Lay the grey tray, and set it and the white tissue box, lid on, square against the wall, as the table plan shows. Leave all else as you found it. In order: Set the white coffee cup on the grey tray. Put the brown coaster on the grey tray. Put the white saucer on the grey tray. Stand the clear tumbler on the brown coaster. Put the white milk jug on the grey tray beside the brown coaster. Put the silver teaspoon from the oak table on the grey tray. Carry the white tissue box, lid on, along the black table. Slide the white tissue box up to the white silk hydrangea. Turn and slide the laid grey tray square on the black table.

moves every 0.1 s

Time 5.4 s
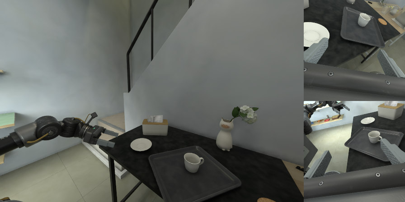C512 R597551306418526551553501585110e639562214 L451574375593536511517486402110e360558305 E542511

hold
E491507
E467525
E432551
E398577
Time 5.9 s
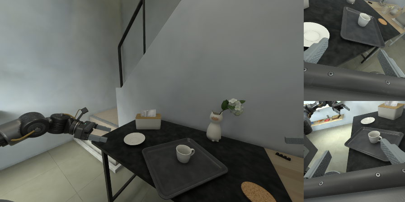C516 R589549316413526543544501590110e640561228 L437573369591536521527486405110e354557290 E536516

E373596
E363605
E370600
E392582
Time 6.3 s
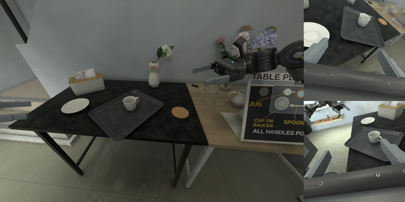C539 R533541353404526493493501600110e621553303 L375565321568536564572486432110e343549211 E506539

E428555
hold
hold
hold
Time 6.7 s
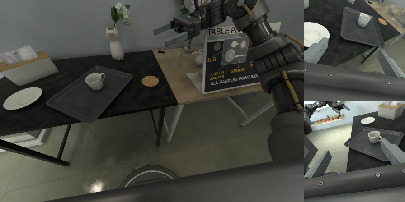C550 R502538360408526469469501595110e600550333 L356562291550536579586486451110e353546176 E492550

hold
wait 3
R500498500 L500498500
R500495500e500495500 L500495500e500495500
R500490500e500490500 L500490500e500490500
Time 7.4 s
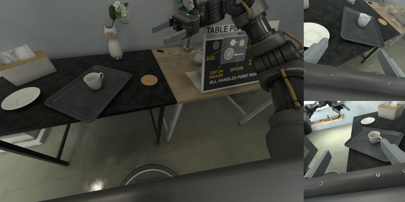C550 R502538360408526469468501595110e599549334 L356561290550536579586486452110e353545175 E491550

R500485500e500485500 L500485500e500485500
R501481500e500482500 L500481500e500482500
R500477500e499478500 L500477500e500481500
R500478499e499480500 L500478500e499482500
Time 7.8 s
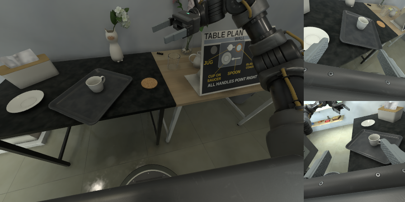C550 R502537360408526469468501595110e599547334 L356561290550536579586486452110e353544175 E491550

R500477499e499478500 L501477500e500480500
R500480500e500480500 L501480500e500480500
R500480500e500480500 L501480499e500480500
R500479500e500479500 L500478500e500478500
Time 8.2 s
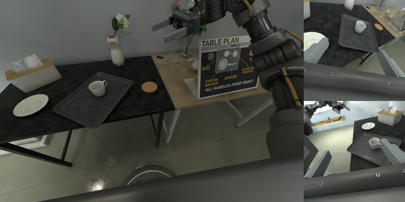C550 R502536360408526469468501595110e599548334 L356560290550536579586486452110e353546175 E491550

R500478500e500478500 L500478500e500477500
R501478500e500478500 L500479500e500478500
R501479500e501479500 L500479500e500479500
R500477500e500477500 L500478500e500478500
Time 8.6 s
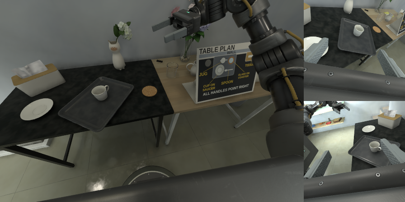C550 R502536360408526469468501595110e599548334 L356560290550536579586486452110e353546175 E491550

R500479500e500478500 L500479500e500478500
R500477500e500477500 L500477500e500477500
R500477500e500477500 L500476500e500477500
R500477500e500478500 L500477500e500478500
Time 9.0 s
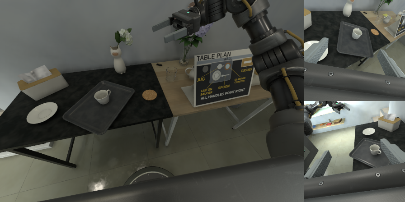C550 R502536360408526469468501595110e599548334 L356560290550536579586486452110e353545175 E491550

R500481500e500481500 L500481500e500480500
R500482500e500481500 L500481500e500481500
R500479500e500479500 L500479500e500479500
R500478500e500479500 L501479500e500478500
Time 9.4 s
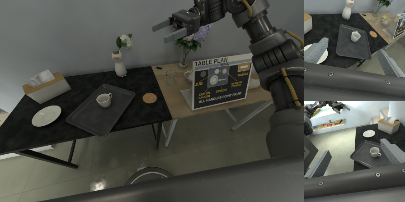C550 R502537360408526469468501595110e599548334 L356560290550536579586486452110e353546175 E491550

R501478500e500479500 L501479499e500479500
R500478500e500478500 L500477499e500478500
R500477500e501477500 L500477500e500476500
R500476499e500476500 L500477500e500476500
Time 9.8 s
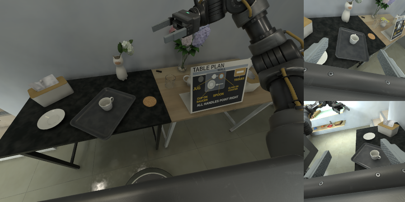C550 R502537360408526469468501595110e599549334 L356560290550536579586486452110e353546175 E491550

R501476500e500476500 L500476500e500476500
R500476500e500476500 L500475500e500476500
R500478500e500477500 L500477500e500477500
R500479500e501479500 L500480500e500478500
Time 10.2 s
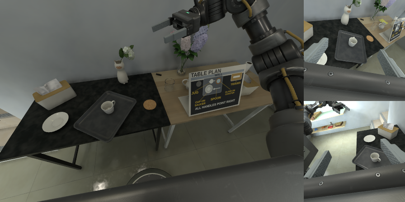C550 R502537360408526469468501595110e599549334 L356560290550536579586486452110e353546175 E491550

R500482500e501481500 L500483500e500479500
R500487500e501485500 L500487500e500483499
R500492500 L500491500e500490500
hold
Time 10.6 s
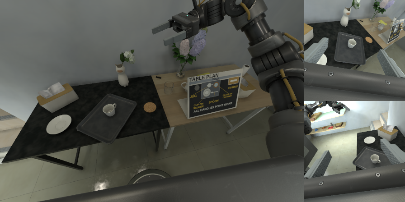C550 R502539360408526469468501595110e599550334 L356562290550536579586487452110e353546175 E491550

hold
hold
hold
L501500500
L503505505500499501500
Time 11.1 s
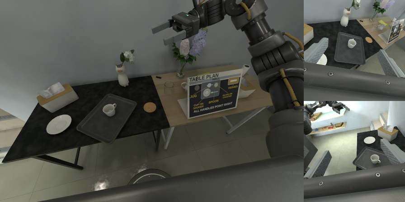C550 R502538360408526469468501595110e599550334 L356562290550536579586486452110e353546175 E491550

L506513512499498501500
L510523522499497502500
L514532530498496503500
L515537534498495503500
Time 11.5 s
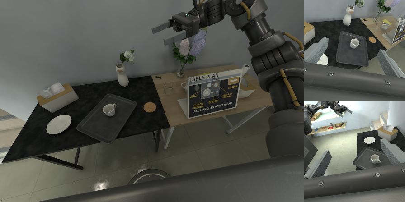C550 R502538360408526469468501595110e599550334 L360570298546539580589488455110e350547180 E491550

L517541537498495503500
L518541537498494503500
L519541537497494504500
L519540537497494504500
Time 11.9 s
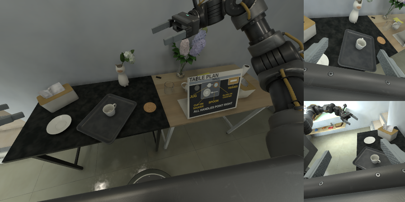C550 R502538360408526469468501595110e599550334 L367587313538543582592491462110e343550193 E491550

R501500500 L520540537497495503500
L523539536498495503500
L525538535498495503500
L528537534498495503500
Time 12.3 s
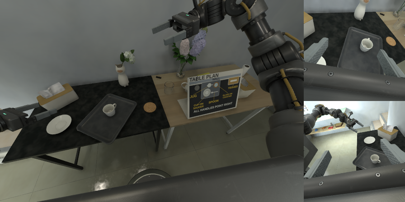C550 R502538360408526469468501595110e600550334 L376603328531547583595493469110e337554212 E491550

L530537532497495503500
L534537529497495503500
L536536526497495503500
L540537522497495502500e505523556
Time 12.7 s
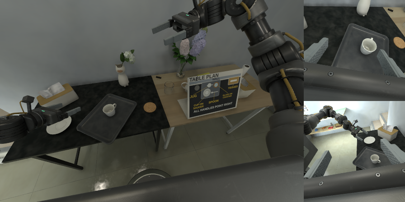C550 R502538360408526469468501595110e600550334 L389618340523552582597496475110e336562234 E491550

L540537519497495502500e509526554
L541538516497495502500e513528553
L541539513497495503500e518532551
L539537511497495503500e521533546
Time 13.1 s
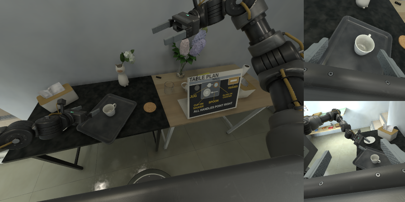C550 R502538360408526469468501595110e599550334 L405633347516556581598498482110e341573255 E491550

L537535509497495502500e523533541
L528528506498496501500e519526530
L519518503499498501500
L509509502
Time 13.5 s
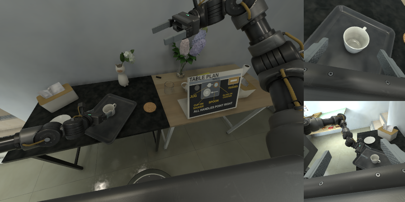C550 R502538360408526469468501595110e599550333 L416644349511559580599500487110e349583268 E491550

L504503500
hold
hold
hold
L501505505
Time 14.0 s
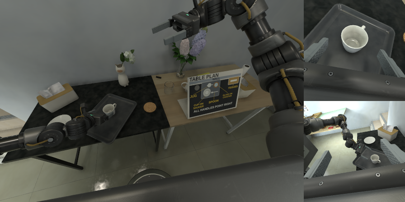C550 R502538360408526469468501595110e599550334 L418645349510559580599500487110e350584269 E491550

L501511511
L503518517
L503522521
L504523522
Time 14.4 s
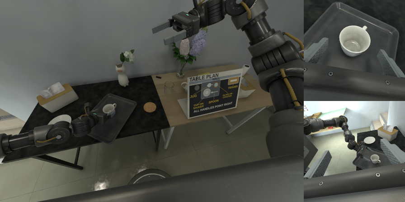C550 R502538360408526469468501595110e599550334 L419652356510559580599500487110e353588273 E491550

L503521521500499500500
L502517519
L501513516
L502510513
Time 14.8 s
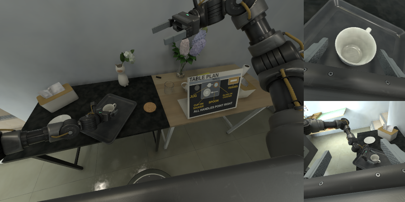C550 R502538360408526469468501595110e599549334 L419658363510559580599500488110e358593277 E491550

L501509510
L501505506
hold
hold
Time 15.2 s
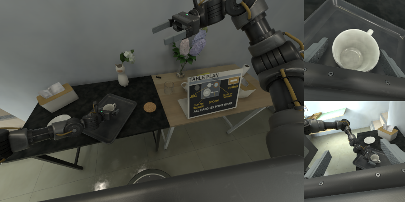C550 R502538360408526469468501595110e599549334 L420661366510559580599500488110e360594279 E491550

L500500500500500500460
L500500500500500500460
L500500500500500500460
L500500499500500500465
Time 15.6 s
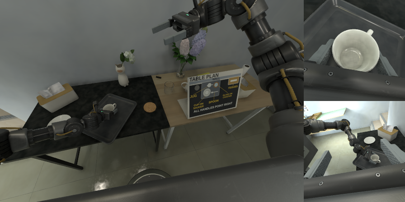C550 R502538360408526469468501595110e599549334 L420661367510559580599500488077e360594279 E491550

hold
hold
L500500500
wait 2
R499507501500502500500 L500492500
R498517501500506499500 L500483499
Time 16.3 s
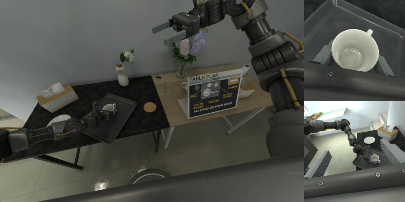C550 R502539360408526470469501595110e600550334 L420661366510559580599500488075e360594279 E491550

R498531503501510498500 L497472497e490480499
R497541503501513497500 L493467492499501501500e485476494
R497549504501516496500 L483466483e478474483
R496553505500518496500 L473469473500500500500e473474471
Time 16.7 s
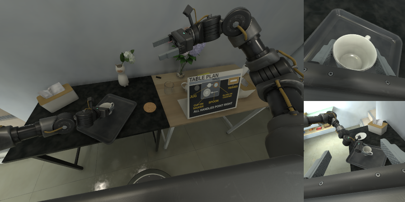C550 R500555361406530486486501599110e605563330 L417649363510559580599501487079e354585276 E491550

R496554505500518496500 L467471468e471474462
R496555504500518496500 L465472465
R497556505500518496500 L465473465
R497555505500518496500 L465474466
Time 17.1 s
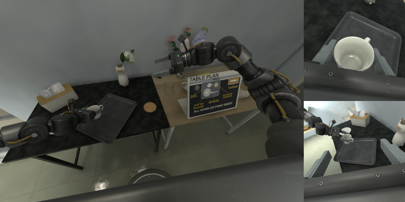C550 R499576364407535510511501599110e611577325 L403638350510559580599500488077e343575259 E491550

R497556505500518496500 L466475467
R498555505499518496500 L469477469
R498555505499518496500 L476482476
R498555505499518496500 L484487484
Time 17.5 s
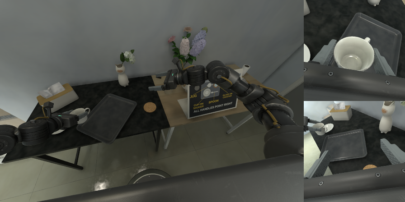C550 R498599366414540532535501594110e611589320 L391629338510559580599500488077e337566241 E491550

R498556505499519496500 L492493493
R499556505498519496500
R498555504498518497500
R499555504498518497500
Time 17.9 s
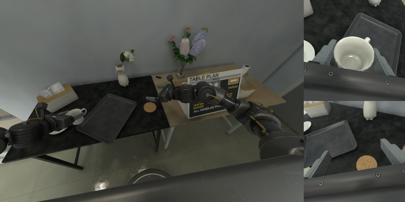C550 R497621368427545551558500582110e607604313 L389627336510559580599500488077e337565238 E491550

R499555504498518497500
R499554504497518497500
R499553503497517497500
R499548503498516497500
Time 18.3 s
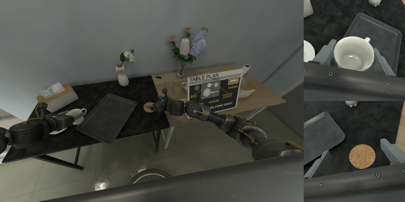C550 R496643369444551565576501565110e599620305 L389627336510559580599500488077e337565238 E491550

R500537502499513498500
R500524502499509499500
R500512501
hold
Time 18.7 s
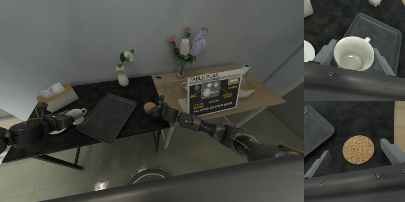C550 R496655370454553571584500555110e593627299 L389627336510559580599500488077e337565238 E491550

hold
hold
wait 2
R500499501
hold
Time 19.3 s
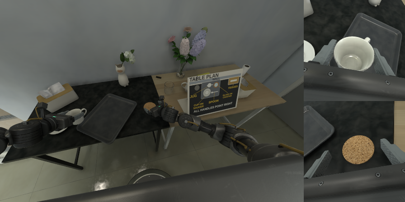C550 R496655370454553571584500555110e593627299 L389627336510559580599500488077e337565238 E491550

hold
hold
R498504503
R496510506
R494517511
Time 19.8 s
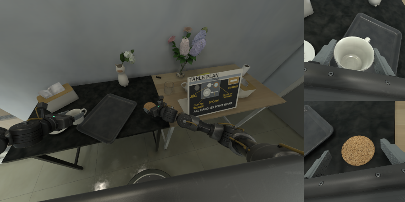C550 R495657372454553571584500555110e592628300 L389627336510559580599500488077e337565238 E491550

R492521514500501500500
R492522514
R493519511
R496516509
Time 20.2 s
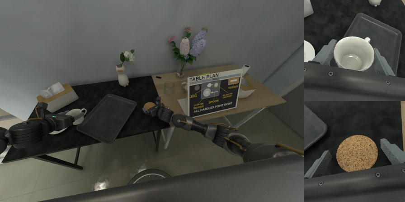C550 R492666377454553571584500554110e586629301 L389627336510559580599500488077e337565238 E491550

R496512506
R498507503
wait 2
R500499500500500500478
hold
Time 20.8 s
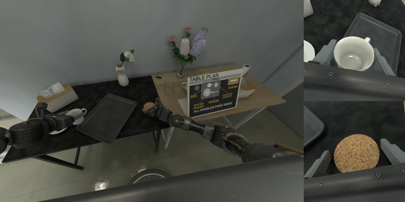C550 R491668378454553571584500554110e584630301 L389627336510559580599500488077e337565238 E491550

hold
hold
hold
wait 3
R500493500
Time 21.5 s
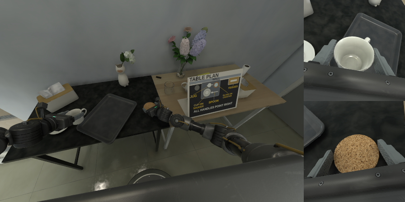C550 R491668378454553571584500554098e584630301 L389627336510559580599500488077e337565238 E491550

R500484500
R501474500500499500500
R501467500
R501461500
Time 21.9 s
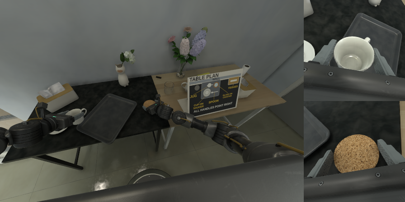C550 R492659378454553571584500554098e586627303 L389627336510559580599500488077e337565238 E491550

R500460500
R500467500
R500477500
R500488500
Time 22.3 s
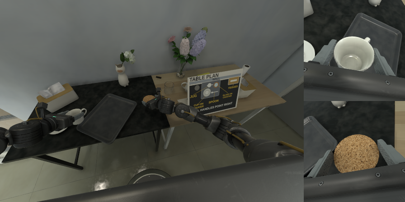C550 R491646378454553571584500555098e587624307 L389627336510559580599500488077e337565238 E491550

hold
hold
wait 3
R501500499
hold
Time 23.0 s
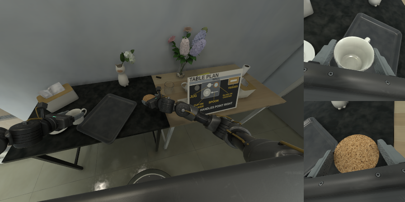C550 R491645378454553571584500555098e587623307 L389627336510559580599500488077e337565238 E491550

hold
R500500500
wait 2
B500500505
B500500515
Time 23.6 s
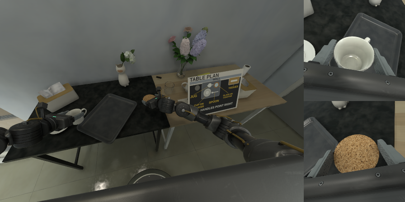C550 R492645378454553571584500555098e587623307 L389627336510559580599500488077e337565238 E491550

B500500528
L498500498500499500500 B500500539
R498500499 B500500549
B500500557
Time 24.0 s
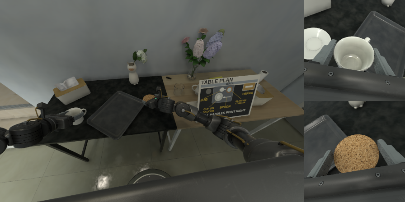C550 R491645378454553571584500555098e587623307 L389627335509559580599500489077e337565237 E491550

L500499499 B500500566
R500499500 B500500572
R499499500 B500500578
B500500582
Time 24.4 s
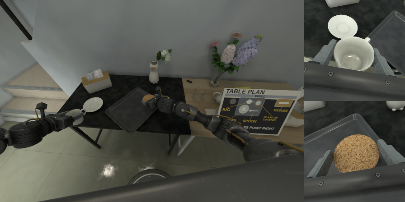C550 R491645378454553571584500555098e587623307 L389627335509559580599500489077e337565237 E491550

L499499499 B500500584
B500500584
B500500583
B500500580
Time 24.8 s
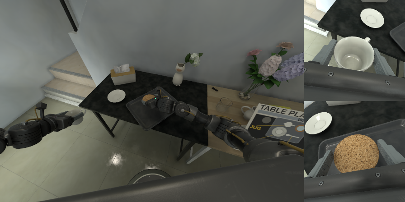C550 R491645378454553571584500554098e589623305 L388627335509559580599500488077e337564242 E491550

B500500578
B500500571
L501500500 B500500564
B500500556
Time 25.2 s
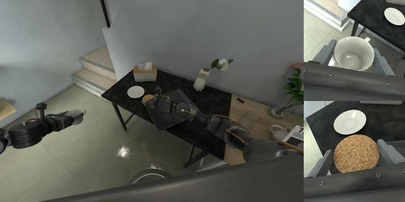C550 R491645378454553571584500554098e587623308 L388627335509559580599500488077e337564237 E491550

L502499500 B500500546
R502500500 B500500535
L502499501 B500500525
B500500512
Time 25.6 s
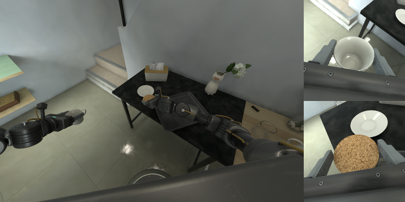C550 R491645378454553571584500554098e587623307 L389627335509559580599500488077e337565238 E491550

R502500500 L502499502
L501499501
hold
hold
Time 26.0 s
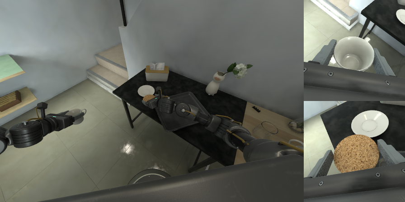C550 R492645378454553571584500555098e587623307 L389627336509559580599500489077e337565238 E491550

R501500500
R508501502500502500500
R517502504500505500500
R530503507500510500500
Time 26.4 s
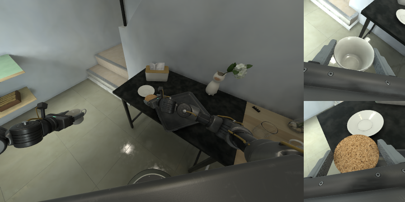C550 R495645379456553572585500552098e589623307 L389627336509559580599500489077e337565238 E491550

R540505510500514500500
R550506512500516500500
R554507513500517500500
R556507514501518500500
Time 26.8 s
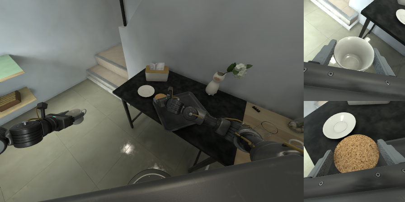C550 R513648383471553580594500533098e597623303 L389627336509559580599500489077e337565238 E491550

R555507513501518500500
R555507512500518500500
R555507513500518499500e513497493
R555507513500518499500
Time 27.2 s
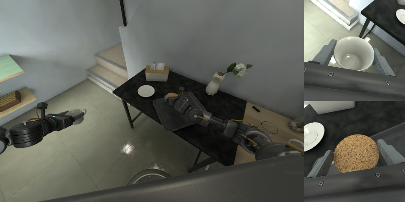C550 R538651389495553585600500506098e604621300 L389627336509559580599500489077e337565238 E491550

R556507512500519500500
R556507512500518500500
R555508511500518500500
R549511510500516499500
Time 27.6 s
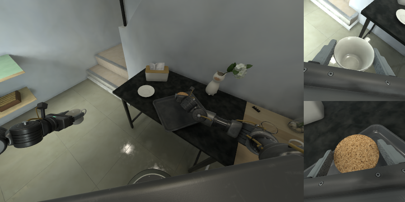C550 R560654394516553583598500481098e608619298 L389627336509559580599500489077e337565238 E491550

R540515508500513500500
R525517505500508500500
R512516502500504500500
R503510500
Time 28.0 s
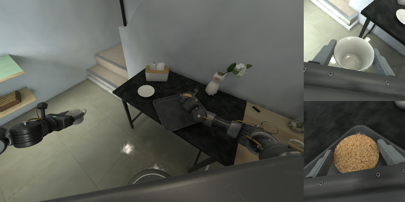C550 R569661396524553581596500471098e609619297 L389627336509559580599500489077e337565238 E491550

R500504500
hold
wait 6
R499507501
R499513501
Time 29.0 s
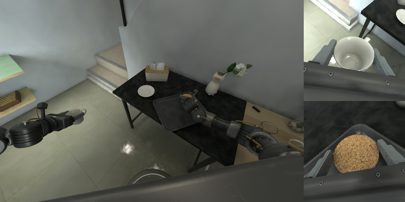C550 R569662396524553581596500471098e608620297 L389627336509559580599500489077e337565238 E491550

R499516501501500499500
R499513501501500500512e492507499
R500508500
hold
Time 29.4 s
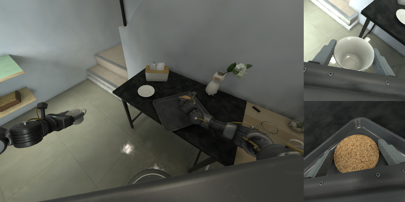C550 R569667396524553581596500471108e605622297 L389627336509559580599500489077e337565238 E491550

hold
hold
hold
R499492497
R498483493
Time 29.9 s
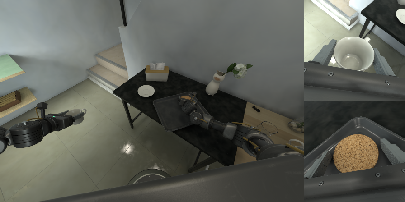C550 R569666396524553581596500471110e606622297 L389627336509559580599500489077e337565238 E491550

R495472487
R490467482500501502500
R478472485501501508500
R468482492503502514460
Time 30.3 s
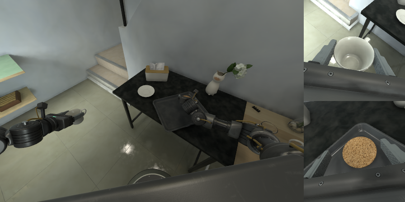C550 R566656390524553581596502471110e609618298 L389627336509559580599500489077e337565238 E491550

R461492498503502519460
R461497502503503520460
R461501503503503520460
R462501504502502520460
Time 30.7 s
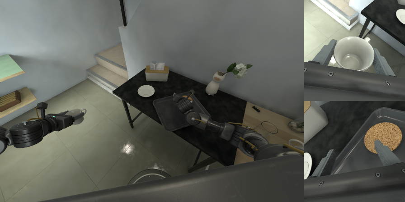C550 R549653390511554583589531468078e601625297 L389627336509559580599500489077e337565238 E491550

R462502503501502520460e472522488
R463501503501502520462
R462502503500502520500
R462502503499502520500
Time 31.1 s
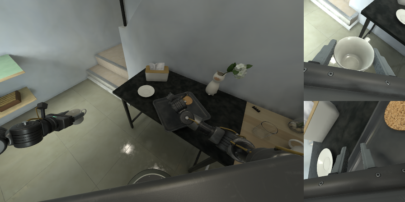C550 R533654392498555584576555466026e589633293 L389627336509559580599500489077e337565238 E491550

R461501503498502520500
R461501503497503520500
R462501503497503520500
R462501503496502520500e463511492
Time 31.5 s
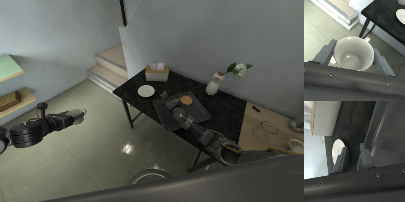C550 R518655393486555582557572461026e576638291 L389627336509559580599500489077e337565238 E491550

R462502503495502519500e461509493
R462502502494503519500
R463501502494503518500 L500499500
R466501502494502517500
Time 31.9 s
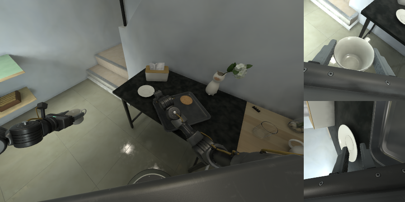C550 R504655394476556579537581454026e560640289 L389627336509559580599500489077e337565238 E491550

R474500502495501513500
R482501501497501509500
R491500500
hold
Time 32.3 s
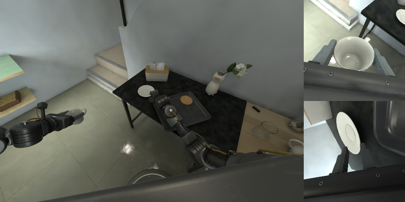C550 R494656395468556576522583449026e553640289 L389627336509559580599500489077e337565238 E491550

R500499500500500500500
R500500500
hold
hold
R499504503
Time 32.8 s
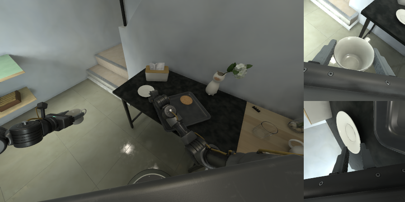C550 R494656395468556576522583449026e553640289 L389627336509559580599500489077e337565238 E491550

R498509507
R496515513
R494518516
R493517517
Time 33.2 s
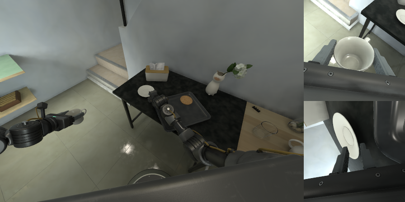C550 R492661400468556576522583449026e550638292 L389627336509559580599500489077e337565238 E491550

R493513516500499501500
R494507514
R495504511
R497502507
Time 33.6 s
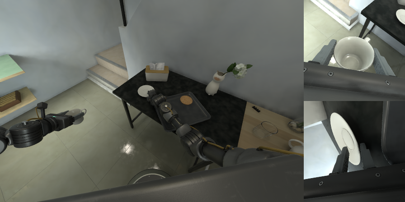C550 R489665406467556576522583449026e547635297 L389627336509559580599500489077e337565238 E491550

hold
hold
R501499499500500500474
hold
hold
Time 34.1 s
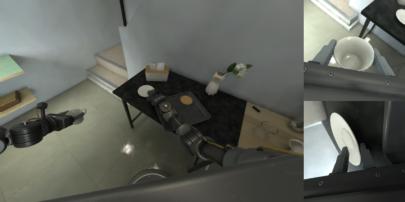C550 R489665406467556576522583449023e547635297 L389627336509559580599500489077e337565238 E491550

hold
hold
hold
hold
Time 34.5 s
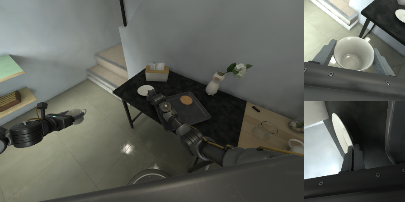C550 R489664407466554577521584450001e547635297 L389627336509559580599500489077e337565238 E491550

R501504499498500499500
hold
hold
R501499499500500500500
R501492499503500501500
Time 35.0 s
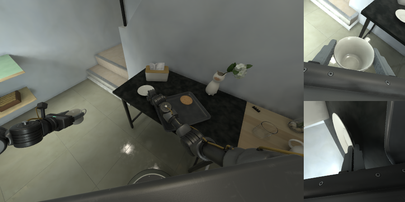C550 R489664406466553578521585451001e548635297 L389627336509559580599500489077e337565238 E491550

R501481499508501503500
R500469500512501505500e503506489
R499458499513500505500e503505491
R499453500510500504500e503502496
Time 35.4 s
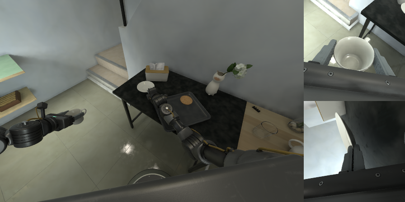C550 R489654406464541584516591463001e549638293 L389627336509559580599500489077e337565238 E491550

R500461500506500503500e502500501 L500500499
R500473501
R500486500
hold
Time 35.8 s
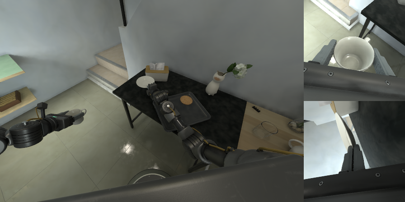C550 R489642406463536586514593467001e550637294 L389627336509559580599500489077e337565238 E491550

hold
hold
B500500497
B500500487
R501499500 B500500471
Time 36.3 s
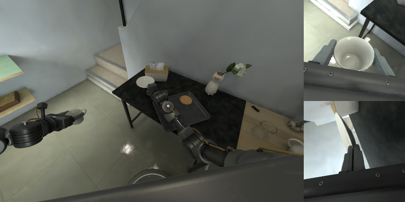C550 R489642406463536586514593467001e550637294 L389627336509559580599500489077e337565238 E491550

L502499501 B500500456
R504499501 L503499502 B500500443
B500500434
B500500425
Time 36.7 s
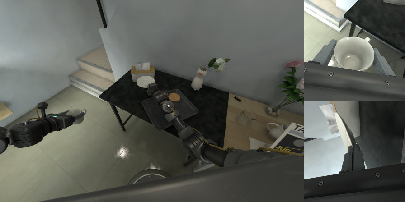C550 R490642406463536586514593467001e550637294 L389627336509559580599500488077e337565238 E491550

R501499499 L501499500 B500500423
B500500423
B500500427
B500500435
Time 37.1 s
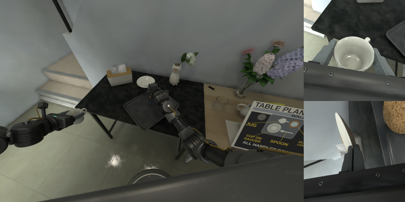C550 R490642406463536586514593467001e552637293 L389627336509559580599500489077e337565242 E491550

B500500443
R499499499 B500500456
L499499498 B500500471
R498499499 B500500487
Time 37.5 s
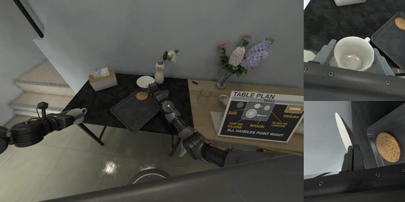C550 R490642406463536586514593467001e550637294 L389627336509559580599500489077e337565238 E491550

R497498499 L498499497
hold
hold
R501500500
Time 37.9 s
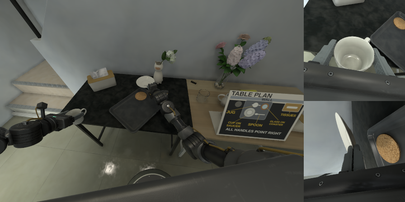C550 R489641406463536586514593467001e550637294 L389627336509559580599500488077e337565238 E491550

hold
hold
hold
R499500495501497500500
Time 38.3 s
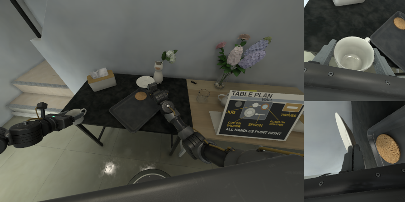C550 R489642406463536586514593467001e550637294 L389627336509559580599500489077e337565238 E491550

R498501489501493500500
R497503481501489501500
R495504474501485501500
R493505469501481500500
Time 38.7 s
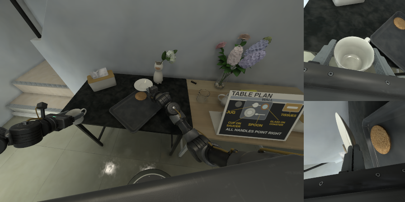C550 R487643398449535578519594471001e555639291 L389627336509559580599500489077e337565238 E491550

R493505467501480500500
R493505466501480501500
R494506465500479501500e522499499
R494506465500479501500
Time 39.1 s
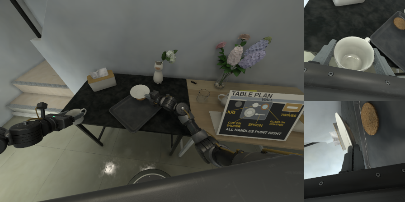C550 R484646384429535561526594477001e566640290 L389627336509559580599500489077e337565238 E491550

R494505465501479501500
R494506465501479500500
R495505465501479500500
R495506465500480501500
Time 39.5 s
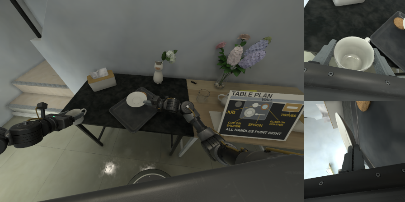C550 R482649370414535539532594487001e573638292 L389627336509559580599500489077e337565238 E491550

R495508465500480501500
R495510466500480501500
R496513469501482501500
R498517478501487501500
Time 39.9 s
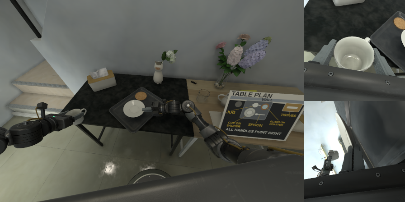C550 R480653357407534515533594495001e578635295 L389627336509559580599500489077e337565238 E491550

R499517487500493501500
R500511495
hold
hold
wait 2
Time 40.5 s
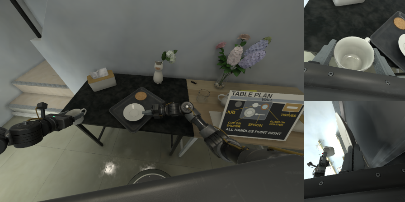C550 R480657355407534512533594496001e578635295 L389627336509559580599500489077e337565238 E491550

hold
R501499500
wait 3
R500501500500500498500
R500504500499500496500
R500507500499500493500
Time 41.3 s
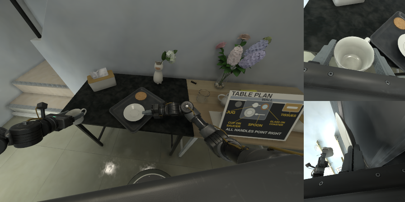C550 R480658355408536512536593496001e578635296 L389627336509559580599500489077e337565238 E491550

R500510499499500490500
R500511499499499489500
R501510499498499489500
R501508500499500491500
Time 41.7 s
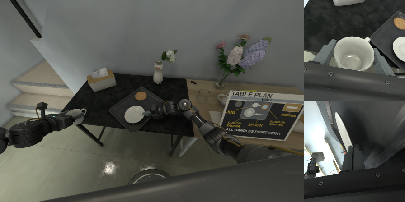C550 R480663355414550510550587494001e577633300 L389627336509559580599500489077e337565238 E491550

R500506500499500493525e494499504
hold
R500505499499500497500
hold
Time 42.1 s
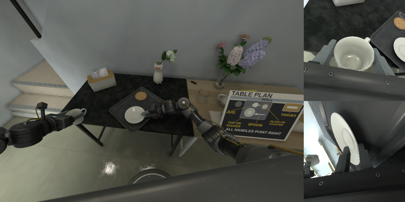C550 R480664355417556510555583493026e575632301 L389627336509559580599500489077e337565238 E491550

hold
hold
hold
hold
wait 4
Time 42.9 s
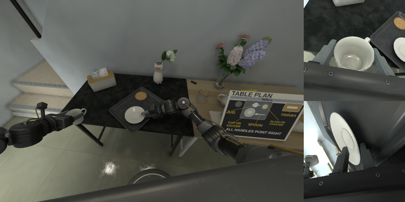C550 R480664355418556510556583493026e575632301 L389627336509559580599500489077e337565238 E491550

R508497499 L508502502
R517493498501500500500 L518504505500501500500
R528484497 L533507510500502500500
R535476497502501500500 L543510514500503500500
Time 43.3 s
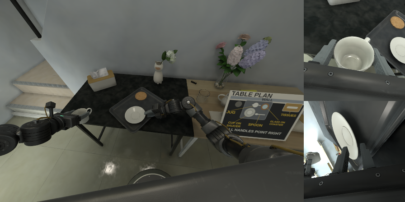C550 R488660354418556511556583494026e581632300 L398629339511559580599500487077e338568244 E491550

R542473499506501499500 L551513517500503500500
R544476500512501498500 L552514517500503500500
R544479502516502497500 L555513518500503500500e523524552
R542483503518502495500 L554513517500503500500e527522550
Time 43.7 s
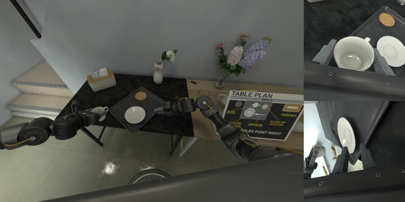C550 R505651354420556523559581506026e596629295 L419635346514559579598500482077e345578264 E491550

R541486504519502494500 L555513517500504500500e530522548
R540487505519502493500 L554514517500504500500e533523544
R540487505518502491500 L555514518500503500500e537523543
R540487505517502490500 L555513518501503499500e540520540
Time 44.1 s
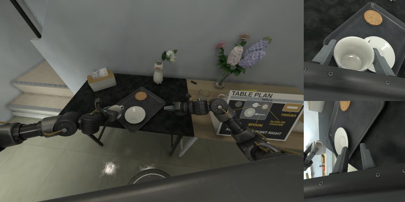C550 R522645356428557539568569524026e609626286 L441641353518559579598500478077e359587282 E491550

R540488504517503490500 L554513517500503499500e540519536
R540487504517503489500 L552514516500504500500e541518531
R541486504516502487500 L548517514e540518526
R541487504515502487500 L540519512500503500500
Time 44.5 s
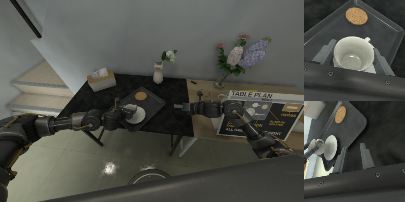C550 R538640358439558555579550536026e620621279 L461648359521559578597500474077e376595295 E491550

R540488504514502486500e521488482 L525520508
R541487503513502485500 L512518504
R541486503512502484500 L502512500
R541487503511503484500 L499505499
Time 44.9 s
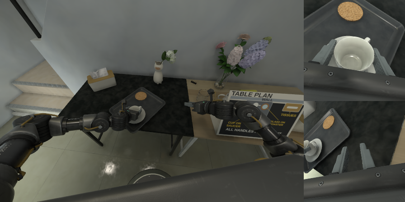C550 R555635359453558566588525540026e629614272 L467654361522559578596500472077e383599298 E491550

R539488503510503484500
R538489503509502484500
R529491502507501487500
R520494502504501491500
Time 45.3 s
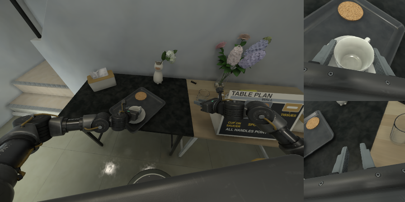C550 R568631360466558574592503540026e636607267 L466654361522559578596500472077e382599298 E491550

R510496501
hold
hold
L500499500
hold
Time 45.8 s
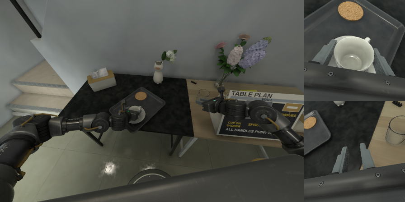C550 R570630360468559574592501539026e637606266 L466654361522559578596500472077e382599298 E491550

L500499500502500500500
L500498500504500499500
L500497500507500498500
L500495500511500496500
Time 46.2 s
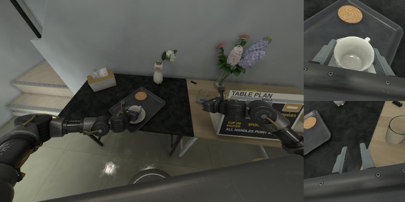C550 R570630360468559574592501539026e637606266 L466653361523553581596500472077e383598298 E491550

L499495500512500496500
R500500500500500499500 L498496500510500497500
L499497501507500499500
hold
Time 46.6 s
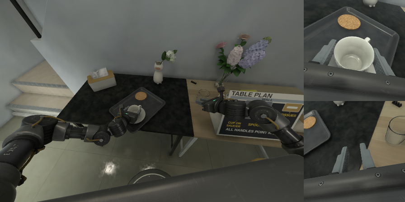C550 R570630360468559574592500539026e637606267 L466652361525542587596500472077e385601298 E491550

hold
L500499499
hold
hold
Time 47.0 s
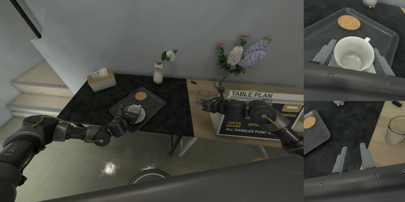C550 R570630360468559574592500539026e637606267 L466652361525542587596501472077e385601298 E491550

L499502500499499499500
L499505499
L500507499
L501506499500500500520
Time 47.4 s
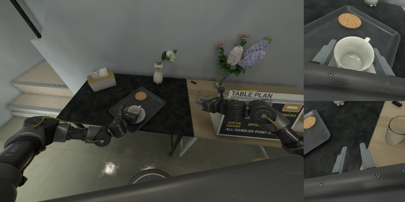C550 R570630360468559574592500539026e637606267 L466654361525543587596499473077e385602298 E491550

L500504499
hold
hold
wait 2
R502502502501503500540 L498496494
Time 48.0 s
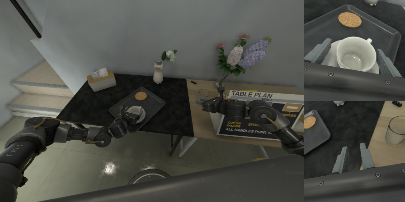C550 R570630360468559574592500539026e637606267 L466654361525543587596499473097e386603297 E491550

R505503506501506501540 L496492487500501500500e494496499
R509505511502511501540 L494487479
R512507515503515501540 L492483476
R514510517503518501540 L490479472
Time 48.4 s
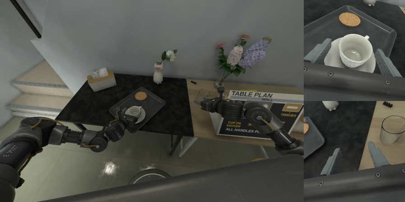C550 R573632364478556580596500526066e633612266 L464650354526543587596499472097e382602296 E491550

R516510518503519500540 L485474471
R517509519503519500528 L472475476499499501500e477495485
R516509519503519500500 L458480485498497501500e466480484
R515509518503519500500 L451486494497497501500e458468480
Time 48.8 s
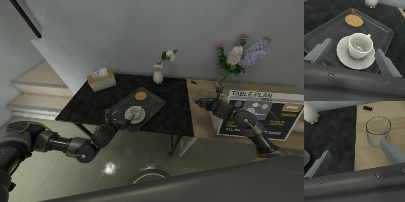C550 R580636372499553585600501501108e621625264 L453640344524545586596500473097e373599290 E491550

R514509516503518500500e448539493 L449490498497497501500e453462474
R514508514503517499500e455530501 L451493499497497501500e456459474
R515508513503516499500e468517512 L452493498496497501500e461460471
R516508513502516499500e483504524 L454493498496497500500e465460470
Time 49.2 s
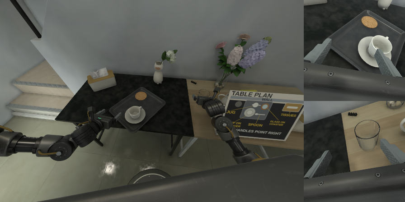C550 R585640378518550584598501478108e604637265 L433637344519549585597500478097e356584280 E491550

R516509514503517499500e492495534 L451492497496497500500e467462463
R515508513503517498500e498488540 L446492495496497501500e469463457
R513507510502514498500e502486536 L443491492495497501500
R509503506501509499500e503489526 L444491489495497501500
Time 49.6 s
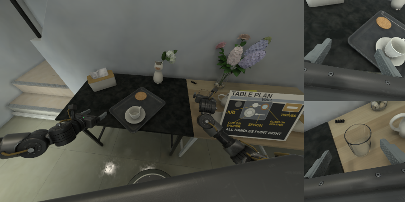C550 R590643383536548580591501458108e603634277 L412634342515553583598500482097e344570263 E491550

R506502503500505499500e502494515 L446491486495496501500e481476450
L453492486496496501500e486485452
L463494488497497501500
L475496492
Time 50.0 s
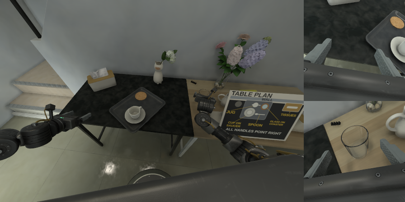C550 R592644384540547579589500454108e603632282 L393630337511558581599500487097e337562245 E491550

R500500501 L488498496498500500500
L496499499499500500500
hold
hold
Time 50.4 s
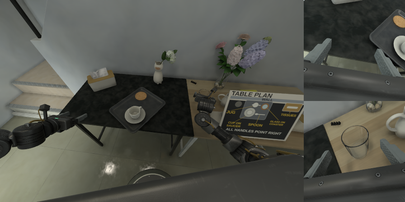C550 R592644384540547578589500454108e603632281 L390630335511559580599500487097e337561241 E491550

R500500501
R503504505e507496500
R506509510e513492501
R510515516501500500500e516489503
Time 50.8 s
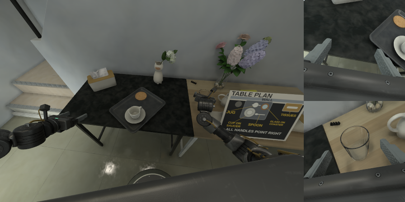C550 R593645386540547578589500454108e605631282 L390630335511559580599500487097e337561242 E491550

R512518521e510493503
R513519522
R511518521
R509515518
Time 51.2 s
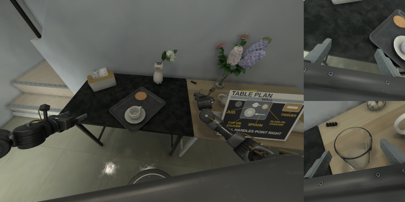C550 R598653395540546579589500454108e607629283 L390630335510559580599500487097e337561242 E491550

R508511516
R507509514
R505507511
R503504506
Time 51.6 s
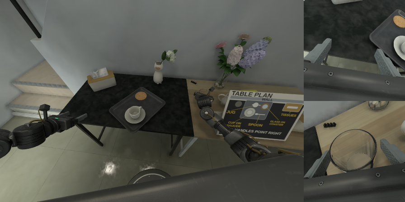C550 R601657400540546579589500454108e604630286 L390630335510559580599500487097e337561242 E491550

hold
hold
R500499500500500500460
R500500500500500500460
R500500500500500500460
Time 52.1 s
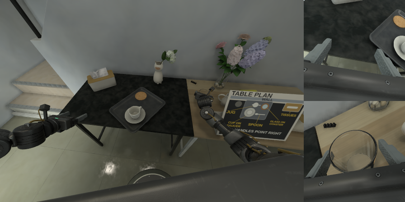C550 R601657401540546579589500454094e604630286 L390630335510559580599500487097e337561242 E491550

R500500500500500500471
hold
hold
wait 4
R500492500
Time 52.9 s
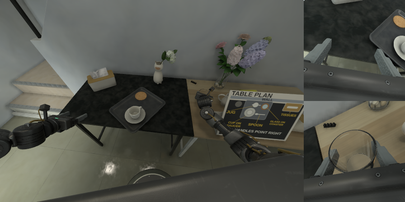C550 R601657401540547579589500454076e604630286 L390630335510559580599500487097e337561242 E491550

R499483500
R493474501500498500500
R483471501499495500500
R467477502499491500500 L500500500
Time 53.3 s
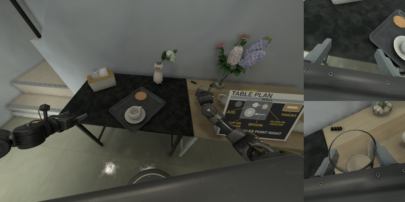C550 R596647401537547580591500458076e606628287 L390630335510559580599500487097e337561241 E491550

R453486504500487500500e490503504
R444494505500485500500e484507504
R442496506501485500500e483507505
R441497505501484500500e483506506
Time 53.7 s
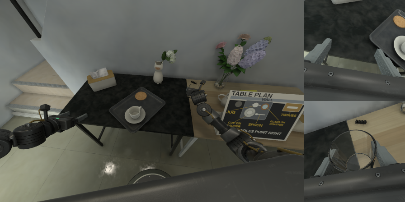C550 R574645403520547586597500477076e601630289 L390630336510559580599500487097e337561242 E491550

R442498504500484500500e483505507
R442497504500484500500e482504508
R442497504500484500500e481504509
R441497504500484500500e479503510
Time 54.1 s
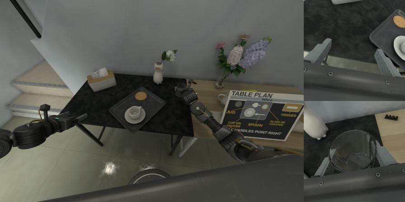C550 R551644405501547588600500499076e594631292 L390630336510559580599500487097e337561242 E491550

R440497504500484500500e478502512
R441497503500484500500e477501513
R442497503500484501500e477500513
R442497503500484501500e476498514
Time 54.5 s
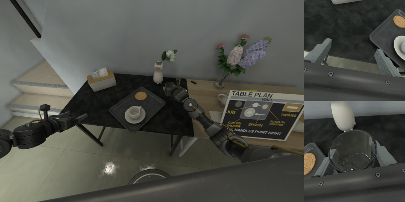C550 R527643407481547586598500521076e584632297 L390630336510559580599500487097e337561242 E491550

R442497503500484500500e475496516
R441497502500484500500e474495517
R441497502500484500500e473493518
R443497502500484500500e472491518
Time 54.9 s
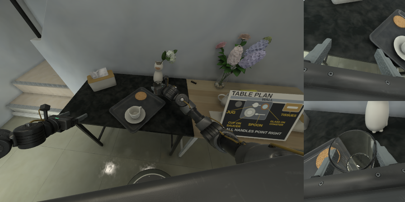C550 R506643408465547581592500540076e574630304 L390630336510559580599500487097e337561242 E491550

R443497502500484500500e471489519
R443497502500484500500e469486520
R445499501500485500500e469485519
R449502501500486500500
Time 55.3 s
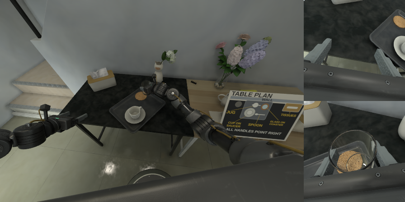C550 R483642409448547572581500559076e562625312 L390630336510559580599500487097e337561242 E491550

R456507501500488500500
R471512501500492500500
R487515500
R497511499500499500500
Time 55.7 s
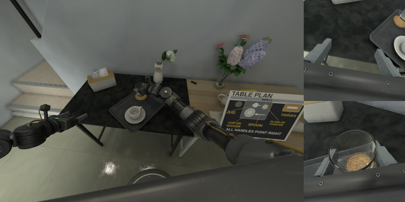C550 R470647410440547565573500568076e554621316 L390630336510559580599500487097e337561242 E491550

hold
hold
hold
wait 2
R501499501
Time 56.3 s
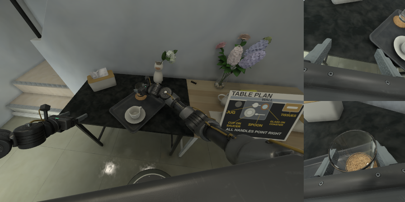C550 R470648410440547565573500568076e553621316 L390630336510559580599500487097e337561242 E491550

hold
R501498500
hold
hold
hold
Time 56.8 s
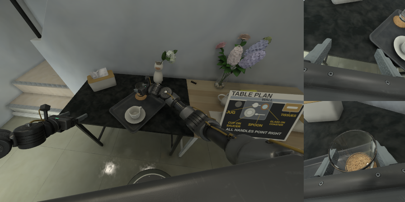C550 R470648410440547565573500568076e553621316 L390630336510559580599500487097e337561242 E491550

R501504500
R501508500
R501512500
R500512500
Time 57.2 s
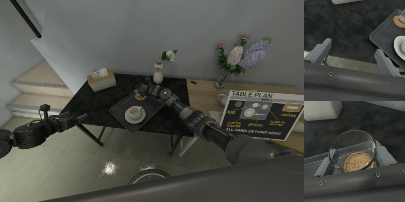C550 R471651410440547565573500568076e553621316 L390630336510559580599500487097e337561242 E491550

R500511499
R500508499500500500520
hold
hold
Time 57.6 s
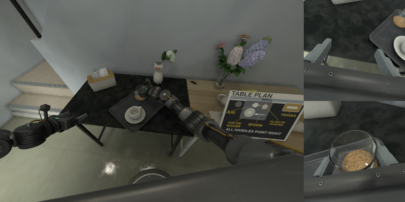C550 R470654410440547565573500568086e552621315 L390630336510559580599500487097e337561242 E491550

hold
R501501500
hold
hold
R500500500
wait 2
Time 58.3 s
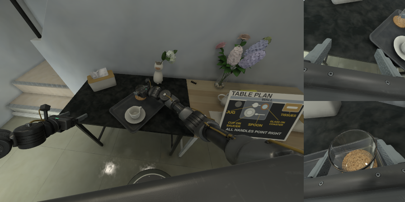C550 R471654410440547565573500568096e552621315 L390630336510559580599500487097e337561242 E491550

hold
R505496495
R509491490
R514487485e518512489
R516483483500500501500
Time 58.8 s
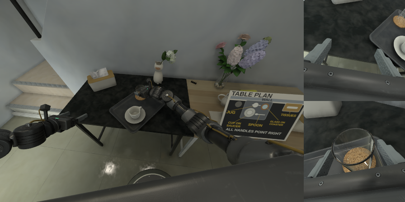C550 R473652407440547565573500568096e557624313 L390630336511559580599500487097e337561242 E491550

R519479480
R520474480
R517476483
R512483488
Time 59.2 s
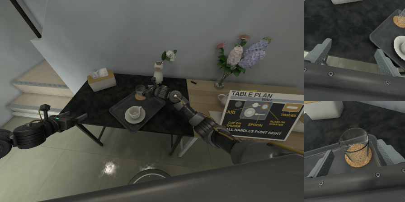C550 R481642399440547565573500568096e566627309 L390630336511559580599500487097e337561242 E491550

R506491493
hold
hold
hold
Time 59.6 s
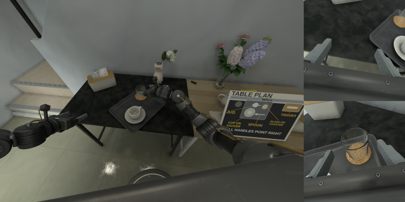C550 R483640397440547565573500568096e569627308 L390630336510559580599500487097e337561242 E491550

hold
R500497500 L500497500
R500491500e498493499 L500492500e500492500
R500483500e498484499 L500483500e500484500
R500476500e499477500 L501476499e500477500
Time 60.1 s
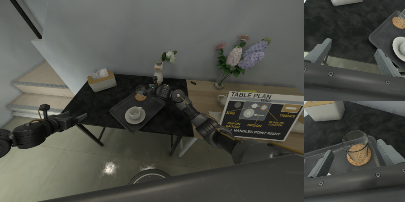C550 R483639397440547565573500568096e568628308 L390630336511559580599500487097e337561241 E491550

R501472499e500476502 L500471499e500475498
R501474500e500477501 L500474500e500476499
R500477500e500478500 L500477501e500478500
R500479500e500478500 L500479500e500479501
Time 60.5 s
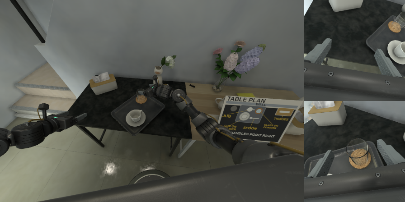C550 R483638397440547565573500568096e568627309 L390628336510559580599500487097e337561241 E491550

R500477500e500477500 L500477500e500478500
R500480500e500478499 L500479499e500478501
R500485500e499481498 L500486499e500482503
L500494500
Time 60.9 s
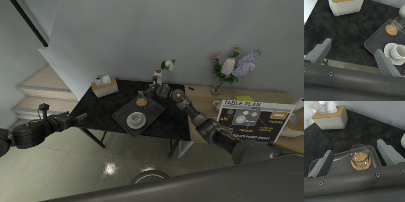C550 R483639397440547565573500568096e568627309 L390629336510559580599500487097e337561242 E491550

hold
hold
hold
hold
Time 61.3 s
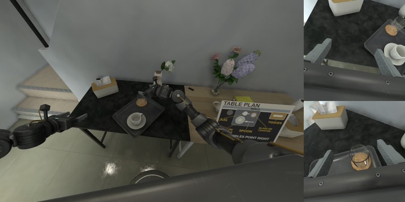C550 R483640397440547565573500568096e568628308 L390630335511559580599500487097e337561242 E491550

R508497497500501500500
R517495495499502499500
R531492492499503499500
R541488489499503499500
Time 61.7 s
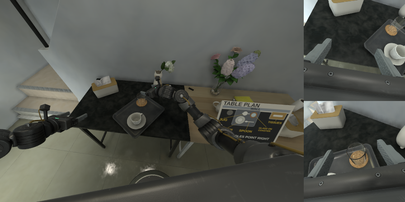C550 R487638396441548565574500567096e573628307 L390630336511559580599500487097e337561242 E491550

R549486486498504498500
R552484486498505498500e536496491
R554484486498505498500e536494491
R553485486497505498500
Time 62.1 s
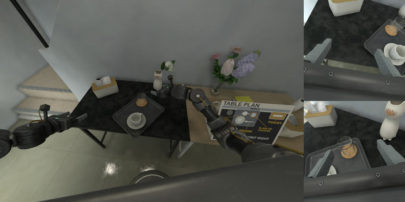C550 R509632390447550568579500561096e588627303 L390630336511559580599500487097e337561242 E491550

R553485486497505498500
R553485486498505498500
R553485485498504499500
R554484485497505499500
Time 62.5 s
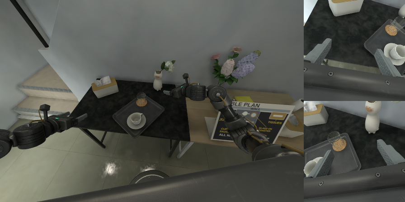C550 R530626383453554570583500556096e604621299 L390630336511559580599500487097e337561242 E491550

R554484485497505498500
R553485486497505498500e540475487
R551486486497504498500
R547486487497504499500
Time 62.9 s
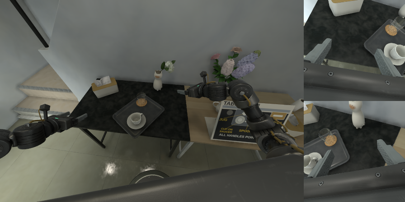C550 R549620378458557571586500551096e621611294 L390630336511559580599500487097e337561242 E491550

R536489490498503499500
R525493493499502499500
R512497496 L500500500
R504498499500501500500
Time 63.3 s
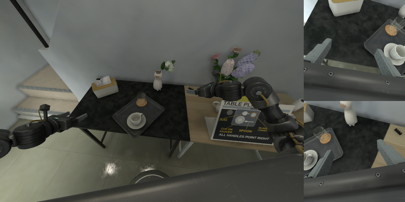C550 R563616374462559571588500547096e629604289 L390630336510559580599500487097e337561242 E491550

hold
hold
hold
B500500501
B500500505
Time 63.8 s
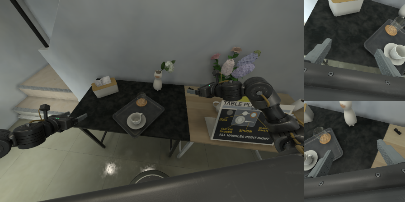C550 R563616374462559572588500547096e630604289 L390630336510559580599500487097e337561242 E491550

B500500512
B500500520
R499500500 L499500499 B500500528
B500500534
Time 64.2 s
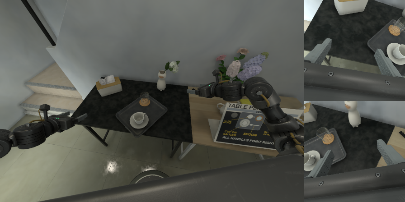C550 R563616374462559572588500547096e629604289 L390630335510559580599500487097e337561242 E491550

R499500500 B500500540
B500500546
B500500551
R499499500 L499500499 B500500557
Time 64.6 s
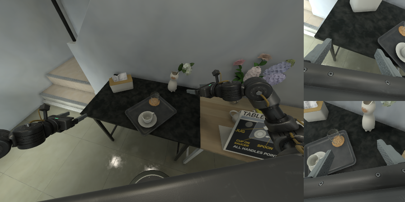C550 R562617374462559572588500547096e629604289 L390630335510559580599500487097e337561241 E491550

L499500499500499500500 B500500563
B500500568
R499500500 B500500571
B500500577
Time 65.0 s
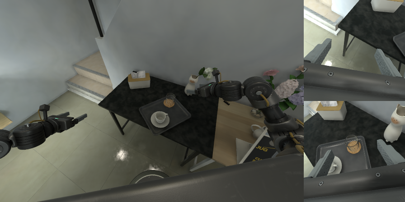C550 R562616374462559572588500547096e629604289 L390630335510559580599500488097e337561241 E491550

B500500580
L499500499 B500500582
R500499500500499500500 B500500584
B500500588
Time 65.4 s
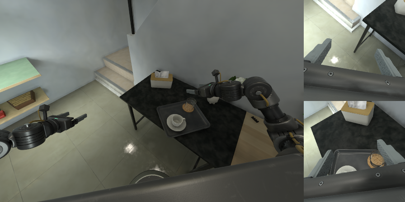C550 R562616374462559571588500547096e627604293 L389630335510559580599500488097e336561236 E491550

R500499500500500500500 B500500588
B500500589
B500500590
B500500592
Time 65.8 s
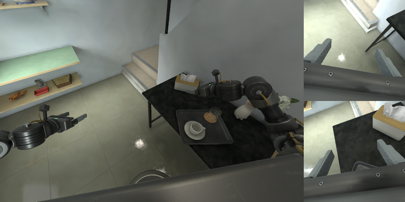C550 R562616375462559571588500547096e629604289 L389630335510559580599500488097e337561241 E491550

B500500590
B500500588
B500500587
B500500586
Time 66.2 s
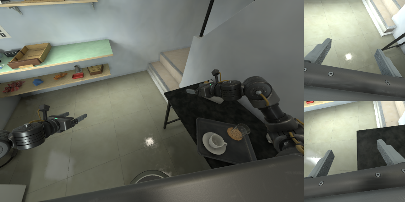C550 R562616375462559571588500547096e629604289 L389630335510559580599500488097e337561241 E491550

B500500583
B500500579
B500500574
L501499500 B500500570
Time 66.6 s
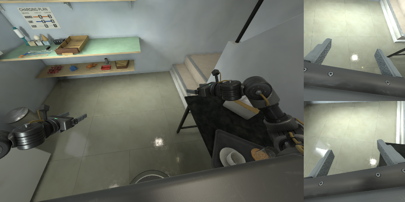C550 R562616375462559571588500547096e629604289 L389630335510559580599500488097e337561241 E491550

R501500499 B500500567
B500500562
B500500558
L500500500 B500500550
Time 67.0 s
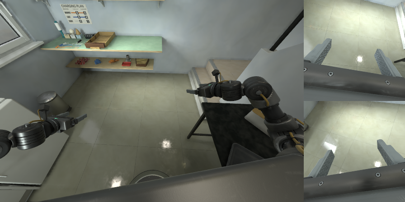C550 R562616374462559571588500547096e629604289 L390630335510559580599500488097e337561241 E491550

R501500500 B500500544
L501500501 B500500539
B500500533
R501500499 B500500525
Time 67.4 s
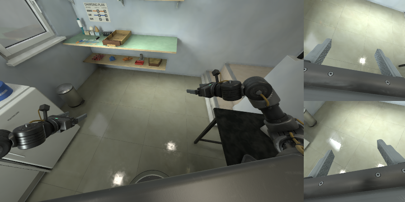C550 R562616375462559571588500547096e629604289 L390630335510559580599500488097e337561241 E491550

L501500500 B500500519
B500500511
R501500500 L502499501500501500500
B494500501
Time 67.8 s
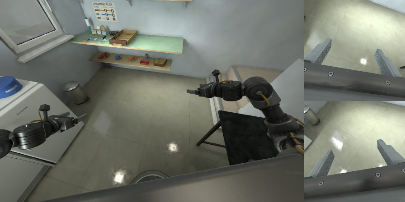C550 R563616374462559571588500547096e630604289 L390630335510559580599500488097e337561242 E491550

B484500500
B471500500
L500498495 B460500499
B450500499
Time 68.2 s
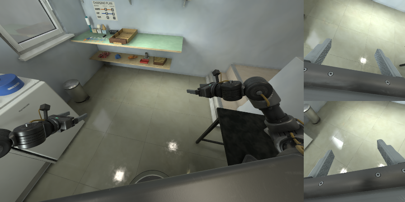C550 R563617374462559571588500547096e630604288 L390630335511559580599500487097e337561241 E491550

B443500499
R501500499 B436500499
B432500499
B430500499
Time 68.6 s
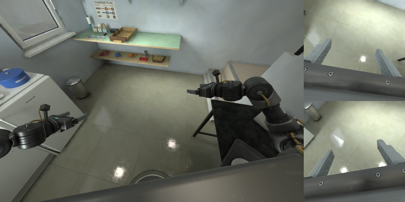C550 R563617374462559571588500547096e630604288 L390630335511559580599500487097e337561241 E491550

B431500500
B433500500
B439500500
B445500499
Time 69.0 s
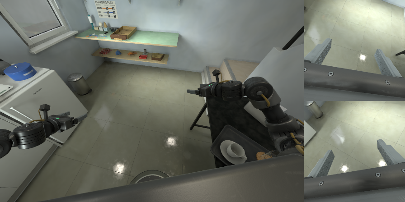C550 R563616374462559571588500547096e630604289 L390630336510559580599500487097e337561242 E491550

B456500499
B465500499
B478500500
B489500500
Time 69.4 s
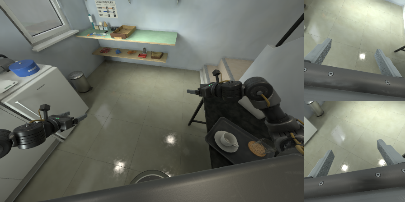C550 R563616375462559572588500547096e630604290 L390629336510558580599500487097e337561243 E491550

B498500497
B501500489
B501500479
L501499500 B500500470
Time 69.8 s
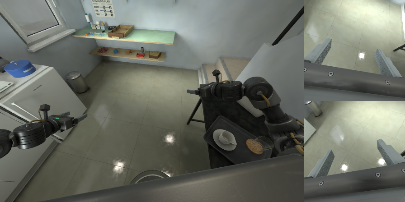C550 R563617374462559571588500547096e630604288 L390630335511559580599500487097e337561241 E491550

R502499498 B500500462
R502499499500501500500 B500500454
R501500500 L501500501 B500500445
B500500438
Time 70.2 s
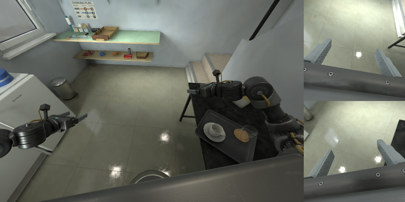C550 R563616374462559572589500547096e630604289 L390630336511559580599500487097e337561242 E491550

R501500500 B500500432
B500500426
R502500499 L501499500 B500500422
L501500500 B500500418
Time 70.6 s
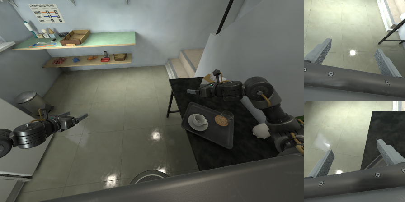C550 R563616374463559572589500546096e630604289 L390630336511559580599500487097e337561242 E491550

B500500416
B500500414
B500500412
B500500414
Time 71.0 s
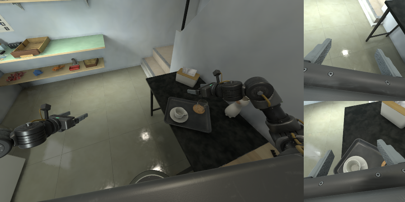C550 R563616374462559572589500547096e630604288 L391630336511559580599500487097e337561242 E491550

B500500413
B500500415
B500500419
B500500422
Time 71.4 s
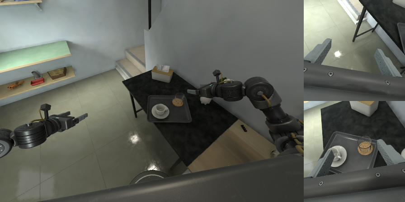C550 R563616374462559572589500547096e630604288 L390630336511559580599500487097e337561242 E491550

B500500427
B500500434
B500500441
R499499500 B500500447
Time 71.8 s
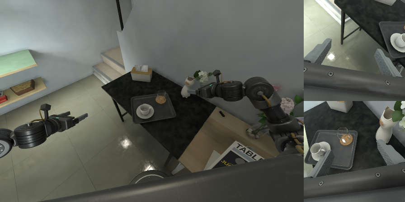C550 R563616374462559572589500547096e630604288 L390630336510559580599500487097e337561242 E491550

L499500499 B500500455
R499500500 B500500463
R499500500 L499500499 B500500471
B500500480
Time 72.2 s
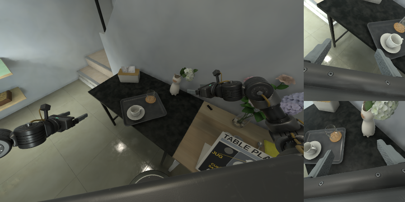C550 R563616374462559572589500547096e630604288 L390630336510559580599500487097e337561242 E491550

R499500500 B500500490
R498500500 L498500499
hold
hold
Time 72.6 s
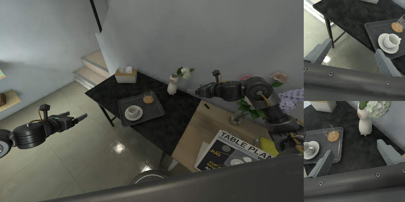C550 R563617374462559572589500547096e630604289 L390630336510559580599500487097e337561242 E491550

hold
R501500499500500500509
R502499492500498500500
R504499483501495500500
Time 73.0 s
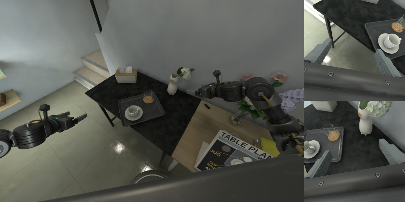C550 R563616372461559571588500548105e630603288 L390630335511559580599500487097e337561241 E491550

R508498470501492501500
R513498460501490501500
R518498454502490501500e527487446
R521499453502492501500e521492440
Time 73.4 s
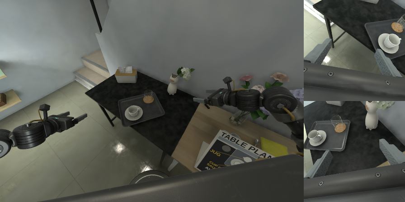C550 R569615356452557567581500559105e640599272 L390630336511559580599500487097e337561242 E491550

R525500455501495501500e513499438
R529501458500497501500e505505440
R534503461500500501500
R538504464500504500500
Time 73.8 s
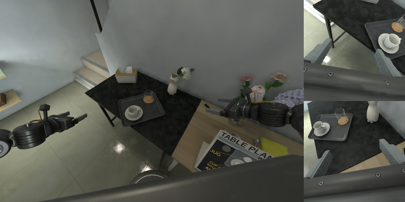C550 R581616339449556566579500561105e643600247 L390630336511559580599500487097e337561241 E491550

R542505467500508500500 L501499500
R544506470499510500500
R546507474499512499500
R548508477499514499500
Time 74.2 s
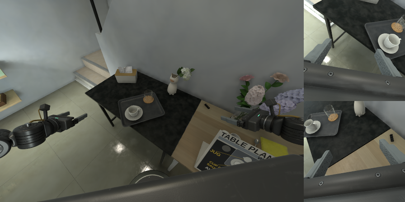C550 R598618328459556572587500549105e637604226 L390630336511559580599500487097e337561242 E491550

R547510479499513499500
R546512480499511500500 L499500500
R545516482499507500500
R542519483499503500500 L500500500
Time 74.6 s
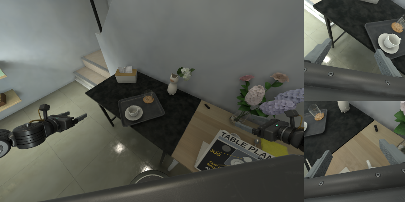C550 R616623320469557576592500538105e631606213 L390630336511559580599500487097e337561242 E491550

R537522485499498499500
R534525487499494499500
R529528489499490500500
R526530491499487500500
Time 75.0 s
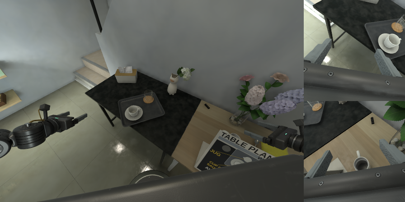C550 R629633315461558572588500548105e631605210 L390630336511559580599500487097e337561242 E491550

R522530492499484499500
R518530494499482499500
R515529495499481500500e527470528
R512529496500481500500e529466534
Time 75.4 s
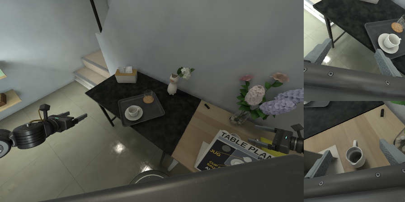C550 R636645312444558559573501568105e640596218 L390630336511559580599500487097e337561242 E491550

R510528496500481500500
R509527497500481499500
R509525499500482499500e521461553
R509523498500483499500e518459555
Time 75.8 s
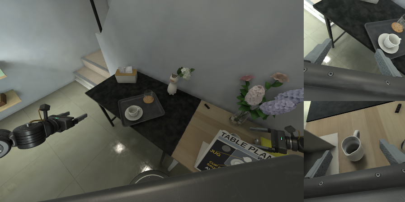C550 R640656311431558543553500585105e649583237 L390630336510559580599500487097e337561242 E491550

R507518495499486500500e509471546
R505512496499491500500e502487531
R503506497
R501502498500499499500
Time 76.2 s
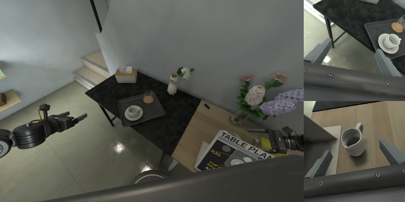C550 R642660310427558535543500590105e652575251 L390630336510559580599500487097e337561241 E491550

R499501500
hold
hold
R495505502
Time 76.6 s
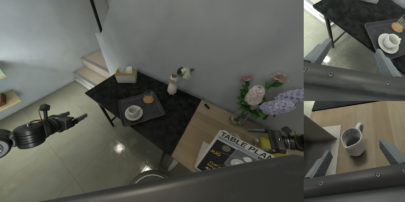C550 R642661310427559535543500590105e652575251 L390630336510559580599500487097e337561242 E491550

R489511503e499503499
R481517505e500505500
R477521506e499506501
R475523507500500500500e498509504
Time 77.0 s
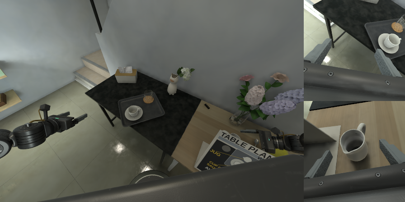C550 R634668313427559535543500590105e652577251 L390630336510559580599500487097e337561242 E491550

R477522507e497510505
R481517507
R485514506
R488511506
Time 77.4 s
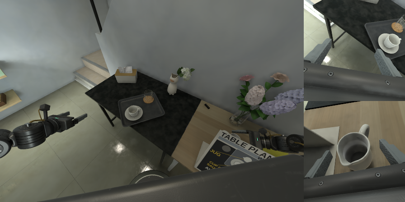C550 R626675315427559535543500590105e650581253 L390630336510559580599500487097e337561242 E491550

R489509505
R493506503
hold
hold
R501499500500500500460
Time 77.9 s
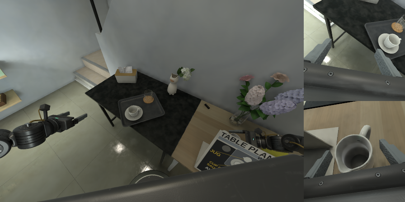C550 R624677316427559535543500590105e650584253 L390630336510559580599500487097e337561242 E491550

R501499500500500500460
R500500500500500500460
hold
R500500500500500500461
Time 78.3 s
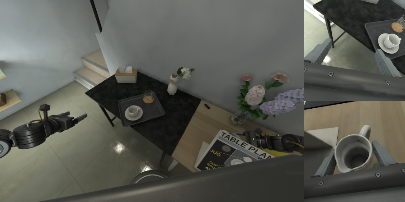C550 R624677316427559535543500590068e650584253 L390630336510559580599500487097e337561242 E491550

hold
hold
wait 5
R499500499
hold
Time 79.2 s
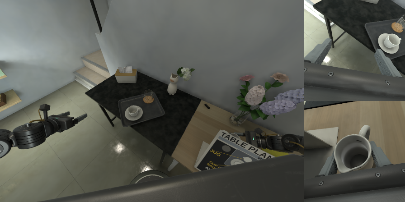C550 R624677316427559535543500590063e650584253 L390630336510559580599500487097e337561242 E491550

hold
hold
R500492500
R500483501
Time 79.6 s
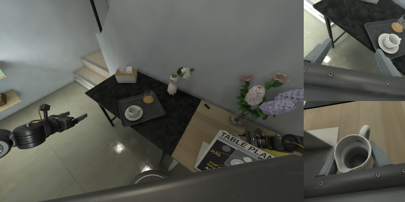C550 R624676316427559535543500590063e650583253 L390630336510559580599500487097e337561242 E491550

R497473504500502500500
R492468507500506500500
R483469515500511500500
R477475521500515500500e499503470
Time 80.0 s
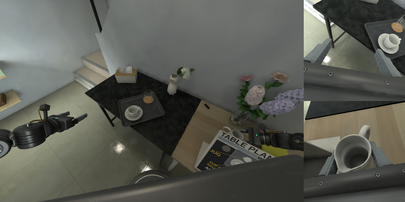C550 R621665319430560540550501587063e652574247 L390630336510559580599500487097e337561242 E491550

R473478526501518501500e493521464
R473478527501518501500e491525469
R472476527501517500500
R473473526500515500500
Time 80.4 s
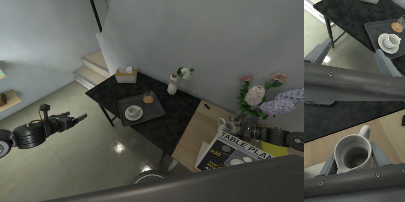C550 R610656330442559556570500572063e649582236 L390630336510559580599500487097e337561242 E491550

R473470526500513500500
R474469525501510500500
R475468524501508500500
R475467523500507501500
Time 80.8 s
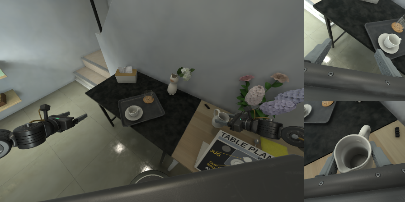C550 R600644340452559565580500560063e649584238 L390630336510559580599500487097e337561242 E491550

R474467523500506501500
R471468524501507500500
R468472525501508500500
R466476524500509500500
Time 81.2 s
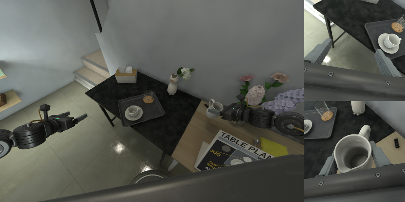C550 R588632350459559569586500551063e651579250 L390630336510559580599500487097e337561242 E491550

R472483520500508500500
R479488515500507500500
R482493511500507500500e490525520
R481493511500507500500e485543518
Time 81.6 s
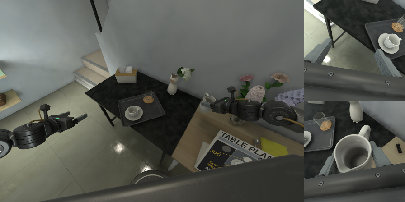C550 R579627357467559573591500541063e650578264 L390630335510559580599500487097e337561241 E491550

R473494515500508500500e473557530
R467495520500511500500e465553546
R466495519500510500500e465539549
R475496514500508500500e473519540
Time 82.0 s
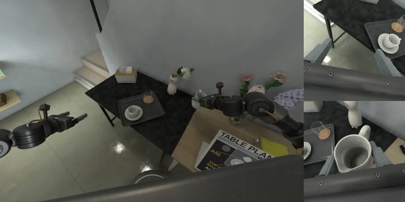C550 R567625364477559577596500529063e638598279 L390630335510559580599500487097e337561241 E491550

R486497507e484508524
Re494503510
hold
hold
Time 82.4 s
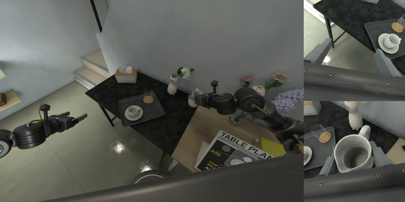C550 R564624366480559578597500525063e634600286 L390630336511559580599500487097e337561242 E491550

hold
B500500501
B500500509
B500500523
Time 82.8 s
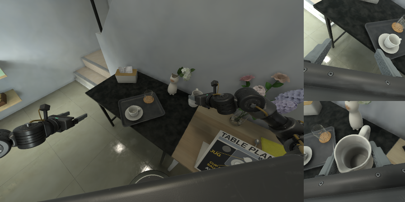C550 R564624366479559578597500525063e634600285 L390630336511559580599500487097e337561241 E491550

R499499500 L499500499 B500500538
B500500550
R497499500 L497501498 B500500561
R498499500 B500500570
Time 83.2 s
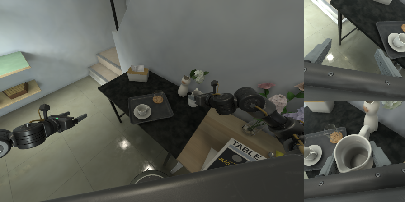C550 R563624366479559578597500525063e633600286 L390630335510559580599500487097e337561241 E491550

B500500575
L500499499 B500500579
B500500580
B500500578
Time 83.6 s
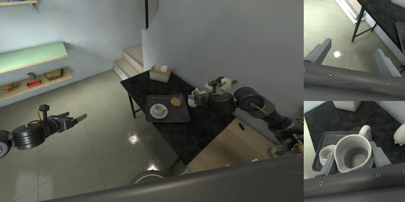C550 R563624366480559578597500525063e633600286 L389630335510559580599500487097e337561241 E491550

B500500574
B500500568
B500500557
B500500545
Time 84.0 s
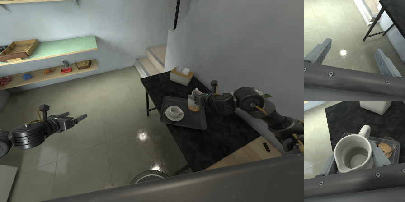C550 R563624366480559578597500525063e634600286 L390630335511559580599500487097e337561241 E491550

B500500532
L502500501 B500500519
R502500499
L501499501
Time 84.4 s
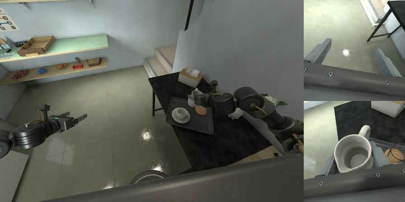C550 R563624366480559578597500525063e634600286 L390630335511559580599500487097e337561241 E491550

L501499501
hold
hold
hold
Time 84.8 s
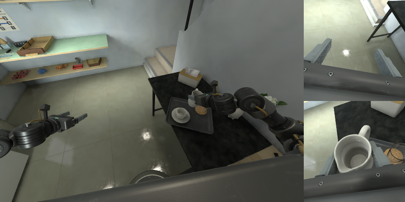C550 R563625366479559578597500525063e634600286 L390630336510559580599500487097e337561242 E491550

R501502506500503500500
R503505513500506500500
R504509523500511500500
R506512530500515500500
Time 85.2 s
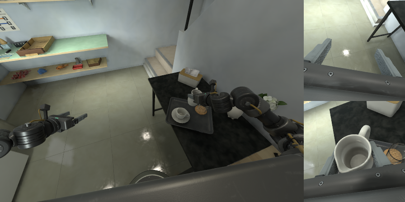C550 R564626370484559579598500520063e630603289 L390630336510559580599500487097e337561242 E491550

R507514534500518500500
R507515533501519500500
R507516531501520500500
R508516529500520500500
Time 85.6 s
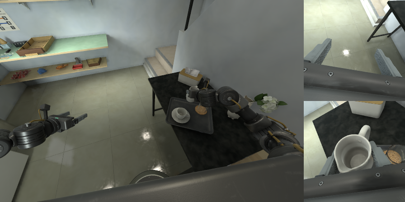C550 R567633384506559580600500492063e619611295 L390630336510559580599500487097e337561242 E491550

R508515526500520500500
R507516523500520500500
R507516520501520500500
R507515519501520500500
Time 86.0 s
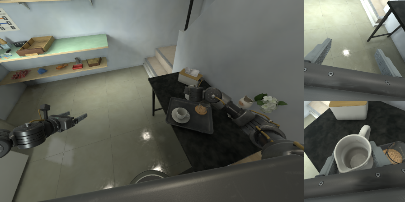C550 R570639393525560576595500468063e612610304 L390630336510559580599500487097e337561242 E491550

R507515516500520500500
R506516514500520500500
R506516511500520500500
R506515510501520499500
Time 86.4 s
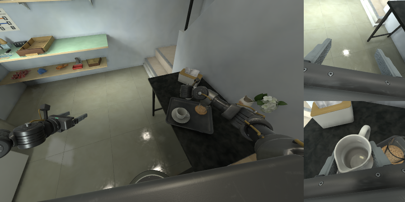C550 R573646401548559565580500440063e602609313 L390630336510559580599500487097e337561242 E491550

R505516508500519500500
R505515506500519500500
R504515502500519500500
R503515499500520500500
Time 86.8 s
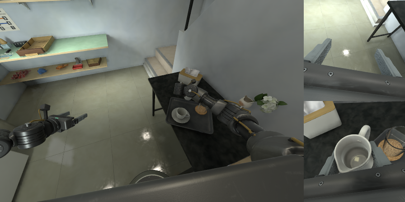C550 R575652403562559552564500423063e590610319 L390630336510559580599500487097e337561242 E491550

R503516495500520500500
R503517491500519500500
R502520488500518500500
R501523487500517500500
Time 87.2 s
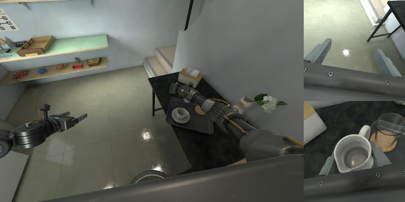C550 R577659401574559533541500409063e579611322 L390630336510559580599500487097e337561242 E491550

R501523490500512500500
R500520495
R500511498500501500500
hold
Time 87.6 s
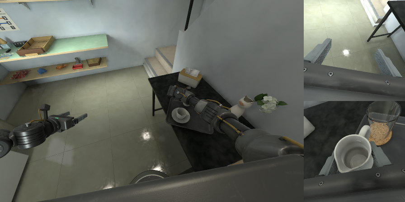C550 R577668398578559522527500404063e572612322 L390630336510559580599500487097e337561241 E491550

hold
hold
hold
R499500500
R499500501
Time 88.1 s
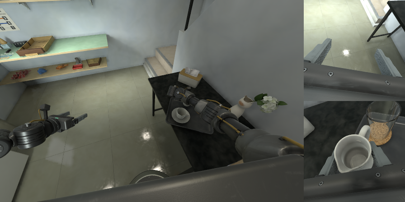C550 R577669398578559522527500404063e572612322 L390630336511559580599500487097e337561242 E491550

hold
R499499500
hold
hold
R500503499
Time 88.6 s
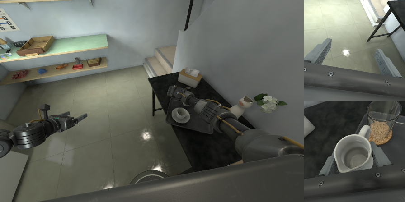C550 R577669398578559522528500404063e572612323 L390630336510559580599500487097e337561242 E491550

R500507498500501499500
R500511498
R499511499
R500510499
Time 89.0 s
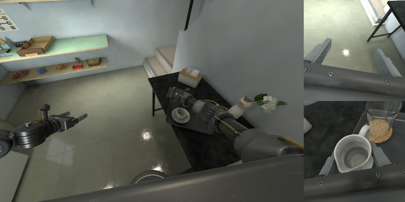C550 R577673398578558521527500404063e569612323 L390630336510559580599500487097e337561242 E491550

R500508499500500500520
R500504499
hold
hold
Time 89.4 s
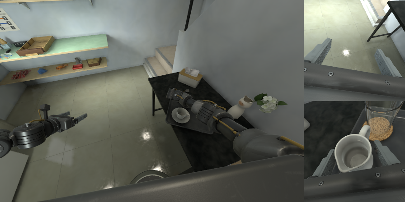C550 R577675398578558521526500404083e567612323 L390630336510559580599500487097e337561242 E491550

hold
hold
hold
R495495498
R488490497500500501500
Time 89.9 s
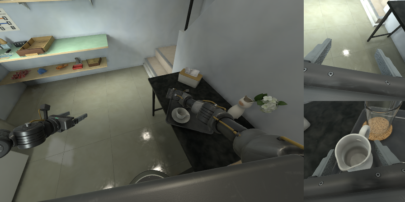C550 R576674397578558521527500404083e568612323 L390630336510559580599500487097e337561242 E491550

R482485495
R480481494501499501500
R477475492
R478470492500497500500
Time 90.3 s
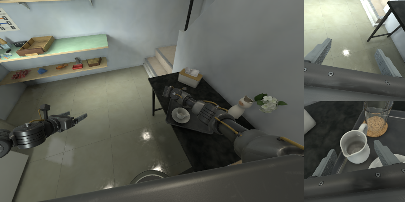C550 R567665394577559523528501404083e569613322 L390630336511559580599500487097e337561242 E491550

R484472493499491500500
R495477494500485499500
R504484495500482499500
R507487496500481500500
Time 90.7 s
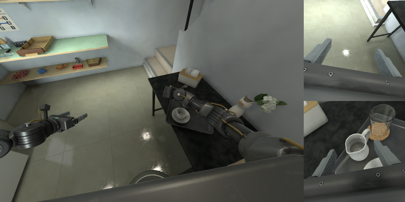C550 R565656392571559539547501412083e579615319 L390630336511559580599500487097e337561242 E491550

R507489496500481500500
R507490496500480500500
R507491496500480500500
R508491496500481500500
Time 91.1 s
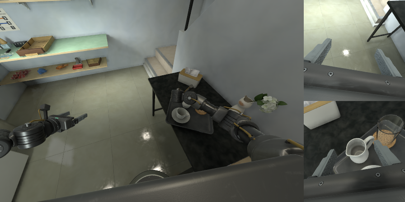C550 R567652391558559557570501428083e594615313 L390630336511559580599500487097e337561242 E491550

R508491495500481500500
R509491494500480500500
R510492492500481500500
R512492489499481500500
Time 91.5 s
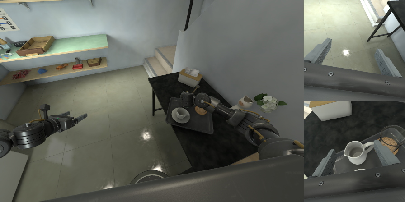C550 R571649388541559570586501449083e608612306 L390630336511559580599500487097e337561242 E491550

R515491485499481501500
R518491480498481501500e543487467
R524490474497481501500e544485460
R528490467497482501500e546477457
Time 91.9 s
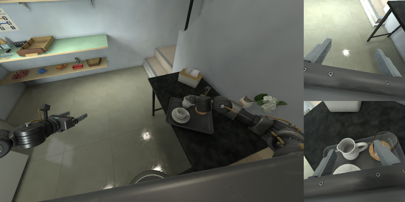C550 R577646380523561576596500471083e625606293 L390630336511559580599500487097e337561242 E491550

R533490462496486501500e546464461
R534493460495490501460e543455464
R536494458494494501460
R536496458494497501460
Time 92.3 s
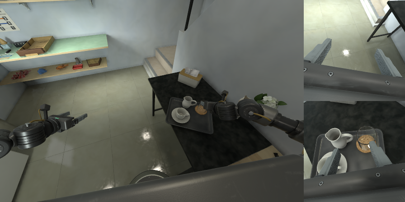C550 R592642362509567574599500487057e642589278 L390630336511559580599500487097e337561242 E491550

R535496458495498501471
R532497461495499501500
R524497470496499501500
R517498480497499500500
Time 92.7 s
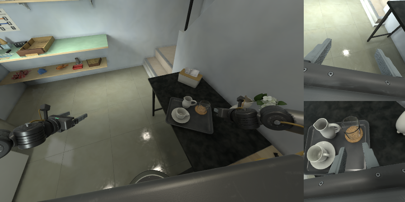C550 R604641348507571570599501489036e651565269 L390630336511559580599500487097e337561242 E491550

R509500490
hold
hold
hold
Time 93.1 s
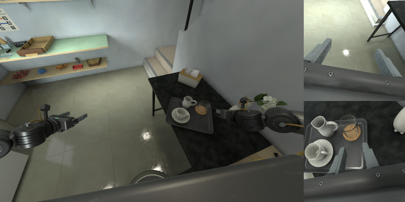C550 R605641347507572569599500489036e652560268 L390630336510559580599500487097e337561242 E491550

hold
hold
B500500493
B500500481
R501500500 B500500466
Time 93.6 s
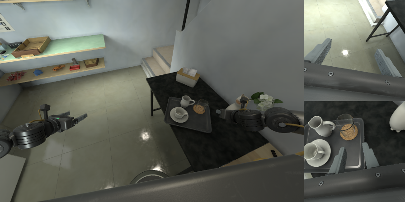C550 R605641347507572569599500489036e652560269 L390630336511559580599500487097e337561240 E491550

R502500499 L502499501 B500500453
B500500441
R501500499 B500500432
R501500499500501500500 L501500500 B500500426
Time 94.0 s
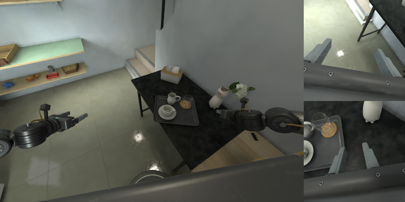C550 R605641346507572569599500489036e651559272 L390630336511559580599500487097e336561237 E491550

B500500421
L501500500 B500500421
B500500421
B500500427
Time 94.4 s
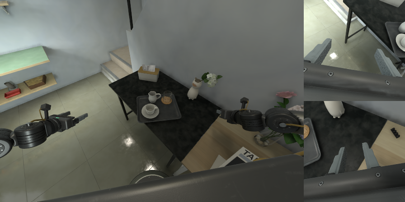C550 R606641346508572569599500488036e651559272 L390630336510559580599500487097e336561238 E491550

B500500433
B500500443
R499500500 B500500455
L499500499 B500500468
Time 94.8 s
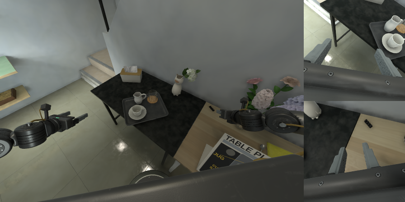C550 R605641346508572569599500488036e652559268 L390630336510559580599500487097e337561242 E491550

R499499501 L498500499 B500500483
R499499501
R498499501500499500500 L498500499
hold
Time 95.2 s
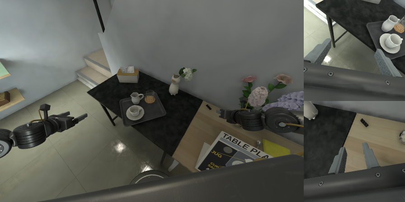C550 R605640347507572569599500489036e652560268 L390630336510559580599500487097e337561242 E491550

hold
hold
R506498494
R512496486499501500500
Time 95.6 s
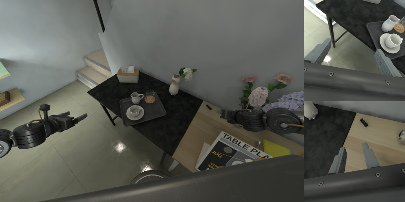C550 R607640345507572569599500489036e652558267 L390630336510559580599500487097e337561241 E491550

R521494476498503500500
R526492469498504500500
R531491465498504500500
R532491464498503501500
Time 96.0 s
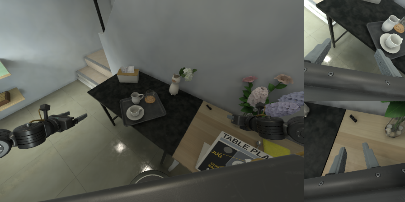C550 R617637333510574567599500484036e651539266 L390630336511559580599500487097e337561242 E491550

R533491465498503501500
R533491465497504500500
R533492465497504500500
R533493464497504500500
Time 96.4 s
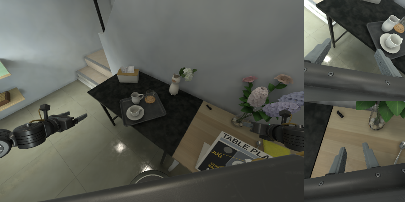C550 R629634320513576563598500480036e648523263 L390630336511559580599500487097e337561242 E491550

R534497465497505501500
R536501466496506501500
R537506469495506501500
R538512472494506501500
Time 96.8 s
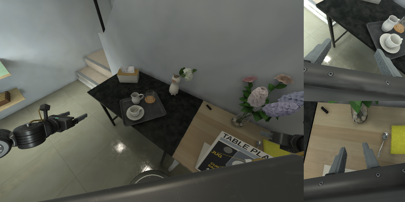C550 R645634305517580557596501472036e645517261 L390630336511559580599500487097e337561242 E491550

R537520478494507502500
R535528483493508502500
R532534490492508502500
R529538496492508503500
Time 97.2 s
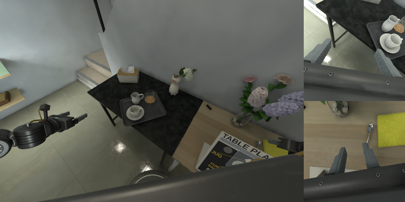C550 R659646299519586547592500462036e647522262 L390630336511559580599500487097e337561242 E491550

R525540500492509503500
R523540501491510504500
R520539501490511504500
R517538502490513505500
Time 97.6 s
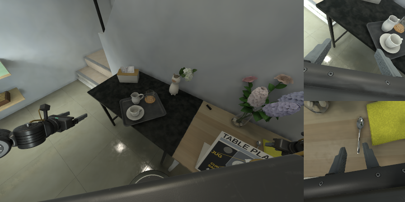C550 R668662299519592534586500449036e650534264 L390630336511559580599500487097e337561242 E491550

R512535504490514506500
R509531504491513506500
R505521504493510505500
R502514502495507503500
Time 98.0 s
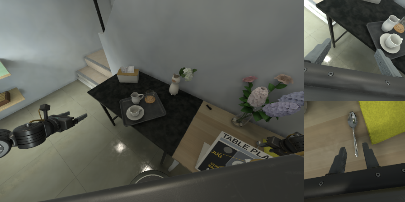C550 R671674301516597520577501436036e652547265 L390630336510559580599500487097e337561242 E491550

R500506501497504501500
hold
R500499501500500500500
hold
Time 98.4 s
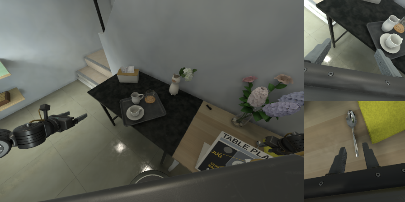C550 R671675301516597518575500434036e653549265 L390630336510559580599500487097e337561242 E491550

hold
R501507501500501500500
R501515502500502500500
R501524503500503500500
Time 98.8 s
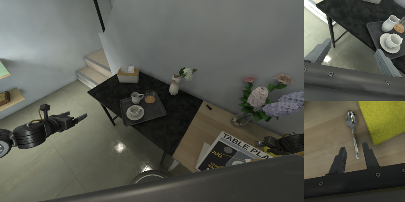C550 R671678302516597518574500433036e653552265 L390630336511559580599500487097e337561242 E491550

R502529504500503500500
R502530504500503500500
R502526504
R502520502
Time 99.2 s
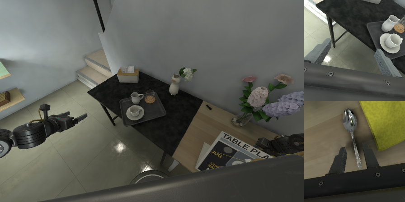C550 R672689303516597517572500430036e652564265 L390630336510559580599500487097e337561242 E491550

R501515501
R500509500
R500503500500501500500
hold
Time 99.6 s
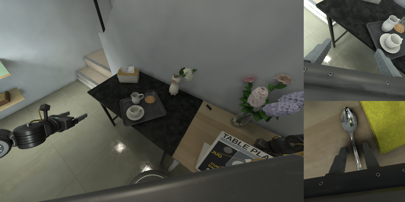C550 R673693303517597517571500430036e652569265 L390630336511559580599500487097e337561242 E491550

R500501500500500500464
hold
hold
hold
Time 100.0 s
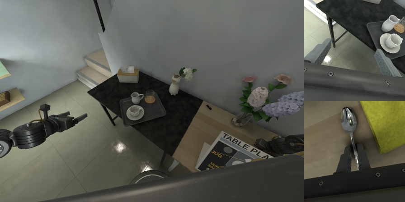C550 R673693303517597517571500430008e652569265 L390630336511559580599500487097e337561242 E491550

hold
hold
hold
hold
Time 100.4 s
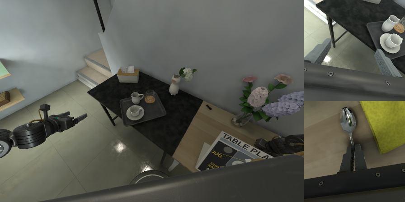C550 R673693303517597517571500430005e652569265 L390630336511559580599500487097e337561242 E491550

R500492501
R499483500
R498474499500495500500
R494473497500490500500
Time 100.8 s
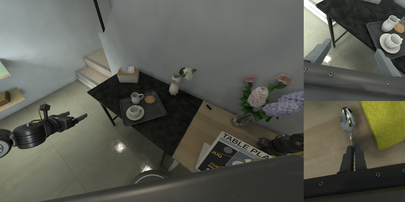C550 R672686303516597518574500433005e652563265 L390630336510559580599500487097e337561242 E491550

R492477497500485500500
R490485496500482500500 L500500500
R489492495500480500500
R489495495500479500500
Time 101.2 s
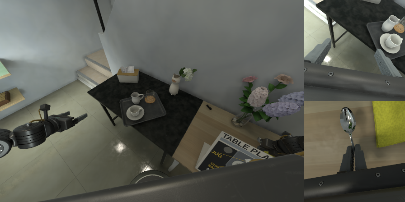C550 R668680301511597521589500454005e653554265 L390630336510559580599500487097e337561242 E491550

R489496495501480500500
R489496495501480500500
R488496496500480500500
R488495497500479500500
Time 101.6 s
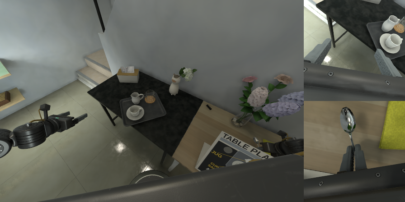C550 R664679300506597524597500477005e653551265 L390630336510559580599500487097e337561242 E491550

R488495496500479500500
R488496495501480501500
R487495497501480501500
R486495498501480500500
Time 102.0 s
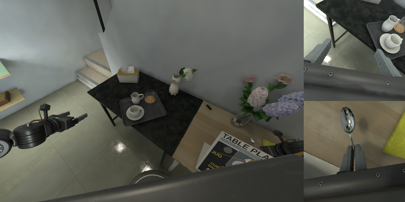C550 R658676298497597526599500510005e652548265 L390630336510559580599500487097e337561242 E491550

R484494500502480500500
R480495501502481501500
R476493506504481502500
R472492512505481502500
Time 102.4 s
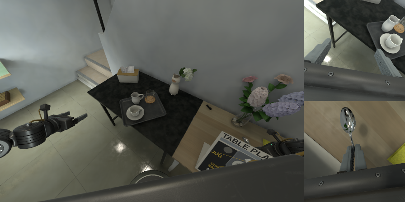C550 R651674299490596527594500533005e652546266 L390630336510559580599500487097e337561242 E491550

R467491521507485503500
R463491529509490504500
R462491534510497505500
R464492536510502505500
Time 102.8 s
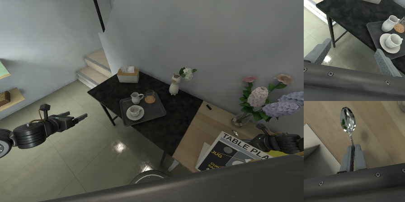C550 R635670311481591537588500547005e652547266 L390630336510559580599500487097e337561242 E491550

R464492536509504505500
R463492535507503504500
R462491534505500503500
R460491532503497502500
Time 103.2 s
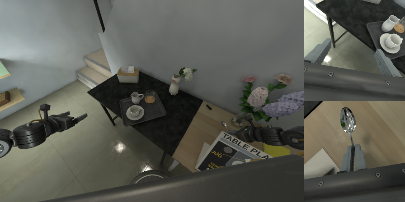C550 R620667326477586546589500545005e652552266 L390630336510559580599500487097e337561242 E491550

R458490529501494501500
R456489527499492500500
R455489524497489498500
R454489523496487497500
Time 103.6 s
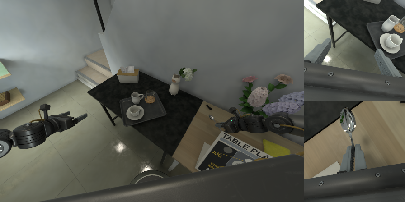C550 R602663336473587541583500556005e652562267 L390630336510559580599500487097e337561242 E491550

R454489520495485496500
R455490518494483495500
R456490516493482494500
R460490515493484493500
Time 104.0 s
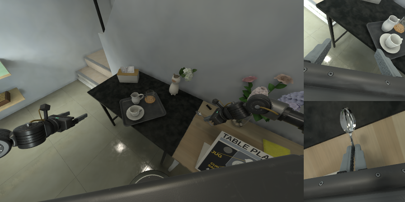C550 R584659344471591528568500573005e646581277 L390630336510559580599500487097e337561242 E491550

R470492511495488494500
R480495507497491496500
R490498502498495498500
hold
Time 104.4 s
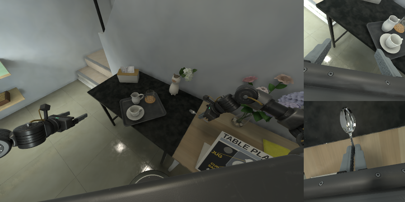C550 R577657346473594521560500580005e638588289 L390630336510559580599500487097e337561242 E491550

hold
hold
hold
hold
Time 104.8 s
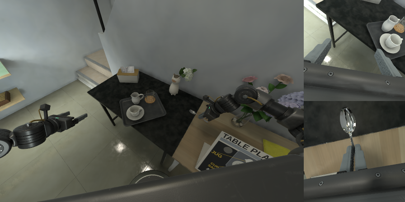C550 R577657346473594521560500580005e638588289 L390630336511559580599500487097e337561242 E491550

R500500500
R501500499
hold
hold
R500500500
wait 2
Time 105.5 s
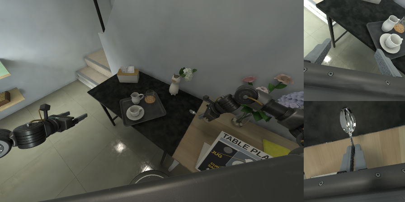C550 R577657346473594521560500580005e638588289 L390630336510559580599500487097e337561242 E491550

B500500503
B500500512
B500500526
R499500501 L498500499 B500500541
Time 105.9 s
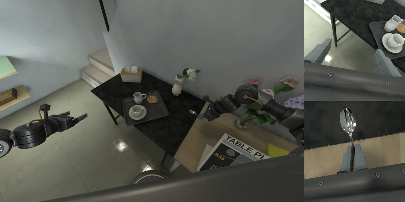C550 R577657346472594521560500580005e638588289 L390630336510559580599500487097e336561242 E491550

R498499501 B500500554
L498500498 B500500564
R498499500 B500500571
L499500499 B500500576
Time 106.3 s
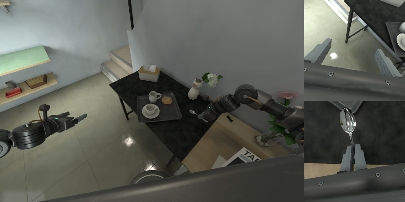C550 R577657346473594521560500580005e640588285 L390630335510559580599500487097e337561246 E491550

B500500579
B500500579
L500500499 B500500578
B500500572
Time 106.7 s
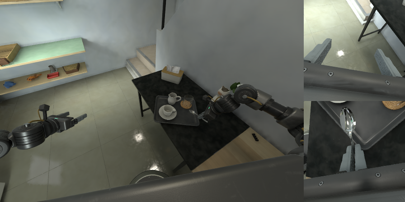C550 R577657346473594521560500580005e640589286 L389630335511559580599500487097e337561245 E491550

B500500562
L501499500 B500500553
L502499501 B500500540
R501500499 B500500526
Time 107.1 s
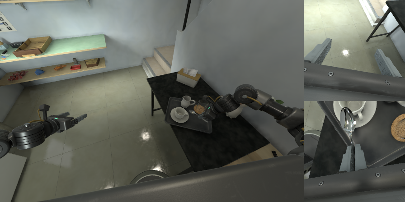C550 R577657346473594521560500580005e639589288 L390630335511559580599500487097e337561242 E491550

R502500499 B500500512
L502500501
hold
R501500500
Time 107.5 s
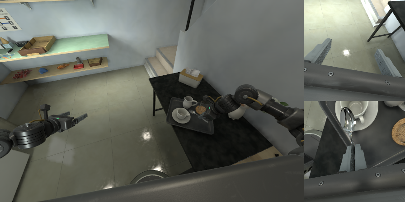C550 R577657346473594521560500580005e638588289 L390630336510559580599500487097e337561242 E491550

hold
L499500500
hold
hold
hold
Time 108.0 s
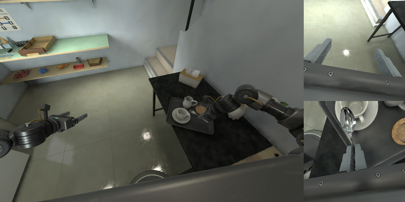C550 R577657346473594521560500580005e638588289 L390630336511559580599500487097e337561242 E491550

R504500502500498500500
R508500504499494499500
R515500507498490498500e500492506
R520502509498487496500e499489510
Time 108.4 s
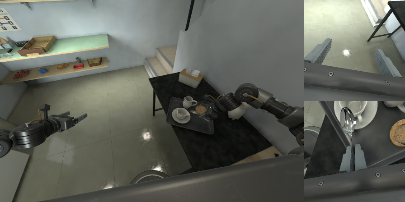C550 R580657348472595517554500584005e638587290 L390630336510559580599500487097e337561242 E491550

R525510511498484495500e498488512
R525520511498484495500e494496513
R521534510498487496500e491506511
R514544507499491497500e488517508
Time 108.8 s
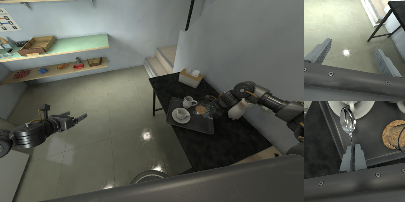C550 R590665352475597509535500594005e636585295 L390630336510559580599500487097e337561242 E491550

R509548504500494498500
R506543502500496499500
R503533501
R501523500
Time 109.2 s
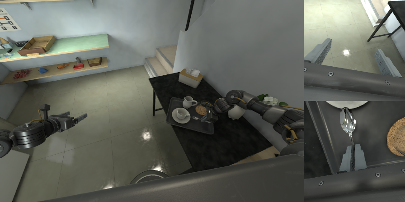C550 R593682353476597506529501596005e631593297 L390630336510559580599500487097e337561242 E491550

R500512500501500499500
hold
hold
hold
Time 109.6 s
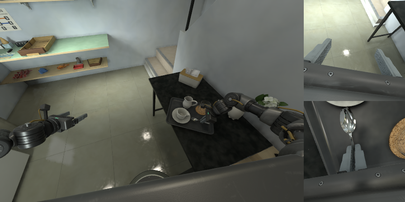C550 R593685353477597507529500596005e631594297 L390630336511559580599500487097e337561242 E491550

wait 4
R500499500
hold
hold
hold
R500507500
R501514500499500501500
R501517499
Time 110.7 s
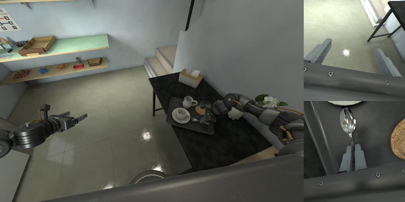C550 R593688353477597507529500596005e630596297 L390630336511559580599500487097e337561242 E491550

R501513500500500500520
R500508500
hold
hold
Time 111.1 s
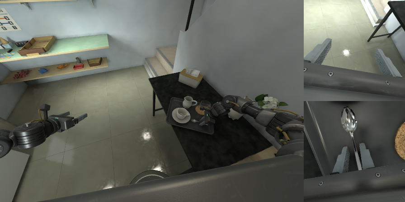C550 R593691353477597507529500596025e628597298 L390630336511559580599500487097e337561242 E491550

hold
hold
hold
hold
R501494500
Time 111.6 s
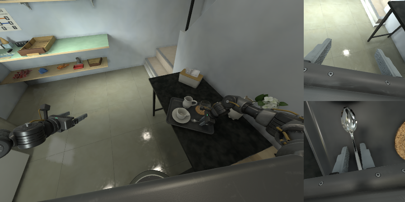C550 R593691353477597507529500596025e628597297 L390630336511559580599500487097e337561242 E491550

R501485500
R503472500
R502464499
R495459500501502502500
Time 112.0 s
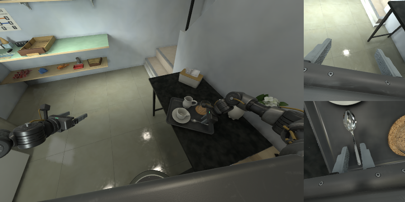C550 R594681353477597507529500596025e632592296 L390630336510559580599500487097e337561242 E491550

R483460501502504505500
R468466504502506508500
R457474505503508510540
R449480507504509511540
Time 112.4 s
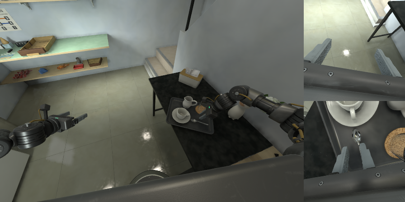C550 R585669354470595511535500594025e634589295 L390630336510559580599500487097e337561242 E491550

R447481507505509512540
R446481508505509512540
R447481508506510512540
R446481508506510511540
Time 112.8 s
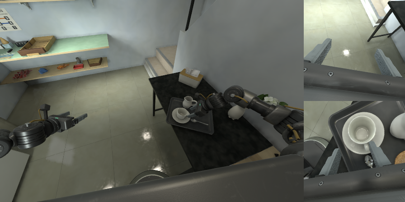C550 R561660358457587524549500587070e632593296 L390630336510559580599500487097e337561242 E491550

R448481508506509511539
R447480508507509511500
R447481508507510511500
R447480508508510510500
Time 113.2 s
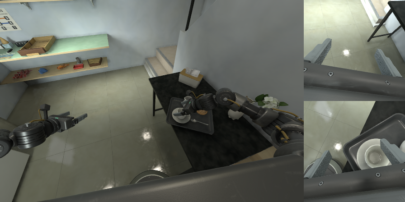C550 R540652361449577538560500580109e626600299 L390630336510559580599500487097e337561242 E491550

R449480508508509509500
R451481508508509509500
R456483507507508508500
R466487505506507506500
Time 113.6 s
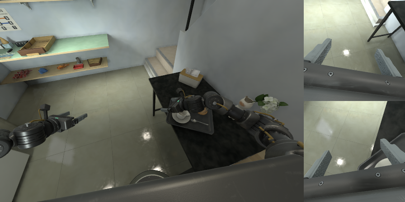C550 R520645364446566552570500572109e615609302 L390630336510559580599500487097e337561242 E491550

R477491503505505504500
R489495502
hold
hold
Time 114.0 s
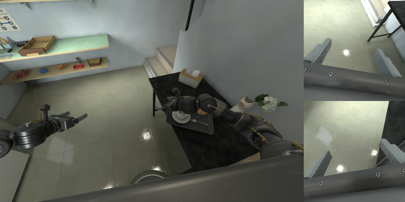C550 R514642365446562557573500569109e611613303 L390630336511559580599500487097e337561242 E491550

hold
B504500500
B516500500
B529500501
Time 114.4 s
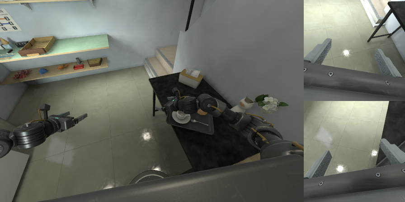C550 R514642366446561558573500569109e610613304 L390629336510558581599500487097e337561243 E491550

B535500501
R499504505 B528500501
hold
B503500500
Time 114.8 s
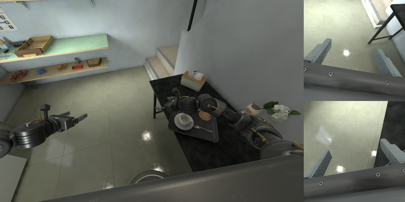C551 R514643364446562557573500569109e611613299 L390631334511560580599499487097e337561238 E491550

B500500500
B502500500
B503500500
B505500500
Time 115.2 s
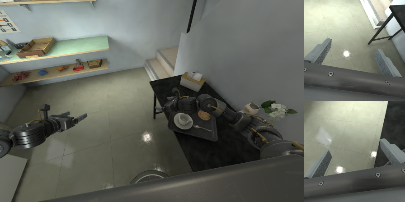C550 R514642366446561558573500569109e610613304 L390630336510558580599500487097e337561243 E491550

B506500500
R500498498 B507500500
B507500500
B507500500
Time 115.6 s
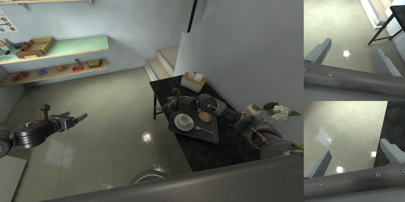C550 R514642365446562557573500569109e610613303 L390630336511559580599500487097e337561242 E491550

B508500500
B509500500
B510500500
B511500500
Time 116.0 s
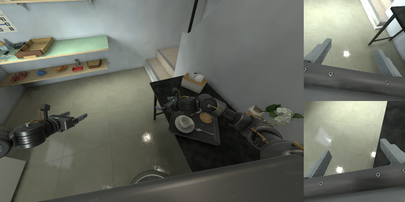C550 R514642365446562557573500569109e611613303 L390630336511559580599500487097e337561242 E491550

B511500500
B511500500
B511500500
B511500500
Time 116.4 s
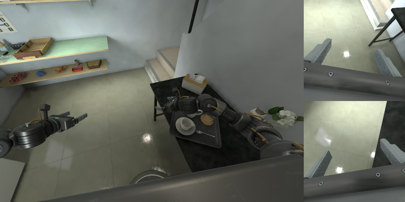C550 R514642365446562557573500569109e610613303 L390630336510559580599500487097e337561242 E491550

B511500500
B512500500
B512500501
B511500501
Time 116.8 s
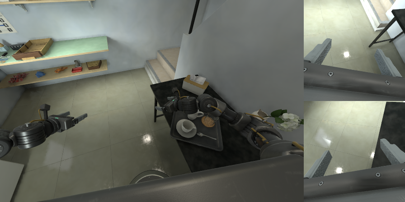C550 R514642365446562557573500569109e611613303 L390630336510559580599500487097e337561242 E491550

B511500500
B510500500
B510500500
B509500500
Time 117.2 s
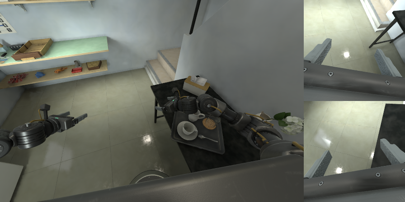C550 R514642365446562557573500569109e610613303 L390630336511559580599500487097e337561242 E491550

B509500500
B508500500
B508500500
B507500500
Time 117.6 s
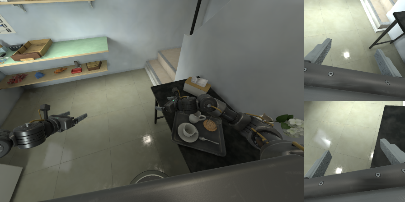C550 R514642365446562557573500569109e611613303 L390630336511559580599500487097e337561242 E491550

B506500500
B505500500
B504500500
B503500500
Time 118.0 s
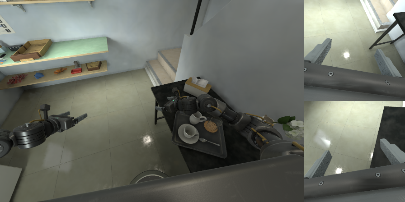C550 R514642365446562557573500569109e611613303 L390630336511559580599500487097e337561242 E491550

hold
B501500500
hold
hold
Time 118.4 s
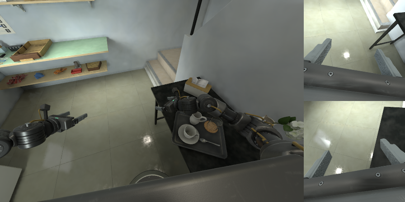C550 R514642365446562557573500569109e611613303 L390630336511559580599500487097e337561242 E491550

hold
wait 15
B500500501
B500500504
B500500508
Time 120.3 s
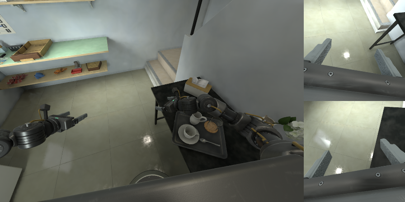C550 R514642365446562557573500569109e610613303 L390630336510559580599500487097e337561242 E491550

B500500512
B500500515
B500500517
B500500517
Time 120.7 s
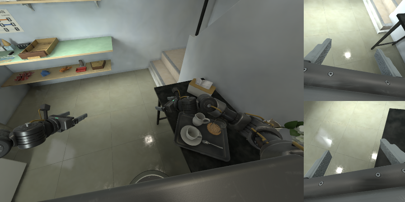C550 R514642365446562557573500569109e610613303 L390630336510559580599500487097e337561241 E491550

B500500516
B501500516
B502500514
B503500511
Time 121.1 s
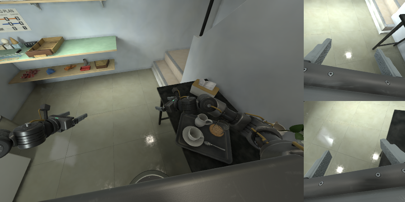C550 R514642365446562557573500569109e611613303 L390630336511559580599500487097e337561242 E491550

hold
hold
hold
hold
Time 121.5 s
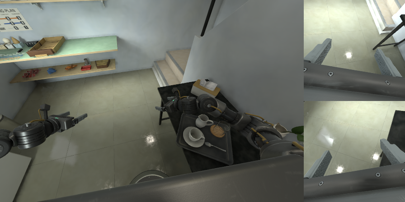C550 R514642365446562557573500569109e611613302 L390630336511559580599500487097e337561242 E491550

hold
B500500500
hold
hold
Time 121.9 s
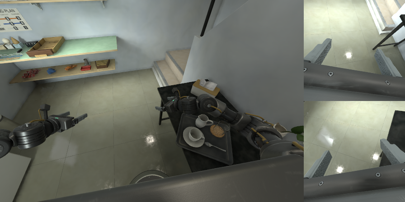C550 R514642365446562557573500569109e611613303 L390630336511559580599500487097e337561242 E491550

hold
hold
hold
hold
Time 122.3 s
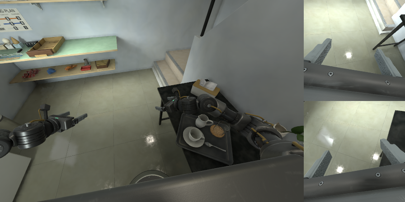C550 R514642365446562557573500569109e611613303 L390630336511559580599500487097e337561242 E491550

hold
hold
hold
hold
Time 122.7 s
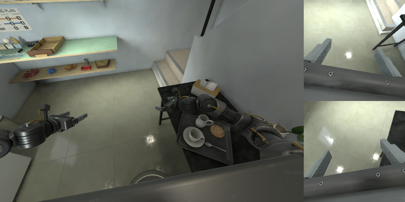C550 R514642365446562557573500569109e611613303 L390630336511559580599500487097e337561242 E491550

hold
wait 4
B496500493
B487500478
R501500500 L501500500 B475501456
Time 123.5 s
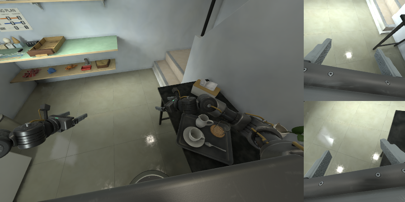C550 R514642365446562557573500569109e611613302 L390630335511559580599500487097e337561241 E491550

R502499498 L502499499 B463502432
L506495497 B457503427
R505497495 B456502429
L500499499 B459502432
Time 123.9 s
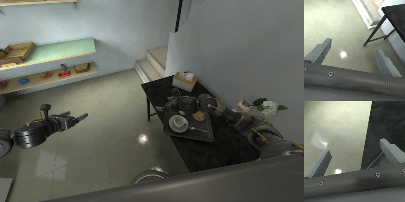C550 R514642365446561557573500569109e609613303 L390629336510559580599500487097e335561243 E491550

B464502439
B472501450
R499501502 L499501501 B481501466
hold
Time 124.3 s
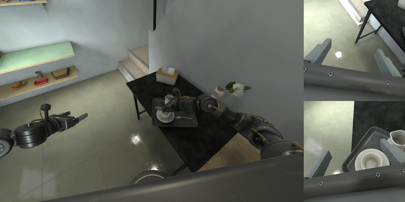C550 R514642365446561557573500569109e611613303 L390630336510559580599500487097e337561243 E491550

R498501502 L498501500 B498500504
B500500523
R496501502 B500500539
R498499499 L498499498 B500500552
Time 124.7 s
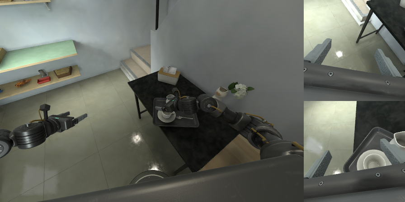C550 R514642365446562557573500569109e611613302 L390630335510559580599500487097e337561241 E491550

R499498498 L500498497 B500500563
L500499498 B500500570
R499500500 B500500575
B500500578
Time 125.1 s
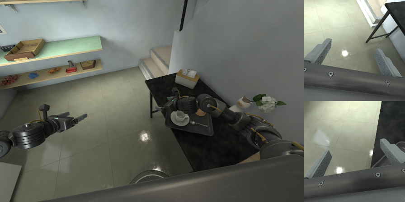C550 R513642365446562557573500569109e610613303 L389630335510559580599500487097e337561241 E491550

R499500500 B500500577
B501500572
B500500565
B500500553
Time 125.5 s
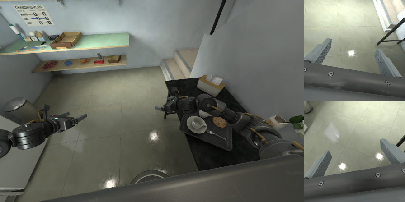C550 R513642366446562557573500569109e610613303 L390630335511559580599500487097e337561241 E491550

B500500540
R502500500 B501500525
R502500500 L501500501
R503500500 L502500502 B505500499
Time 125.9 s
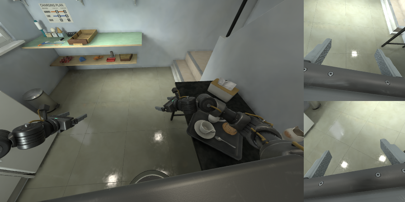C550 R514642366446562557573500569109e611613303 L390630335511559580599500487097e337561241 E491550

B512500491
B521500486
B529500481
B537499476
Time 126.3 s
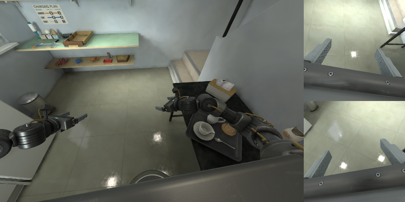C550 R514642366446561558573500569109e611613305 L390630336510558580599500487097e337561245 E491550

B545499471
L501500502 B552499467
R501501501 B558498464
B563498458
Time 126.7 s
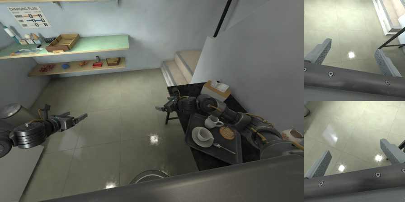C550 R514642366446562557573500569109e611613303 L390630336511559580599500487097e337561242 E491550

R501501501 L501500501 B569497456
B571497455
B573497453
B575497453
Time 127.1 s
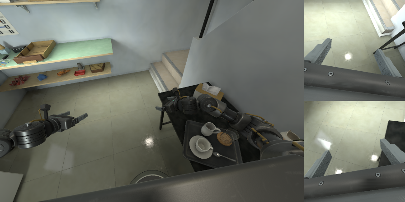C550 R514642365446562557573500569109e611613303 L390630336511559580599500487097e337561242 E491550

R501500500 B575497452
B575496451
R501500500 B573497453
B571497456
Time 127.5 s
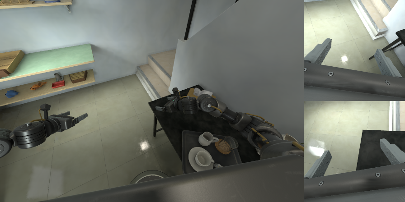C550 R514642365446562557573500569109e611613302 L390630336511559580599500487097e337561242 E491550

B567497458
B563497459
B556498466
B552498469
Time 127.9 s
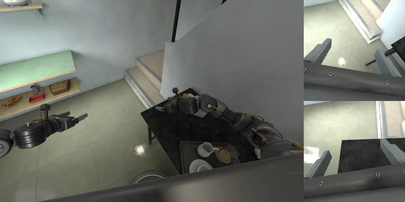C550 R514642365446562557573500569109e611613302 L390630336511559580599500487097e337561241 E491550

B544499473
B537499476
R499499499 B528499482
L500499497 B520499486
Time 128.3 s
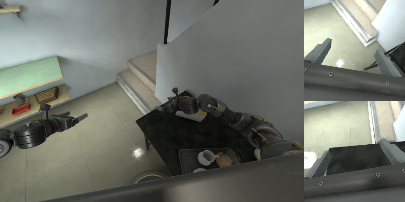C550 R514642365446562557573500569109e611613302 L390630336511559580599500487097e337561243 E491550

B511499494
B504499496
B500500490
B499500477
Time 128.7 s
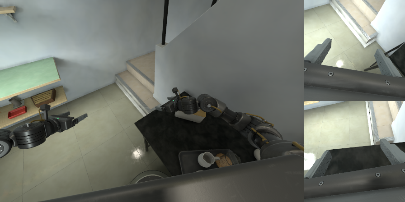C550 R514642365446562557573500569109e611613303 L390630336511559580599500487097e337561242 E491550

B500500462
R502501501 L502500502 B500499451
R503501501 L502500503 B500499442
B500499433
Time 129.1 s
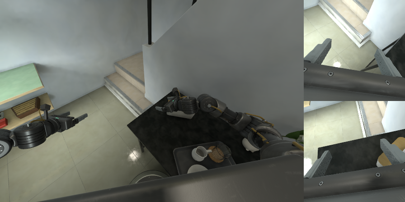C550 R514642365446562557573500569109e611613302 L390630336511559580599500487097e337561241 E491550

L501499500 B500499425
B499499423
B499499419
R501500500 B500499417
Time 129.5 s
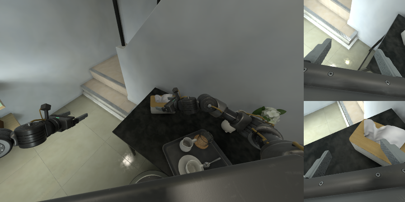C550 R514642365446562557573500569109e611613302 L390630336511559580599500487097e337561242 E491550

B500499419
B500499422
B499499429
B499499435
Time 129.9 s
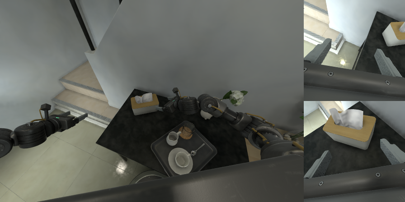C550 R514642365446562557573500569109e611613302 L390630336510559580599500487097e337561242 E491550

B499499444
R499500500 B500499455
L499500499 B500499467
B499499479
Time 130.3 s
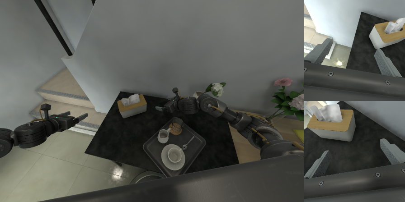C550 R514642365446562557573500569109e611613302 L390630336510559580599500487097e337561242 E491550

R498499500 L498500498
hold
hold
hold
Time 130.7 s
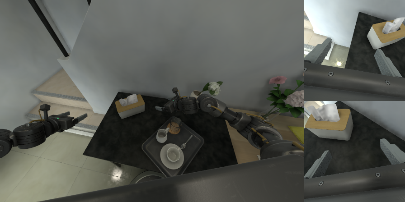C550 R514642366446562557573500569109e611613303 L390630336510559580599500487097e337561242 E491550

hold
R500500500
hold
hold
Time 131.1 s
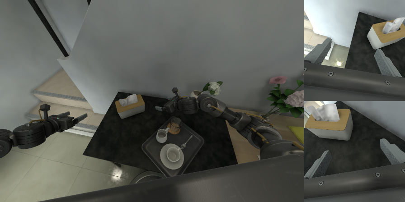C550 R514642365446562557573500569109e610613303 L390630336510559580599500487097e337561242 E491550

hold
hold
R499501500 L501501501500500500483 B500500500
R495504502500499500500 L506505503500501500500
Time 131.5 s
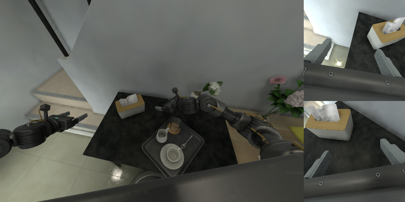C550 R514642365446562557573500569109e610613303 L390630336511559580599500487097e337561242 E491550

R489509504 L512511506500502500500
R480516507500498500500 L521520511500504500500
R473524510499497499500 L528528516500505500500
R467529512499495499500 L534533519500506500500
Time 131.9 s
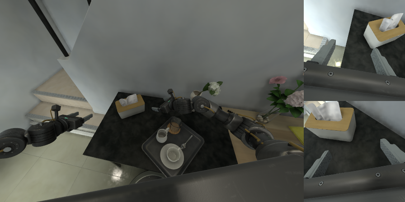C550 R508647368445562556571500570109e604617304 L396636339514559580599500483080e339566252 E491550

R464531513499495499500 L538536520500506500500
R463531513499495499500 L538536520500507500500e522527544
R463530513499495499500 L538535520500507500500e524525542
R465528513500496500500 L538535520500507500500e526525539
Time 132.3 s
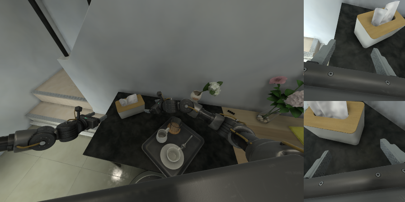C550 R492661373442564550565500576109e589622308 L413652348522559578596500473080e348576270 E491550

R469526511500497500500 L538536520500506500500e528527535
R476520508500497499500 L537535519500506500500e529526532
R484513506 L534531517500506500500
R493506503500499500500 L525523512500505500500
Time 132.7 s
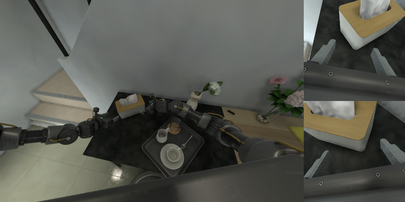C550 R482669377440564548562500578109e578624310 L426664355528559576594500466080e359587283 E491550

L518516508
L508507504
hold
R500500500
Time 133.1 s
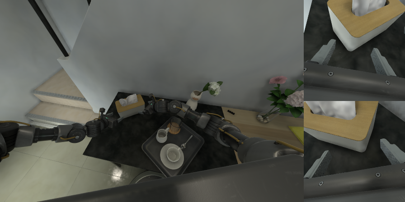C550 R481670377440564547562500579109e577624310 L432670358530559575593500463080e363590286 E491550

L500500500
hold
R497502501 L502502503500501500500
R492507504 L503506509
R485512508 L506511515
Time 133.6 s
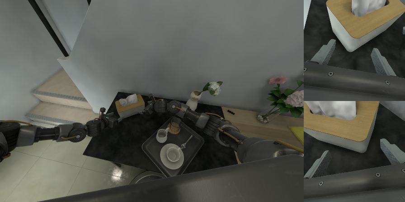C550 R479671378440564547562500579109e575624311 L433671360531559575593500462080e364591287 E491550

R481514511 L508514520
R480511510 L508511520
R483506508 L507506518501500501500
R486501504 L507501512
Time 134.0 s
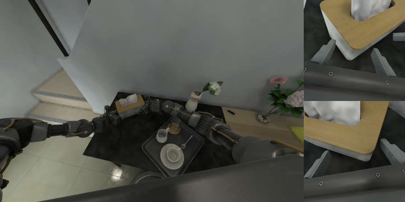C550 R472676382440564547562500579109e566624313 L436676368531559575593500462080e371594291 E491550

R489500499 L509500507
R491499496 L509499504
hold
hold
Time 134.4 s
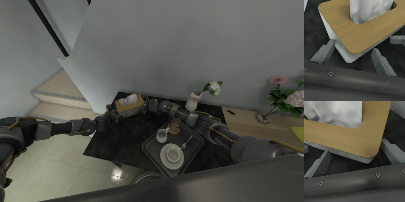C550 R471676383442565549564499577110e564624313 L437676370528559576593502464081e372595293 E491550

hold
R492493494 L510493501
R492486493 L511487500
R494477492 L513476499
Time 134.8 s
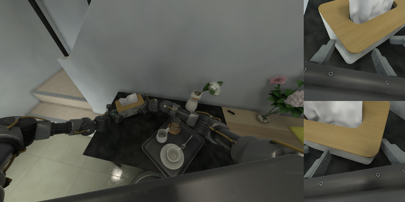C550 R471674382442565549565499576110e565624313 L437674369527559576594502465082e372594292 E491550

R495470490 L515470497e494481505
R498466489 L517465496
R500465488 L519465494
R503467486500494501500e513495503 L522466492
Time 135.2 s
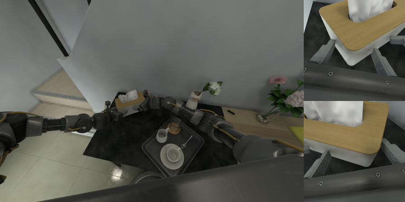C550 R473663380442565549565499576110e570621315 L440663367527560576594502466082e369587293 E491550

R505468484 L525466490501503498500
R509471480 L528469486
R512473478500494502500 L531472483
R515477476 L535476481501503499500
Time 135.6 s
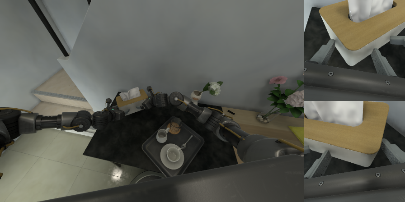C550 R480651375442565548563499577110e578620315 L447652361526559576594501467082e368583295 E491550

R518482474500494501500 L537480479
R520486472500494501500 L539485477500503499500e516501514
R521489471500493502500 L540488476500503498500e519505514
R522491470 L541489475501503498500e522509514
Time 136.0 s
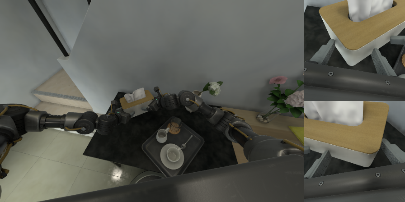C550 R489646367441566547562499578110e590618312 L456647353524560577595502469082e374584299 E491550

R522492470500494502500 L541490474501503498500
R520492471500494501500 L539490476501503499500
R518493473500494501500 L536491478
R512494478500494501500 L530492484
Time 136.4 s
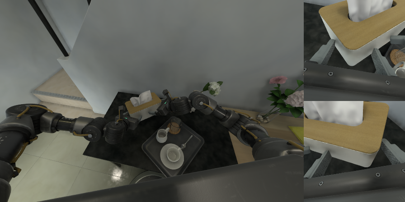C550 R501643358440565546560499580110e602615307 L468644343522559577596502471082e383589303 E491550

R506496483 L523494490500504498500
R499497488 L516495495e510497508
L511496499501504499500
hold
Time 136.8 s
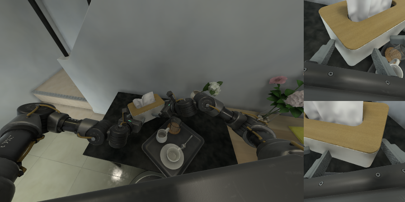C550 R506642354439565545559499581110e606614305 L474643338522559577596501472082e387590306 E491550

hold
hold
hold
hold
B500500499
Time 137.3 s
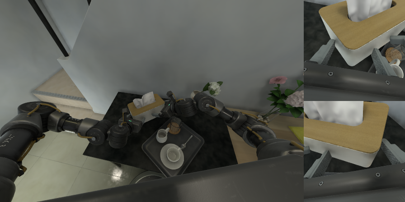C550 R506642354439565545559499581110e606614305 L474643338521559578596501472082e388590306 E491550

B500500497
B500500495
B500500494
B500500492
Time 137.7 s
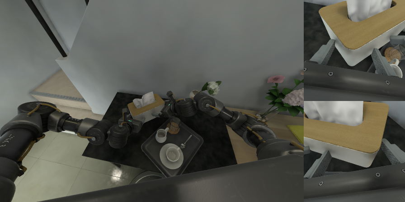C550 R506642354439565545559499581110e606614305 L474643338521559578596501472082e387590306 E491550

B500500491
B500500490
B500500489
B500500487
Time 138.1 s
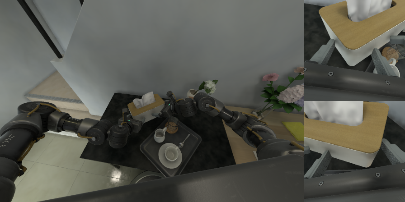C550 R506642354439565545559499581110e606614305 L474643338521559578596501472082e387590305 E491550

B500500486
B500500485
B500500484
B500500484
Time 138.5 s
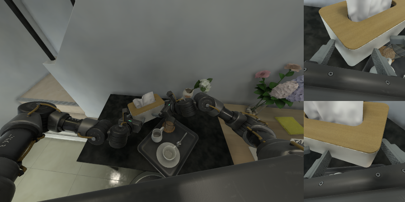C550 R506642354439565545559499581110e606614305 L474643338521559578596501472082e387590305 E491550

B500500483
B500500482
B500500482
B500500482
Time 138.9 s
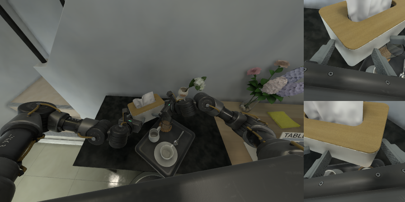C550 R506642354439565545559499581110e606614306 L474643338521559578596501472082e387590305 E491550

B500500481
B500500481
B500500481
B500500481
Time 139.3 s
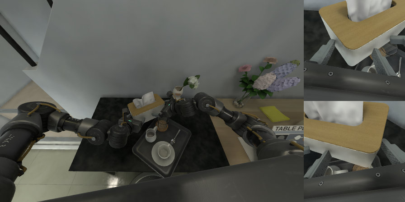C550 R506642354439565545559499581110e606614306 L474643338521559578596501472082e387590305 E491550

B500500481
B500500482
B500500483
B500500483
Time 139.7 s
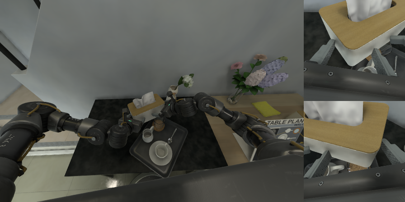C550 R506642354439565545559499581110e606614306 L474643338521559578596501472082e387590305 E491550

B500500483
B500500485
B500500486
B500500487
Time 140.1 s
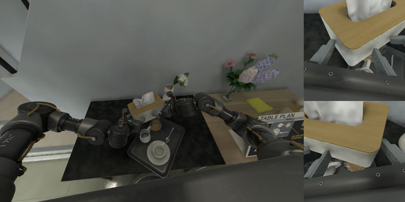C550 R506642354439565545559499581110e606614305 L474643338521559578596501472082e387590305 E491550

B500500488
B500500490
B499500491
B499500492
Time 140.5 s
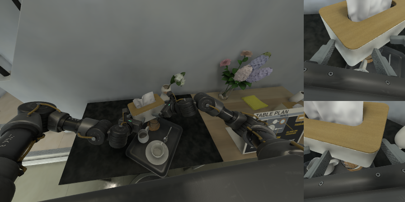C550 R506642354439565545559499581110e606614305 L474643338521559578596501472082e387590306 E491550

B500500493
B501500494
hold
B500500498
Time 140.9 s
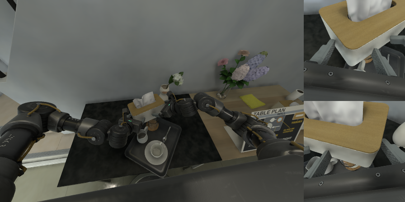C550 R506642354439565545559499581110e606614305 L473643338521559578596501472082e387590306 E491550

hold
B500500499
B500500498
B500500496
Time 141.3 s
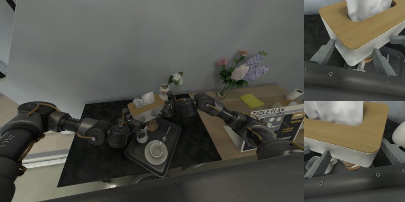C550 R506642354439565545559499581110e606614305 L474643338521559578596501472082e387590306 E491550

B500500494
B500500493
B500500491
B500500490
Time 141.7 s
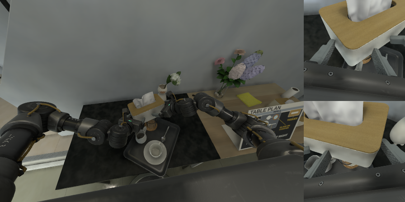C550 R506642354439565545559499581110e606614305 L474643338521559578596501472082e387590306 E491550

B500500488
B500500487
B500500486
B500500486
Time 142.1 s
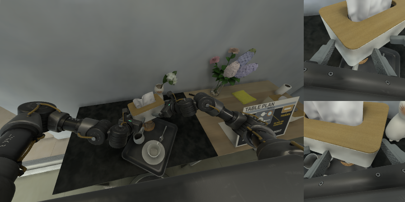C550 R506642354439565545559499581110e606614305 L474643338521559578596501472082e387590305 E491550

B500500485
B500500484
B500500483
B500500482
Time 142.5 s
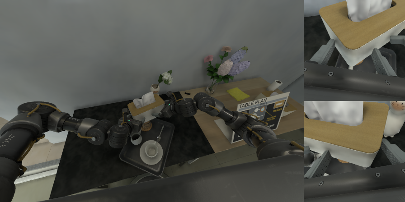C550 R506642354439565545559499581110e606614306 L474643338521559578596501472082e387590305 E491550

B500500481
B500500481
B500500481
B500500481
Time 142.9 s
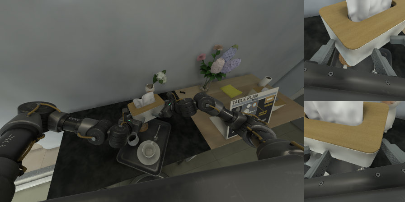C550 R506642354439565545559499581110e606614306 L474643338521559578596501472082e387590305 E491550

B500500481
B500500482
B500500482
B499500482
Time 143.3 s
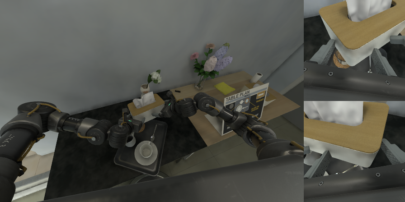C550 R506642354439565545559499581110e606614306 L474643338521559578596501472082e387590305 E491550

B499500482
B500500483
B501500484
B500500485
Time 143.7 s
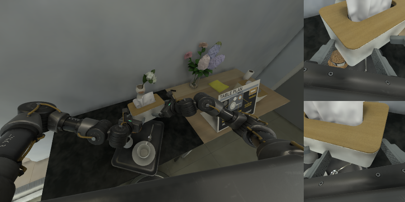C550 R506642354439565545559499581110e606614306 L473643338521559578596501472082e387590305 E491550

B500500485
B500500486
B500500488
B500500490
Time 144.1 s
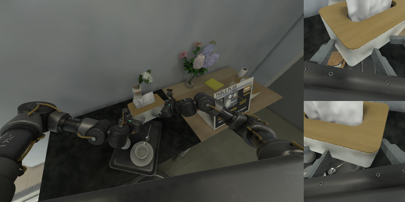C550 R506642354439565545559499581110e606614305 L473643338521559578596502472082e387590306 E491550

B500500491
B500500491
B500500493
B500500495
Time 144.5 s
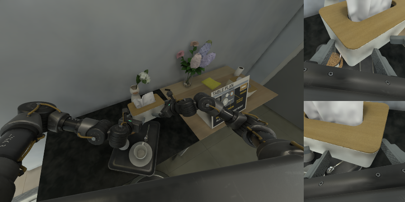C550 R506642354439565545559499581110e606614305 L474643338521559578596501472082e387590306 E491550

B500500497
B500500498
B500500496
B500500484
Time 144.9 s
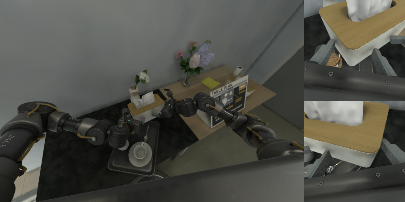C550 R506642354439565545559499581110e606614305 L474643338521559578596501472082e387590305 E491550

B500500468
R494499494 B500500459
L511497502e501499500 B500500465
Le499500499 B500500482
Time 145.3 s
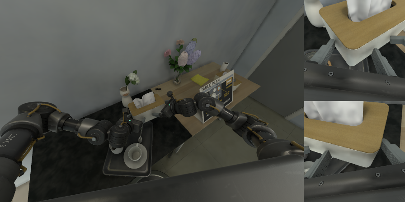C550 R506642354439565545559499581110e605614305 L473643338521560577596502472082e386590305 E491550

R489498494 L506497501
hold
R489499494
hold
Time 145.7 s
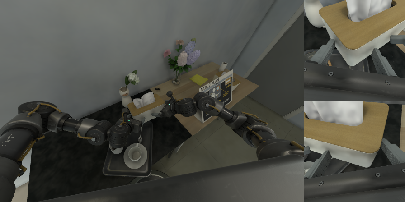C550 R506642354439566545559499581110e607614305 L474643338522559578596501472082e388590306 E491550

hold
hold
hold
hold
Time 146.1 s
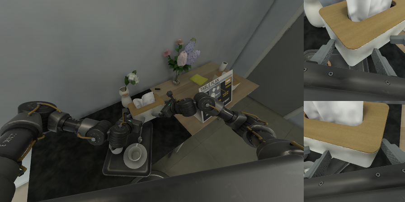C550 R506642354439565545559499581110e606614305 L473643338521559578596501472082e388590306 E491550

hold
hold
hold
hold
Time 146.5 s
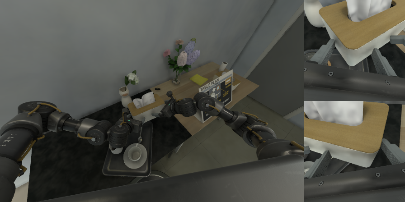C550 R506642354439565545559499581110e606614305 L473643338521559578596501472082e387590306 E491550

hold
R493502499 L510500507e498511494
R494505506500495502500 L512504513501504499500e498519489
R496511515500494502500 L514509520500503498500e502523489
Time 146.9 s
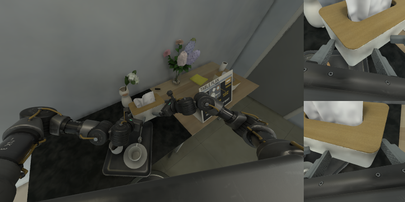C550 R507644357439565545558499581110e607614305 L474645341521560578596502473082e387594304 E491550

R497514522500493502500 L515512528501502498500e508517495
R498518526500493501500 L516515532501502499500e513514499
R498518528500493501500 L517516533501502499500
R498518527501493501500 L516515533501502499500
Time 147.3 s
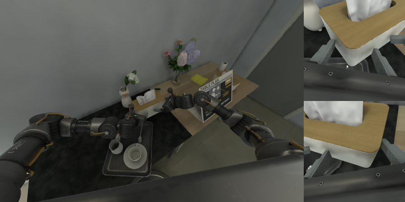C550 R509651370437566542555500583110e605615306 L478652353518560578597501476082e391602301 E491550

R497518526501493502500 L515515532501502499500
R495517525 L514515531501502499500
R494517524500494501500 L512515531501502499500
R491517522500494501500 L509514529
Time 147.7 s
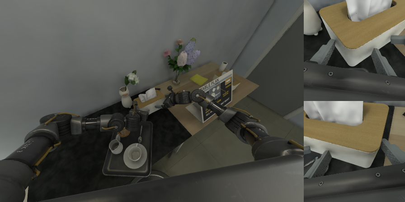C550 R511659383436565540553500585110e600614309 L480660365516560579598502479082e398604303 E491550

R489516522500494501500 L508513528501503498500
R487516519 L505514527
R486515518 L504513525
R485516517501495501500 L503513525501503499500
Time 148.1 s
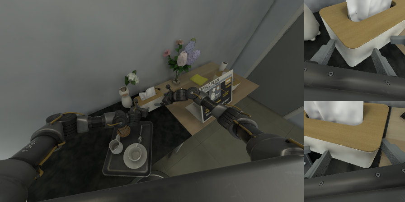C550 R510665392435565540552500585110e592613315 L479666374516560579598501480082e402606304 E491550

R485515516 L504513523
R487515510500495501500 L505513517
R489514502 L507511510
R492512495 L508509502
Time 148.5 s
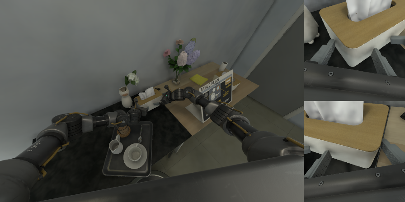C550 R509672399435565539552500586110e584612319 L477673380515560579598501481082e406607304 E491550

R495509491 L509507497
R497508489 L509507493
R499506490 L508505494
R499504493 L505503495
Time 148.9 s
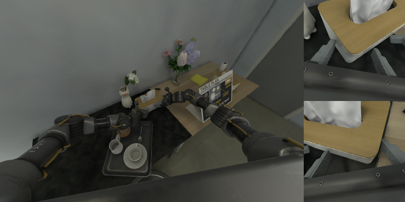C550 R510675397435565539551500586110e585614318 L478676378516559579598501480081e407609304 E491550

R499501496 L502500497
R498499498
hold
hold
hold
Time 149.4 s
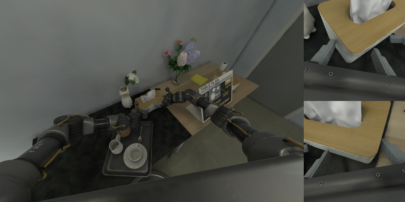C550 R510676397434565537549500587109e585614318 L479676377517559579598500478080e407609303 E491550

R504499495 L499499494
R511498492501501501500 L497496487
R516497487501507501500 L496487480
R516495482501512502500 L496478476
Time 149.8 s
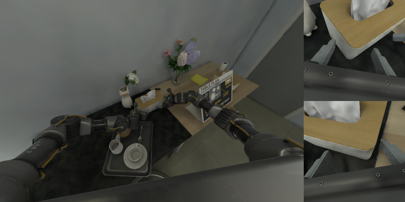C550 R513675394434564539550500586109e590615314 L478675374518559579597500478080e403608302 E491550

R511493478502516503500e525523462 L494473473500501500500
R505492477503517503491 L490473471
R494493476503518504500 L484474468499502500500
R484494476504517504500 L479475464499503500462
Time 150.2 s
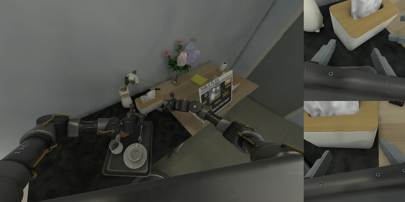C550 R516673385443560556570500571100e598624299 L474663361519559578597500476080e393604301 E491550

R476498478503515503500 L476476463499504501500
R474501482503512502500 L475478463499504500500
R476503487502509501500 L475479465498503500500
R482503491501506501500 L478482469498503500500
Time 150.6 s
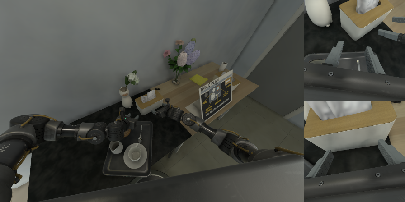C550 R507672378452556567582500558100e592633291 L465654347523561576596500471042e379597296 E491550

R490502495 L483485476
R497501498500502500500 L489491484500502501500
L495495492
hold
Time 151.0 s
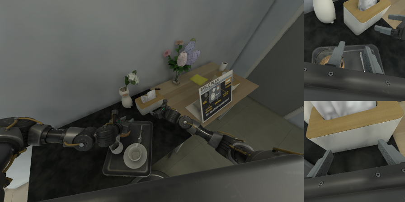C550 R504673376454556569584500555100e589635290 L459650339525561575595500468042e372595292 E491550

hold
hold
R497504505
R494508510
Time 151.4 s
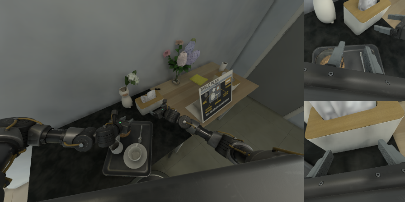C550 R503674378454556569584500555100e588635290 L459650339525561575595500469042e372595292 E491550

R491512514
R490513515500501500500
R490509515
R490504515
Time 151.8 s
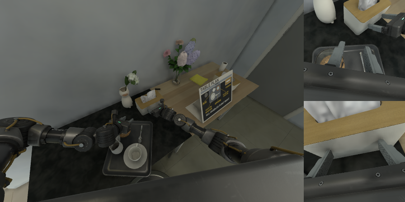C550 R499678384455556570584500554100e582635293 L459650339525561575595500469042e372595292 E491550

R488500519
R485500523
R483500525
R483500526e473494517
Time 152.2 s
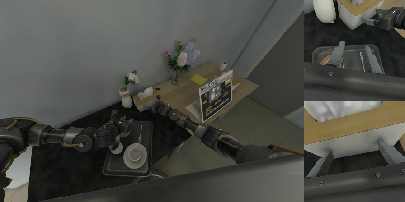C550 R493678393455556570584500554100e574633300 L459650339525561575595500469042e372595292 E491550

R484499525
R484499525
R484499525
R483500526
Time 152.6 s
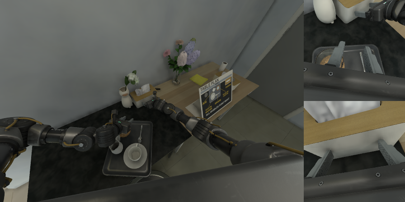C550 R487678403455556570584500554100e562629307 L459649339525561575595500469042e372595292 E491550

R483500526
R484499525
R487499520
R490499516
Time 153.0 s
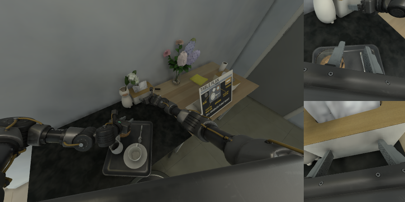C550 R481678413455556570584500554100e550621315 L459650339525561575595500469042e372595292 E491550

R494500508
L500500500
R500500500
hold
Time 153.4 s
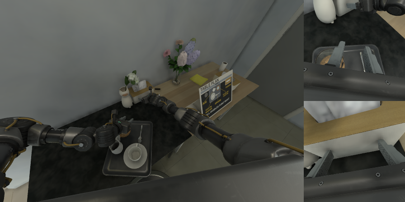C550 R480678414455556570584500554100e546619317 L459650339525561575595500469042e372595292 E491550

hold
R500500501
R500500503
R499500504
R498500504
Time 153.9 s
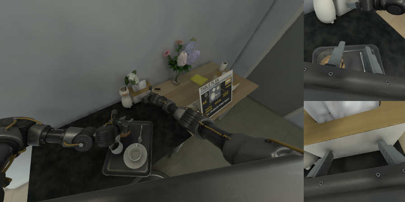C550 R480678415455556570584500554100e545618318 L459650339525561575595500469042e372595292 E491550

R498501504
R497500504
R497499504
R500500500500500500500
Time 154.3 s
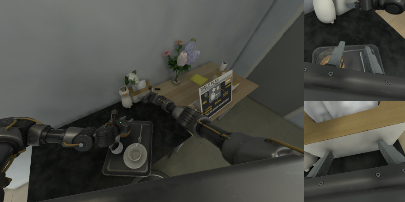C550 R479679416455556570584500554100e542616319 L459650339525561575595500469042e372595292 E491550

R500499499
hold
hold
hold
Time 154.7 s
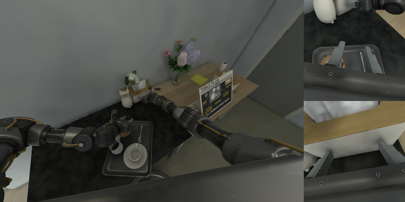C550 R479679416456556570584500554100e543617318 L459650339525561575595500469042e372595292 E491550

hold
R503497494501500500500
R508494487
R515486479
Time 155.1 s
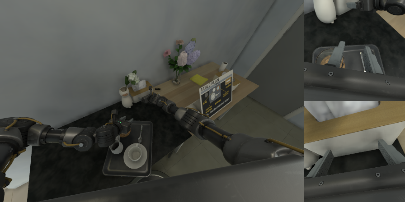C550 R481677413456556570584500554100e549620316 L459650339525561575595500469042e372595292 E491550

R519476474500499500500
R525474468499497500500
R531478464499496499460
R535485462498495499460
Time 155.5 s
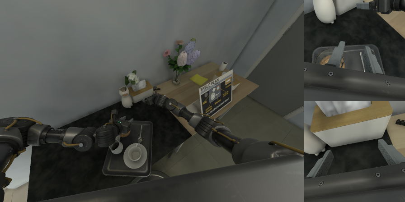C550 R490668401454557569583499556100e569627309 L459650339525561575595500468042e372595292 E491550

R537488461498494499460e552506478
R539489460498493499460e552503477
R539490459498493498468e551498477
R539490460498493498500e550493479
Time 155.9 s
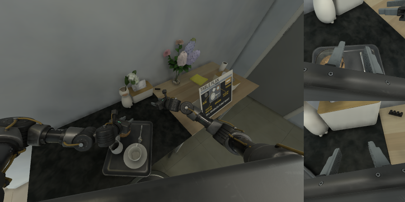C550 R503664387450559564578499562060e590628300 L459650339525561575595500468042e372594292 E491550

R539490460498493498500
R539490460498493499500
R538490461498493499500
R536491462498494498500
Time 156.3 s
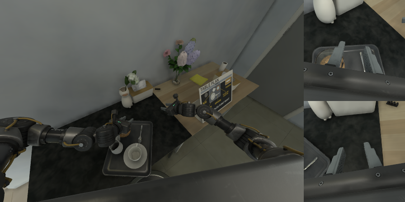C550 R520659369445561557572499570042e610622291 L459650339525561575595500468042e372595292 E491550

R534491464498494498500
R526493472498495499500
R519495481
R509498491499498500500
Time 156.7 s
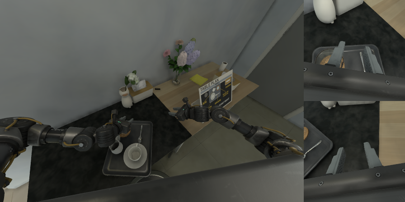C550 R531656357443564552567499574042e623615285 L459650339525561575595500469042e372595292 E491550

R503500497
hold
hold
hold
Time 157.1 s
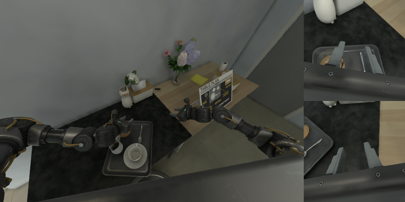C550 R532656356443564552566499575042e624614284 L459650339525561575595500469042e372595292 E491550

B500500503
B500500514
B500500529
L498500500 B500500545
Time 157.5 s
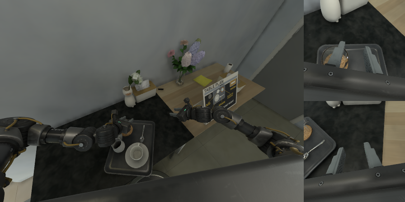C550 R532656356443564551566499575042e625614282 L459650339524561575595501469042e372595294 E491550

R498499500 B500500558
R498499500 L498500499 B500500569
R498500500 B500500573
R499500500 L499500499 B500500577
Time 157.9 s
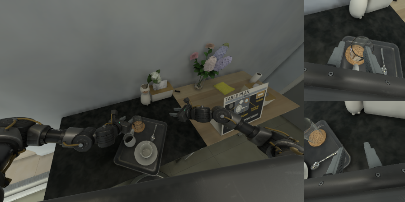C550 R532656356443564551566499575042e626614281 L459650339525561575595500469042e374595295 E491550

B500500575
B500500573
B500500565
B500500554
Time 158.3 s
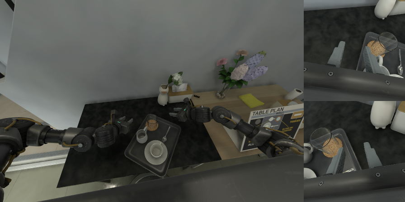C550 R532656357443564551566499575042e625614282 L459650339525561575595500469042e373595294 E491550

B500500540
R502500500 L502500500 B500500525
hold
R503500500 L503500501
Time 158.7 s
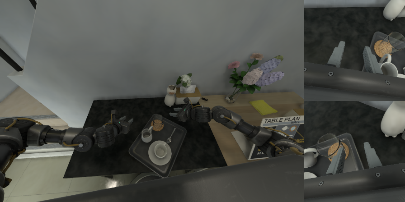C550 R532656357443564551567499575042e624614285 L459650339525561575595500468042e372595292 E491550

hold
hold
hold
R499508499499498499500 L507500497
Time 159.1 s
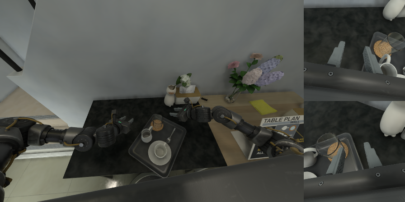C550 R532656357443564551566499575042e624614284 L459650339525561575595500469042e372595292 E491550

R498518499498495498500 L517500494499501500500
R498531499497491497500 L531500489499503501500
R498538499496489496500 L542500487499504501500
R498536498496490496500 L549501483498504501500
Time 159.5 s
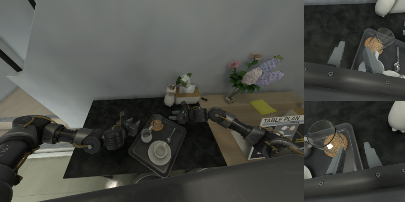C550 R531668356440569541557500582042e621616286 L473650335527563573594501465042e381599297 E491550

R498526498498492497500 L552500482498504500500
R499514498 L554500480498504500500
L553500480498504501500
L553500480498504501500
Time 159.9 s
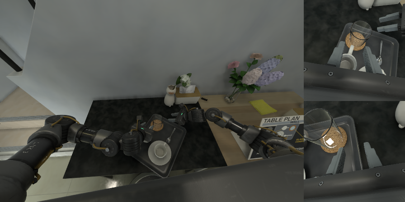C550 R531674356439570537552500585042e619617287 L494650327530565570592500460042e399607302 E491550

L553501481498504501500
L553505482498504501500
L553510482497504501500
L551515482498504500500
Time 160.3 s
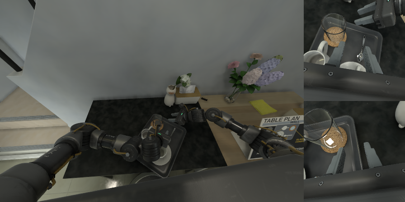C550 R531674356439570537552500585042e619617287 L515653320533568565589500455042e419618299 E491550

L549520482498504500500
L546525483499504501500
L543530484498504501500
L539532486498504500500
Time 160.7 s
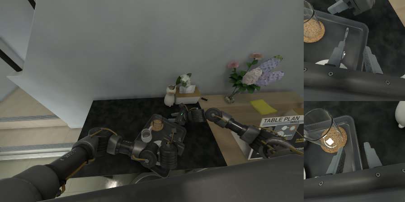C550 R531674356439570537552500585042e619617288 L534664313535570562587500450042e437623295 E491550

L533533487498503500500
L524526490499502500500e523508486
L516518493
L508510496500501500500
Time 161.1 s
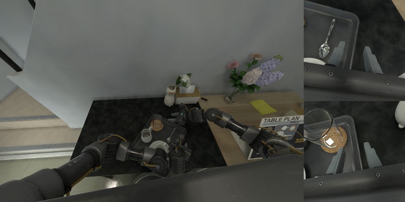C550 R531674356439570537552500585042e619617288 L543673310537570561586500448042e447626289 E491550

L502503499500501500500
hold
L499500500
hold
hold
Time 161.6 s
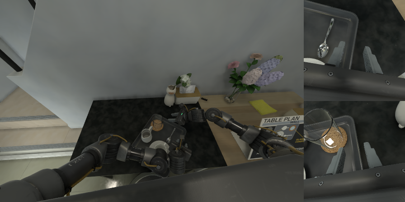C550 R531674356439570537552500585042e619617288 L544674309537571560585500448042e448627289 E491550

Le501495506
Le502491511
Le502489512
R498503501 L501504502
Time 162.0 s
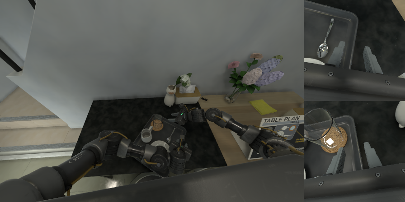C550 R531674356439570537552500585042e619617288 L544673309537570561585500448042e448623292 E491550

R495509503499500499500 L502509505e504496502
R491516505 L504517507e505500499
R489522507 L505521510e507501498
R489524506 L505524510e508503495
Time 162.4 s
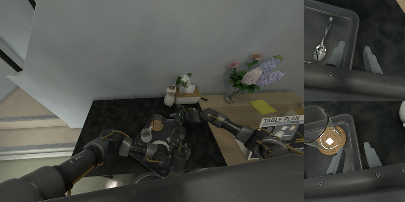C550 R528679357440571536552500585042e614620289 L545679312537570561585500448042e450623292 E491550

R492521505 L504521508e507502495
R496518503 L503518505e506502495
R497515501 L502514503e505502496
R498510501 L501510501e503501498
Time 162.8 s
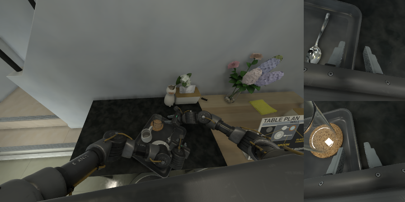C550 R526687359440571537552500585042e610624289 L547687315537571560585500448042e453624290 E491550

R499505500
L500501500
R500500500
R500500500500500500460 L499500500500500500460
R500500500500499500460 L499500500500500500460
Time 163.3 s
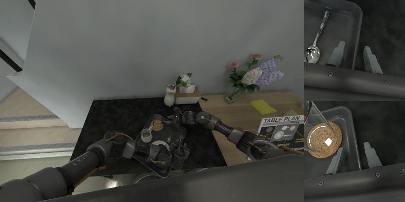C550 R525688359440571537552500585042e609624289 L547688315537571560585500448042e453624290 E491550

R500499500500500500460 L499500500500500500460
R500500500500500500460 L500500500500500500461
hold
hold
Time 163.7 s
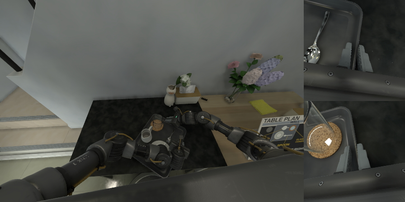C550 R525688359440571536552501585014e609624290 L547688315537571561585501448015e454624290 E491550

hold
hold
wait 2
R499500501501501499500 L498500501499501498500
R498500503501502499500 L496500502499502498500
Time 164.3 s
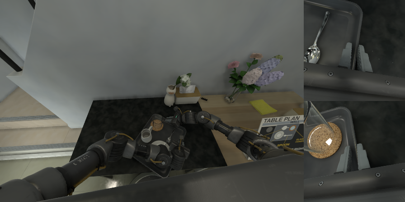C550 R525688359439571536552502585014e609624290 L546688315536571561585501448014e454624290 E491550

R498500505501503499500 L493500504499503498500
R499500507502505499500 L491500505499505498500
R499500509502506498500 L488500506499506499500
R498500511502507498500 L486500507499507499500
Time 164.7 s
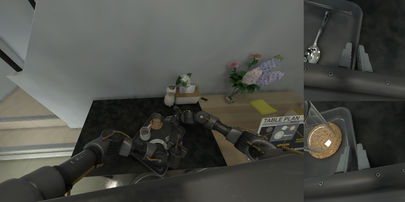C550 R524688362441571539557502582014e607625290 L543688316540571559582501443014e449623293 E491550

R497500512501508498500 L483500508499509499500
R496500514501510499500 L480500509499510499500
R495500515501511499500 L477500510499511499500
R494500515502511498500 L475500511499511499500
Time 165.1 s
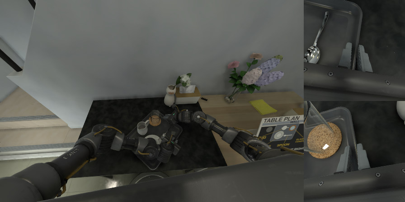C550 R523688366446571545565502576014e603627291 L537688319546571554576501434014e438620298 E491550

R494500515502512498500 L474500512498512499500
R494500515501512498500 L472501512498512499500
R493501514501513499500 L471501512498512499500
R492501513501512499500 L471501512499512499500
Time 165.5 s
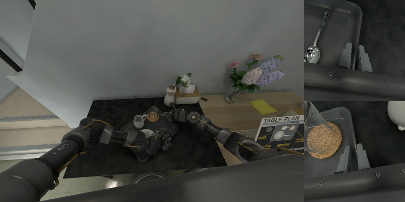C550 R520688373455571554578502563014e597631291 L525688324555570545562501422014e426614303 E491550

R492501512501512498500 L470501513499512499500
R491501512501512498500 L470501513498512500500
R491501512501512498500 L469501514498512500500
R490501511501512498500 L468501514498512500500
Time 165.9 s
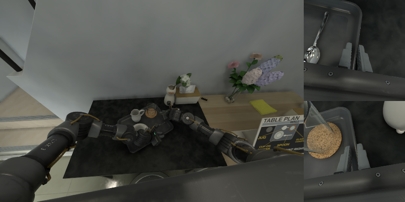C550 R516688378465571561587501549014e589634292 L513688329562570535548501412014e414607307 E491550

R489501511501512498500 L467501515499512500500
R488501510500512499500e474507502 L467501515499512500500
R488501510500512499500e473506502 L467501516498512500500
R487501509500512498500 L467501516498512501500
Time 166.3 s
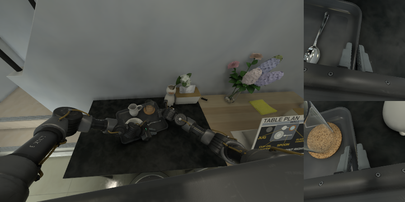C550 R512688383476571566594501533014e580636293 L501688335568570524532501405014e405601308 E491550

R486501509500512498500 L466501516498511501500
R486501508500511498500 L467501516498511501500
R487501508500510498500 L470501516498510501500
R488501508500509498500 L473501516498509501500
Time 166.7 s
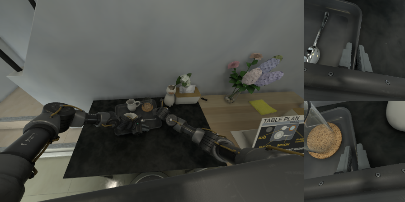C550 R507688387487571570598501518014e569636296 L488688341570570513517501401014e400595310 E491550

R489501509500508498500 L477501516499507501500
R489501511499507498500 L479502518499506501500
R491501514499505498500 L484502520498505501500e506500502
R494501516499503498500 L488502520498503501500
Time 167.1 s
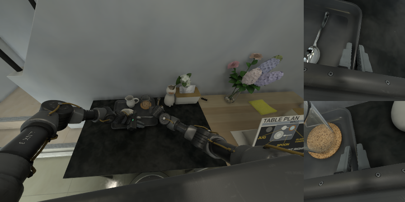C550 R503688391494571571600501508013e560634300 L479688348571570506508501400014e399594310 E491550

R496501514 L494502518
R498501511499501498500 L497502513
L499502508
R500501502 L500502504
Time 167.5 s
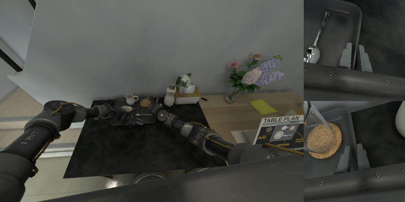C550 R501688396495571571600501506013e556632303 L478688353572570505506501400014e401594311 E491550

hold
hold
R500501501 L500502503498500501500
R500501502 L500502505
R500501504 L500502506
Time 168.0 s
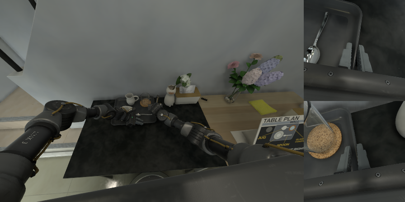C550 R502688397495571571600501506013e556632303 L478688354571570505506501400014e402594311 E491550

R499501504 L500502506
R499502503 L500502505
R499502503 L500502505
R500502504 L500502506
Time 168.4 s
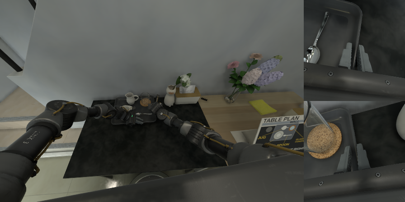C550 R501688398495571570600501506013e555632304 L477688355571570505506501400014e403594311 E491550

R500502505 L500502507
R500502505 L500502507
R500502504 L500502506499500501500
R500502505 L500502507
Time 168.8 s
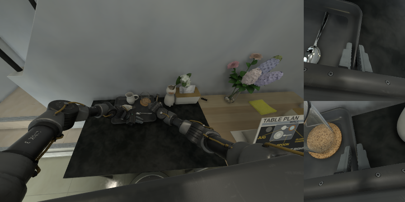C550 R501688400495571570600501506013e554631306 L477688357571570505506501400014e404595312 E491550

R499502507 L500502508
R500502502500500500500 L500502502500500500500
R500502502500500499500 L500502502499500500500
hold
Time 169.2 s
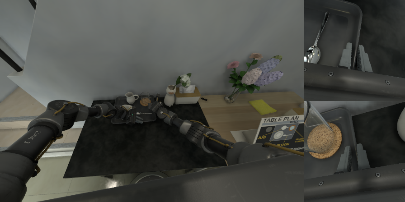C550 R501688399494571570600502506013e555631305 L477688356571570505506501400014e404594312 E491550

hold
hold
hold
R500502501500500500500 L500501501500500500500
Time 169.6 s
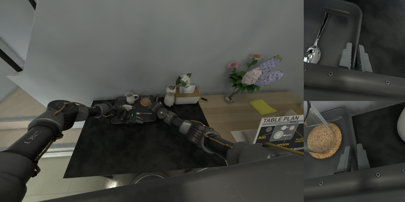C550 R501688400494571570600502506013e555631305 L477688356571570505506501400014e404594312 E491550

hold
hold
hold
R500501501500500500500 L500501501500500500500
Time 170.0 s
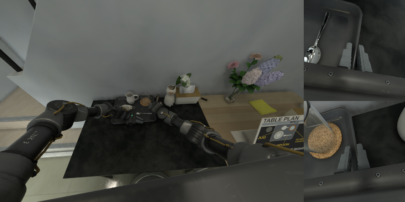C550 R501688399493571570600503507013e555631305 L477688356571570506507503400013e403594311 E491550

hold
hold
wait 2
R500501501500500499529 L500501501499500500529
hold
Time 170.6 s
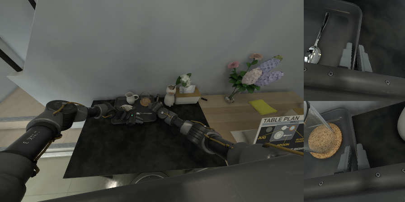C550 R501688399492571570600504507018e555631304 L477688356571570507507504400017e403594311 E491550

hold
hold
hold
hold
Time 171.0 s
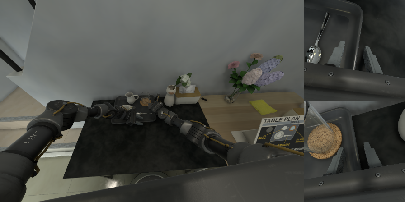C550 R501689399493571570600503507042e555631304 L477688356571570507507503400042e403594311 E491550

R500496499500500498500 L499496500498500500500
R499490498500500496500 L498489500497500501500
R499480495 L494479501
R500470488 L487469499499500500500
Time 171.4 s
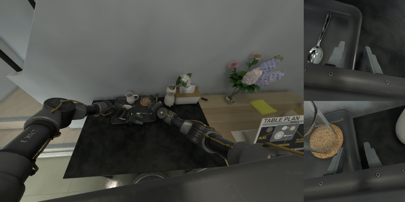C550 R501685398495571570600500507042e557631304 L476684356571571505507500400042e402591312 E491550

R506465479501499499500 L478464495500497499500
R513466471502497500500 L469465488500491498500
R521471464502495500540e545509481 L463469482500485498540
R527476460503493500540 L461473479500482497540
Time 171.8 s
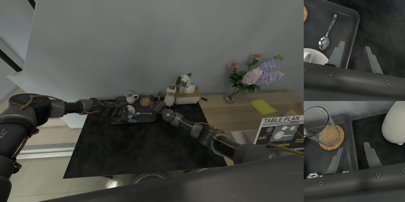C550 R505673389494570571600500509042e571633300 L467672353571570511515500401042e383581307 E491550

R530479457503492500540 L462476478501481497540
R532480458504491500532 L462479478501480497540
R532481458504491500500e554495472 L462479478501480496529
R531481458504492500500 L461479478501480496500
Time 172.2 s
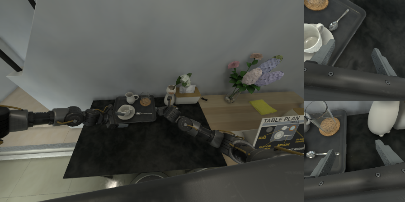C550 R518663370484566574598499522089e593633290 L449661344567566534545500411089e362577290 E491550

R531480457503492501500 L460479478501480497500
R531480457503492501500 L460478478502480497500e466489453
R531480457503491501500 L461478478502481497500e470491451
R530481459504492501500 L462479478502481498500e475492452
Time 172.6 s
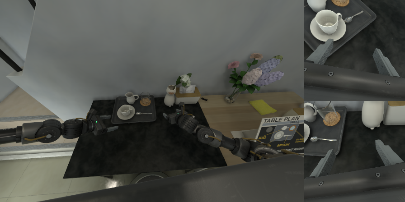C550 R529656355477563574595499531089e614626280 L435654336559563550565500424090e348574271 E491550

R526483465503493501500 L466482481502483498500
R519488474502495501500 L475488486502488498500
R512493485501497500500 L485493493501493499500
R505498494 L493497498
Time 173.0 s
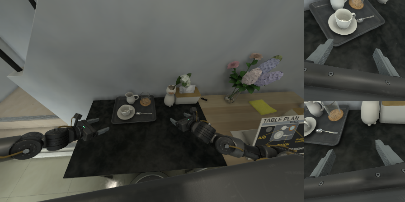C550 R538649342469560574592498540089e626618272 L422647329548560564580500440090e342572258 E491550

R501500499 L498500500500499500500
hold
hold
hold
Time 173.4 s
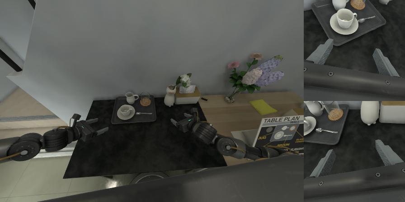C550 R539649341469560574592498540089e626618270 L422647328548560564581500441090e341572256 E491550

L501500500
hold
hold
hold
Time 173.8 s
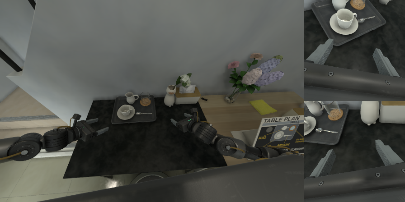C550 R539649341469560574592498540089e626618270 L422647328548560564581500441090e341572256 E491550

hold
hold
hold
hold
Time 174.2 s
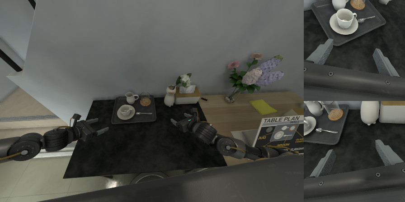C550 R539649341469560574592498540089e626618270 L422647328548560564580500441090e341572257 E491550

hold
hold
hold
hold
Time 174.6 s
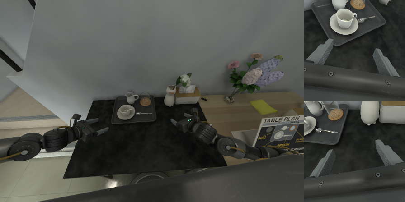C550 R539649341469560574592498540089e626618270 L422647328548560564580500441090e341572257 E491550

done
